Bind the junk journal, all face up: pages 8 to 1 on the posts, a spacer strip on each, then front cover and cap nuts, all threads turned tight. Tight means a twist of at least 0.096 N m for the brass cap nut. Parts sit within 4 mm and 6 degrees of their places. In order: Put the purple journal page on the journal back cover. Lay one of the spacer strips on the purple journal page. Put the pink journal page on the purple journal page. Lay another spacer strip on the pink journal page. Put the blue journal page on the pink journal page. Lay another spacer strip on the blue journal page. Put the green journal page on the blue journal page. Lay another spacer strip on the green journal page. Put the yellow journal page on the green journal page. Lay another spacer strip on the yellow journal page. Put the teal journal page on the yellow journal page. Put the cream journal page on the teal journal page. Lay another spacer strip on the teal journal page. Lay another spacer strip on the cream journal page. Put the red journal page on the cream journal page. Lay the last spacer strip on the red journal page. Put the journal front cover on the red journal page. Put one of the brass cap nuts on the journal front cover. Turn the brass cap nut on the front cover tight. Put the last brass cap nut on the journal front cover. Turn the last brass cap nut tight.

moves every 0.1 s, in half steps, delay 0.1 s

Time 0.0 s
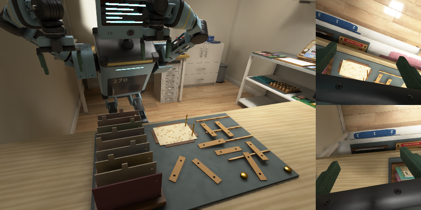C530 R405557409499600500591500541110e341514449 L494549445500600499592500540110e550523489

hold
R500494500 L500494500e500508491
R499482503e501480506 L499482503e499514478
R499468503e500462511 L499468503e497508473
R501454502e502452510 L498454501e493488484
R500446500e507450510 L500446500e489466496
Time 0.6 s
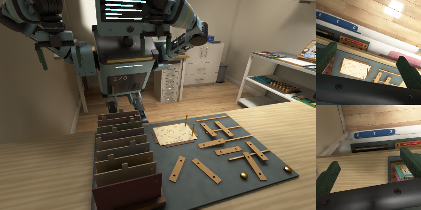C530 R405551409499600500591500541110e341510450 L494543445500600499592501540110e550525486

R500452500e504454509 L500452500499500498500e493460505
R500458500500500500500e502458505 L500458500e494458507
R500462500e502460505 L500462500e497460508
R500464500e502460505 L500464500e498462505
R502462499e502460504 L499464498e498462505
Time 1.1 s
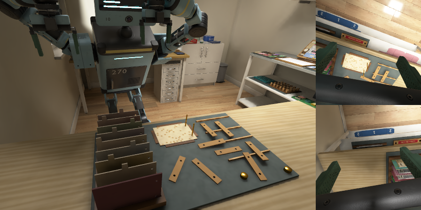C530 R405539409499600500591500541110e342497452 L494530445500600499591500540110e547514486

R501460497e503458503 L501462497e496460506
R499464498e502460504 L501464497e498462505
R499476498e500466500 L502476499501500502500e502470504
R501492497 Le503484503
hold
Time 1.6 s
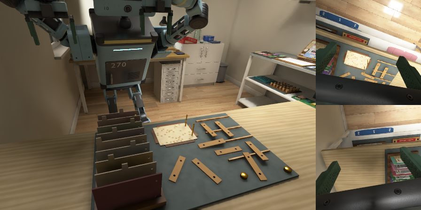C530 R405530409500600500591500541110e343486453 L494522445500600499591501540110e547504487

L499500498
hold
hold
hold
B506502498
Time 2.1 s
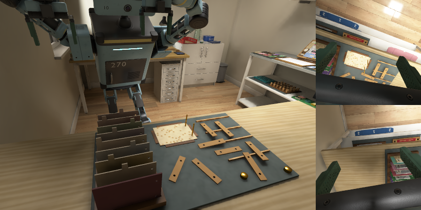C530 R405530408499600500591500541110e343486453 L494522445500600499591501540110e547504488

B516505495
B528509491
B539513488
B548515485
B554517483
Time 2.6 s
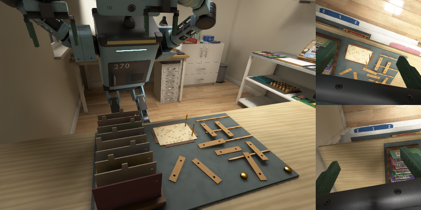C530 R411530399500600500593500538110e348486447 L501522432500600499593501538110e554504476

B558519482
B561519481
B561519480
B559519481
B555517483
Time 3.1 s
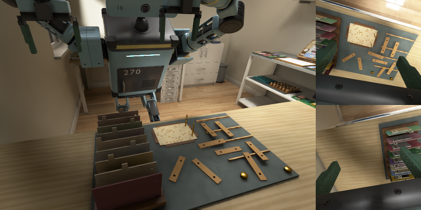C530 R423530375500600500595500531110e364486427 L516522401499600499595501531110e571504443

B549515485
B540513487
B530510490
B519506494
B508503497
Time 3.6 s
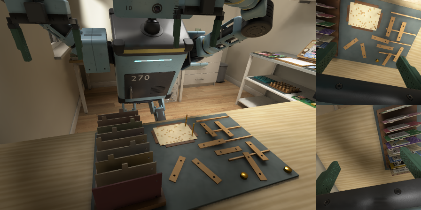C530 R431530357499600501596500526110e375486412 L525522379499600500597501526110e583504416

hold
L498498505
hold
hold
hold
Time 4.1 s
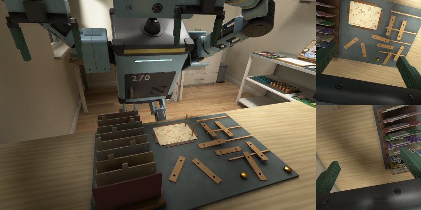C530 R431530357500600500597500526110e376486411 L524522379499600499597501526110e583504414

hold
hold
R490520478491494495460 L500520504502482505500e516496512
R482544453481488491460 L501544508507464510500e532502519
R476566434470482487460 L502564510508448514500e543516518
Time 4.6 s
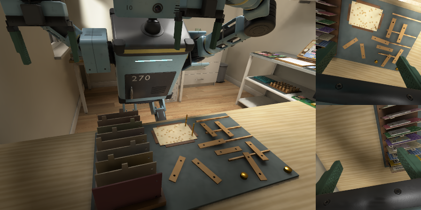C530 R430533354502600496596499529093e375487410 L525525380497600500594503535110e585503414

R476578421460474483460 L501576513509438516500
R483578420453470481460 L501580513510434518500
R492570427449468483465 L501578513511432519500
R503554437445468485500 L501578513511432519500
R514538446443468485500 L503578512510434518500
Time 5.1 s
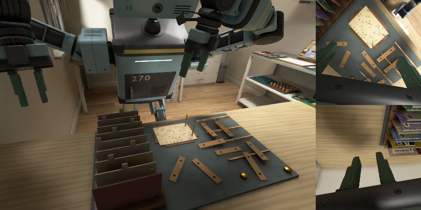C530 R426553334523589461585502553022e359508409 L525546383479598503557510582110e598512419

R521522454442466486500 L503578512512434517500
R525508463437468486500 L502578510511432519500
R527490473435470487500 L502578510511432519500
R531474482432470490500 L502574510510436518500
R534460492429472492500 L503562507508448514500
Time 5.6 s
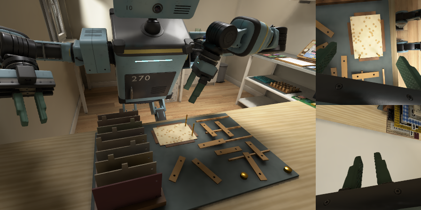C530 R433555324550551430567528569022e348535413 L525568386463593494496505600110e611524427

R534450503428474495500 L502546505507462510500
R532442514426476495500 L501524502502478505500
R532436523423476499500
R532436534420478502500 L500500500500500500500
R534438542420480502500
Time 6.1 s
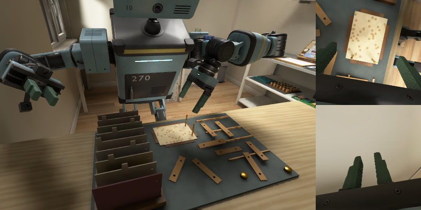C530 R442540328570497429553569549022e347555417 L526576387459591488471500596110e615529431

R538444551419482505500
R538450557417482510500
R541462563416482513500
R543474564418484516500
R548492564417484519500
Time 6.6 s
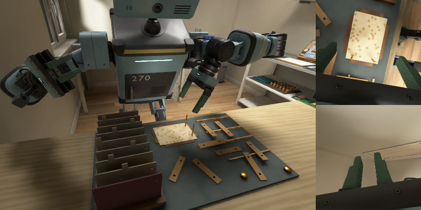C530 R452527343582458462543590492022e352574414 L526576387459591488472500596110e615529431

R551508561416484523500
R553526556418482527500
R551542547420482531500
R548562536420482537500
R543576523421482543500
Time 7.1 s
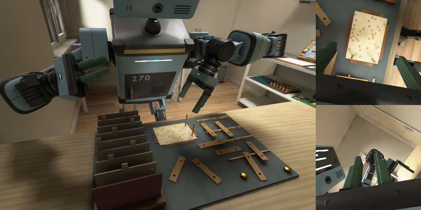C530 R466533358594468509529568432022e359576403 L526576387459591488472500596110e615529431

R530590504425482548500
R516600486427482554500
R498604466430480559500
R481602452435482561500
R464588444447486558500
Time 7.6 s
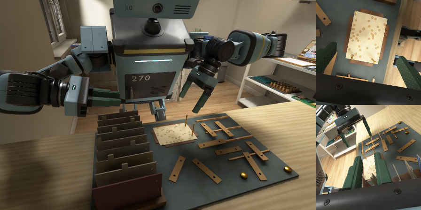C530 R470559355591530529524520405022e367570389 L526576387459591488472500596110e615529431

R456568445458490553500
R458546453469492544500
R465528465480496533500
R480514480490498517500
hold
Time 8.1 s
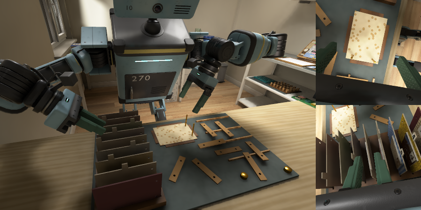C530 R460573343569569521528501404022e372564382 L526576387459591488472500596110e615529431

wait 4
R501500502
hold
hold
hold
R498524505498500501500
R495548509
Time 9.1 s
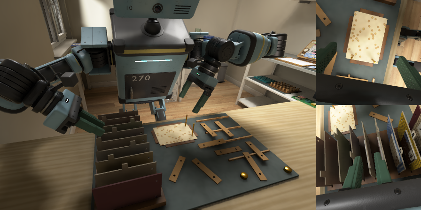C530 R459574342568571520528500404022e372563382 L526576387459591488472500596110e615529431

R494556507
R497550503
R500544500
R500538500
R500530500
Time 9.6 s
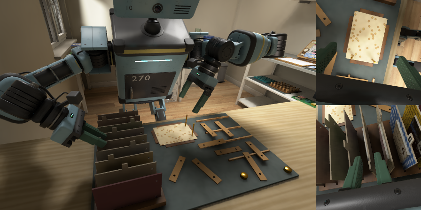C530 R458586344568571520528500404022e369568385 L526576387459591488472500596110e615529431

R500520500500500500478
R500510500
hold
hold
R500496500
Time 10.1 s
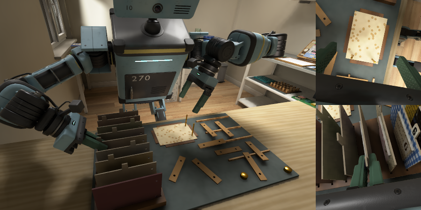C530 R458591344568571520529500404005e369569386 L526576387459591488472500596110e615529431

R500474500
R500444500
R503418501
R505404502503502501500e512464477
R509398505508502503500e523460468
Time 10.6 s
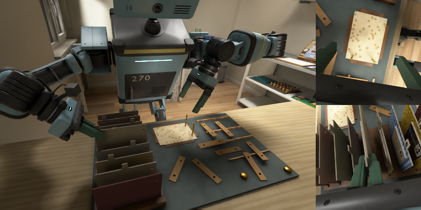C530 R459578344568571520528500404005e370566384 L526576387459591488472500596110e615529431

R514400507514502507500e535460461
R522422516528506514500
R531450526540510522500
R536478532551512528500
R539494535559514531500
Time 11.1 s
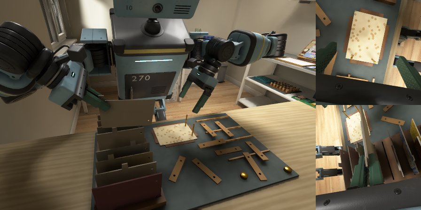C530 R464557348559573534520527406005e380556374 L526576387459591488472500596110e615529431

R541504539562514532500
R539508540560514533500
R538510542561514534500
R538512542561516534500
R539514540560516533500e531516491
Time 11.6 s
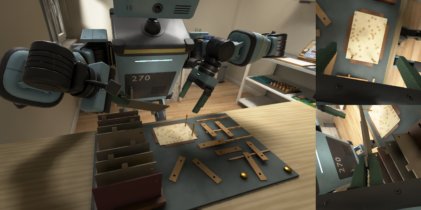C530 R475559359544560567492577436005e394555366 L526576387459591488472500596110e615529431

R541514539560516533500e529516492
R542514536560514533500
R545516533556514528500
R557524530534510518500
R567532528
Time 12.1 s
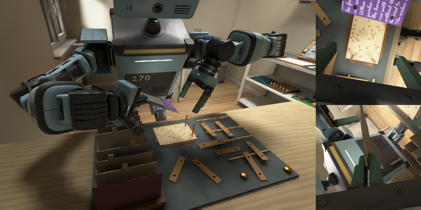C530 R487563369541531586461591486005e402562365 L526576387459591488472500596110e615529431

R564530522
R551526517
R527514508
R507504501
hold
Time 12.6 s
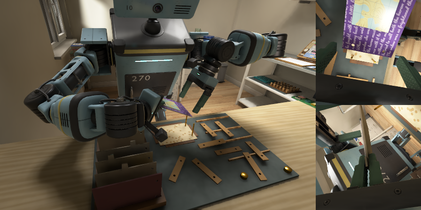C530 R499569373541530586460591487005e411566364 L526576387459591488472500596110e615529431

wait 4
R499500498
hold
hold
hold
L497514497498500501500
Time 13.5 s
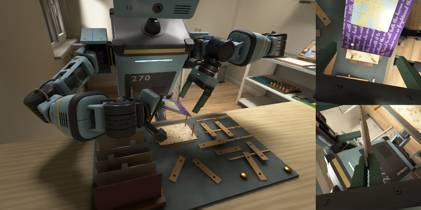C530 R499569373541530586460591487005e411566364 L526576387459591488472500596110e615529431

L491528495495500502500
L488530497
L489524496
L493516499e495498493
L497506499498498501487
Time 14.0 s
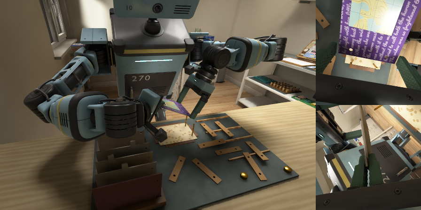C530 R499569373541530586460591487005e411566364 L524582386458590486472502596110e615532429

hold
L502500499500500500500
hold
R500500500501500502517 L500500500500500500492
hold
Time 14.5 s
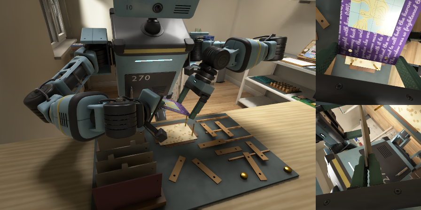C530 R499569373542530586460591487005e411566364 L523582385458590485472503596105e615531429

R500500500500498500500
hold
R498498496
R486490473
R472480451497500499500
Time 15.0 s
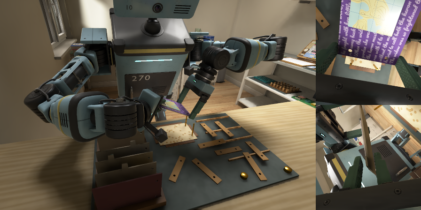C530 R499569372541530586460591487022e412566363 L523582385458590485471503596105e615531429

R460472448483496490500
R454468459468492481500 L500502500501500497500
R455468472461490480500 L503512501506500484500
R462474482463490481500 L505524502511500471500
R479486492477494488500 L507532501514500461500
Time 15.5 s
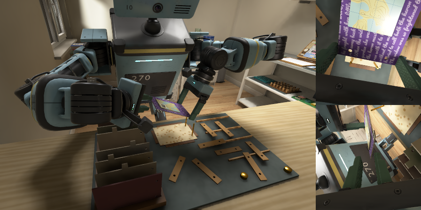C530 R488561361541545580473589464022e408559363 L524584386466593488472502596105e613530427

L512536501514498457500
L512532501513498459500
L508524503510500467500
R500500500 L503512503505500481500e466484478
L502502499501500493500
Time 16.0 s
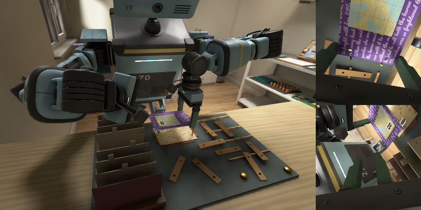C530 R486560360541548577477588458022e406557363 L526592386499600499471501596105e598524414

hold
hold
L516504506500500504500
L530508513498500505500
L527508512
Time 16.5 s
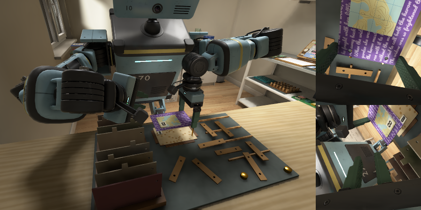C530 R486560360541548577477588458022e406557363 L528593387499600499471501596105e598524414

L516508506
L505514502
L503518501
L503514501
hold
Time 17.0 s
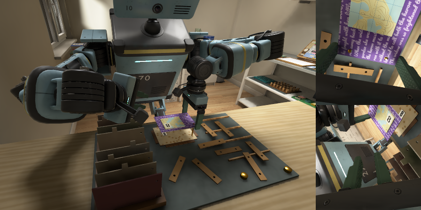C530 R486560360541548577476588458022e406557363 L532596388498600498471501596105e603526417

L500504500
L498506501
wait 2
L499500498
hold
L500504500
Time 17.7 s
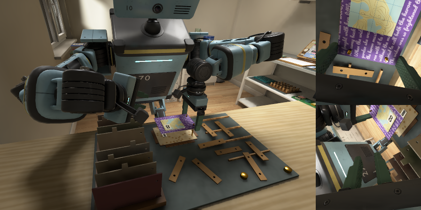C530 R486560360541548577476588458022e406557363 L532598388498600498471501596105e603527417

L500518500
L500536500
L500544500e499516494
Re496496502 L500542500
L500530500
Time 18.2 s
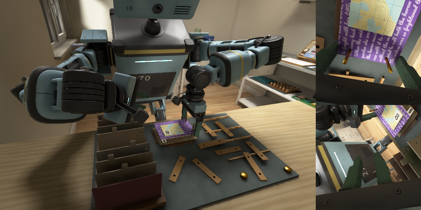C530 R486560360541548577476588458022e406557363 L532605388498600498471501596105e602530415

L500516500501500502510
L501508502
hold
L500500500
R496500502497500497500 L500496500
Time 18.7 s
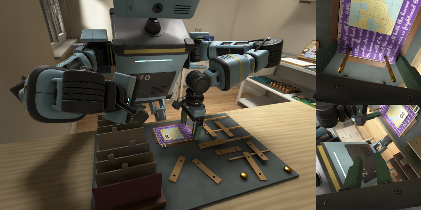C530 R486560360541548577476588458022e406556363 L532609388498600499471500596110e602532415

R483504505485496491500 L500476500
R465510509471492484500 L500454500
R445514515456490475500 L499430498
R436516517445488469500 L503416497499500498500
R431518517442486467500 L515422485503502492500
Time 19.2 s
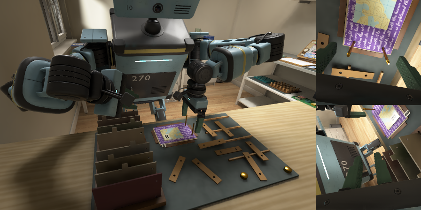C530 R477562363545560566492576435022e396557366 L532597388498600499471501596110e603528416

R433520516442484467500 L530442469508504488460
R433524516443486468500e397502569 L546476451509504485460
R431528517443486468500 L557510440508506483460
R431532517443486468500 L555538441506506489460e492518486
R437534515445486469500 L548550446502504495460e498524490
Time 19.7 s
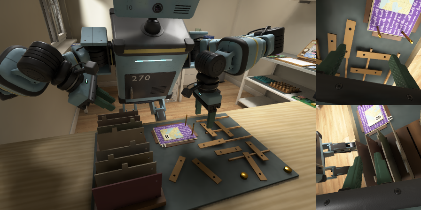C530 R459569368559572535520528406022e369559383 L543589377509599505475498597072e601523416

R455534511460490478500 L538544457499504498467
R472532506475494489500 L526532469
R487520501 L514518483
hold
hold
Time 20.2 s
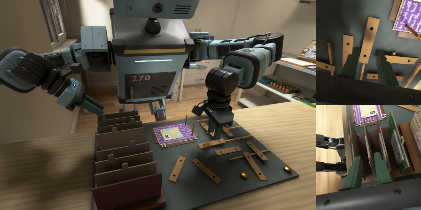C530 R450577370568571520529500404022e352554403 L550598368511599505477498597032e601528415

hold
hold
R503524501 L499522498498502501500
R503548503 L501544497496502500500
R503558501 L502548499
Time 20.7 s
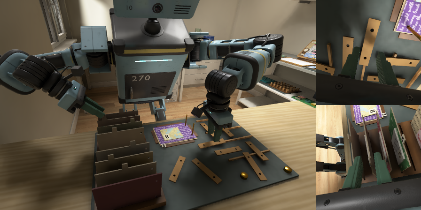C530 R450580370568571521529500404022e352554403 L550601368511599504478499598032e601529415

R500554500 L500538500
R500544500 L498524501
R500528500500500500478 L500510500500500500481
R500514500 L500502500
hold
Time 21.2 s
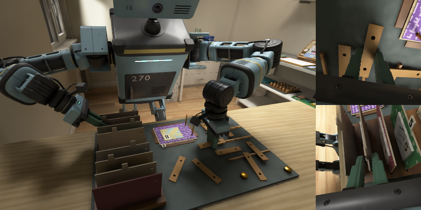C530 R451591370568570521529500404007e352556405 L550608368511599503478500598021e601534414

hold
R500496500 L500496500
R500474500 L500474500
R500444500 L498444501e502464510
R501418502 L495420509
R504406505503502501500 L489412516500506500500
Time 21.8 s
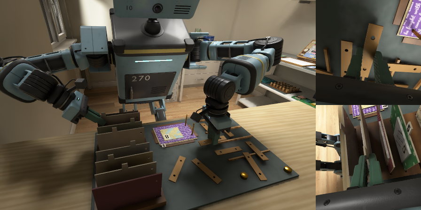C530 R451586370567571521529501404005e352555404 L550603368511599503478500598021e601530415

R509400505508502503500e520496465 L486438519502532504500
R515400504513502505500e535498445 L485472520504558505500
R528422505527506512500e553504427 L484494522504568505500
R538448503542510521500e570506415 L482500528504570505500
R546474500551512528500e581504415 L479504531502572505500
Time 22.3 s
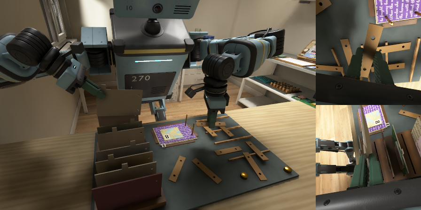C530 R454561371564572527525513404005e360555392 L546589373509600500514498599021e603524418

R548492501557512530500e576504430 L475508533503572507500
R541500499549512527500 L476508535505570507500
R530500500535510520500 L476506535504570505500
R515502500517506510500 L475508537502570505500
R504500500505502502500 L476508535502568505500e503508501
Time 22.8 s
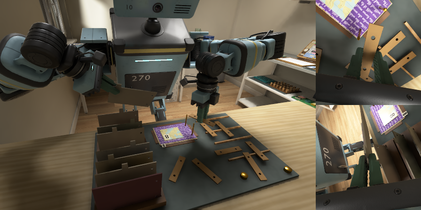C530 R465557371550569552507557418005e378555375 L540591382504600499573498568021e605527419

L482506528502556505500e500506500
L485502522503542503500e499504498
L492502512503522501500
hold
L500500500500500500500
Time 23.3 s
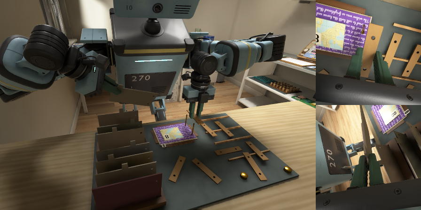C530 R465557371550568553505559419005e379556375 L535592389500600500596500529021e606529419

hold
L499500498
L488502497499500503500
L478504494
L480506494
L488508497
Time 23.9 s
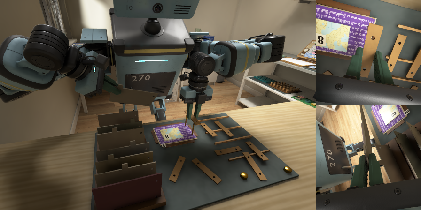C530 R465557371550568553505559419005e378556375 L532593388499600500596501528021e604529417

L496514500
L500518500
L499512498
L497506499
L497506499
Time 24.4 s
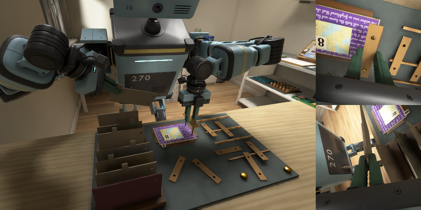C530 R465557371550568553505559419005e378556375 L531596388499600500596501529021e603531416

L500506500
hold
L501502502
hold
hold
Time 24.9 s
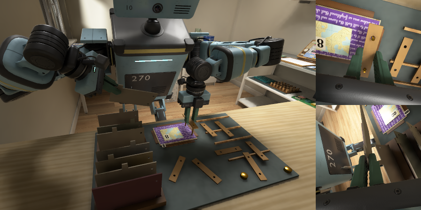C530 R465557371550568553505559419005e378556375 L531597388499600500596501528021e603532415

L502520499
L500538500
L500546500e500520496
L500544500e498518495
L500532500e501516497
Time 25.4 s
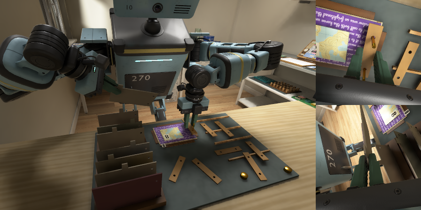C530 R465557371550568553506559419005e378555375 L531605388499600500596501529021e603535415

L500518500500500500510e502508499
hold
L500502500500500500500
hold
L500494500
L500470500
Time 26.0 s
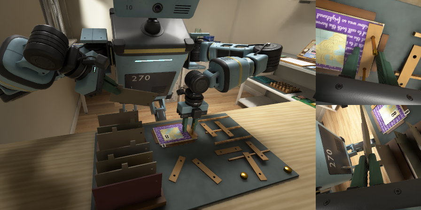C530 R465557371550568553505559419005e378556375 L531608388499600500596501529031e602537414

L500444500
L498424501501492502500
R502500499503500501500 L496420502502482505540
R513504499517502508500 L494440501507462510540e512472517
R526508500531506517500 L492464501509440516540e514488518
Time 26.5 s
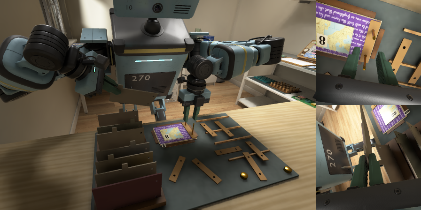C530 R465557371550568554505560420005e379556375 L531593388497600500594503535035e604530417

R539512498546510526500 L492476501511430519540e518498521
R546514500555514531500 L492478501511430519540e521498523
R548516501558516533500 L491476500511430519532e519494524
R548514499558516533500 L489474500511430519500
R550514500557514532500 L489476500511430519500
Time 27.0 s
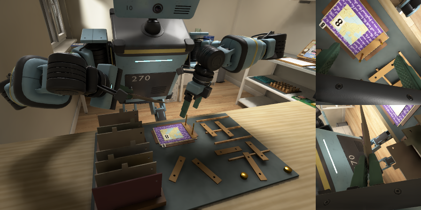C530 R476560371542551575480586453005e391559368 L529585388479598502555510583107e608528422

R554516503553512527500 L490476498511432519500
R562524508533508516500 L492476497511432519500
R569530513 L492476497512432517500e516486526
R564530516 L493480499508444514500e509484520
R550524515 L495486498507458510500e509490516
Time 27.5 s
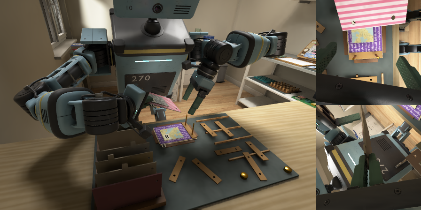C530 R492566372541529586460591489005e405565365 L526578388463593493491504599110e614526429

R527514508 L497494499503476507500
hold
hold
L500500500
R500500500 L498498501
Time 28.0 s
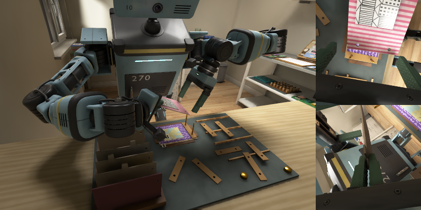C530 R498569374542529586460591488005e410567364 L525576388460591487471501596110e615525432

L489494500503496501500
L477490501504494500500
L472488501503492501500
L474492500503492501500
L480506500
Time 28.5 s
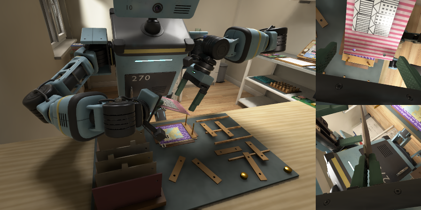C530 R498569374542529586460591488005e410567364 L521574388460591487467498594110e612523429

L486520497
L489526496
L490524498
L493514499
L497506499500500500488
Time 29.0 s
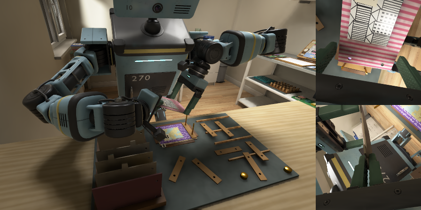C530 R498569374542529586460591488005e410567364 L517579387460591488466498594110e610524425

hold
hold
hold
R500500500500500500517 L500500500500500500492
hold
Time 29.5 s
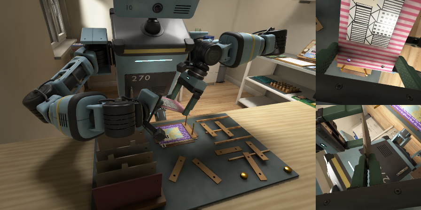C530 R498569374542530586460591488007e410567364 L517579387460591488466498594104e609525425

hold
hold
R497498497
R486490473
R473482448497500499500
R462472447483496490500
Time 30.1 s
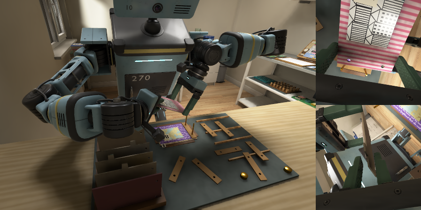C530 R497568372542530586460591488022e410566364 L517580387460591488466498594104e609525424

R454468459466492482500 L502504499501500497500
R456470474461490480500 L511516500503502486500e484488488
R462474484463490481500e472468501 L521530497507504471500e470478476
R478484490477494488500 L529540496511506460500e458476464
L533546496512506458500e452482460
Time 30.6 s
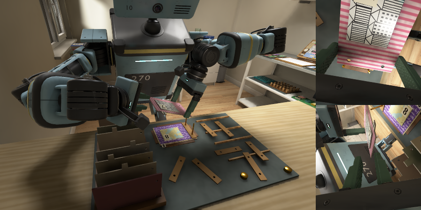C530 R486561362542546579475589462022e405558363 L519583387470595491467499594104e606522422

L531542497509506461500e454486464
L525532498508506468500
L513516501505504481500
hold
L500500500
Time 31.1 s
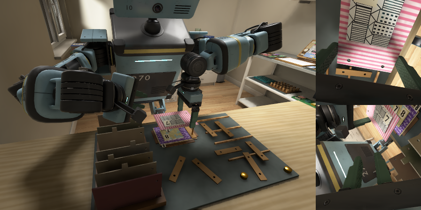C530 R485560361542548577477588458022e404557363 L526593386500600500472500596104e596519413

hold
hold
L503500501503498501500
L505502502503498503500
L503506503
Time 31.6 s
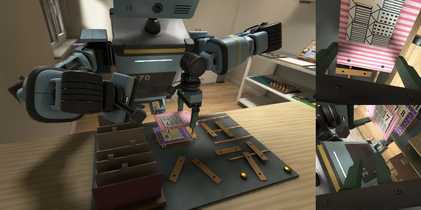C530 R485560361542548577477588459022e404557363 L526593386500600501471499596104e596519413

L501508502
L500514500
L500518500
L500514500
L502506499
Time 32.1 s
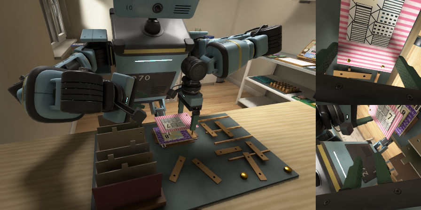C530 R485560361542548577477588459022e404557363 L527596387499600501471499596104e596521413

L503504501
L500506500
hold
hold
hold
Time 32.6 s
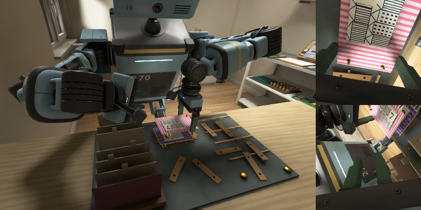C530 R485560361542548577477588459022e404557363 L527597387499600501471499596104e596522413

L500516500
L500534500
L500540500
L500536500e497516493
L500526500e496506495
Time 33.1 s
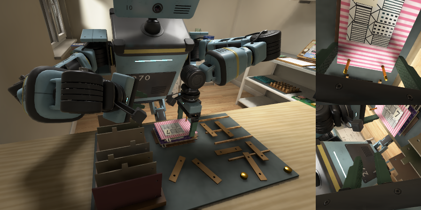C530 R485560361542548577477588459022e404557363 L527604387499600501471499596104e596526411

L500516500500500500510
hold
L500500500
hold
R497502499497498499500 L500496500
R488506483485496491500 L500472500
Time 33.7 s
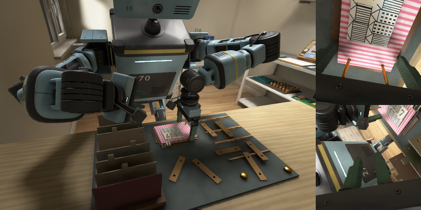C530 R485560361542548577477588459022e404557363 L527607387500600501471499596110e595527411

R478508466470494482500 L500442500
R466512452455490476500 L503416501
R459516441444486472500 L507406501500494500460
R459518435441486469500 L516432502497470503460e522460534
R460522433440486467500 L526470504492444508460
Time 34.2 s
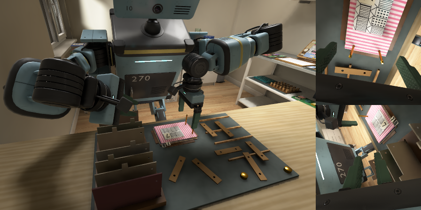C530 R479563351546562563496573431022e400556364 L528590387499600501469499595103e597519415

R460526433441486469500 L533494505491432510460
R460528433441486469500 L538502503493428510460
R460530433440486467500 L541508504494428507472e533496540
R461534436443486470500 L542514506493428505500
R471536454460490478500 L543522508496426502500
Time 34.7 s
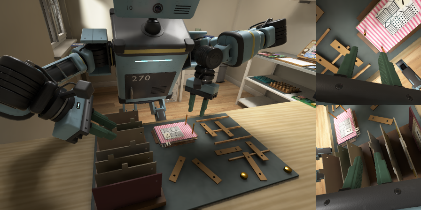C530 R468570333561573531522522405022e388559370 L537587388494599492420500560032e607516426

R486534473477494488500 L544530507499426498500
R495522489489498496500 L544536507499426498500
R498506496 L543536508500430500500e513510514
R500500500500500500500 L536528508500442500500e510506513
L525520507500456500500e508504509
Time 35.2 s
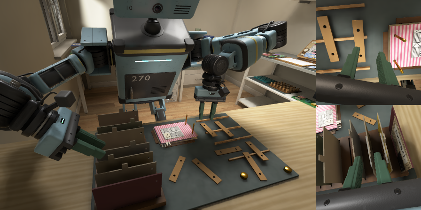C530 R463577326568571520528499404022e383563373 L549595390500599488400500496032e613519432

L512512503500476500500
L504504500
hold
hold
R500522500 L500522500499500498500
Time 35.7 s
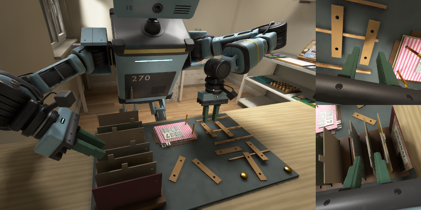C530 R464577326568571520529500404022e383563373 L552598391503599488403500475032e614520433

R501544497502500499500 L500542500498498496500
R500554496 L498548501
R499552498 L499538498
R498542501 L500524500
R500528500500500500478 L500510500498500501480
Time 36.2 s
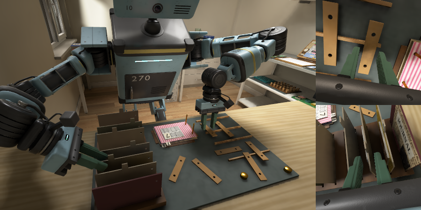C530 R464589326568571521529500404022e383568375 L552608390504599488403501474032e613524430

R500514500
L500500500500500500500
hold
R501496502 L498496501
R501472502 L497480503
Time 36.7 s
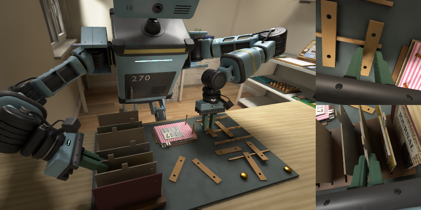C530 R464591326568570521529500404005e383569375 L552609390504599487403501474021e613525430

R501444502e499470492 L493462505e497474508
R501420502 L479444503504500500500e486466497
R503406501503502501500 L462436499510498502500e474462485
R508400503508502503500 L450440496513496505500e468464477
R515400509514502507500 L446452497513496505500
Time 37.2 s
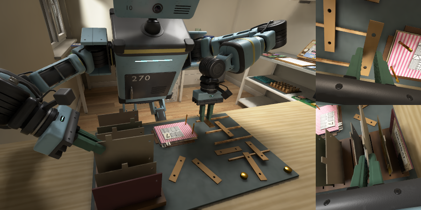C530 R464572326567571521528502404005e384562373 L546595391503600491404501473021e611518429

R522422525526506515500 L452478499512498503500
R527448541540510522500 L461502500510498502500
R529474551551512528500 L478508499505498502500
R531490556557512530500 L493504499
R526498550548510525500
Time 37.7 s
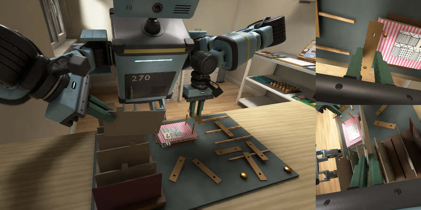C530 R470557335556572541516539409005e394551366 L536592391501600500404501471021e603515421

R519500538534508518500
R509500520520506511500
hold
hold
hold
L485502496
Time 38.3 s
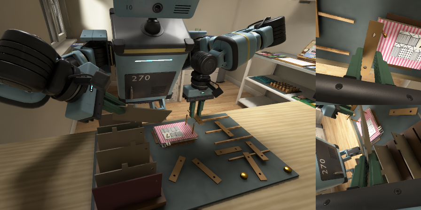C530 R474557342550568554505559420005e399551364 L536592391501600500404500471021e603515421

L471504493
L473506494
L485508496498500501500
L495512498
L498518501
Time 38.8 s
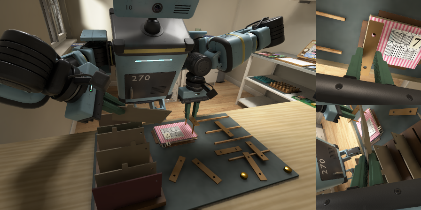C530 R474557342550568554505559420005e399551364 L531593389500600499404500471021e599515418

L498514501
L497506499
L500504500
L503506501
hold
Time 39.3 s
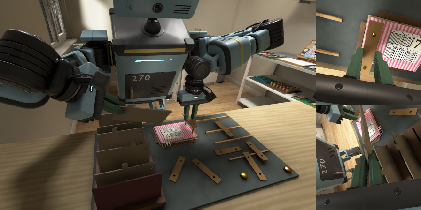C530 R474557342550568554505559420005e399551364 L531596389500600499404500471021e598517417

hold
hold
L500516500
L500534500e493512490
L500540500e493516488
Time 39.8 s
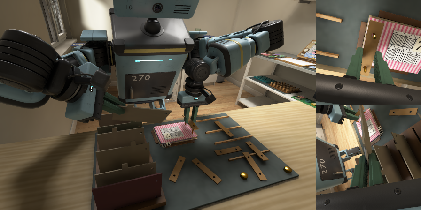C530 R474557342550568554505559420005e399551364 L531599389500600499404500471021e599518416

L498536501e495518489
R500500500 L500526500e497512493
L500516500500500500510
hold
L500502500
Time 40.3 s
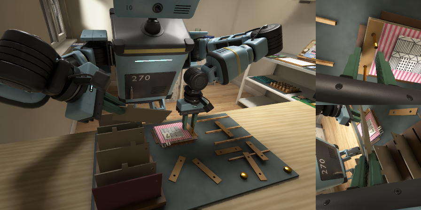C530 R474557342550568554505559420005e399551364 L531607389500600499404500471031e597521414

hold
L500496500
L500470500
L500442500
L499422498498506501500
R502500504503500501500 L497416499496516502540
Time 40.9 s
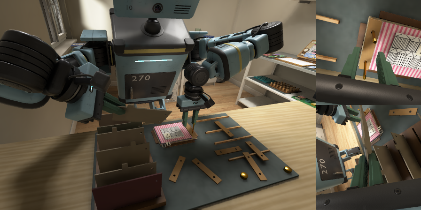C530 R474557342550568554505559420005e399551364 L531600389500600499404500471031e598518415

R506504519515504509500 L495438498492538506540e514476527
R512510538531508517500 L494466496484558509540e525496526
R520514557545510524500 L493480494481568511540e530510524
R525514568554512529500 L491480495481572511540e532518523
R527516571560514533500 L491480495482572510528e529520522
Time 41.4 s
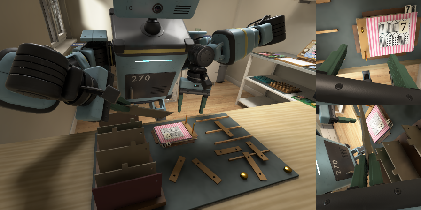C530 R476559350546561565494575434005e400553364 L529586388492599489401493512082e603514423

R529514570560514533500 L490482498483570512500e530522524
R533514564559514531500 L490480498481570512500e531524526
R538516557554514529500 L491480500481572511500e527526523
R551524546532508519500 L489480500481572511500e523528518
R561532534 L489480500481568511500e520528515
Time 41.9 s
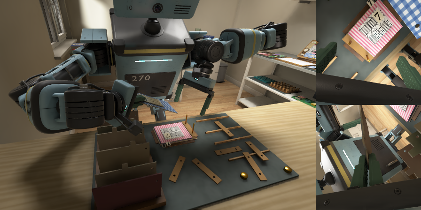C530 R485563368541532585462591484005e402562365 L527580388473595484431493572110e611520429

R561530524 L493484499484556509500e516524511
R549524518 L496488500490542507500e509518505
R527512508 L497492499495524504500e503506503
L498498501e503502503
hold
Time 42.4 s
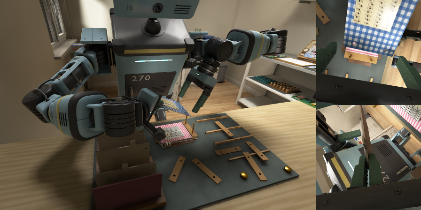C530 R498569374541530586460591488005e410566364 L525576388460591488471500596110e615526431

hold
R500500500 L495514498496500502500
L488528497495500502500
L486530497496500502500
L488524499498500501500
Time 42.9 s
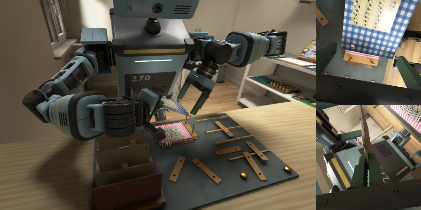C530 R498569374541530586460591488005e410566364 L524579388458590486471501596110e615527431

L493516499498500501500
L497508499498500501487
hold
hold
hold
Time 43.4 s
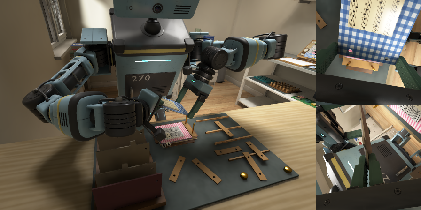C530 R498570374541530586460591487005e410566364 L522583387458589485471503596105e614529429

R500500500502500499517 L500500500500500500492
hold
hold
hold
R498498495
R486490473
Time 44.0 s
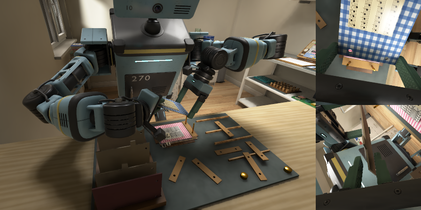C530 R498569374541529586460591488022e410567364 L522583387458590485471503596105e614529429

R474480450497500499500
R460472448483496490500
R454468459466492482500e477460497 L502502499501500497500
R455470472460490478500 L504512500506500484500
R462474484463490479500 L508524499511500469500
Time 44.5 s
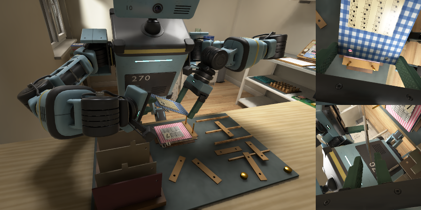C530 R490564364541537583467591476022e408560363 L522583387459590485471502596105e614529429

R479486492477494488500 L511532495513500459500
L514534496513500455500e437462445
R500500500 L513530499513498459500
L510522498510498467500
L506512499505500482500
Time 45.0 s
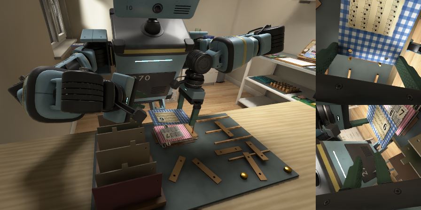C530 R485561361542548577477588458022e404557363 L525591386492600496471501596105e600521416

hold
hold
L500500500500500500500
L502500499
L516504506501500502500
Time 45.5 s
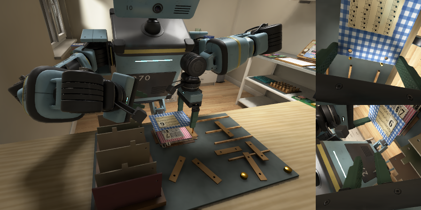C530 R485560362542548577477588458022e404557363 L526593386500600499471501596105e596520413

L531506511500500504500
L528508510
L516508506
L505514502
L503518501
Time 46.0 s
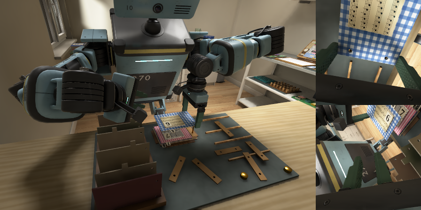C530 R485560362542548577477588458022e404557363 L531594388498600499471501596105e602522417

L503512501
L502504499
L500504500
L498506501
L498506501
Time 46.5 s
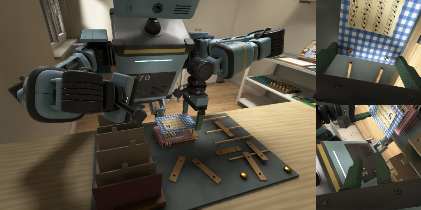C530 R485560362542548578477588458022e404557363 L532597388498600499471501596105e602524417

L500502500
hold
hold
L500526500
L500548500
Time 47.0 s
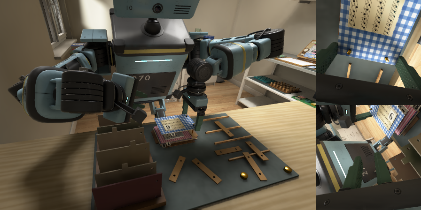C530 R485560362542548577477588458022e404557363 L532598388498600499471501596105e602524417

L500540500e496518491
L499518498500500500510e496504495
R500500500 L500508500e499502498
Le500500500
hold
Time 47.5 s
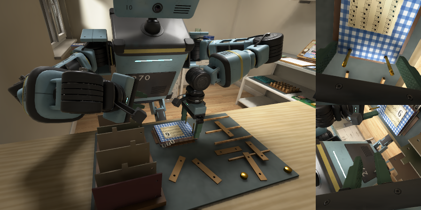C530 R485560361542548577477588458022e404557363 L532606388499600499471500596110e601528415

R497502499497500499500 L500494500
R485504496485496491500 L498468501
R470508491470492482500 L500442500
R456512489456490475500 L506418493
R447516484446488471500 L517410484500500500460
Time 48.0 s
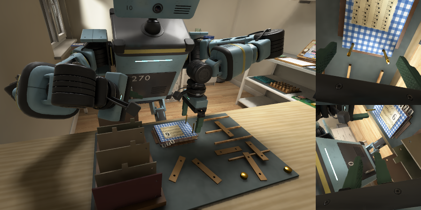C530 R481562360543555571487582444022e401557364 L532597388499600499471500596110e602525416

R444518481441486469500 L544440461502500499460e518478527
R444520481440486467500 L570482441503502497460e520500520
R444524481440486467500 L583514431503502497460e522518515
R444528481443486468500 L581532430501502497460e516526506
R444530481443486468500 L576544434499502498472
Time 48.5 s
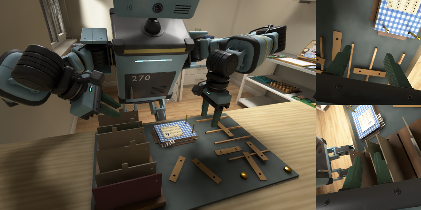C530 R466568355556572541516539409022e381559374 L548589374500600501472499596053e606522422

R448532481445486469500 L571548438
R461534486460490478500 L559546450500502500500
R479534492477494488500 L544534461
R492522497489498496500 L523518479
hold
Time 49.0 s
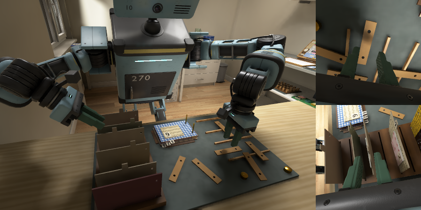C530 R456576352568571521529500404022e364562389 L564599361500600501474499597032e608530421

L500500500
hold
R500504500 L500504500
R500522500e495496504 L500522500
R499544503e491504510 L500542500
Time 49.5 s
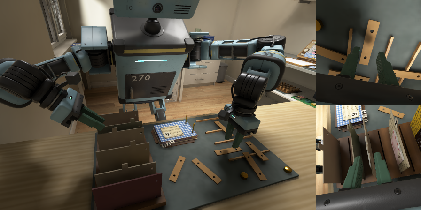C530 R456577352568571520529500404022e364562389 L564600361500600500474500597032e608531421

R498554501 L499548498498500501500
R500554500 L499540498
R500542500 L500524500
R500528500500500500478 L500510500500500500480
R500514500
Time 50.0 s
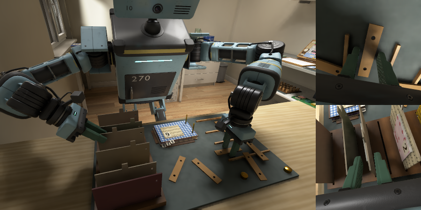C530 R456590353568571520529500404022e362565392 L564610360500600500474500597032e608536420

hold
hold
R500496500 L499498503
R500474500 L496478506500504500500e501482502
R500444500 L491454508499512498500
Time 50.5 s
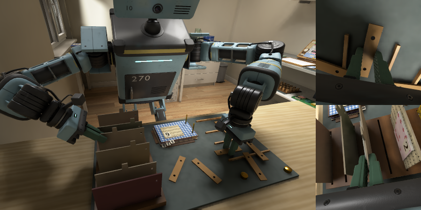C530 R456591353568571521529500404005e362565392 L564609361500600500474500597021e608536420

R501418502502502499500 L477448523500536500500
R503406503504502500500 L462458538502560499500
R511398504508502503500 L456460543500570500500
R514400507514502507500 L454458544501572502500e499474507
R523422514526506515500 L455462546503570501500
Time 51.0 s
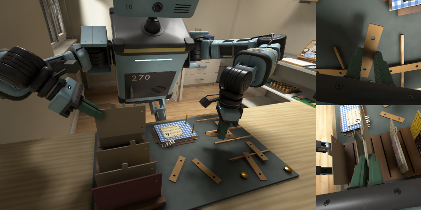C530 R457567353567571523527505404005e366559387 L555597369500600499520501598021e609530422

R534450518540510522500 L453466547502570499500
R540474522551512526500 L455478546501572502500
R540492522557512530500 L455490546501572502500
R535500520549510527500e549488468 L455500546501570502500e490498491
R526500515535508520500 L456506543500568500500e488496488
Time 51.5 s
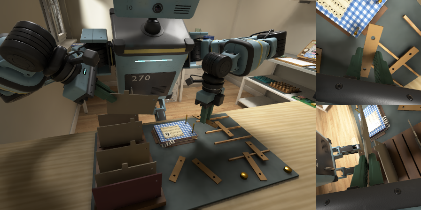C530 R466557358553570547512549414005e381555373 L542591382500600499578501563021e608526422

R514500507517506510500 L463506536500556500500
L473504527500540500500
L487504515503522501500
L495502504
L500500500500500500500
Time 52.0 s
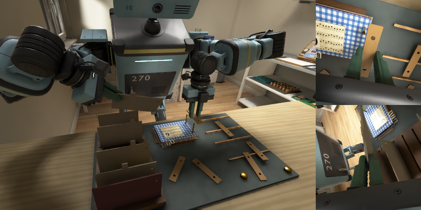C530 R469557359550568553505559419005e386554370 L535592389499600500596500529021e605526419

hold
L499500498
L489502496
L480504494500498500500
L481506495
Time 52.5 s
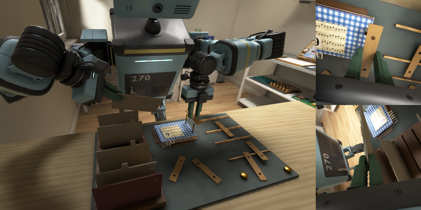C530 R469557359550568553505559419005e385554370 L534592389500600500596500529021e605526419

L489508496
L497514499
L500518500
L498514501
L497506499
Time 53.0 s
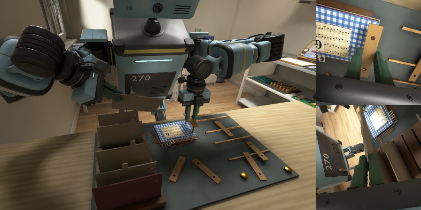C530 R469557359550568553505559419005e385554370 L532596388500600500595500530021e602528416

L500504500
L500506500
hold
L500502500
hold
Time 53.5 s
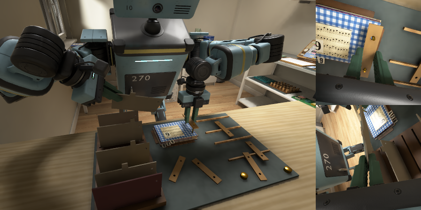C530 R469557359550568553505559419005e385554370 L531597388500600500595500530021e602529415

hold
L500526500
L501550502e499520494
R500500500 L500542500
L500520500500500500510
hold
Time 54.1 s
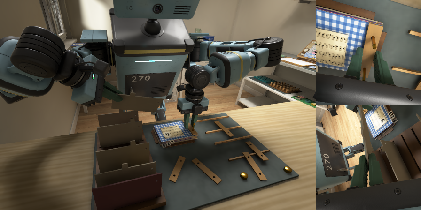C530 R469557359550568553505559419005e385554370 L531604388500600500595500530021e602532414

L500502500
hold
L500496500
L500472500
L500444500
L498426501501492502500
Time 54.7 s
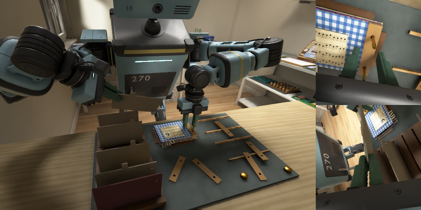C530 R469557359550568553505559419005e385554370 L531602388500600500595500530031e602531415

R501500502503500501500 L496424502502480505540
R510504507517504508500 L494446501507460510540e510472518
R522510515532508519500 L492470501509440516540
R532514523546510526500 L491480500511432519540
R538514527557514530500 L491480500511430519540
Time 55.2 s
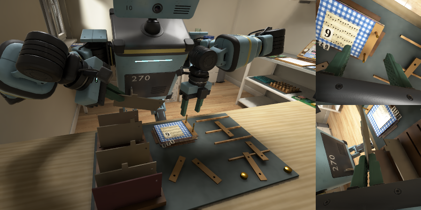C530 R471558361547565560499569427005e388554369 L530587388492600503583506556069e604524419

R541514528560514533500 L491480500511430519526e522496525
R541514528560514533500 L489480500511432519500
R542514525557514532500 L491480500510432518500
R545516524551514528500 L491482500510430518500
R558522523531508517500 L490480498511430519500e519494529
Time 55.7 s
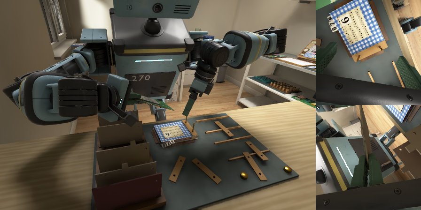C530 R482562368541538583467591475005e398560366 L527581388472596500529508595110e610524425

R567532523 L492480497511434519500e515486529
R564530522 L495484498508446514500e511490521
R550524515 L495488498505460511500e510492518
R527514508 L496494500503478507500e504498509
hold
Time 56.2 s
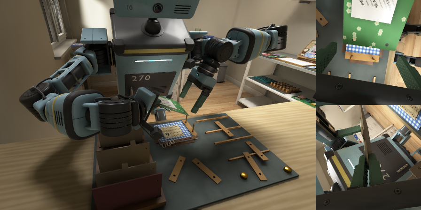C530 R497569374541529586459591488005e409565364 L525576388460591489474501597110e614522432

hold
hold
L495514498498500501500
L488528499495500502500
L487530499
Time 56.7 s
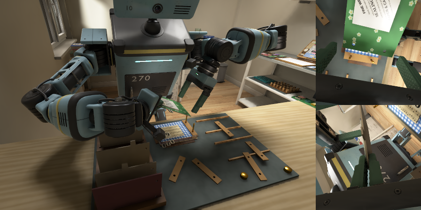C530 R498569374541530586459591488005e410566364 L525577388459591488471500596110e614522432

L488522499
L493514499
L497508499499500503488
hold
L502500499500500500500
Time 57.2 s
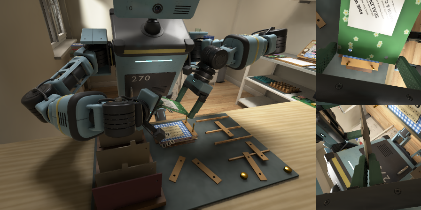C530 R498569374541530586459591488005e410566364 L522583387458590486471502596106e613525430

hold
R500500500500500500517
L500500500500500500492
hold
hold
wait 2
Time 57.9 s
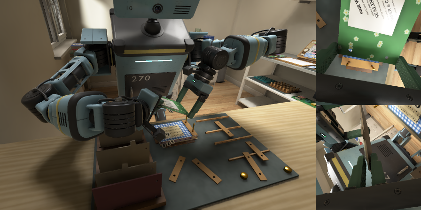C530 R498569374541530586459591488017e410566364 L522583387458590486472502596105e614525430

R498498495
R486490473
R474482450497500499500
R460474448483496490500
R454468459468492481500 L500502500501500497500
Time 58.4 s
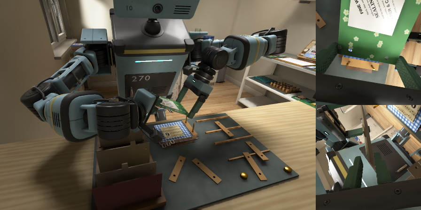C530 R495567369542530586460591488022e410564363 L522583387458590486472502596105e614525430

R455468472460490478500e473460499 L504512500504500485500
R462476484463490481500 L508524499509498470500
R479486492477494488500 L511532495513498459500
R492496497 L512536497515500454500
L512530497512500458500e432466449
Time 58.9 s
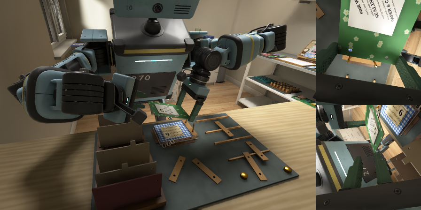C530 R485560362542547578477588459022e404556363 L524587387476597492471501596105e606520422

L510524498510500467500
L506512499505500482500
hold
hold
hold
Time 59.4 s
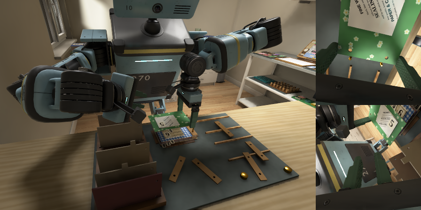C530 R485560361542547578477588459022e404556363 L526593386501600499471501596105e594516414

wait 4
L498500501
hold
hold
hold
L518504505
L535508511499498503500
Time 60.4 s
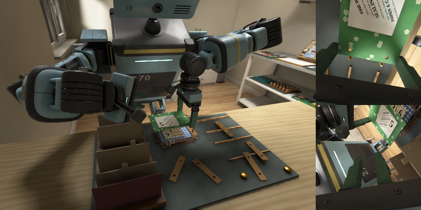C530 R485560362542547578477588459022e404556363 L526593387500600499471501596105e594516414

L533508510
L518508505
L505512502
L500518500
L502514499
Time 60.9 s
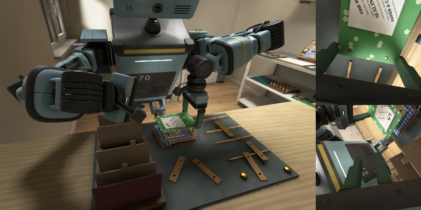C530 R485560362542547578477588459022e404556363 L532596388499600499470501596105e600518418

L503506501
L502506499
L500508500
hold
hold
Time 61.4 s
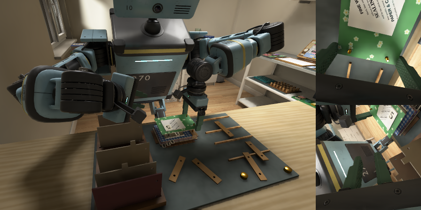C530 R485560361542547578477588459022e404556363 L532598388499600499470501596105e600519417

hold
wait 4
L499518498
L500536500
L500532500
L500516500500500500510
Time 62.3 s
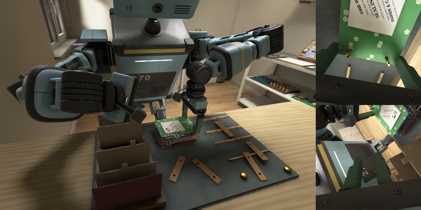C530 R485560362542547578477588459022e404556363 L532602388499600499470501596105e600522416

L500506500
R500500500
hold
hold
hold
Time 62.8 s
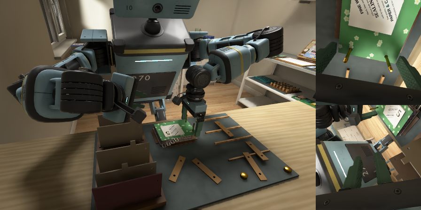C530 R485560361542547578477588459022e404556363 L532604388499600499470501596110e600523415

R498500496497500499500 L500496500
R491504480485496491500 L500472500e501480508
R480510459469492483500 L501446497e503464516
R471514439455490476500 L500424491500504500500
R464516424446488471500 L502418480500514500460
R463518416443486468500 L506446449502536499460
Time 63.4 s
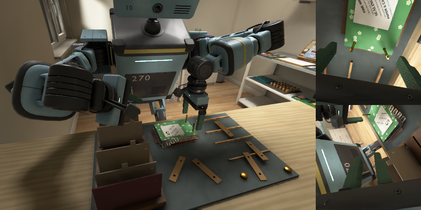C530 R482562353544558569489579440022e403555363 L532593388499600499472501596110e600517418

R465522415441486469500 L509482420502558499460
R465526415441486469500 L508506405501570497460e471524464
R462528414440486467500 L510514402501572497460e469526463
R463532416440486467500 L510524404499570498473e465534461
R467534420443486470500 L510534404500570500500e466542462
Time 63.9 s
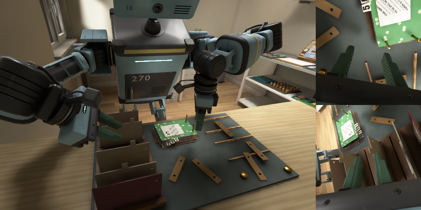C530 R472568330557572539518535408022e396555366 L534587367500600500523500597044e595520412

R477536442458490479500 L510542404500570500500e458546459
R487534466477494488500 L509544406498566501500
R494520487489498494500 L508538424498554501500
L506530445497540499500
L504514470497522499500
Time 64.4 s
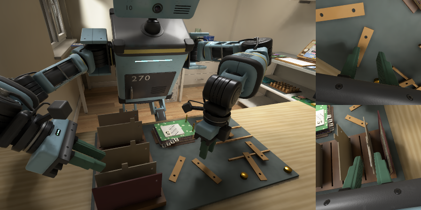C530 R466577317568571520529500404022e391561369 L537597343500600501574500567032e584532402

L500504491
hold
hold
R502520499 L502522499
R501542497503500501500 L501544497500502500500
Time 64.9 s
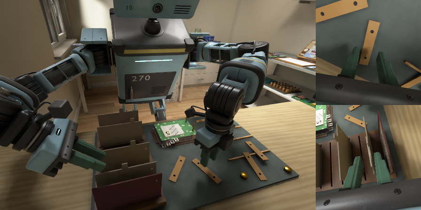C530 R466577317568571520528500404022e391561369 L537599339500600500580500560032e582534401

R501556497 L499550498
R499554498 L500540500
R498542501 L500524500
R498528501500500500478 L500510500500500500481
R500514500
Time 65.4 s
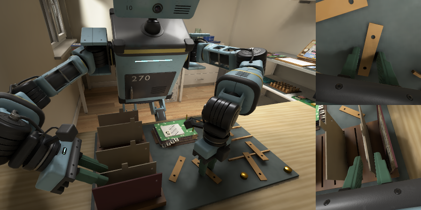C530 R466589317568571521529501404022e391566370 L538610338500600500581500559032e581540400

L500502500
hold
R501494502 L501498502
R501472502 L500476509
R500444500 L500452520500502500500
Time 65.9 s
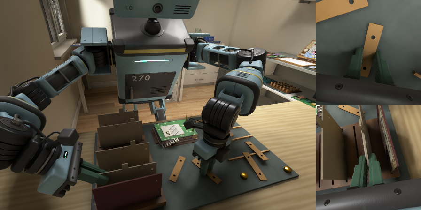C530 R466591317568571521529501404005e391567370 L538610338500600500581500559021e581540400

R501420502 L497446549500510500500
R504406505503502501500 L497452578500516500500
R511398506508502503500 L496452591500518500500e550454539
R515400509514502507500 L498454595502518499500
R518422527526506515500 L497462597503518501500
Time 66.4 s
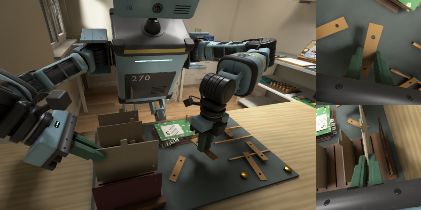C530 R467569317567571522528504404005e394557367 L537597354500600499586500550021e591530407

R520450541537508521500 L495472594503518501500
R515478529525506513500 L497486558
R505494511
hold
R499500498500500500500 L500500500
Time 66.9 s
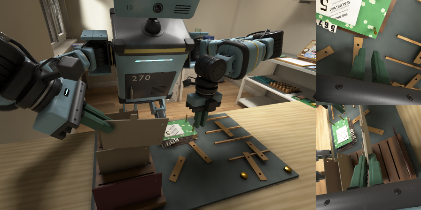C530 R471557324560573533521526406005e400549364 L536591372500600499592500540013e599525414

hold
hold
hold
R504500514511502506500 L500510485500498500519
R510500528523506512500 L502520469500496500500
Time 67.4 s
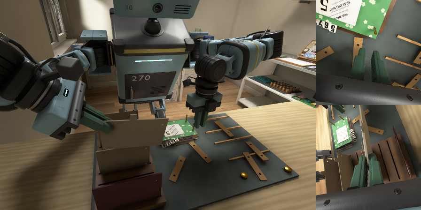C530 R471557324560573534521526406005e400549364 L536591372500600500591500540013e599525414

R516498541532508519500 L502530455503494501500
R517498549539508520500 L501534447503492503500
R517498543534508518500e512496497 L500530454503492503500
R511500530525506513500e502488499 L501522467503494503500
R505498517514504507500e499486498 L499512483
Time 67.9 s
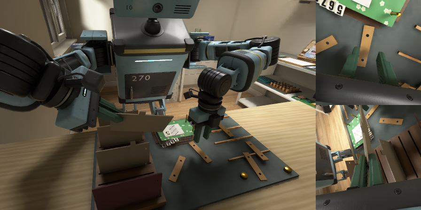C530 R475557334551570550509554416005e403548363 L537598360499600502589500546032e595531409

hold
hold
hold
L502522499497498499500
L502544499
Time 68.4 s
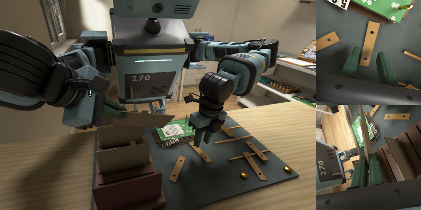C530 R475556336550568553505559420005e403547363 L536599358498600503588500547032e593532408

L501548502497500499500
L500538500497500499500
L500524500
L500510500
hold
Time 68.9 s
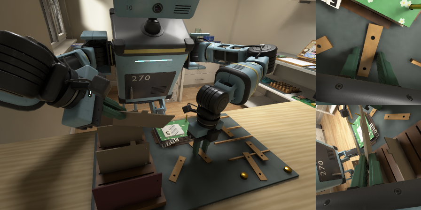C530 R475557336550568553505559419005e403547363 L537610358499600501588501548032e593537407

hold
L500500500500500500481
hold
hold
hold
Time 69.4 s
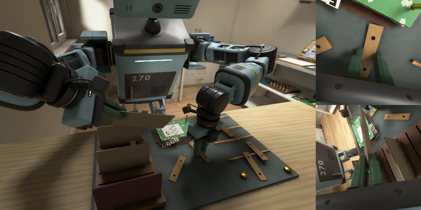C530 R475557336550568553505559419005e403547363 L537610358499600501588501548021e594538407

L500484500e498482501
L500458500e499472503
L499428503e504464509
L500408511e509454516
L498418536500504500500
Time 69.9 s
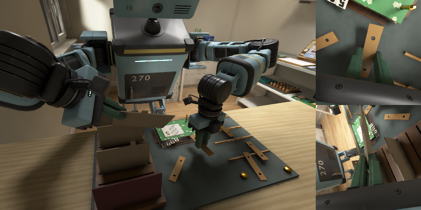C530 R475556336550568553505559419005e403547363 L537598359499600501588501548021e594532408

L496454571500514500500
L496486596500520500500
L496506606500520500500e538490536
L497512597500518500500
L496512576502514499500
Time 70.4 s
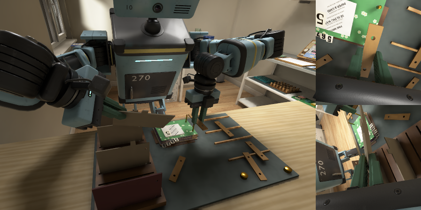C530 R475556336550568553505559419005e403547363 L536591381499600500594501535021e602525417

L497508549502510499500
L498504520
L500502504
hold
hold
hold
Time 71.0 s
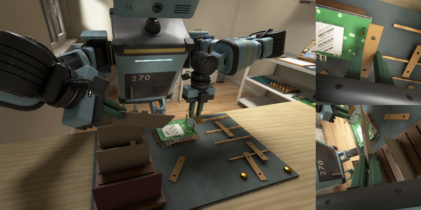C530 R475557336550568553505559419005e403547363 L535592389500600500596500529021e605525420

L487502495498500501500
L476506491496500502500
L480508494
L489508496
L497514499
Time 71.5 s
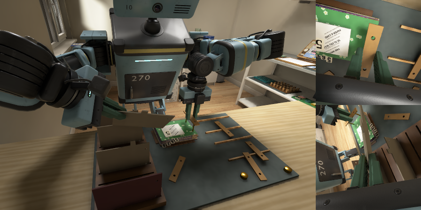C530 R475557336550568553505559419005e403547363 L532593388499600499596501529021e603526417

L500518500
L498514501
L497506499
L499504498
L500506500
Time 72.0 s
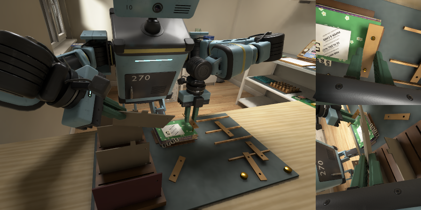C530 R475557336550568553505559419005e403547363 L531596388499600499596501529021e602528416

hold
hold
hold
L502518499e499504498
L502536499e498514495
L500532500e500514496
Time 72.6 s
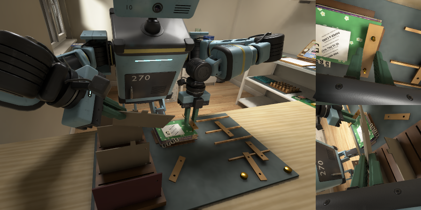C530 R475557336550568553505559419005e403547363 L531599388499600499596501529021e602528416

L500518500500500500510
L501506502500500500500
hold
L500500500
L500496500
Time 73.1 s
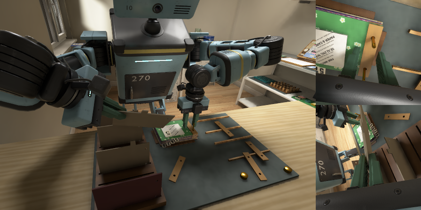C530 R475556336550568553505559419005e403547363 L531603388499600499596501529031e602531415

L500472500
L500446500500498500500
L498434501502488504500
R502500504503500501500 L496434500503476507540
R506504524515504509500 L494450501507456512540e510476518
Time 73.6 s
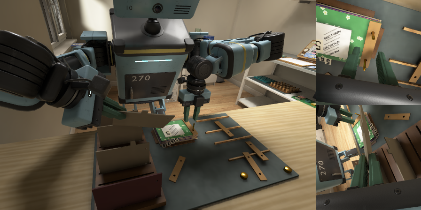C530 R475556336550568553505559419005e403547363 L531594388498600499594502533031e603526417

R511510545531508517500 L492470501511440515540e514486518
R516514567545510524500 L490482502511434519540e517500519
R520516581555512531500 L489482500511432519540e520500522
R522516586560514533500 L489480500511432519532e519498522
R524514585560514533500 L489480500511432519500e519498524
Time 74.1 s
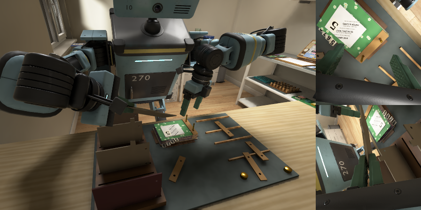C530 R479559350543557570487581442005e403551363 L529584388482598502563510577092e607523422

R528516579559514531500 L489480500512432519500e519500524
R535518570554512529500 L490480498512432519500e517498523
R550524555534508518500 L492480497510432518500e518494527
R563530540 L492480497510434518500e516492526
R560530528 L493484499509446516500e511492521
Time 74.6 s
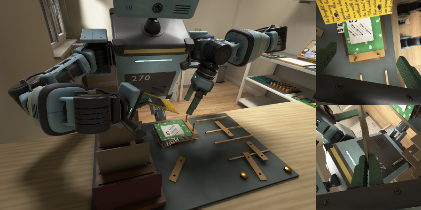C530 R488564370541530586460591488005e403561364 L526579388465594495502506600110e612522429

R548524516 L497490497507460510500
R527514506 L497494499502478505500
hold
hold
hold
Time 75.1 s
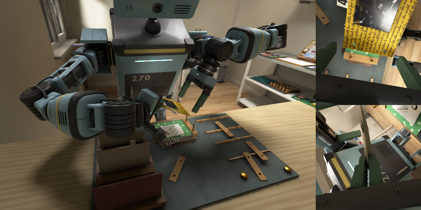C530 R498569374541530586460591488005e409564363 L525576388460591488471500596110e614521432

L494516501499502503500
L489528500495502504500
R500500500 L488530499
L490524498498500501500
L492516497498500501500
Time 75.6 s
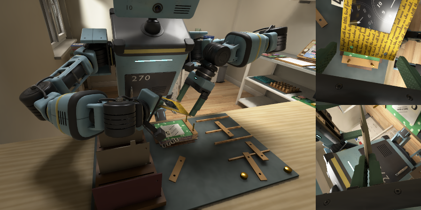C530 R498569374541530586460591488005e409563363 L523581388458590486472502596110e614523431

L497506499498500501488
L500502500500500500500
L500500500
hold
R500500500500500500517
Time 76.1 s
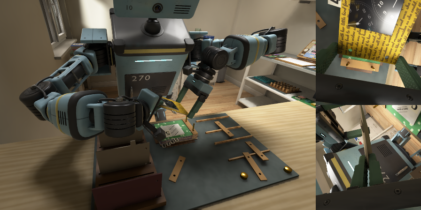C530 R498569374541530586460591488005e409564363 L522583387458589485472502596105e614524430

L500500500500500500492
hold
hold
R498498496
R488490473
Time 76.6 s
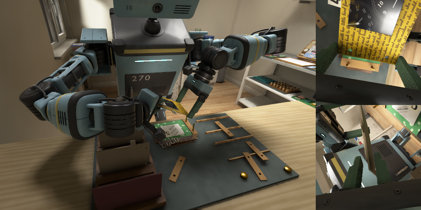C530 R498569374541530586459591488022e409564363 L522583387458589486472502596105e613524430

R474480450497500499500
R460474448483496490500
R453468457468492481500 L500502500501500497500
R455468472460490478500 L504512500504500485500
R462474484463490479500 L508524499511500469500e461470460
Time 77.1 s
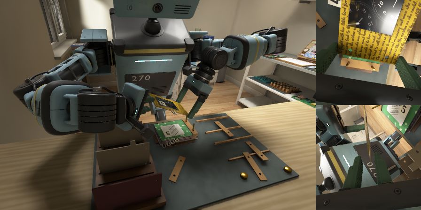C530 R489563363541540582469591472022e407558363 L523583387460590486472502596105e613524430

R479486492477494488500 L511532495513498459500e440458448
L512534497516498456500
L512532497515500459500
L512524497510500467500
R500500500 L506512499505500482500
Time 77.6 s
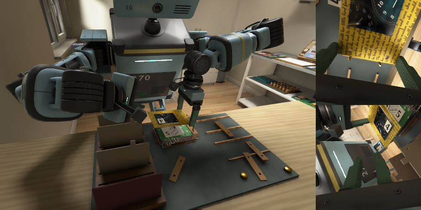C530 R485560361542548577477588458022e404555363 L525592386495600498472500596105e598516417

hold
L501500502500500500500
hold
L503500501
L516504506500500504500
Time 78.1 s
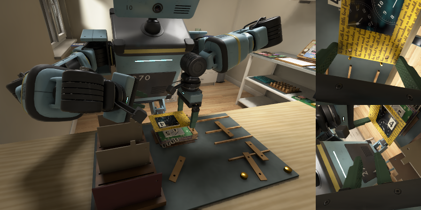C530 R485560361542548577477588458022e404555363 L526593387500600500471500596105e594515414

L531506511499498507500
L530508509
L518508505499500503500
L507514501
L502518499
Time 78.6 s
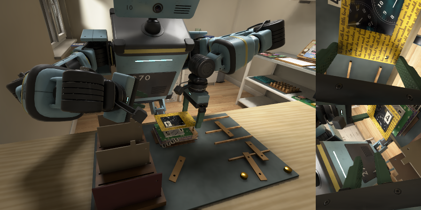C530 R485560361542548577477588458022e404555363 L532595388496600499471500596105e601518419

L502512499
L503506501
L501504502
L498506501
hold
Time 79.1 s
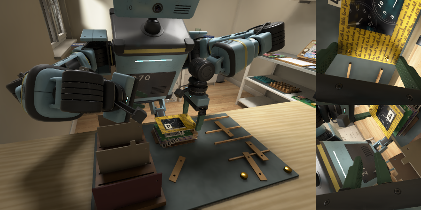C530 R485560361542548577477588458022e404555363 L532597388496600499471500596105e602519418

hold
hold
L500512500
L500524500e495506493
L500524500
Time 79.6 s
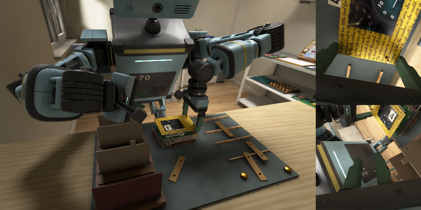C530 R485560361542548577477588458022e404555363 L532600388496600499471500596105e601520418

L500514500500500500510
L500506500
R496500502497500499500 L500498500
R482504508485496491500 L500476500
R462510517470492482500 L499448498500498500500
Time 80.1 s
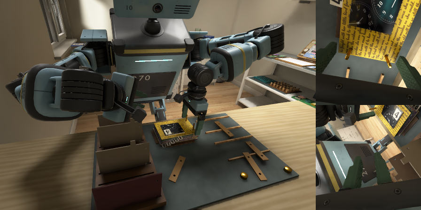C530 R485560362542549577478587456022e403555363 L532602388496600499471500596110e601521417

R444512527456490475500 L494428487500494500500
R430514530446488471500e403496542 L490426472501486497460
R427518532441486469500e395496555 L480452443503472497460
R428520529440484467500e396500567 L470486417503458497460e438488457
R430524529443484468500 L467508405502452495460
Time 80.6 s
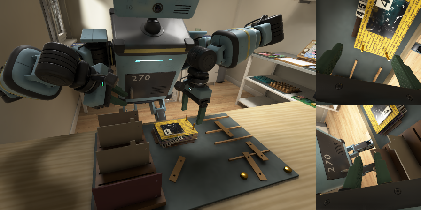C530 R468565370550568554504560420022e381555373 L529586379498600500456499590083e597514417

R428526529443486468500 L467516405500452496460
R429530531443486468500 L467526410499454498470
R434530529446486471500 L469534413497458499500
R452530521460490478500 L469540415497458499500
R471532513477494488500 L472542416500458500500
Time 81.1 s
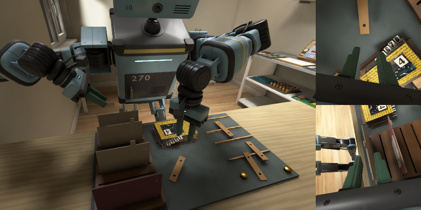C530 R450573378565572524526508404022e353551402 L520592354500600500422500563032e578518404

R486522504489496496500 L477538427500464500500
R496508500 L481530447498474501500
L490516472497486499500
L498506490
L501500497498500501500
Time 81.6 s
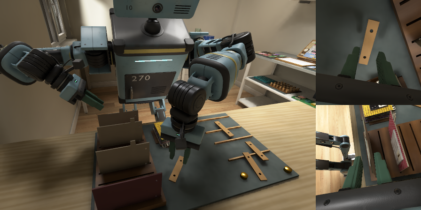C530 R447576379567571520529500404022e348546411 L515599340500600501409500542032e564527396

hold
R500502500 L500504500
R500518500499500498500 L501522502
R501538502 L503540501500502500500e496514495
R503550501502502499500 L503546501
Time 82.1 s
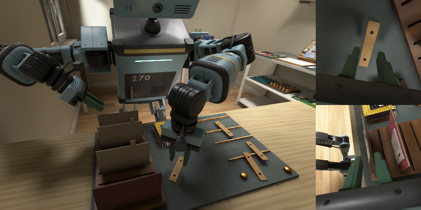C530 R448579379568571520529500404022e348546412 L515603340500600500409500542032e565528396

R502554499 L500540500
R500544500500500500500 L500526500
R498530501500500500478 L500510500500500500481
R498514501 L500502500
R500504500
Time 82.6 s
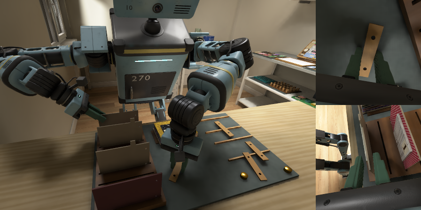C530 R448589379568570521528500404018e348548412 L515610340499600500410500543024e564532395

hold
R502498499 L501498502
R502476499 L503478507500496500500
R502446499 L507454516499492498500
R503420501 L520446546500480500500
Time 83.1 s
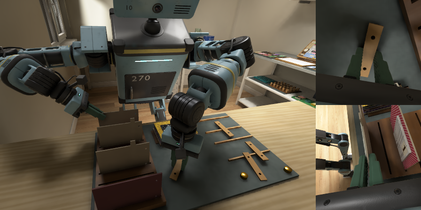C530 R448586379568571521529501404005e348548412 L516607341500600500409500541021e565531396

R503408503502502499500 L533450575500468500500
R510400507508502503500 L539454590500462500500
R516398506513502505500e526510445 L541454593502462499500
R527420501525504513500 L542460595503460501500
R540446496539508520500 L542472597503458501500
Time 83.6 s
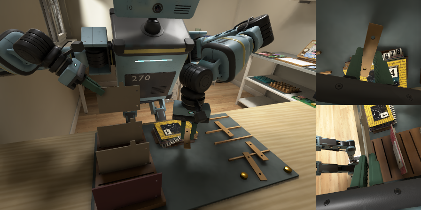C530 R450561380566572524526508404005e351548406 L525593362500600499401500511021e580515406

R549472492551512528500 L543488599502458499500e567480554
R552490488557514530500 L542500597502458499500e568498551
R545500489549512527500 L536506582500464500500e560514542
R534500492537510521500 L525506563500472500500e545514533
R519500494520506511500 L513504536502484499500e521504517
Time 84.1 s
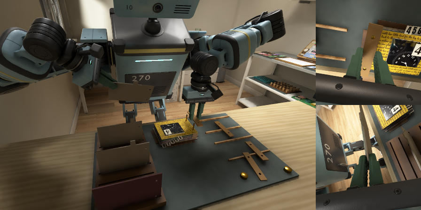C530 R462556377551570550509554416005e371552380 L535592387500600499403499475021e598510420

hold
hold
hold
hold
hold
L485502496
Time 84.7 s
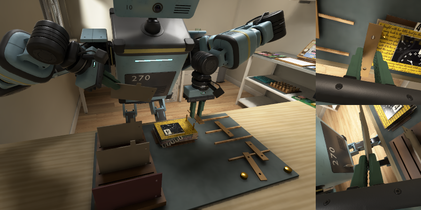C530 R464556377550568553505559419005e374552378 L536592390500600500404500471021e601511422

L473506492501502502500
L475508493
L485508496
L495512498
L498518501
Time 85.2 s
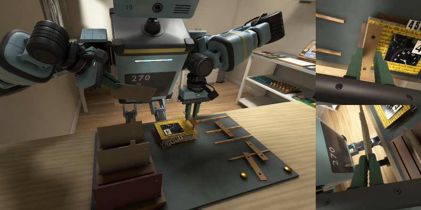C530 R464556377550568553506559419005e374552378 L531594388499600500404500472021e597512418

L498514501
L497506499
L499504498
L502506499
hold
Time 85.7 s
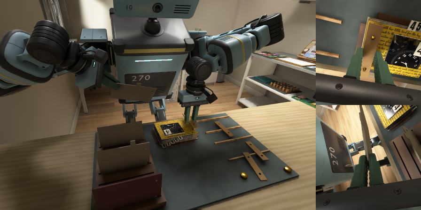C530 R464556377551568553506559419005e374552378 L531596388499600500404499471021e597513417

hold
hold
L500514500
L500528500
L500526500
L500514500498500501510
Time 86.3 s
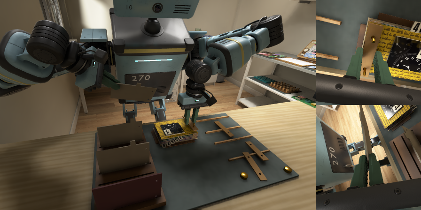C530 R464556377551568553505559419005e374552378 L531600388499600500404500471021e597515416

L500506500
hold
L500500500
L500496500
L500472500
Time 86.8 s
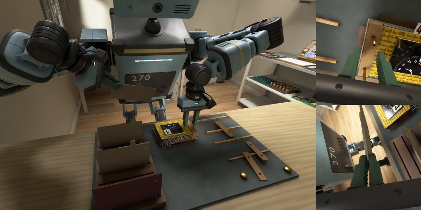C530 R464556377551568553505559419005e374552378 L531602388499600500404499471031e597516416

L500448500500502500540e501470517
L497438499496514502540e506468524
R502500499503500503500 L495442498491530504540e513478525
R514506496517504508500 L495458498488548507540e522492525
R527510492531508517500 L494474496484560509540
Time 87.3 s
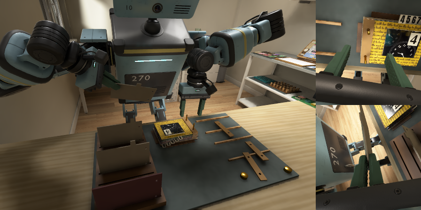C530 R464556377550568554504561421005e375552377 L531588388497600495401496487071e599510420

R541516489546510526500 L492482497482566510532
R550518485555512531500 L492482497481568511500
R555520485560514533500 L492482497481568511500
R555518485560516533500 L489480500482566510500e529520522
R553518488557514532500 L489480500482566510500e525516522
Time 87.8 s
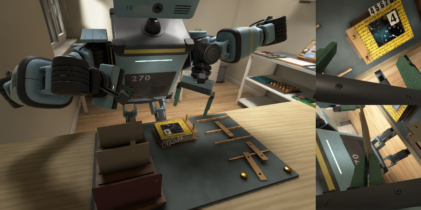C530 R476560373542547578477588459005e389557369 L529583387481597485413491549110e607515427

R556518493551512528500 L489480500482568510500
R564526502531508517500 L490482502482568510500
R572532510510504507500 L492482501482564510500
R565530513 L494484501484554509500
R549524513e533506495 L494488501488540507500
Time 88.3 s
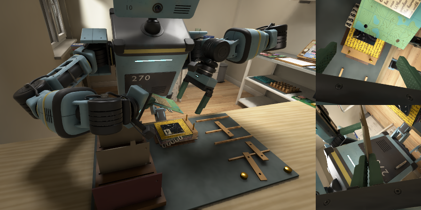C530 R493567373541530586459590488005e405563364 L526577388463592486459497591110e613521431

R527514508e516500497 L496494500495522504500
hold
hold
hold
L493514503496498502500
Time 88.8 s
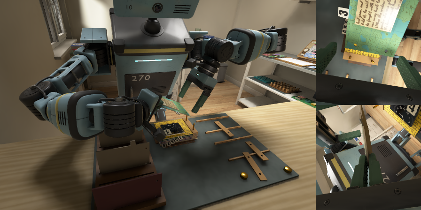C530 R498569374541530586459590488005e409564363 L525576388459591489472499596110e615524432

L485526506495498502500
L485530505e496506491
L489524500498500501500e494500492
L493514499
L497506499500500500488
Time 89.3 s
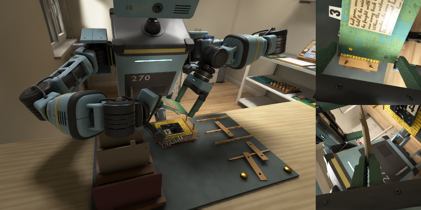C530 R498569374541530586459590488005e409564363 L522582388458590486471502596110e614525430

L500504500
hold
R500500500502500499500
R500500500502500499517 L500500500500500500492
hold
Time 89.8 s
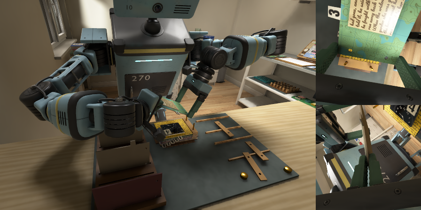C530 R498570374541530586459591488005e409564363 L522583388458590486471502596105e614525430

hold
hold
R498498496
R486490473
R474480450497500499500
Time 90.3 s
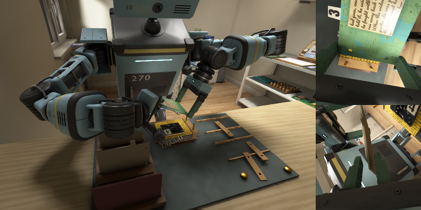C530 R498569373541529586459591489022e409564363 L522583388458590486471502596105e614525430

R460472448481496491500
R454468459466490482500 L502502499501500497500
R455468472460490478500 L504512498504500485500
R462474484463492479500 L507524497509498470500
R477486493477494488500 L511532495513498459500
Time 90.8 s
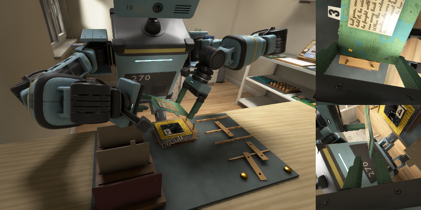C530 R487561362542544580473589464022e406557363 L523585388465593488471502596105e612524428

L515532494513500455500
L515530494513500459500
R502500499 L511522495510500467500e444476461
L505512498505500482500e467484480
Le489496494
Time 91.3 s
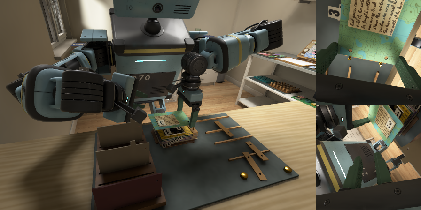C530 R485560361541548577476588458022e404555363 L526592387500600498471501596105e596518414

L503500501500500500500
hold
hold
L497500499
L508502503
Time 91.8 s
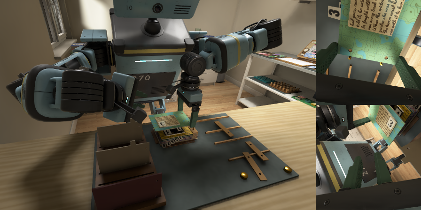C530 R485560362542548577476588458022e404555363 L526592387500600499471501596105e595517414

L526504508501498502500
L532506508
L522508506
L511512504
L503516501
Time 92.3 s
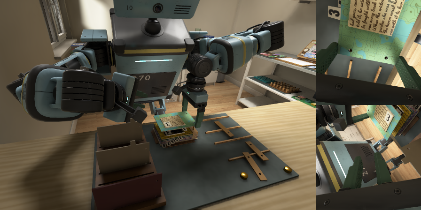C530 R485560362542548577476588458022e404555363 L531594388500600499470501595105e600518417

L500516500
L502510499
L502506499
L502508499
L500510500
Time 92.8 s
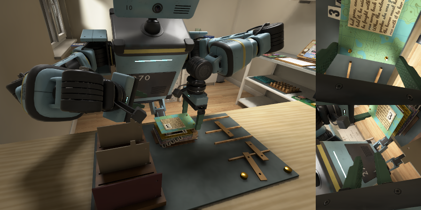C530 R485560362542548577476588458022e404555363 L532596388499600500470500595105e600520417

hold
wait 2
L502502499
L502496499
L502498499
L500500500
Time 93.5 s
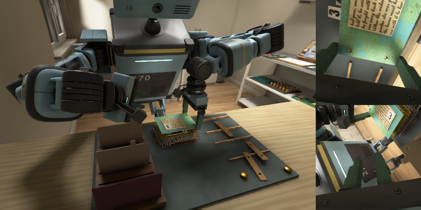C530 R485560361541548577476588459022e404555363 L532596388500600499470501595105e600520417

L501502502
L501502502
L500504500
L500506500
hold
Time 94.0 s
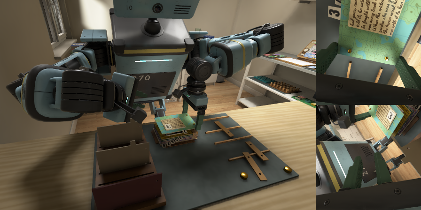C530 R485560362542548577476588458022e404555363 L532597388500600499470501595105e600520417

L500502500
hold
hold
L500508500
L500514500
L500516500
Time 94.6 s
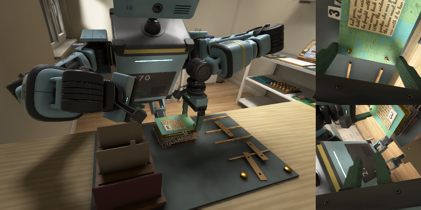C530 R485560362542548577476588458022e404555363 L532598388500600499470501595105e600521416

L500512500500500500510
hold
R497500499497500499500 L500498500
R488504488485496491500 L500474500e501480508
R475510474470492482500 L503450497500498500500e502468514
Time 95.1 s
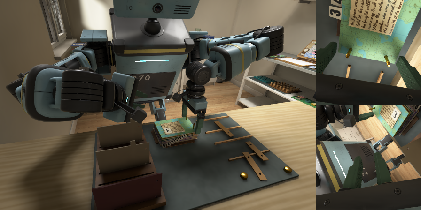C530 R485560361542548577477588458022e403555363 L532601388500600499470501595110e600522416

R462514462456490475500 L511436486502488499500
R454516455446488471500 L526436474504476498460
R454516450441486469500 L548460455505458496460
R456520449440484467500 L567488438505444496460
R455524448440484467500 L574502430507438495500e506504504
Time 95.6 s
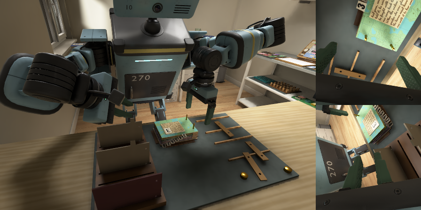C530 R475564351548566557501565424022e394555366 L538586383501600501453499588110e602516420

R453526448441486469500 L574508430507436495500e499502498
R452526449443486468500 L572512431504436494500e499512494
R455528452445486469500e441516539 L571520432501438497460e500520489
R470530465460490478500 L571528432499440498460
R485530480477494488500 L569532433499442498460
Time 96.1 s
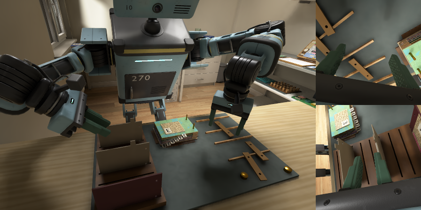C530 R463571337564572526526512404022e379559375 L558589364501600508411497546073e603519420

R494520492489498494500 L566536432499442498473
L563534435499442498500
L553526446499452498500
L538520462497466499500
R500500500 L519512479497482499500
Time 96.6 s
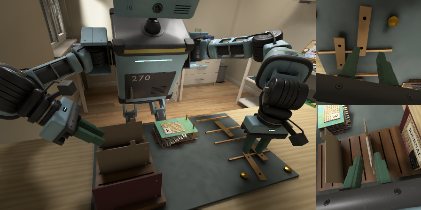C530 R461575335568571520529499404022e375561378 L576597346497600508400498494032e600527414

L506504493
hold
hold
R502522499 L500520500500504500500
R502544499 L502542499502504499500
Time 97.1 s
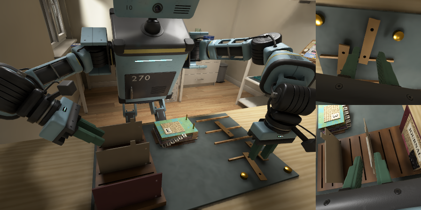C530 R461575335568571520529500404022e375561378 L578599344497600507401498486032e599529413

R500550500503500501500 L500548500
R500544500 L500538500499502498500
R500538500 L500522500e497504499
R500534500 L500510500e497498499
R499528498
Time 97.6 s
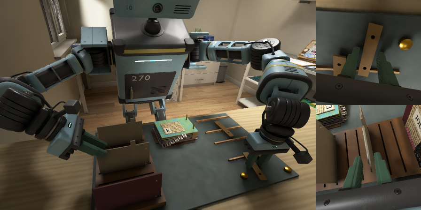C530 R461587335568571521529501404022e375565380 L578608344498600507401499489032e598533411

R500520500500500500478 L498500501501500502481
R500510500
L501500502500500500500
hold
R498496501 L500496500
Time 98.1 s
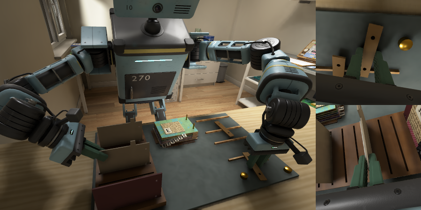C530 R461591335568571521529500404005e375567380 L578609344498600507401499489021e598533411

R498474501 L495476504
R501444502 L486456513500498500500
R503418503 L466452537497494499500
R504406505503502501500 L446460561497494499500
R509398505508502503500 L437464571497492499500
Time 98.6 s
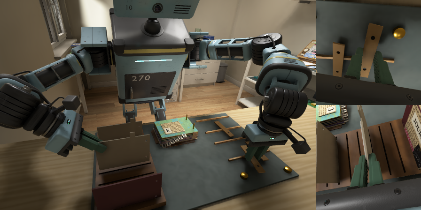C530 R461581335567571521529501404005e375563379 L574601347498600506401499487021e600528414

R515400509514502507500 L434464573497492499500e513456529
R521422519526506515500 L434466573498492501500e508456527
R527448532540510522500 L434470573498492501500
R534476542551512526500 L433478575497492499500
R534492544554512529500e544480476 L431488576497490499500e500484509
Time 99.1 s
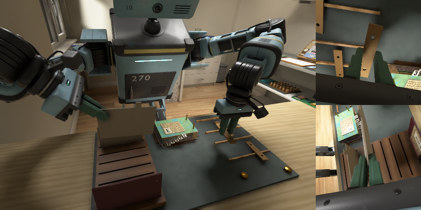C530 R465558339561573532522523405005e385553371 L557592367499600503402500480021e604516423

R529498537549512527500 L430498574497490499500e500498500
R521498528537510519500 L434506573497492499500e490494493
R512500517519504509500 L446508561500494500500
L458506544500496500500
R500500500500500500500 L477504523
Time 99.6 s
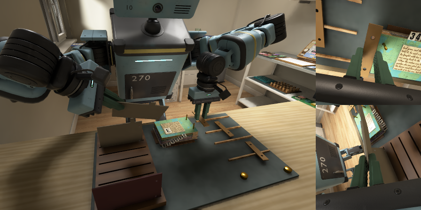C530 R472557348550568554506559420005e393550366 L539592387500600500404500472021e602513423

hold
hold
hold
hold
L484500494498498501500
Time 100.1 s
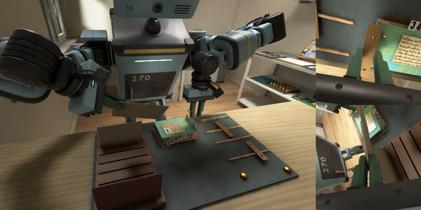C530 R472557348550568554506559420005e393550366 L536592390500600500404500472021e601512422

L472502490
L476506491498498501500
L487510495
L495514498
R500500500 L498518501
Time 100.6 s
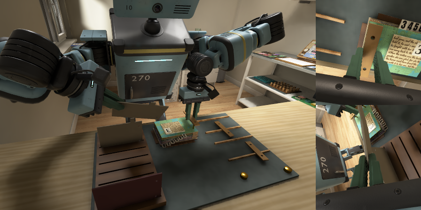C530 R472557348550568554506559420005e393550366 L532593388500600499405499470021e598512418

L500512500
L499506498
L500504500
L500506500
L500504500
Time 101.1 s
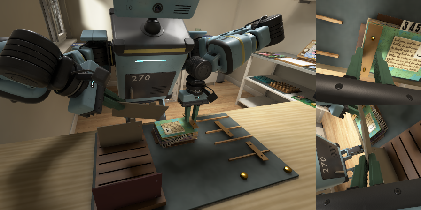C530 R472557348550568554506559420005e393550366 L531596388500600499405499470021e597514417

L500502500
hold
hold
L500508500
L500516500
L500516500
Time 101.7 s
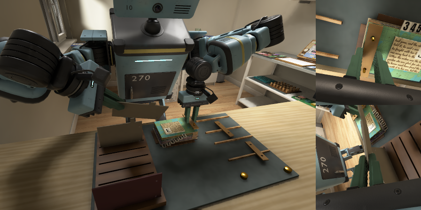C530 R472557348550568554506559420005e393550366 L531597388500600499405499470021e597515417

L500512500500500500510
hold
hold
hold
L500496500
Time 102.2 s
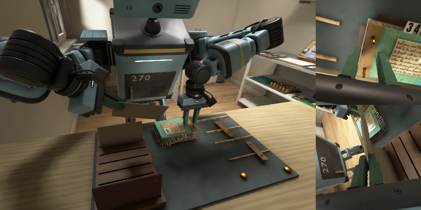C530 R472557348550568554506559420005e393550366 L531600388499600499405499470031e597516416

L500474500
L500450500500504500540e501468517
L497444499495518502540e508470523
R502500504503502503500 L495450498489536505540
R509504516515504509500 L495464498486552508540
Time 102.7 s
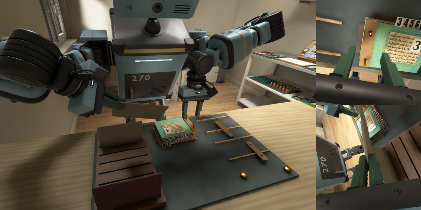C530 R472557348550568554506559420005e393550366 L531590388498600496402497479054e598511419

R515508530531506517500 L494476496484562509540
R524514544546510526500 L492482497484566509535
R528516553555514531500 L490482498482566510500e527514523
R530514559560514533500 L490482498482566510500e527514523
R532512558560514533500 L491480500482566510500e529522522
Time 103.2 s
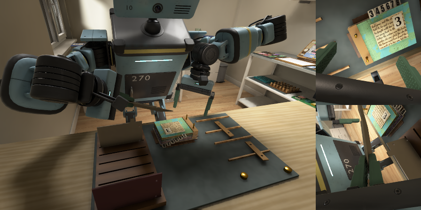C530 R478560359543554573483584448005e397553365 L529584387484598486408491538110e605514425

R537514549557514532500 L491480500482566510500e529524522
R541516543552514530500 L490482502482566510500e526526519
R554524538531508517500 L490482502482566510500e522526516
R565530533511504504500 L490482502482564510500e519526514
R561530526 L494484501486552508500e513520510
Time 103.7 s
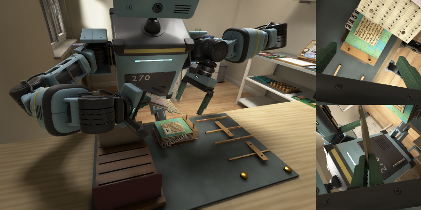C530 R490565371541530586459591488005e402561364 L526578388466593485449495586110e612520431

R548524516500500500500 L496490500490538507500e510514507
R527514506 L496494500495522502500e504510500
L498498501498508501500
hold
hold
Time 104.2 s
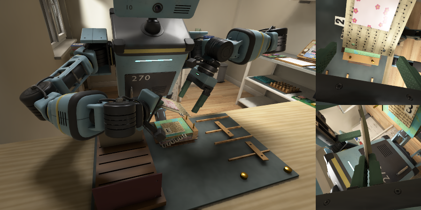C530 R498569374541530586459591488005e409564363 L525576388459591488472500596110e615524432

L493514499498498501500
L486528497496498502500
L486530497497500503500
L488524499
L495514498
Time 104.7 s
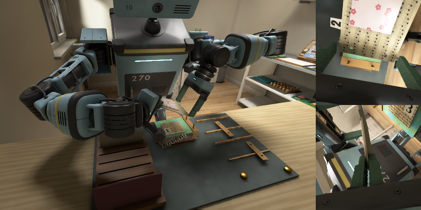C530 R498569374541530586459591488005e409564363 L523581387458590486471501596110e614526430

L497506499500500500487
hold
R501500502
hold
R500500500500500500517 L500500500500500500492
hold
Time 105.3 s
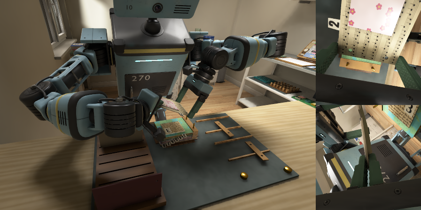C530 R498569374541530586459591488005e409564363 L522582387458590486471501596105e614527429

hold
hold
R498498496
R486490473
R474480450497500499500
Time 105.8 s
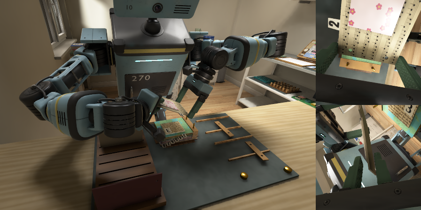C530 R498569373541530586459590488022e409563363 L522583387458590486471501596105e614527429

R462472447483496490500
R454468459466492482500 L500502500501500497500
R455470472460490478500 L504512500504500485500e481480482
R462476482463490479500 L508524499509498470500
R478486490477494488500 L512534497513498459500
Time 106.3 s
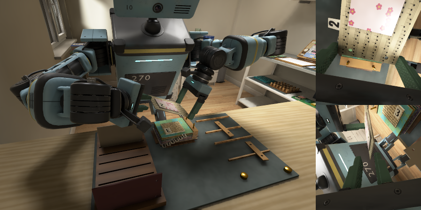C530 R487562362541544580473589465022e406557363 L523584387465593488471501596105e612525428

L514536498513498455500
L513530499513500459500
R501500502 L511524500510500467500
L506514499505500482500
hold
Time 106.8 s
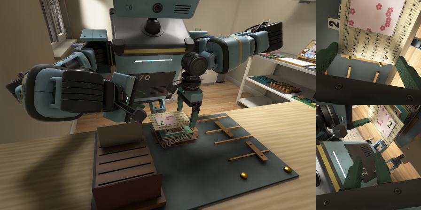C530 R485560361541548577476588458022e404555363 L526593387499600499470501595105e597519414

L500500500500500500500
hold
L503500501
L518502505e515496513
L531504511498500501500
L528504510
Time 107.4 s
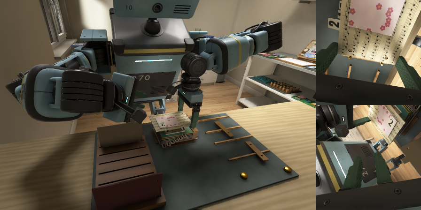C530 R485560361542548577476588458022e404555363 L527593387500600499470501595105e597519414

L518506505
L507514501
L502518499
L500514500
L503506501
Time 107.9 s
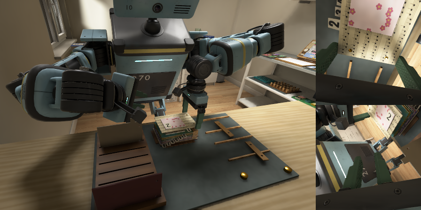C530 R485560361542548577476588458022e404555363 L532596388500600498470501595105e601520417

L501504502
L500506500
hold
hold
L498500501
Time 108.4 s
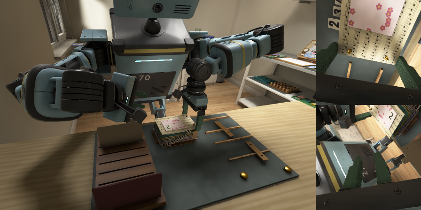C530 R485560361542548577476588458022e404555363 L532598388500600498470501595105e601521417

hold
hold
L500506500
L500510500500500500510
L500508500
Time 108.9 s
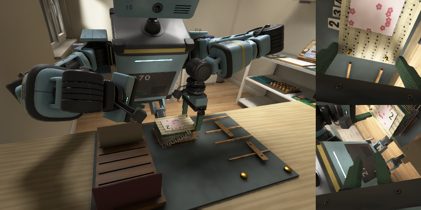C530 R485560361542548577476588458022e404555363 L532598388500600498470501595105e601521416

hold
hold
R497502499497500499500 L500496500
R483504501485496491500 L502472499
R468508501470492482500 L504450498500504500460
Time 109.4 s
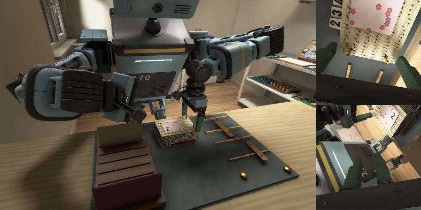C530 R485561361542549576477587456022e403555363 L532598388500600499470501595110e600522416

R451512502456490475500 L513442499500516500460e513470525
R441516500445488469500 L528448499500532500460
R438518499440486467500e415498540 L545470498502550499460
R440520498441484469500 L556490497502564499460
R440524498443484468500 L560500498502568499469
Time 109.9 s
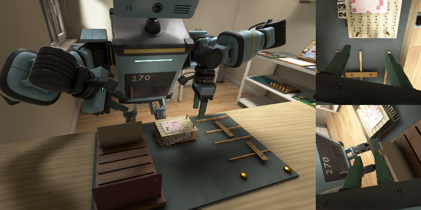C530 R470565362550568554504560420022e386555370 L539586388500600499500501600056e605517423

R438528499443486468500 L560502498502570499500
R436532498441486469500 L560500498500570500500e536518541
R440534498443486470500 L560500498500570500500e530516539
R458534499460490478500 L560502498502570499500e530516539
R478532499477494488500 L560508498502570499500e523518533
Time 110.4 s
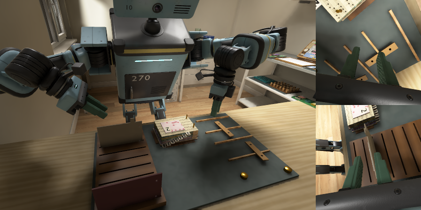C530 R454573362566572523526507404022e362557390 L556586387499600500561501579032e616524434

R493522499491496495500 L559526496499566498500
L556544497500562500500
L543550499502548499500
R500500500 L529546501500534500500
L513526501500518500500
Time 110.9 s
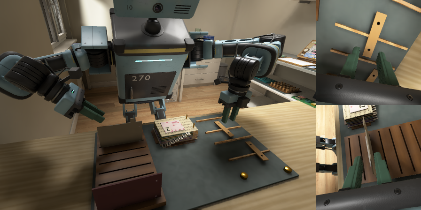C530 R453577362568571521529500404022e357556396 L570596387500600500593500537032e622531442

L504508500
hold
hold
R500522500 L499522498
R501544502 L498544496499500498500
R500556500500502500500 L500548496e498512490
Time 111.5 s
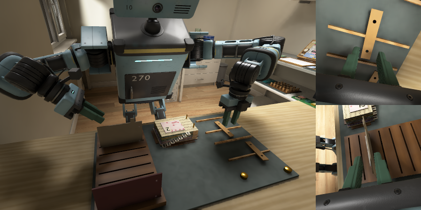C530 R453579362568571521529500404022e357556397 L571600387500600500595500532032e623534443

R500554500 L500540500
R500542500 L500524500
R500528500500500500478 L500510500498500501480
R500514500
hold
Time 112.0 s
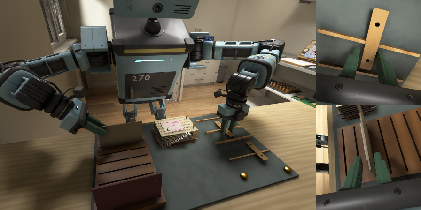C530 R453591362568571520528500404021e356559398 L571608386500600500595500532024e622537441

L500500500
R500496500 L500496500
R500472500 L496476500
R501444502 L487456499
R503420503 L459446501
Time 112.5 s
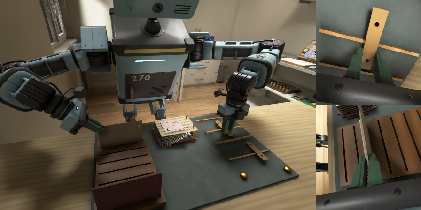C530 R453589362568571521529500404005e356559398 L571606386500600499595500532021e622536441

R505406502503502501500e509478481 L431446502e473466459
R508398503508502503500e519478468 L418450501502502499500e467460449
R513400505513502505500e531482456 L415454500
R526422508527506512500 L411472502500502500500
R535450511540510522500 L411492502
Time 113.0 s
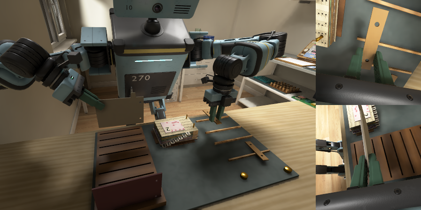C530 R455564362566572523527506404005e361554391 L553592386501600500595499531021e615527431

R542476512551512528500 L426504500501502502500
R544492511557512530500 L445506500
R539498509549512527500 L472504501
R529500507535510520500 L492502501
R515500504517506510500 L500500500498502501500
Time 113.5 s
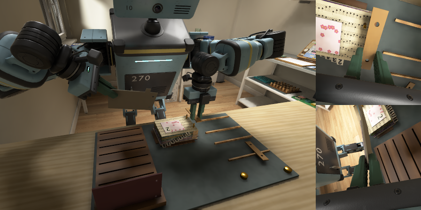C530 R465557365552570549510552415005e378552375 L536592387501600500595499530021e605526419

L500500500
L500500500500500500500
hold
hold
hold
L493504488e490494491
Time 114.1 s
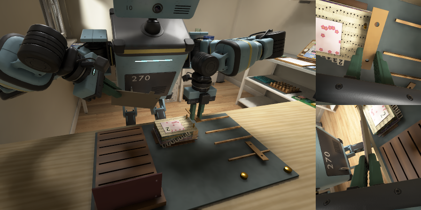C530 R467557365550569553505558419005e381552373 L536592387500600500596500530021e605526419

R500500500502500499500 L484508479
L485508480
L493508488
L498512495
L500518500
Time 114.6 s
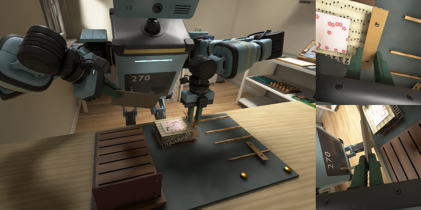C530 R467557365550568553505559419005e381553373 L533594383500600500596500530021e602526416

L498514501
hold
L498508501
L500508500
hold
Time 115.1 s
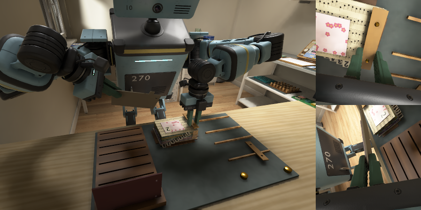C530 R467557365550568553505559419005e381553373 L533597383500600500596500530021e601528415

hold
hold
L500504500
L500510500500500500510
hold
hold
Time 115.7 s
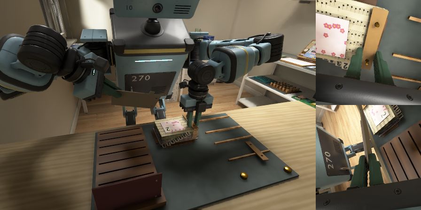C530 R467557365550568553505559419005e381553373 L533598383500600500596500530022e601529415

hold
L500496500
L500474500
L500452500501498502540
L497450503502480505540
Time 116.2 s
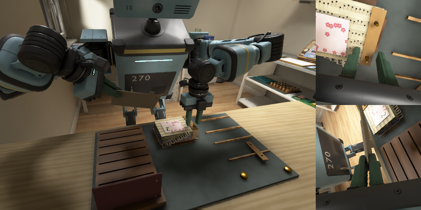C530 R467557365550568553505559419005e381553373 L533595383500600500595500530032e601528415

R503500501503500501500 L494458507507460510540e509478516
R512504503515504509500 L491470508509446516540
R523510507531506517500 L488478507510438518540
R535514511546510526500 L488482507510436518528
R542514512555514531500 L488482507510436518500e519494522
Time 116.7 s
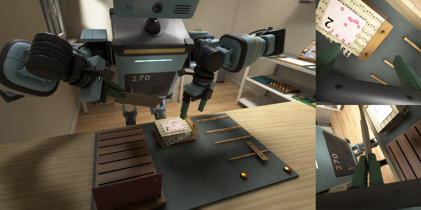C530 R470559367546563562497571430005e384553371 L531585385487599504573507568104e605524419

R543514514560514533500 L488482507510436518500
R545514513560514533500e547514482 L488480507510436518500
R547514512557514530500 L490482507510436518500
R549514513551514528500 L489482505508436518500
R559524516531508517500 L489480505508436518500
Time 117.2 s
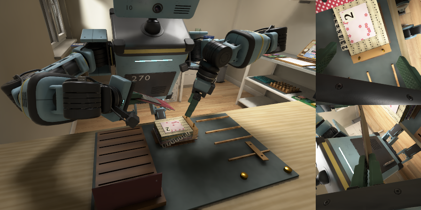C530 R483562370541536584465591479005e397558366 L528580387469595499519507598110e610523426

R569530518 L489480505510438518500e515484529
R564530518 L493484503508448514500e510486522
R548524516 L495490502507462510500e506492515
R526514508 L496496502502480505500e503498507
hold
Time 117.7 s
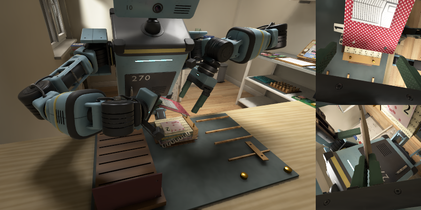C530 R498569374541530586460591487005e408563363 L525576388459591488472500596110e614521432

R500500500
R500500500
L500502500
L494512501498500501500
L488526499497502503500
L488528497497502503500
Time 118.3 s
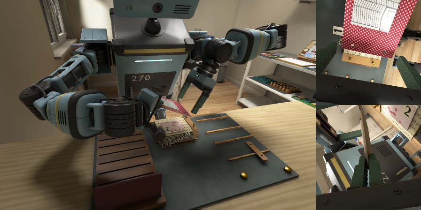C530 R498569374541530586460591487005e409563363 L524578388459590487471501596110e614521432

L490524498
L493514499
L497506499498500501487
L499502498
hold
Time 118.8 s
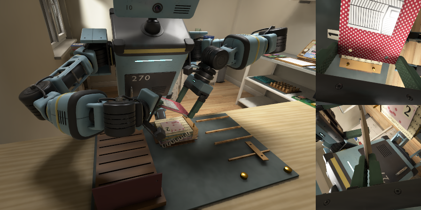C530 R498569374541530586460591487005e409563363 L522583387457589486472502596105e613524430

hold
R500500500503500501517 L500500500500500500492
hold
R500500500500500500500
hold
R498498495
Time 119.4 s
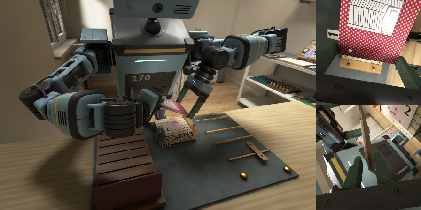C530 R498569374541530586460591488022e409563363 L522583387457589486472502596105e613524430

R488490473
R474480450497500499500
R460472450483496490500
R454468459468492481500 L500502500501500497500
R455468472461490480500 L504512500506498484500
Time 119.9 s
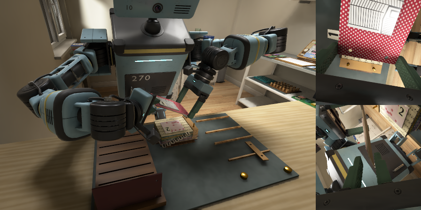C530 R493566366541533585463591482022e409560363 L522583387457589486472502596105e613524430

R463474481463490481500 L508524499511498469500
R478486490477494488500 L510532498513498459500e440460448
L513534499513500455500
L513530499513500459500
R501500502500500500500 L511524500512498467500
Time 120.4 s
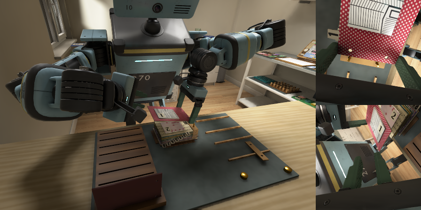C530 R485560361541548577477588458022e404554363 L525589387485599494471501596105e602517420

L506514499507498482500
R500500500
hold
hold
L518502505499502503500
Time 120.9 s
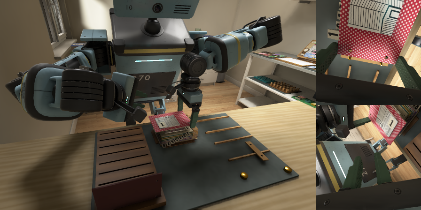C530 R485560361541548577477588458022e403554363 L526593387500600500470500596105e594515414

L533504510500502504500
L528506510
L516508506501500502500
L507514501
L502518499
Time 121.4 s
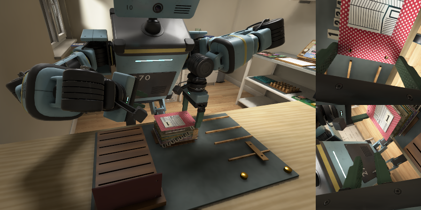C530 R486560362541548577477588458022e404554363 L531594388498600500471499596105e600517418

L502512499
L503504501
L500504500
L498506501
hold
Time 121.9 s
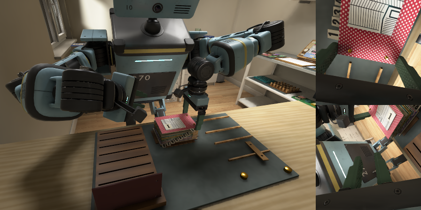C530 R485560361541548577477588458022e404554363 L532597388498600500471499596105e600518418

L500502500
hold
hold
L500500500500500500510
Le498494501
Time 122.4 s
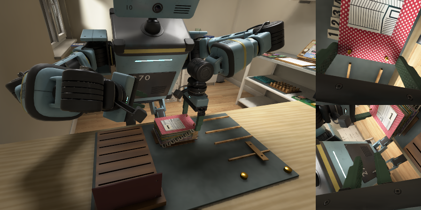C530 R485560361541548577477588458022e404554363 L532597388498600500471499596105e600519417

hold
hold
R498502496497500499500 L500494500
R491506474485496491500 L499470498
R479510448470492482500 L505448496500496500460
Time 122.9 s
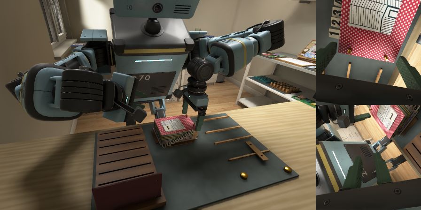C530 R485561360542549576478587456022e403554363 L532596388498600500471499596110e600518417

R471512423456488475500 L531448486497478503460
R465516406446488471500 L562464473494456507460e543488553
R464518398441486469500 L584482463491440508460
R461518397440486467500 L594496456491432508460
R463518396441486469500 L598508455492430506467
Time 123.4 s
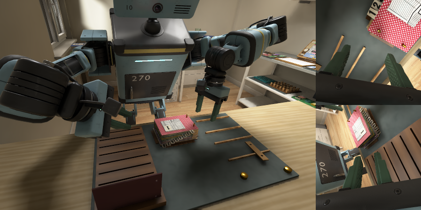C530 R476565337549568555505560421022e403552363 L546586382493600493439501580057e608515429

R463520396441486469500 L597516458493432503500
R466520397441486469500 L598526459496434502500e530538528
R466522403443488470500 L596532460500434500500
R475526428460490478500 L596536460499434498500
R485528456477494486500 L592534462499436498500
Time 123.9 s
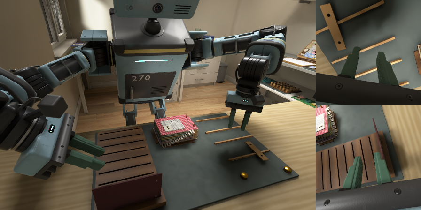C530 R467570310565572525527508404022e401552364 L573593370497599487404501527032e618523439

R496520482489498494500 L576530469499448498500
L556522478499462498500
L530512489499480498500
hold
L500500500500500500500
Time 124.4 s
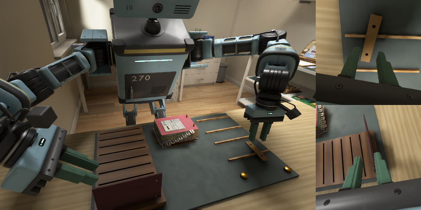C530 R466573307568571521529500404022e400554364 L589599364503599487400502491032e620527439

L497498499500500500500
R499504498 L499502498
R501522493 L497520499499500498500
R502542490 L498540501e499510494
R503554492500502500500 L500546500499500498500e499512492
R501554497 L500538500e499512494
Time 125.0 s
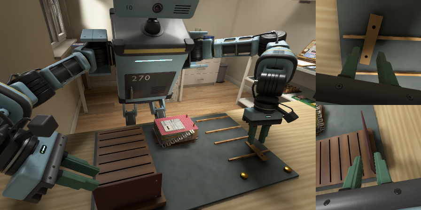C530 R466578306568571521529500404022e401556364 L588603364504599486401503490032e619528438

R497542499498500501500 L500524500e502510499
R498526501498500501478 L500510500498500501481e499502498
R500514500500500500500 Le501500502
hold
hold
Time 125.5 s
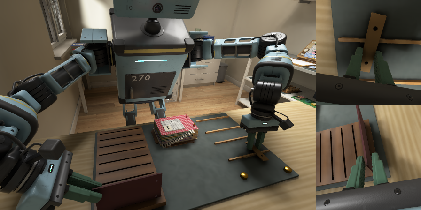C530 R466588305568571520528500404007e401561365 L588609364504599485401503490021e619530437

R502496499 L498496501
R501476497 L493478505
R501450497 L483458512502498499500
R502428499 L458454525504494500500
R501418502500500500500e500452496 L431460537505492502500
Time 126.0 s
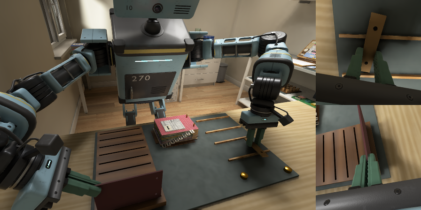C530 R466583305567571521529501404002e402558364 L587604365504599486401503490021e619528438

R501426513511502504500e508452492 L420462542506492504500
R504444529523502507500e515468494 L418464542508492503500
R510476548539502514500 L416466543508490503500
R512500562552504519500 L416470543508490503500e474468476
R515512570560506522500 L414478544508490503500e470470472
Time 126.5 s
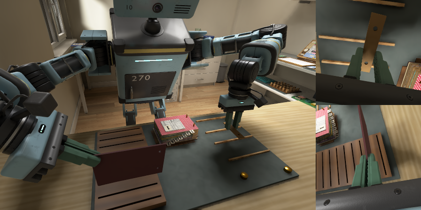C530 R467567311563571531526518405002e404549362 L566594376503600492402501482021e616521435

R513514571561506524500 L413490545508490503500e468476466
R513514571561504524500 L413500545506492504500e463484461
R514510566557504521500e506514499 L416506543506492504500e461486460
R512508553545504518500e498510501 L431508537505492502500
R508502538532504512500 L450504526503494503500
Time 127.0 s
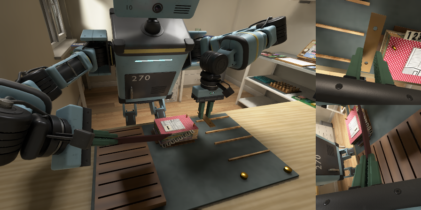C530 R471570330551556565512570429002e408553362 L542591388501600498404500473021e606515425

R504502520518502507500 L475502513
L493502505
hold
hold
hold
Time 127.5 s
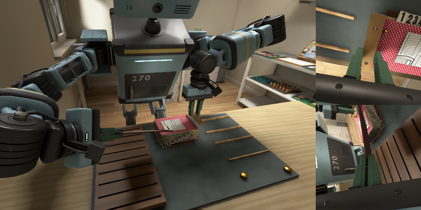C530 R472570335549549572506580441002e408554362 L535592392500600500404500471021e603514422

hold
hold
L499500498
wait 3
L487504499500500496500
L473506499499502494500
L473506499
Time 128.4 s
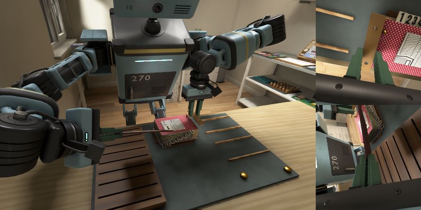C530 R472570335549550572506580440002e408554362 L534592392501600500404501471021e601514421

L485508500
L496514500
L500518500
L498514501
L497506499
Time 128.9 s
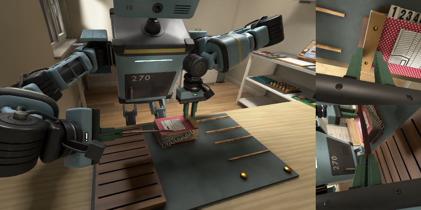C530 R472570335549549572506580440002e408554362 L531595392502600499404502471021e597514417

L499508498
L502506499
hold
hold
hold
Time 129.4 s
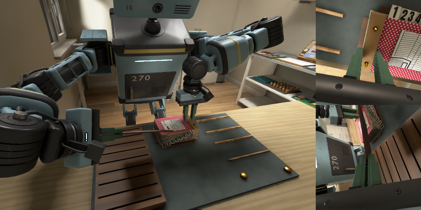C530 R472570335549549572506580440002e408554362 L530597392503600499404502471021e597515416

L500500500500500500510
hold
hold
hold
R506506513510500502500 L502484499
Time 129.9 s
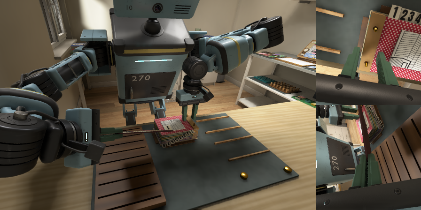C530 R472570335549549572506580440002e408554362 L530597392503600499404502471031e597515416

R515516535524502509500 L502456495
R527526558539504514500 L508440488500500500533
R536534576551506517500 L512440484e508472523
R541538585557506521500 L512456484
R546538585560506522500
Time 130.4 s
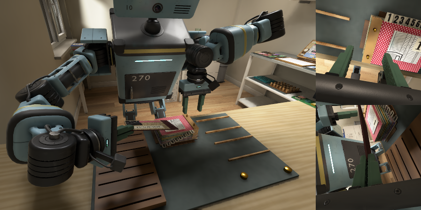C530 R479577349547530583494595469002e406563364 L532585389502600499404502471061e598510420

R551534576547504519500 L501498497
R555530566524502509500
R553526556e509518505
R546522545
R532512528
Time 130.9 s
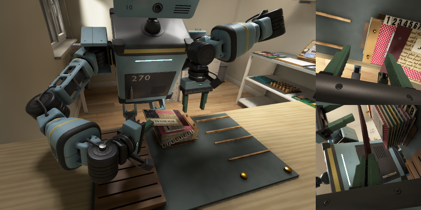C530 R492585368547512588483598496002e407575367 L533583388502600499404502471064e599509421

R516506511
hold
hold
hold
R512502501501498497500
R522504501
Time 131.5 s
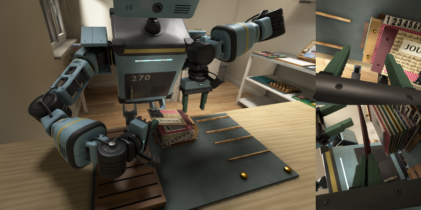C530 R496586370547512588483598496002e408576368 L533583388502600500404502471064e599509421

R527508501
R527508501501498497500
R519508503
R512508501500500500500
R504510498
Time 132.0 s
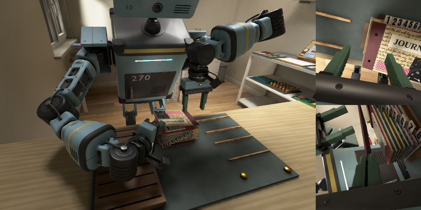C530 R502588371545510589486599496002e415577367 L533583388502600500404502471064e599509421

R500514500
hold
R500504500
hold
hold
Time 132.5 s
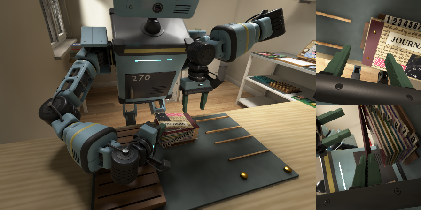C530 R502591371546510588485599496002e416578367 L533583388502600499404502471064e599509421

R503500501
R503502501
R500502500
R497502499
hold
R500502500500500500532
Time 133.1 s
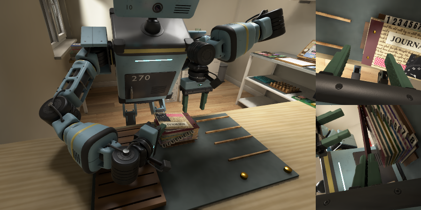C530 R502591371546511588485599496002e416579367 L533583388502600499404502471064e599509421

hold
hold
hold
hold
hold
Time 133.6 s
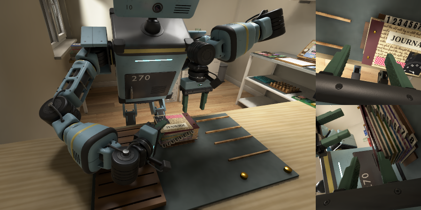C530 R502591371546510588485599496033e416579367 L533583388502600499404502471064e599509421

R499500498 L503500497500498500469
R490498482 L513502479500494500500
R480494465 L525506458501488502500
R474484455 L537508436501482502500
R469472455 L547510423501478502500
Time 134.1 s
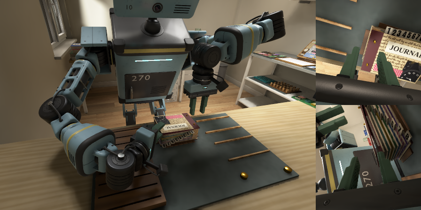C530 R499590366546511588485599496034e416578367 L537584382502600500406501465033e599511421

R461452460 L551512417499478503500
R457436466 L551516417498478501500e496520486
R463442475 L549520417500478500500e490518482
R472458482 L547526418500478500500e485524476
R484478489 L550532419497478499500
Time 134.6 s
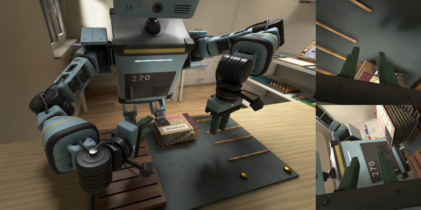C530 R490577356546511588485599496034e413570365 L550588359500600501416500446033e599517417

L548534420497478499500
L546534421499478498500
L545532424500478500500
L536526438498482501500
L526520456497488499500
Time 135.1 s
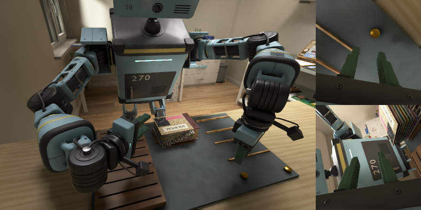C530 R488575356546511588485599496034e412569364 L563597338500600501429500430033e593527408

L513510475
hold
hold
hold
L500522500
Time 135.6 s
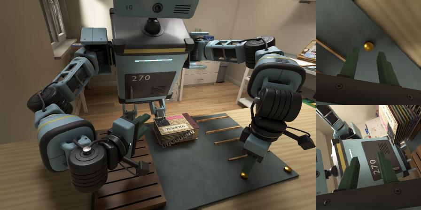C530 R488575356546511588485599496034e412569364 L566599334500600500431500427033e589531406

L498542501
L498548501
L497538499
L500524500
L500510500500500500477
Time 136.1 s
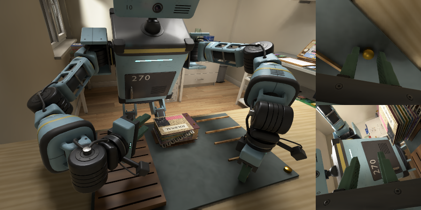C530 R488575356546511588485599496034e412569364 L566609334500600500431500427033e589535405

hold
hold
hold
L498496501
L495476504500498500500
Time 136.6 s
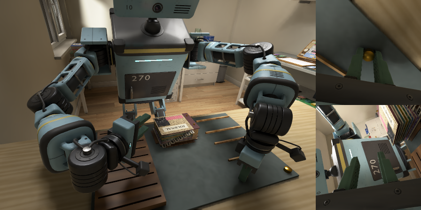C530 R488575356546511588485599496034e412569364 L566609334500600500431500427020e589536404

L492456512500492500500
L476448535500480500500e518454521
L458452560500470500500e523444527
L449454573500464500500e523442532
L447456573501462502500
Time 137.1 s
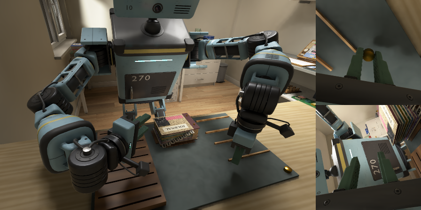C530 R488575356546511588485599496034e412569364 L559598343501600499445500417020e593527409

L447458573501462502500
L447460573502462499500
L445470574502460499500
L442482578501458502500
L443494579501458502500e491462515
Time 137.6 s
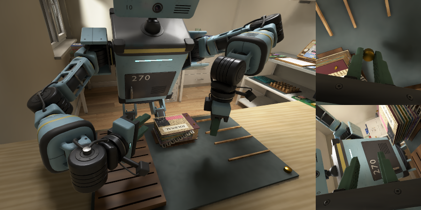C530 R488575356546511588485599496034e412569364 L544588364500600500478500402020e596514416

L446504576500460500500
L455508561502468499500
L467506545503478501500
L482502523501488502500
L494500507
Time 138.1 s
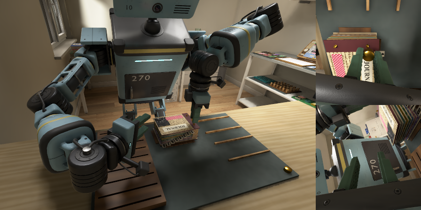C530 R488575356546511588485599496034e412569364 L532589380500600500508500400020e593506418

hold
hold
L506510499
L509518500
L506518499
L504514498
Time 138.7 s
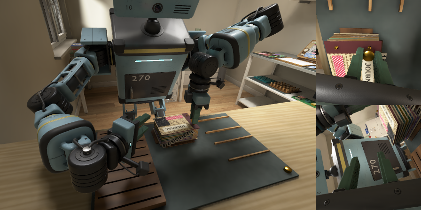C530 R488575356546511588485599496034e412569364 L533591380500600500508500400020e593507418

L502512499
L502512499
L500508500
L500506500
hold
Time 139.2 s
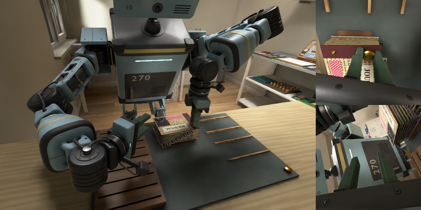C530 R488575356546511588485599496034e412569364 L533594380500600500508500400020e593508417

hold
L500504500500548500500
L500504500500598500500
L500504500500616500500e508524494
L500504500500618500500
L500504500500618500500
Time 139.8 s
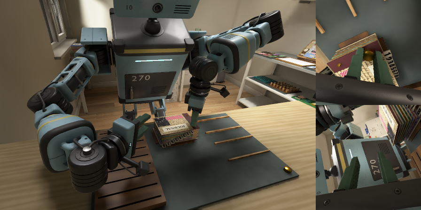C530 R488575356546511588485599496034e412569364 L533594380500600500453500412020e595512417

L500504500500618500500e507520497
L499504498501618502500
L499504498501620502500
L499504498500620500500e507518497
L497504499500618500500
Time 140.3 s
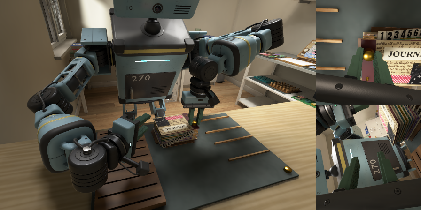C530 R488575356546511588485599496034e412569364 L534594380500600500400500502020e598518416

L497504499501618502500
L498504501501618502500e506516499
L498502501501618502500
L498502501501620502500
L498502501501620502500e503520497
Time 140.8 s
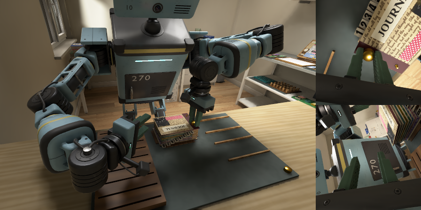C530 R488575356546511588485599496034e412569364 L534594380500600499457501590020e600522416

L498502501503618501500
L498502501503618501500e500516496
L498502501501618502500
L498502501501618502500e501514497
L498502501500620500500
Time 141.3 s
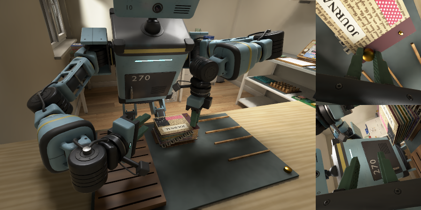C530 R488575356546511588485599496034e412569364 L534594380500600500561500579020e601526415

L498502501500620500500e498510496
L498502501503618501500
L498502501503618501500
L498502501500618500500e502508499
L498502501500618500500
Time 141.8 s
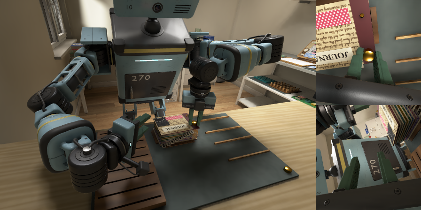C530 R488575356546511588485599496034e412569364 L534594380500600500598500480020e601530415

L498502501501608502500
L498502501501568502500
L498502501500516500510
L498502501500456500507e501492502
L500500500500408500500
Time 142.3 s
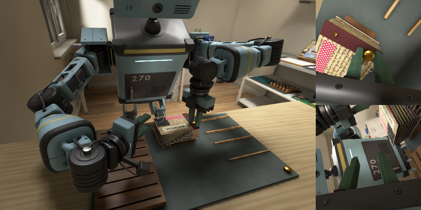C530 R488575356546511588485599496034e412569364 L533594380500600500560500420028e602532414

L501498502500386500500
L500500500500382500500e502486504
L502500499500382500500
L500500500500384500500
L500500500500384500500e499486503
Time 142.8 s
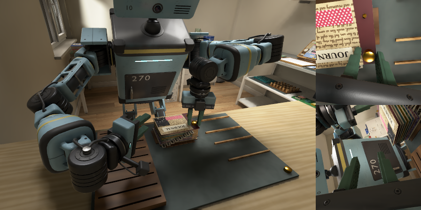C530 R488575356546511588485599496034e412569364 L533594380500600500600500508027e601529415

L500500500500382500500
L500500500499382498500
L500500500499384498500e496488500
L500500500500384500500
L500500500500382500500e497480503
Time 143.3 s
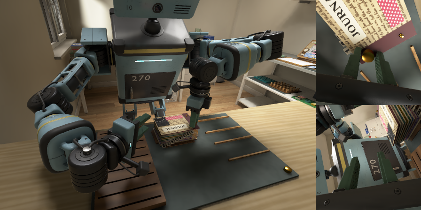C530 R488575356546511588485599496034e412569364 L533595380500600500538500592027e600526415

L500500500500382500500
L500500500500382500500
L500500500499384498500e494484501
L502500499499384498500
L500500500500382500500e495478504
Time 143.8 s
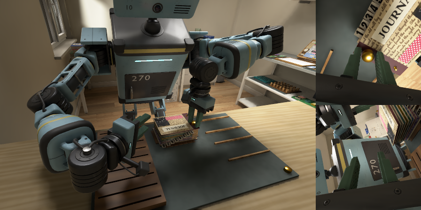C530 R488575356546511588485599496034e412569364 L533595380500600500435500576027e599521415

L501500502500382500500
L500498500499384498500
L500500500499384498500
L500500500499382498500e490478502
L500500500500382500500
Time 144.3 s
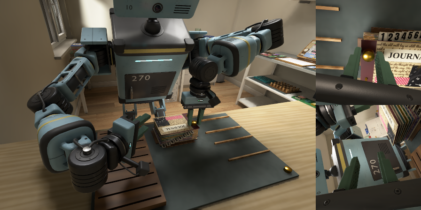C530 R488575356546511588485599496034e412569364 L533595380500600500403500476027e597517416

L498500501500384500500
L500500500500384500500e486476502
L500500500499384498500
L499500498499390498500
L500500500500432500500
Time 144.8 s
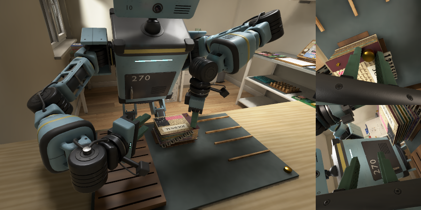C530 R488575356546511588485599496034e412569364 L533595380500600500478500402027e594510417

L500500500500476500500
hold
hold
L502500499500550500484
L502498499500598500500e513518499
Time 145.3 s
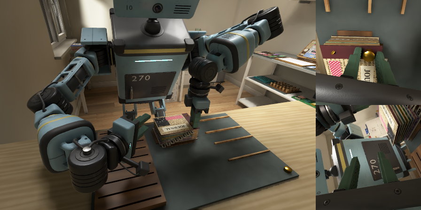C530 R488575356546511588485599496034e412569364 L533595380500600500509500400027e593509417

L500500500501616502500
L500500500501618502500e513520499
L501500502501618502500
L501500502500616500500
L500500500500616500500e508516499
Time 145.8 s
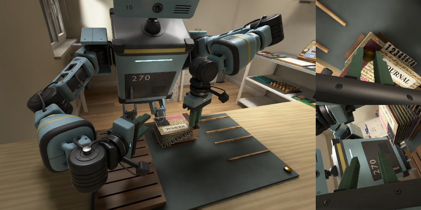C530 R488575356546511588485599496034e412569364 L533595380500600500419500441020e597515416

L500500500500618500500
L500500500501618502500
L500500500501616502500
L500498500500616500500e504514498
L500498500500618500500
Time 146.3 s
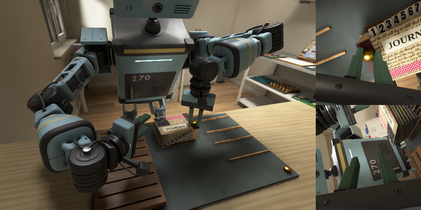C530 R488575356546511588485599496034e412569364 L534595380500600500411500545020e599520416

L500498500501618502500e504510500
L500500500501616502500
L500500500500616500500
L498498501502618499500
L498498501503618501500e501512497
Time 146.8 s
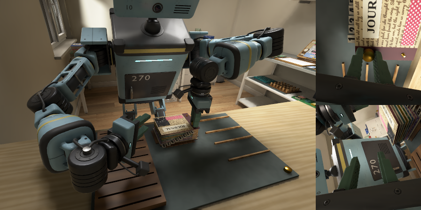C530 R488575356546511588485599496034e412569364 L534595380500600499500501600020e601524416

L500498500501618502500
L500498500500618500500e502508499
L500500500500616500500
L499498498500616500500
L500498500501618502500e499508498
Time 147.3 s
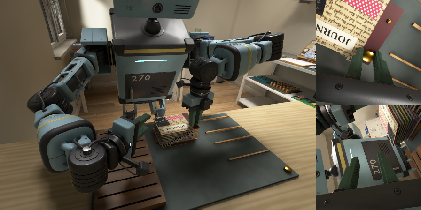C530 R488575356546511588485599496034e412569364 L534595380500600500589500545020e601528415

L498498501501618502500
L498498501500616500500
L500498500500616500500e502510499
L500498500500610500500
L500498500500568500500
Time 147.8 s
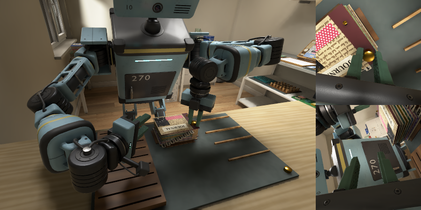C530 R488575356546511588485599496034e412569364 L534595380500600500580500440020e602531415

L500498500500516500510
L500498500500456500507e498490501
L500500500500408500500
L500502500500386500500
L500500500500382500500e496488500
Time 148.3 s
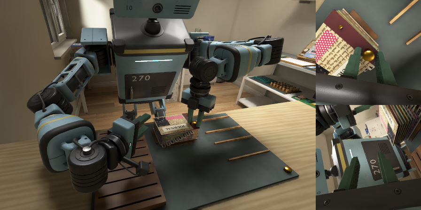C530 R488575356546511588485599496034e412569364 L533594380500600500583500444027e602531415

L500500500500382500500
L500500500500384500500e499486503
L501502502500384500500
L500498500499384498500
L500500500500382500500e496486502
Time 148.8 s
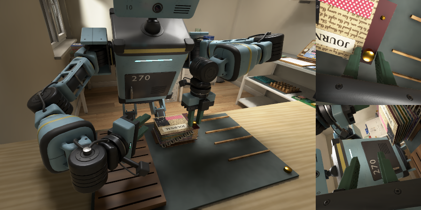C530 R488575356546511588485599496034e412569364 L534595380500600500587500549027e601528415

L500500500500382500500
L501500502499384498500
L500500500499384498500e496482502
L500500500500382500500
L500500500500382500500
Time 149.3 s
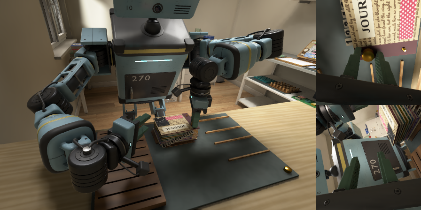C530 R488575356546511588485599496034e412569364 L534595380500600500495500600027e600524415

L500500500500382500500e495482502
L500498500499384498500
L500500500499384498500
L500500500500382500500e495482502
L500500500500382500500
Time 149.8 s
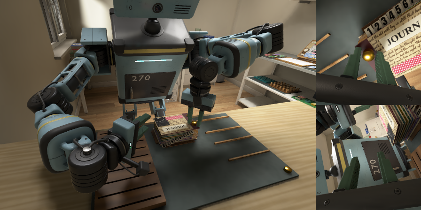C530 R488575356546511588485599496034e412569364 L533594380500600500409500541027e599520416

L500500500499384498500
L500500500499384498500e489482500
L500498500499384498500
L500500500500382500500e488476503
L500500500500382500500
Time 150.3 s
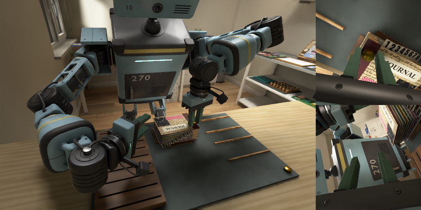C530 R488575356546511588485599496034e412569364 L533594380500600500423500437027e597515416

L500500500499384498500
L500500500499392498500
L500500500500432500500e490484502
L500500500500476500500
L500500500500496500500
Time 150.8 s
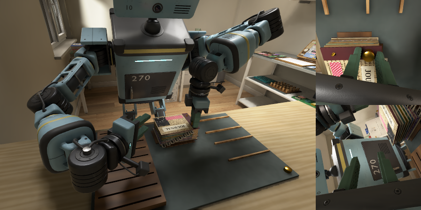C530 R488575356546511588485599496034e412569364 L533594380500600500507500400027e594509417

hold
L500500500500508500484
L500500500500550500500
L500500500500594500500
L500500500501614502500
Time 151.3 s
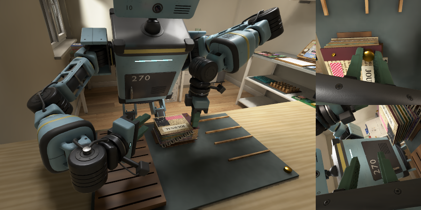C530 R488575356546511588485599496034e412569364 L533594380500600500493500400020e594510417

L500500500501616502500e510520498
L500500500500616500500
L500500500500618500500
L500500500501618502500e508518499
L500500500501616502500
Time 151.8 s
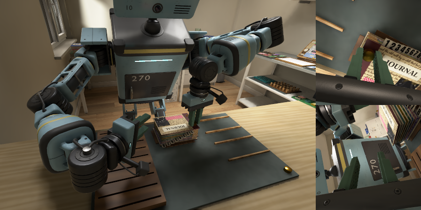C530 R488575356546511588485599496034e412569364 L534594380500600500408500460020e597516416

L500500500500616500500
L500500500500618500500e505516498
L498500501501618502500
L498500501501616502500
L500500500501616502500e504516498
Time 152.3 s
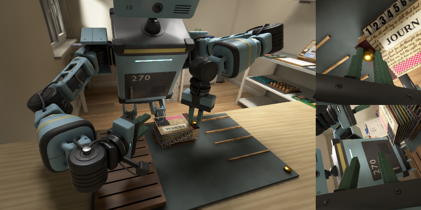C530 R488575356546511588485599496034e412569364 L534595380500600500423500564020e599521416

L500500500501618502500
L500500500501618502500
L500500500500618500500e504514498
L500500500502616499500
L500500500502616499500e501510497
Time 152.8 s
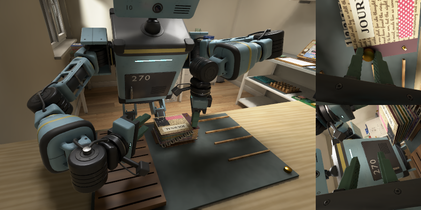C530 R488575356546511588485599496034e412569364 L534595380500600499522501597020e601525415

L500500500501618502500
L500500500501618502500e502512499
L500500500500616500500
L498498501500616500500e498510496
L498498501500618500500
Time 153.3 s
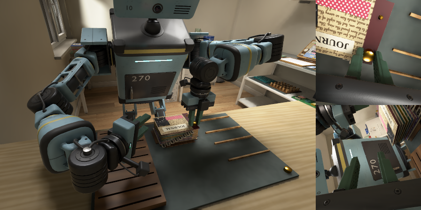C530 R488575356546511588485599496034e412569364 L534595380500600500597500524020e601529415

L500500500500618500500e499506498
L500500500501618502500
L500498500500608500500
L500498500500568500500
L500498500500516500510
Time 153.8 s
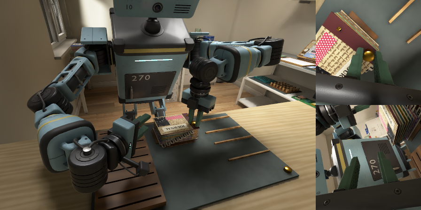C530 R488575356546511588485599496034e412569364 L534595380500600500567500426020e602532415

L500498500500454500507e496488500
L500498500500408500500
L500500500500388500500
L500502500500384500500e498490501
L500502500500382500500
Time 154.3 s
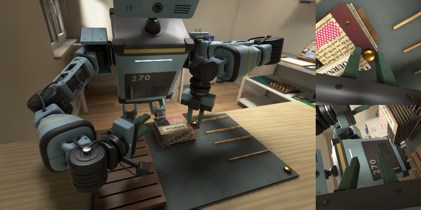C530 R488575356546511588485599496034e412569364 L533594380500600500593500464027e602531415

L500500500500382500500e496484502
L500500500500382500500
L500498500500384500500
L500500500500384500500e496490500
L500500500500382500500
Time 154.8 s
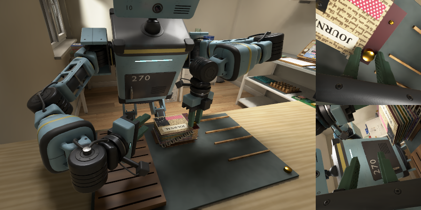C530 R488575356546511588485599496034e412569364 L533594380500600500574500567027e601527415

L500500500500382500500e494484501
L500500500499384498500
L500500500499384498500
L501500502500382500500e495482502
L500500500500382500500
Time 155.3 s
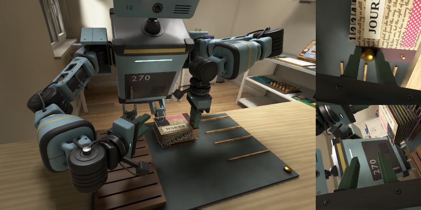C530 R488575356546511588485599496034e412569364 L533594380500600500473500596027e600524415

L500498500500384500500
L500500500500384500500
L500500500499382498500e492478501
L500500500499382498500
R500500500 L500500500499384498500
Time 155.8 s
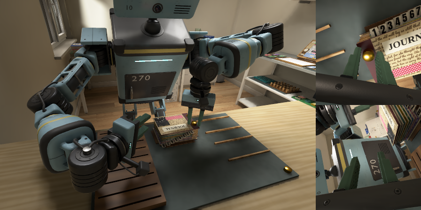C530 R488575356546511588485599496034e412569364 L534595380500600500402500519027e599519416

L500502500500384500500e490478502
L500500500500382500500
L500498500499382498500
L500500500499384498500
L500500500500384500500e488478503
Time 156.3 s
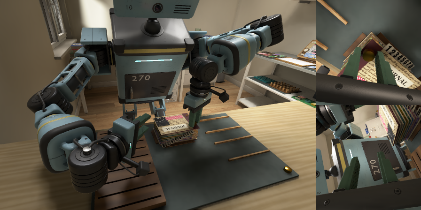C530 R488575356546511588485599496034e412569364 L534594380500600500439500421027e596513416

L500500500500390500500
L500498500500432500500
L500500500500476500500
hold
hold
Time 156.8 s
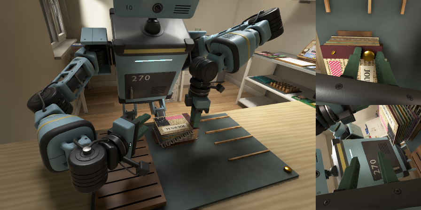C530 R488575356546511588485599496034e412569364 L533594380500600500509500400027e594510417

L500500500500550500484
L500500500500598500500
L500500500500616500500e510518498
L500500500500618500500
L500500500501618502500
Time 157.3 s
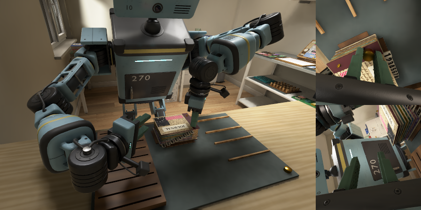C530 R488575356546511588485599496034e412569364 L533595380500600500453500412020e596513416

L500500500501616502500e510522498
L500500500500616500500
L498500501500618500500
L498500501501618502500e506514499
L498500501501616502500
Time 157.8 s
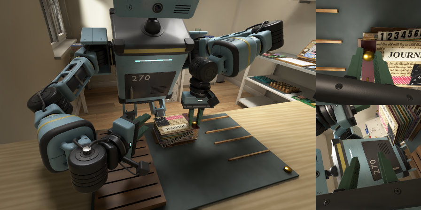C530 R488575356546511588485599496034e412569364 L533595380500600500400500503020e598519416

L498500501500616500500
L498500501501618502500
L498500501501618502500e504516498
L498500501501618502500
L498500501501618502500e504510500
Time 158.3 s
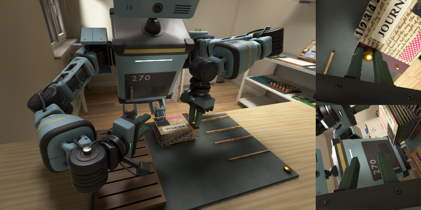C530 R489575356546511588485599496034e412569364 L533595380500600499457501590020e600523415

L498500501501616502500
L498498501502616499500
L498498501502618499500
L500500500503618501500e502508499
L500500500501618502500
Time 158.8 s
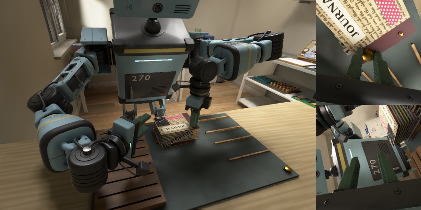C530 R488575356546511588485599496034e412569364 L533594380500600500562500579020e601527415

L500498500501616502500
L500498500500616500500e502510499
L500498500500618500500
L500498500500618500500
L500500500501616502500e499510498
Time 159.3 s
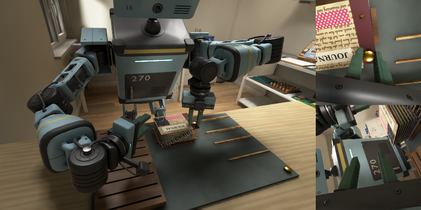C530 R488575356546511588485599496034e412569364 L533595380500600500598500480020e602530415

L500498500501608502500
L500498500500568500500
L500498500500516500510
L500498500500456500506e498490501
L500500500500408500500
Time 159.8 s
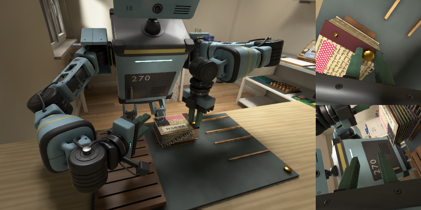C530 R488575356546511588485599496034e412569364 L533594380500600500561500420029e602532414

L500502500500388500500
L500502500500384500500e496488500
L500500500500384500500
L498498501500384500500
L501500502500382500500e496486502
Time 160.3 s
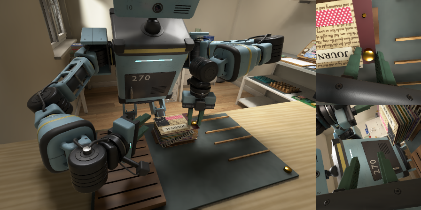C530 R488575356546511588485599496034e412569364 L533594380500600500600500507026e601529415

L500500500499382498500
L500500500500384500500
L500500500500384500500e496490500
L500500500500384500500
L498500501500384500500e496484502
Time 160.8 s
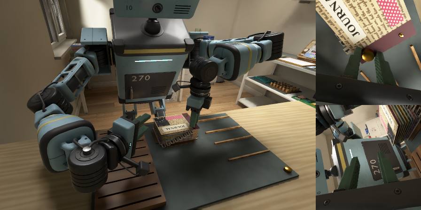C530 R488575356546511588485599496034e412569364 L533594380500600500539500592026e601526415

L500500500500384500500
L500500500499392498500
L500500500500432500500e494486501
L500500500500484500484
L500500500500544500500
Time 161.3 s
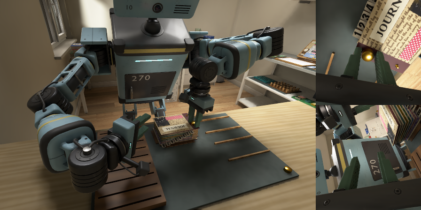C530 R488575356546511588485599496034e412569364 L533595380500600500448500586026e600522415

L500500500500592500500
L500500500500614500500
L500500500500616500500e504514498
L500500500501616502500
L500500500501618502500e502510499
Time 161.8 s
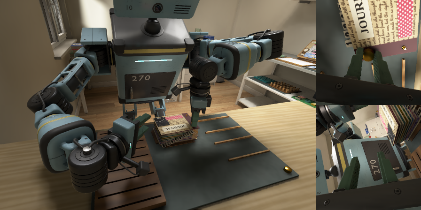C530 R488575356546511588485599496034e412569364 L533594380500600500523500597020e601526415

L500500500500618500500
L500500500500616500500
L500500500501616502500e502510499
L499500498500616500500
L499500498500616500500
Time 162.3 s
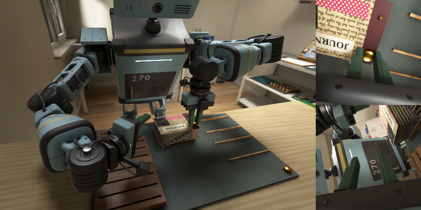C530 R488575356546511588485599496034e412569364 L533594381500600500597500523020e602529415

L499500498501616502500e502512499
L499500498501616502500
L498500501500610500500e499506498
L498500501500570500500
L498500501500526500500
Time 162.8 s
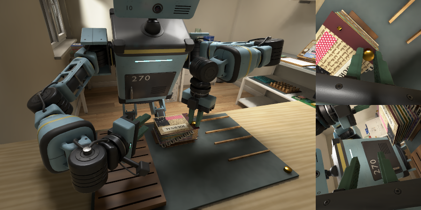C530 R488575356546511588485599496034e412569364 L534594380500600500567500426020e602532415

hold
hold
L500500500500502500510
hold
hold
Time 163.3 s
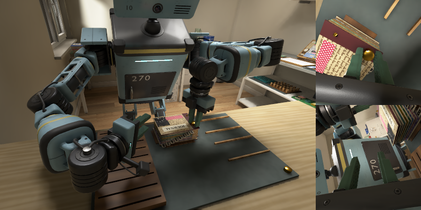C530 R488575356546511588485599496034e412569364 L533594380500600500559500419028e602532414

L500500500
L502486499
L504460498
L523452488500478500503
L551470471500440500500
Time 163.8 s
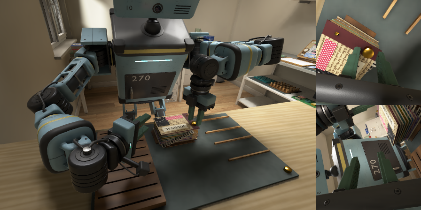C530 R488575356546511588485599496034e412569364 L534590380500600500558500419030e602530415

L574488459500412500500e529490531
L587498453500400500500e530494533
L591500449500396500500e525500528
L593504448500396500500e521504523
L592506447499396498500e514500516
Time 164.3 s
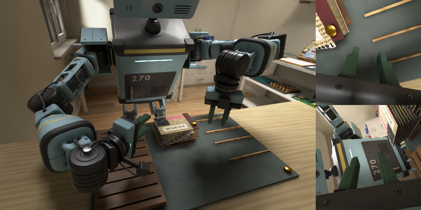C530 R488575356546511588485599496034e412569364 L553586369499600500599501484033e609528422

L593514448499396498500
L591520449499398498500
L589528450499398498500
L587528449499398498500
L588530451499400498500e490514482
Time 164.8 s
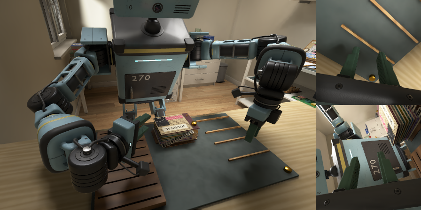C530 R488575356546511588485599496034e412569364 L579591355499600500568500573033e611531425

L586528452499402498500e485512480
L580526454499408498500e480514474
L568524461499422498500
L548514470497444499500
L528510484497468499500
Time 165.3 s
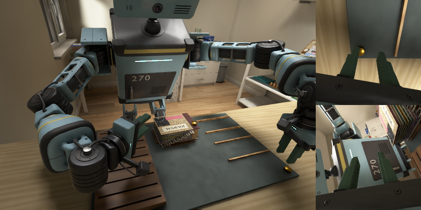C530 R488575356546511588485599496034e412569364 L601598343500600500486499599033e607535419

L510504493499488498500
hold
L497500499500500500500
hold
hold
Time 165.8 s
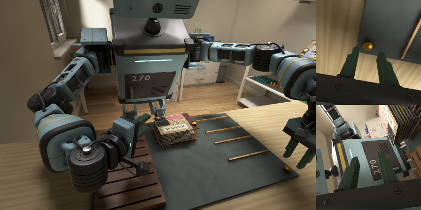C530 R488575356546511588485599496034e412569364 L605599340500600500472500596033e605537417

L500522500
L500542500
L499548498
L499538498
L500524500
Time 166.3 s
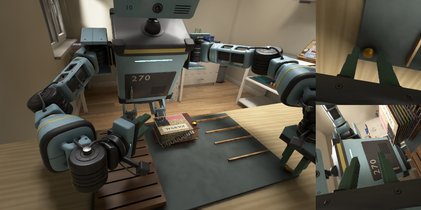C530 R488575356546511588485599496034e412569364 L605607340500600500472500596033e605540416

L502510499500500500477
hold
hold
hold
L498496501
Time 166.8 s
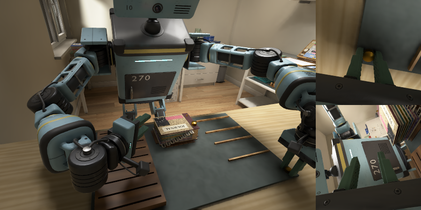C530 R488575356546511588485599496034e412569364 L605610340500600500472500596020e605542416

L495476504500494500500
L487458510500486500500
L462458528500462500500
L439466544500438500500
Re502500499 L429470553500428500500e523462533
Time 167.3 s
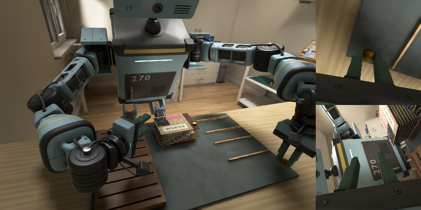C530 R488575356546511588485599496034e412569364 L599602344500600500453500588020e608538419

L427472554500424500500
L424474555500422500500
L422472556500422500500
L422470556500420500500
L422472556501420502500e498466510
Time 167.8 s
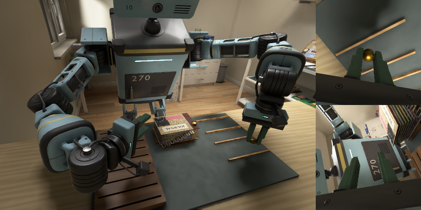C530 R488575356546511588485599496034e412569364 L578594359501600499406501535020e613529427

L422474556501420502500e493466505
L420474557500418500500e490466502
L420480557500418500500e482466495
L422488556501420502500
L423496553501420502500
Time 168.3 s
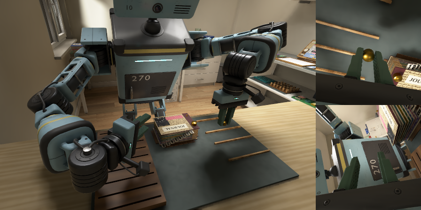C530 R488575356546511588485599496034e412569364 L556588375500600499408500461020e611519428

L423502553502420499500
L422506556502420499500e464466477
L422506556500418500500
L424506555500420500500
L437504545500434500500
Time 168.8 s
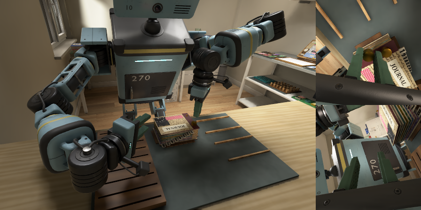C530 R488575356546511588485599496034e412569364 L535589390501600500460500408020e602511423

L455502533501452502500
L477500517501474502500
L493500505
hold
hold
L505510498
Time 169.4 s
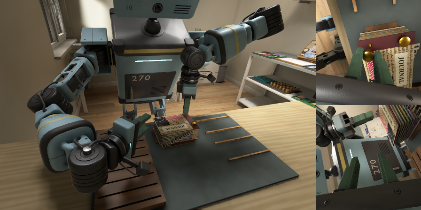C530 R488575356546511588485599496034e412569364 L527589396500600500488500401020e595507419

L510518498498500501500
L510518498
L505512498
L502512499e497500497
L502512499
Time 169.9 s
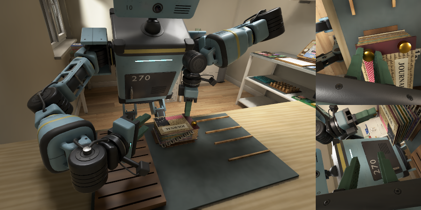C530 R488575356546511588485599496034e412569364 L529593396500600500488500401020e596509419

L500508500
hold
hold
L499504498500548500500
L499504498500598500500
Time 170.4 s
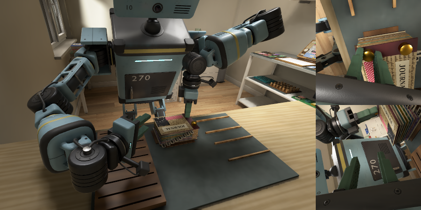C530 R488575356546511588485599496034e412569364 L529594396500600499484499401020e596509419

L499504498501616502500e509522496
L499504498501618502500
L499504498500620500500
L499504498500620500500e507520495
L499504498501618502500
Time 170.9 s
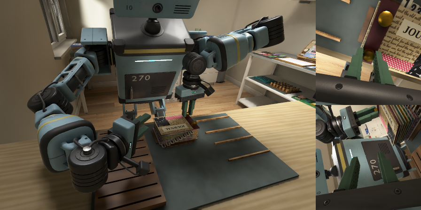C530 R488575356546511588485599496034e412569364 L529594396500600500405500468020e598515418

L499502498501618502500
L497502499500620500500e504520494
L497502499500620500500e500510496
L497502499501620502500
L497502499501618502500
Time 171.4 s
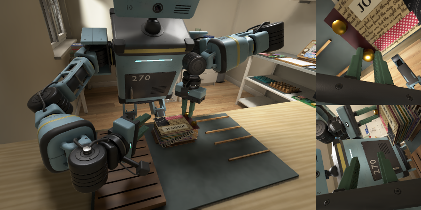C530 R488575356546511588485599496034e412569364 L529594396500600500429500571020e600519417

L497502499501618502500e503516497
L497502499501620502500
L497502499501620502500
L497502499501620502500e501514497
L497502499501620502500
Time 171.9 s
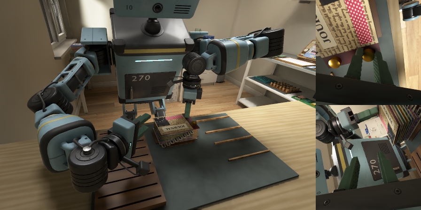C530 R488575356546511588485599496034e412569364 L529594396500600500532500595020e601524416

L497502499503618501500
L497502499503618501500e503514497
L497502499501620502500
L499502498500620500500e504512498
L499502498501618502500
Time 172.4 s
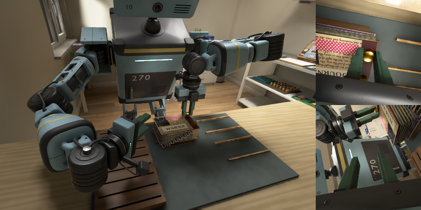C530 R488575356546511588485599496034e412569364 L529594396501600500599499514020e602527416

L499502498501618502500e502512499
L499502498501620502500
L499502498500620500500e502506499
L499502498501610502500
L499502498501568502500
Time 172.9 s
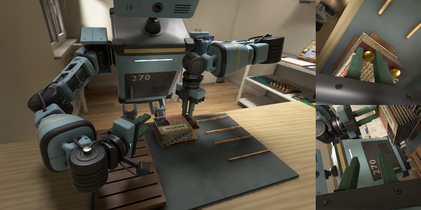C530 R488575356546511588485599496034e412569364 L529594396501600500557500418020e602530415

L499502498500518500510
L499502498500456500507
L500502500500408500500e498492501
L500500500498386501500
L498498501497382499500e498486501
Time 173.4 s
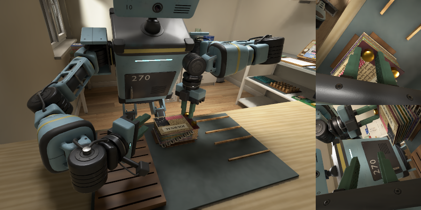C530 R488575355546511588485599496034e412569364 L529595395500600500576500435027e602530415

L500500500500382500500
L500500500500382500500e496484502
L500500500500382500500
L498500501500384500500
L500500500500382500500e496488502
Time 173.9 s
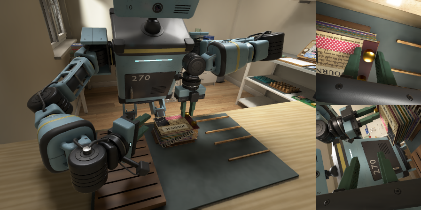C530 R488575356546511588485599496034e412569364 L529595396500600500592500540027e602527416

L500500500500382500500
L500498500500382500500e497482503
L500498500500382500500
L500500500499382498500
L500502500499384498500e496484502
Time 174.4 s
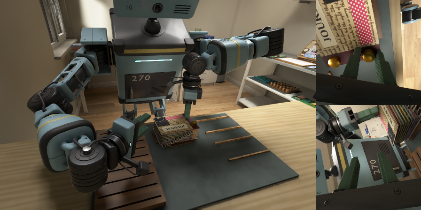C530 R488575356546511588485599496034e412569364 L529595396500600500505500600027e601523416

L500500500500384500500
L500500500500382500500
L502500499500382500500e495480504
L500500500499382498500
L500500500499382498500
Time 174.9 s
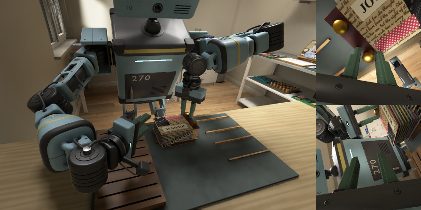C530 R488575356546511588485599496034e412569364 L529595395500600500413500549027e600519417

L500500500500382500500e495488502
L502500499500382500500
L500500500499384498500e490478502
L500500500499384498500
L500500500500382500500
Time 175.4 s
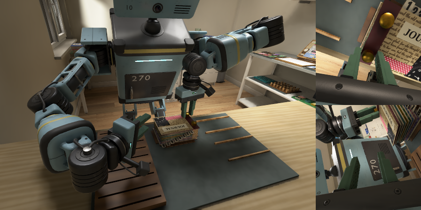C530 R488575356546511588485599496034e412569364 L529595395500600500417500444027e598515417

L501500502500382500500e491478504
L501500502499390498500
L500498500499432498500
L500500500500476500500
hold
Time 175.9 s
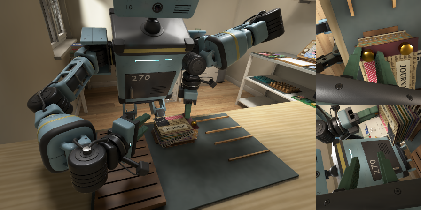C530 R488575356546511588485599496034e412569364 L529595396500600500488500401027e596510418

hold
L500500500500550500484
L498498501501598502500e508516499
L500498500501616502500
L499500498500618500500
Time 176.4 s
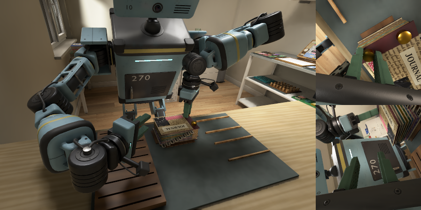C530 R488575356546511588485599496034e412569364 L529595396500600500445500416020e597512418

L499500498500618500500e507516497
L497498499501618502500
L497498499501618502500
L499500498501618502500e505516498
L499500498499618503500
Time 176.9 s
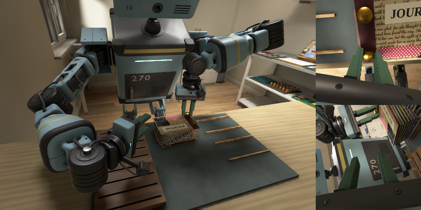C530 R488575356546511588485599496034e412569364 L529595396500600501401500513020e599517417

L497500499499618503500
L497498499501618502500e503516497
L497498499501618502500
L497500499501618502500e504510498
L498500501501616502500
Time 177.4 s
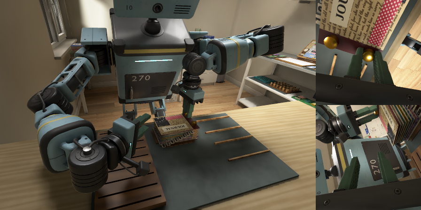C530 R488575356546511588485599496034e412569364 L529595396500600501467500594020e601522416

L498500501501616502500
L498500501501618502500e504514498
L498500501501618502500
L498498501501618502500
L498498501501618502500e502510499
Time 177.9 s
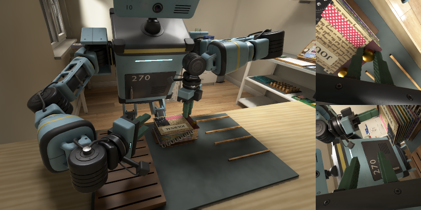C530 R488575356546511588485599496034e412569364 L529595396500600500570500572020e602525416

L500498500500618500500
L500498500500618500500
L500500500500618500500e502510499
L500498500500618500500
L500498500500618500500e500504500
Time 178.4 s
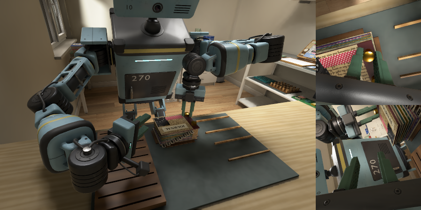C530 R488575356546511588485599496034e412569364 L529595396500600500598500480020e602529416

L499498498500618500500
L500498500500610500500
L500498500500568500500
L500498500500516500510
L500498500500454500507e498490501
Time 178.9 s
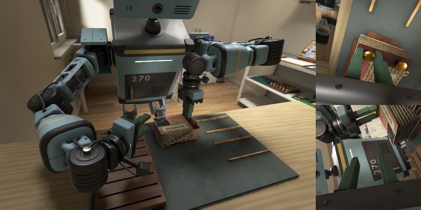C530 R488575356546511588485599496034e412569364 L529595396500600499540499408020e603532415

L500500500500406500500
L500502500500386500500e496490500
L500502500500384500500
L500498500500382500500e496484502
L498498501500382500500
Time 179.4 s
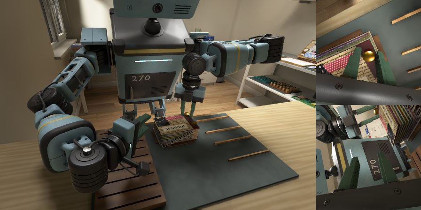C530 R488575356546511588485599496034e412569364 L529595396500600500597500474027e602529416

L498500501500382500500
L500502500500382500500e496486502
L502500499500382500500
L500498500500382500500
L500500500500382500500e496486502
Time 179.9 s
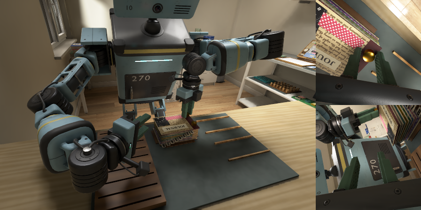C530 R488575356546511588485599496034e412569364 L529595396500600500566500575027e602526416

L500500500499384498500
L500500500499384498500
L501502502500382500500e497486503
L500500500500382500500
L500498500500382500500
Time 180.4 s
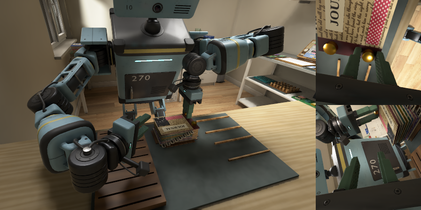C530 R488575356546511588485599496034e412569364 L529595396500600500462500592027e601522416

L500500500500382500500e493480503
L500500500499382498500
L500500500499384498500
L500500500500384500500
L500500500500382500500e493480503
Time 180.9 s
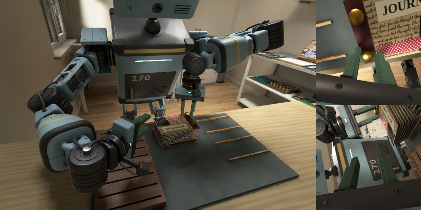C530 R488575356546511588485599496034e412569364 L529595396500600500400500507027e599518417

L502500499499382498500
L500498500499382498500
L500500500500382500500e491478504
L500500500500382500500
L500500500499390498500
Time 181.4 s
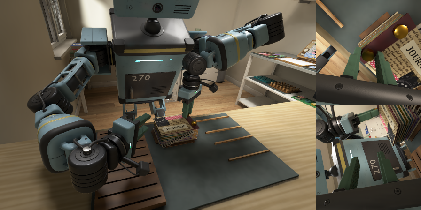C530 R488575356546511588485599496034e412569364 L529595396500600500450500414027e597513418

L500500500499432498500
L500500500500476500500
hold
hold
L500500500500550500483e502506499
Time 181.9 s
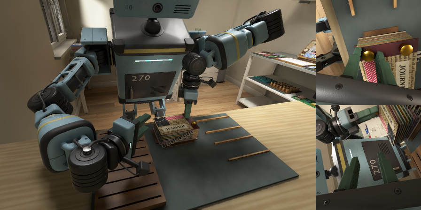C530 R488575356546511588485599496034e412569364 L529595396500600500489500401027e596510418

L500500500500600500500
L500500500501616502500
L500500500501618502500e510518498
L500500500500618500500
L498500501500618500500
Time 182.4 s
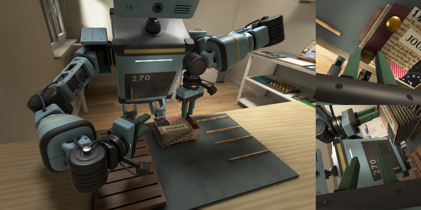C530 R488575356546511588485599496034e412569364 L529594396500600500414500449023e598514418

L500500500500618500500e508516499
L500500500501618502500
L500500500501618502500
L500500500501616502500e504514498
L500500500501616502500
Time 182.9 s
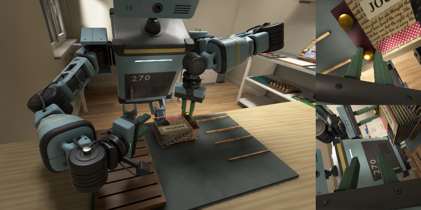C530 R488575356546511588485599496034e412569364 L529595396500600500416500554020e600520417

L500500500501618502500
L500500500501618502500e504514498
L500500500501618502500
L500500500501618502500
L500500500501618502500e504510500
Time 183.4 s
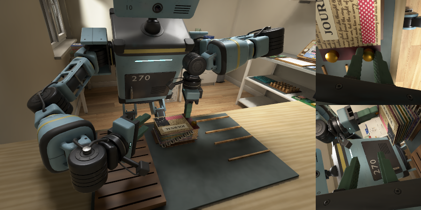C530 R488575356546511588485599496034e412569364 L529595396500600500511500599020e601523416

L500500500500618500500
L500500500500618500500
L500500500502618499500e501510497
L500500500502618499500
L500500500500616500500
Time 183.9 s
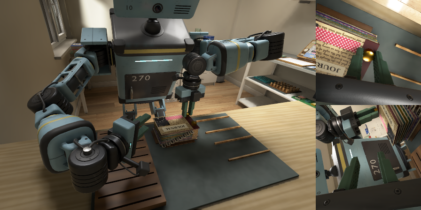C530 R488575356546511588485599496034e412569364 L529595396500600500590500545020e602527416

L500500500500616500500e502508499
L500500500500618500500
L499500498500618500500
L499500498501618502500e499512498
L497500499501610502500
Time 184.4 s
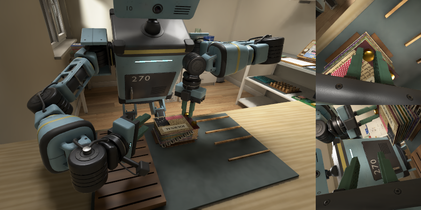C530 R488575356546511588485599496034e412569364 L529595396500600500573500432020e603530416

L498500501500568500500
L498500501500516500510
L500500500500456500506e498492501
L500500500500408500500
L500500500500386500500e498488501
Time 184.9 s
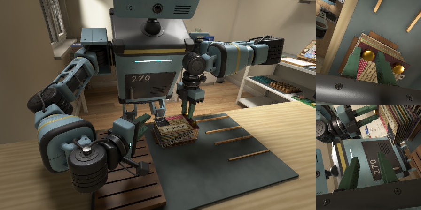C530 R488575356546511588485599496034e412569364 L529595395500600499560499420026e603531415

L500500500500382500500
L500500500500382500500e496484502
L501500502500382500500
L500498500500382500500
L502500499500382500500e499488503
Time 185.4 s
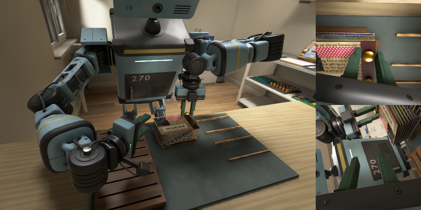C530 R488575356546511588485599496034e412569364 L529595396500600500598500519026e602528416

L502500499500382500500
L500500500499382498500
L501502502499382498500e496484502
L500500500500384500500
L498498501500384500500
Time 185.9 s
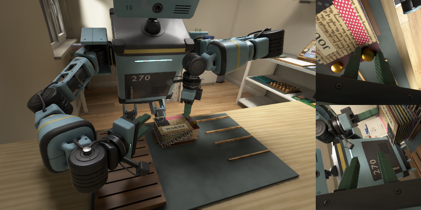C530 R488575356546511588485599496034e412569364 L529595396500600500527500596026e601524416

L500500500500382500500e495482502
L500500500500382500500
L498500501499382498500
L500500500499382498500e494486501
L500500500500382500500
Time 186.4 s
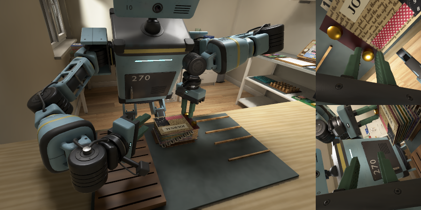C530 R488575356546511588485599496034e412569364 L529595396500600500426500567026e600521417

L500500500500384500500e495480504
L500500500499384498500
L499498498499382498500
L500500500500382500500e493482503
L500500500500382500500
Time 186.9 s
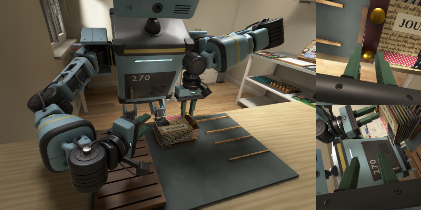C530 R488575356546511588485599496034e412569364 L529595396500600500407500463026e599516417

L500500500499382498500
L500500500499382498500e488478503
L500500500500390500500
L500500500500432500500
L500500500500476500500
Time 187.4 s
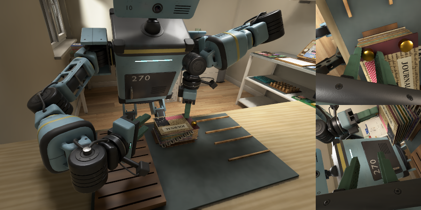C530 R488575356546511588485599496034e412569364 L529595396500600500484500401026e596511418

hold
hold
L500500500500550500484
L500500500500600500500e507514497
L500500500500616500500
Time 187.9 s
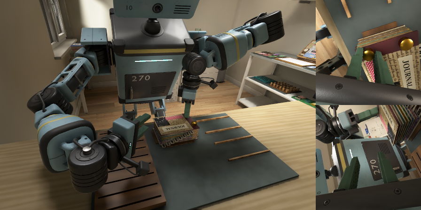C530 R488575356546511588485599496034e412569364 L529595396500600500464500407021e597511418

L500500500500618500500
L500500500501618502500e508520499
L500500500501618502500
L500500500500618500500
L498500501500618500500e505516496
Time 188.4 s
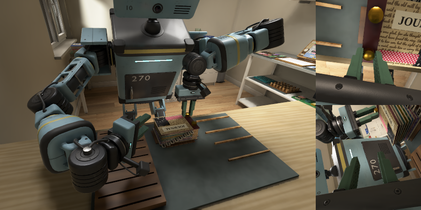C530 R488575356546511588485599496034e412569364 L529595396500600500400500490020e599517417

L497500499501618502500
L497500499501618502500e505516498
L499500498501618502500
L497500499501618502500e504512498
L498500501501616502500
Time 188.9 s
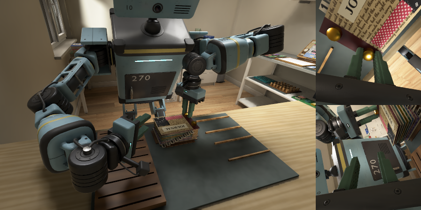C530 R488575356546511588485599496034e412569364 L529595396501600500447500585020e600521417

L498500501501616502500
L498500501501618502500e504516498
L498500501503618501500
L498500501503618501500e504512498
L498500501503618501500
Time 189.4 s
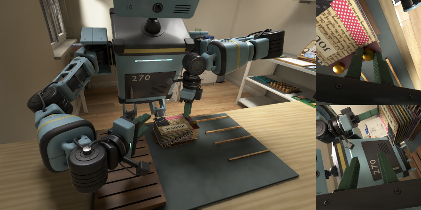C530 R488575356546511588485599496034e412569364 L529595396500600500552500585020e602525416

L500500500501618502500e500508500
L500500500501618502500
L500500500500618500500
L500500500500618500500e499508498
Re499492498 L500500500500618500500
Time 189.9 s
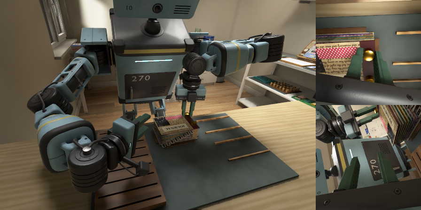C530 R488575356546511588485599496034e412569364 L529595396500600500600500491020e602529416

L500500500500618500500
L500500500500618500500
L500500500500610500500
L500500500500568500500
L500500500500516500510
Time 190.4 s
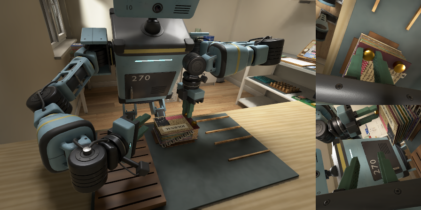C530 R488575356546511588485599496034e412568364 L529595396500600499543499410020e603532415

L500500500502456499506e500492500
L500500500500408500500
L500500500500386500500e496484502
L501500502500382500500
L500498500500382500500
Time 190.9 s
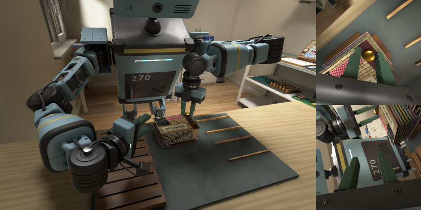C530 R488575356546511588485599496034e412568364 L529595396500600500589500454026e603530416

L500498500500382500500e496486502
L500500500500382500500
L500500500499384498500
L500500500500384500500e496486502
L500500500500382500500
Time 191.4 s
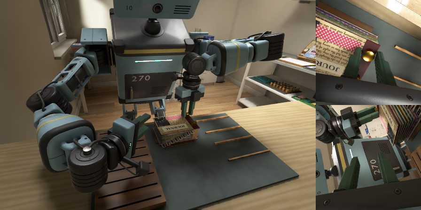C530 R488575356546511588485599496034e412568364 L529595396501600500581500558026e602527416

L501500502500382500500
L501500502500382500500e495484502
L500500500500384500500
L500500500499392498500
L500500500500432500500
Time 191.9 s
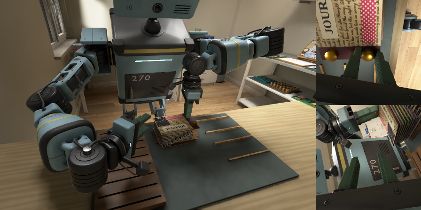C530 R488575356546511588485599496034e412568364 L529595396500600500485500599026e601523416

L500500500500484500484
L500500500500544500500e499504498
L500500500500592500500
L500500500500614500500e504512498
L500500500501618502500
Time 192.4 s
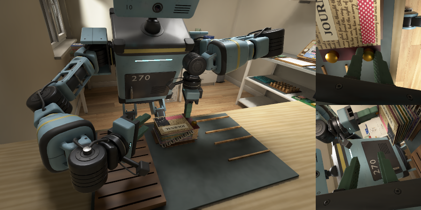C530 R488575356546511588485599496034e412568364 L529595396500600500511500599020e601524416

L500500500501618502500e502512499
L499500498500618500500
L499500498500618500500e501510497
L499500498501616502500
L499500498500616500500e502506499
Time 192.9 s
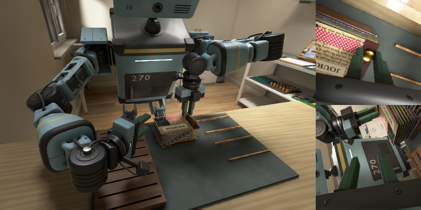C530 R488575356546511588485599496034e412568364 L529595396500600500594500534020e602527416

L500500500500618500500
L500500500501618502500
L500500500501618502500e500508500
L497500499500618500500
L497500499500608500500
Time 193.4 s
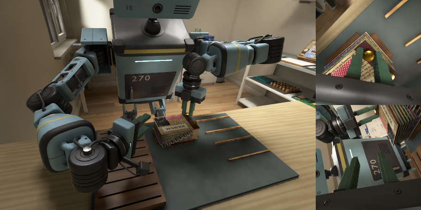C530 R488575356546511588485599496034e412568364 L529595396500600500573500431020e603530416

L499500498500568500500
hold
L500500500500504500500
hold
L500500500500500500510
hold
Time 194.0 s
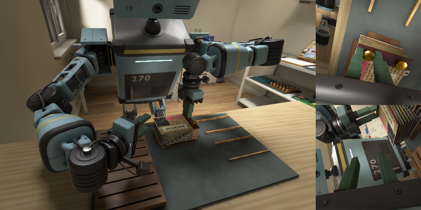C530 R488575356546511588485599496034e412568364 L529595396500600500539499408020e603532415

hold
hold
L500496500500498500500
L500476500500484500500
L502456499500470500500e501470508
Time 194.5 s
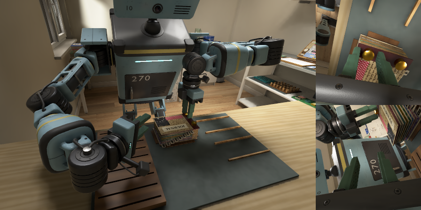C530 R488575356546511588485599496034e412568364 L529594396500600500541499409030e603532415

L509442496500460500500e507462516
L522440495500454500530e513464525
L542444490500452500500e528472538
L556448484500454500500e533478545
L555462487500460500500e528488540
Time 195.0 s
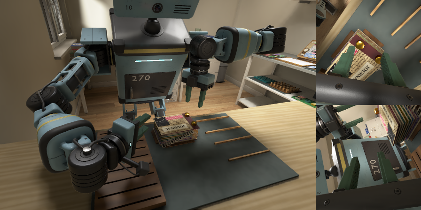C530 R488575356546511588485599496034e412568364 L536578394500600499573499432055e606523421

L542472490500470500500e520490531
L521484493500484500500
hold
hold
hold
hold
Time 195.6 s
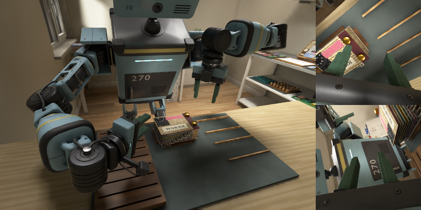C530 R488575356546511588485599496034e412568364 L543573392500600499585500447060e611521428

L493508503500484500470
L483516505500464500500
L473524508500448500500
L468530507500438500500e480492480
L466532508500434500500e477492477
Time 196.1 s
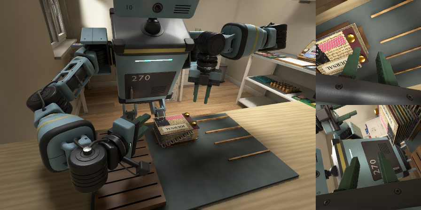C530 R488575356546511588485599496034e412568364 L539577393500600500597500474030e609521426

L466530508500434500500e474492476
L469530509500434500500
L471530508500438500500
L478534505500456500500
L486538504500476500500
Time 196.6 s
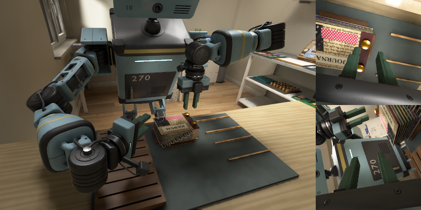C530 R488575356546511588485599496034e412568364 L530586395501600500595499532030e603519419

L493540503
L498538501500498500481e499514492
L500524500
L500508500
hold
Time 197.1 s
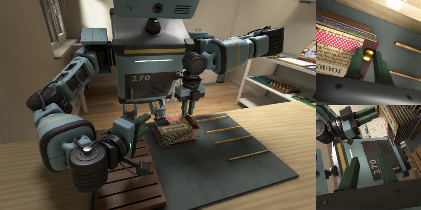C530 R488575356546511588485599496034e412568364 L529594396501600500592499539020e601523416

L500506500500508500500
L500506500501544502500
L500506500501584502500e504514498
L499506498500602500500
L499504498500606500500e501510497
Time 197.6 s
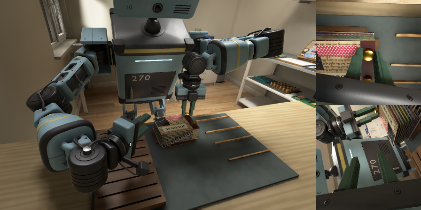C530 R488575356546511588485599496034e412568364 L529594396500600500600500499020e601524416

L500504500501606502500
L500502500501606502500
L500502500500608500500e499508498
L500502500500600500500
L500500500500564500500
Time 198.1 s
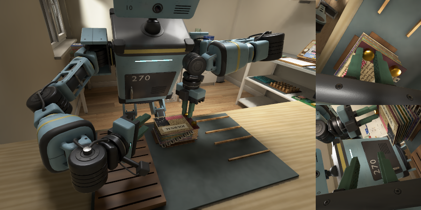C530 R488575356546511588485599496034e412568364 L529595396500600500555500417021e602527416

hold
L500500500500506500500
hold
L500500500500502500510
hold
hold
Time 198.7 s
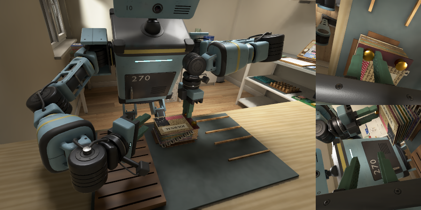C530 R488575356546511588485599496034e412568364 L529595396500600500539500408023e602528416

hold
L500496500500498500500
L500476500500484500500
L502456499500470500500
L509442496500460500500
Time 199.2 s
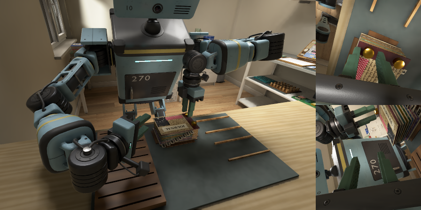C530 R488575356546511588485599496034e412568364 L529591396500600500546500411030e602527416

L521440493500454500530e514464527
L544444490500452500500e527468541
L557450486502454499500e533478546
L555460487502460499500e528488540
L541472489500470500500e519494529
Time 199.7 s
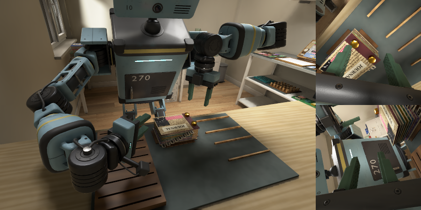C530 R488575356546511588485599496034e412568364 L539576393500600500579500438060e608519425

L522486495500484500500e512494519
L506496499e502496505
hold
hold
hold
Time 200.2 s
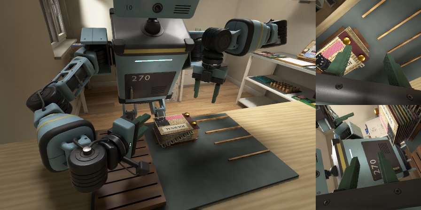C530 R488575356546511588485599496034e412568364 L543573392500600500585500447060e610518429

hold
hold
hold
hold
hold
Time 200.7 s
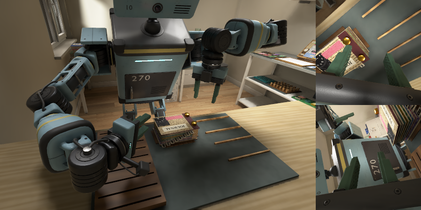C530 R488575356546511588485599496034e412568364 L543573392500600500585500447060e610518429

hold
hold
hold
hold
hold
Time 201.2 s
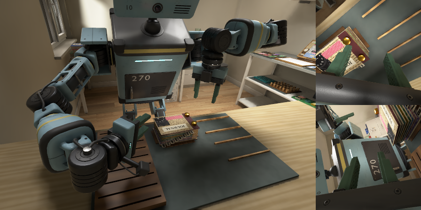C530 R488575356546511588485599496034e412568364 L543573392500600500585500447060e610518429

done
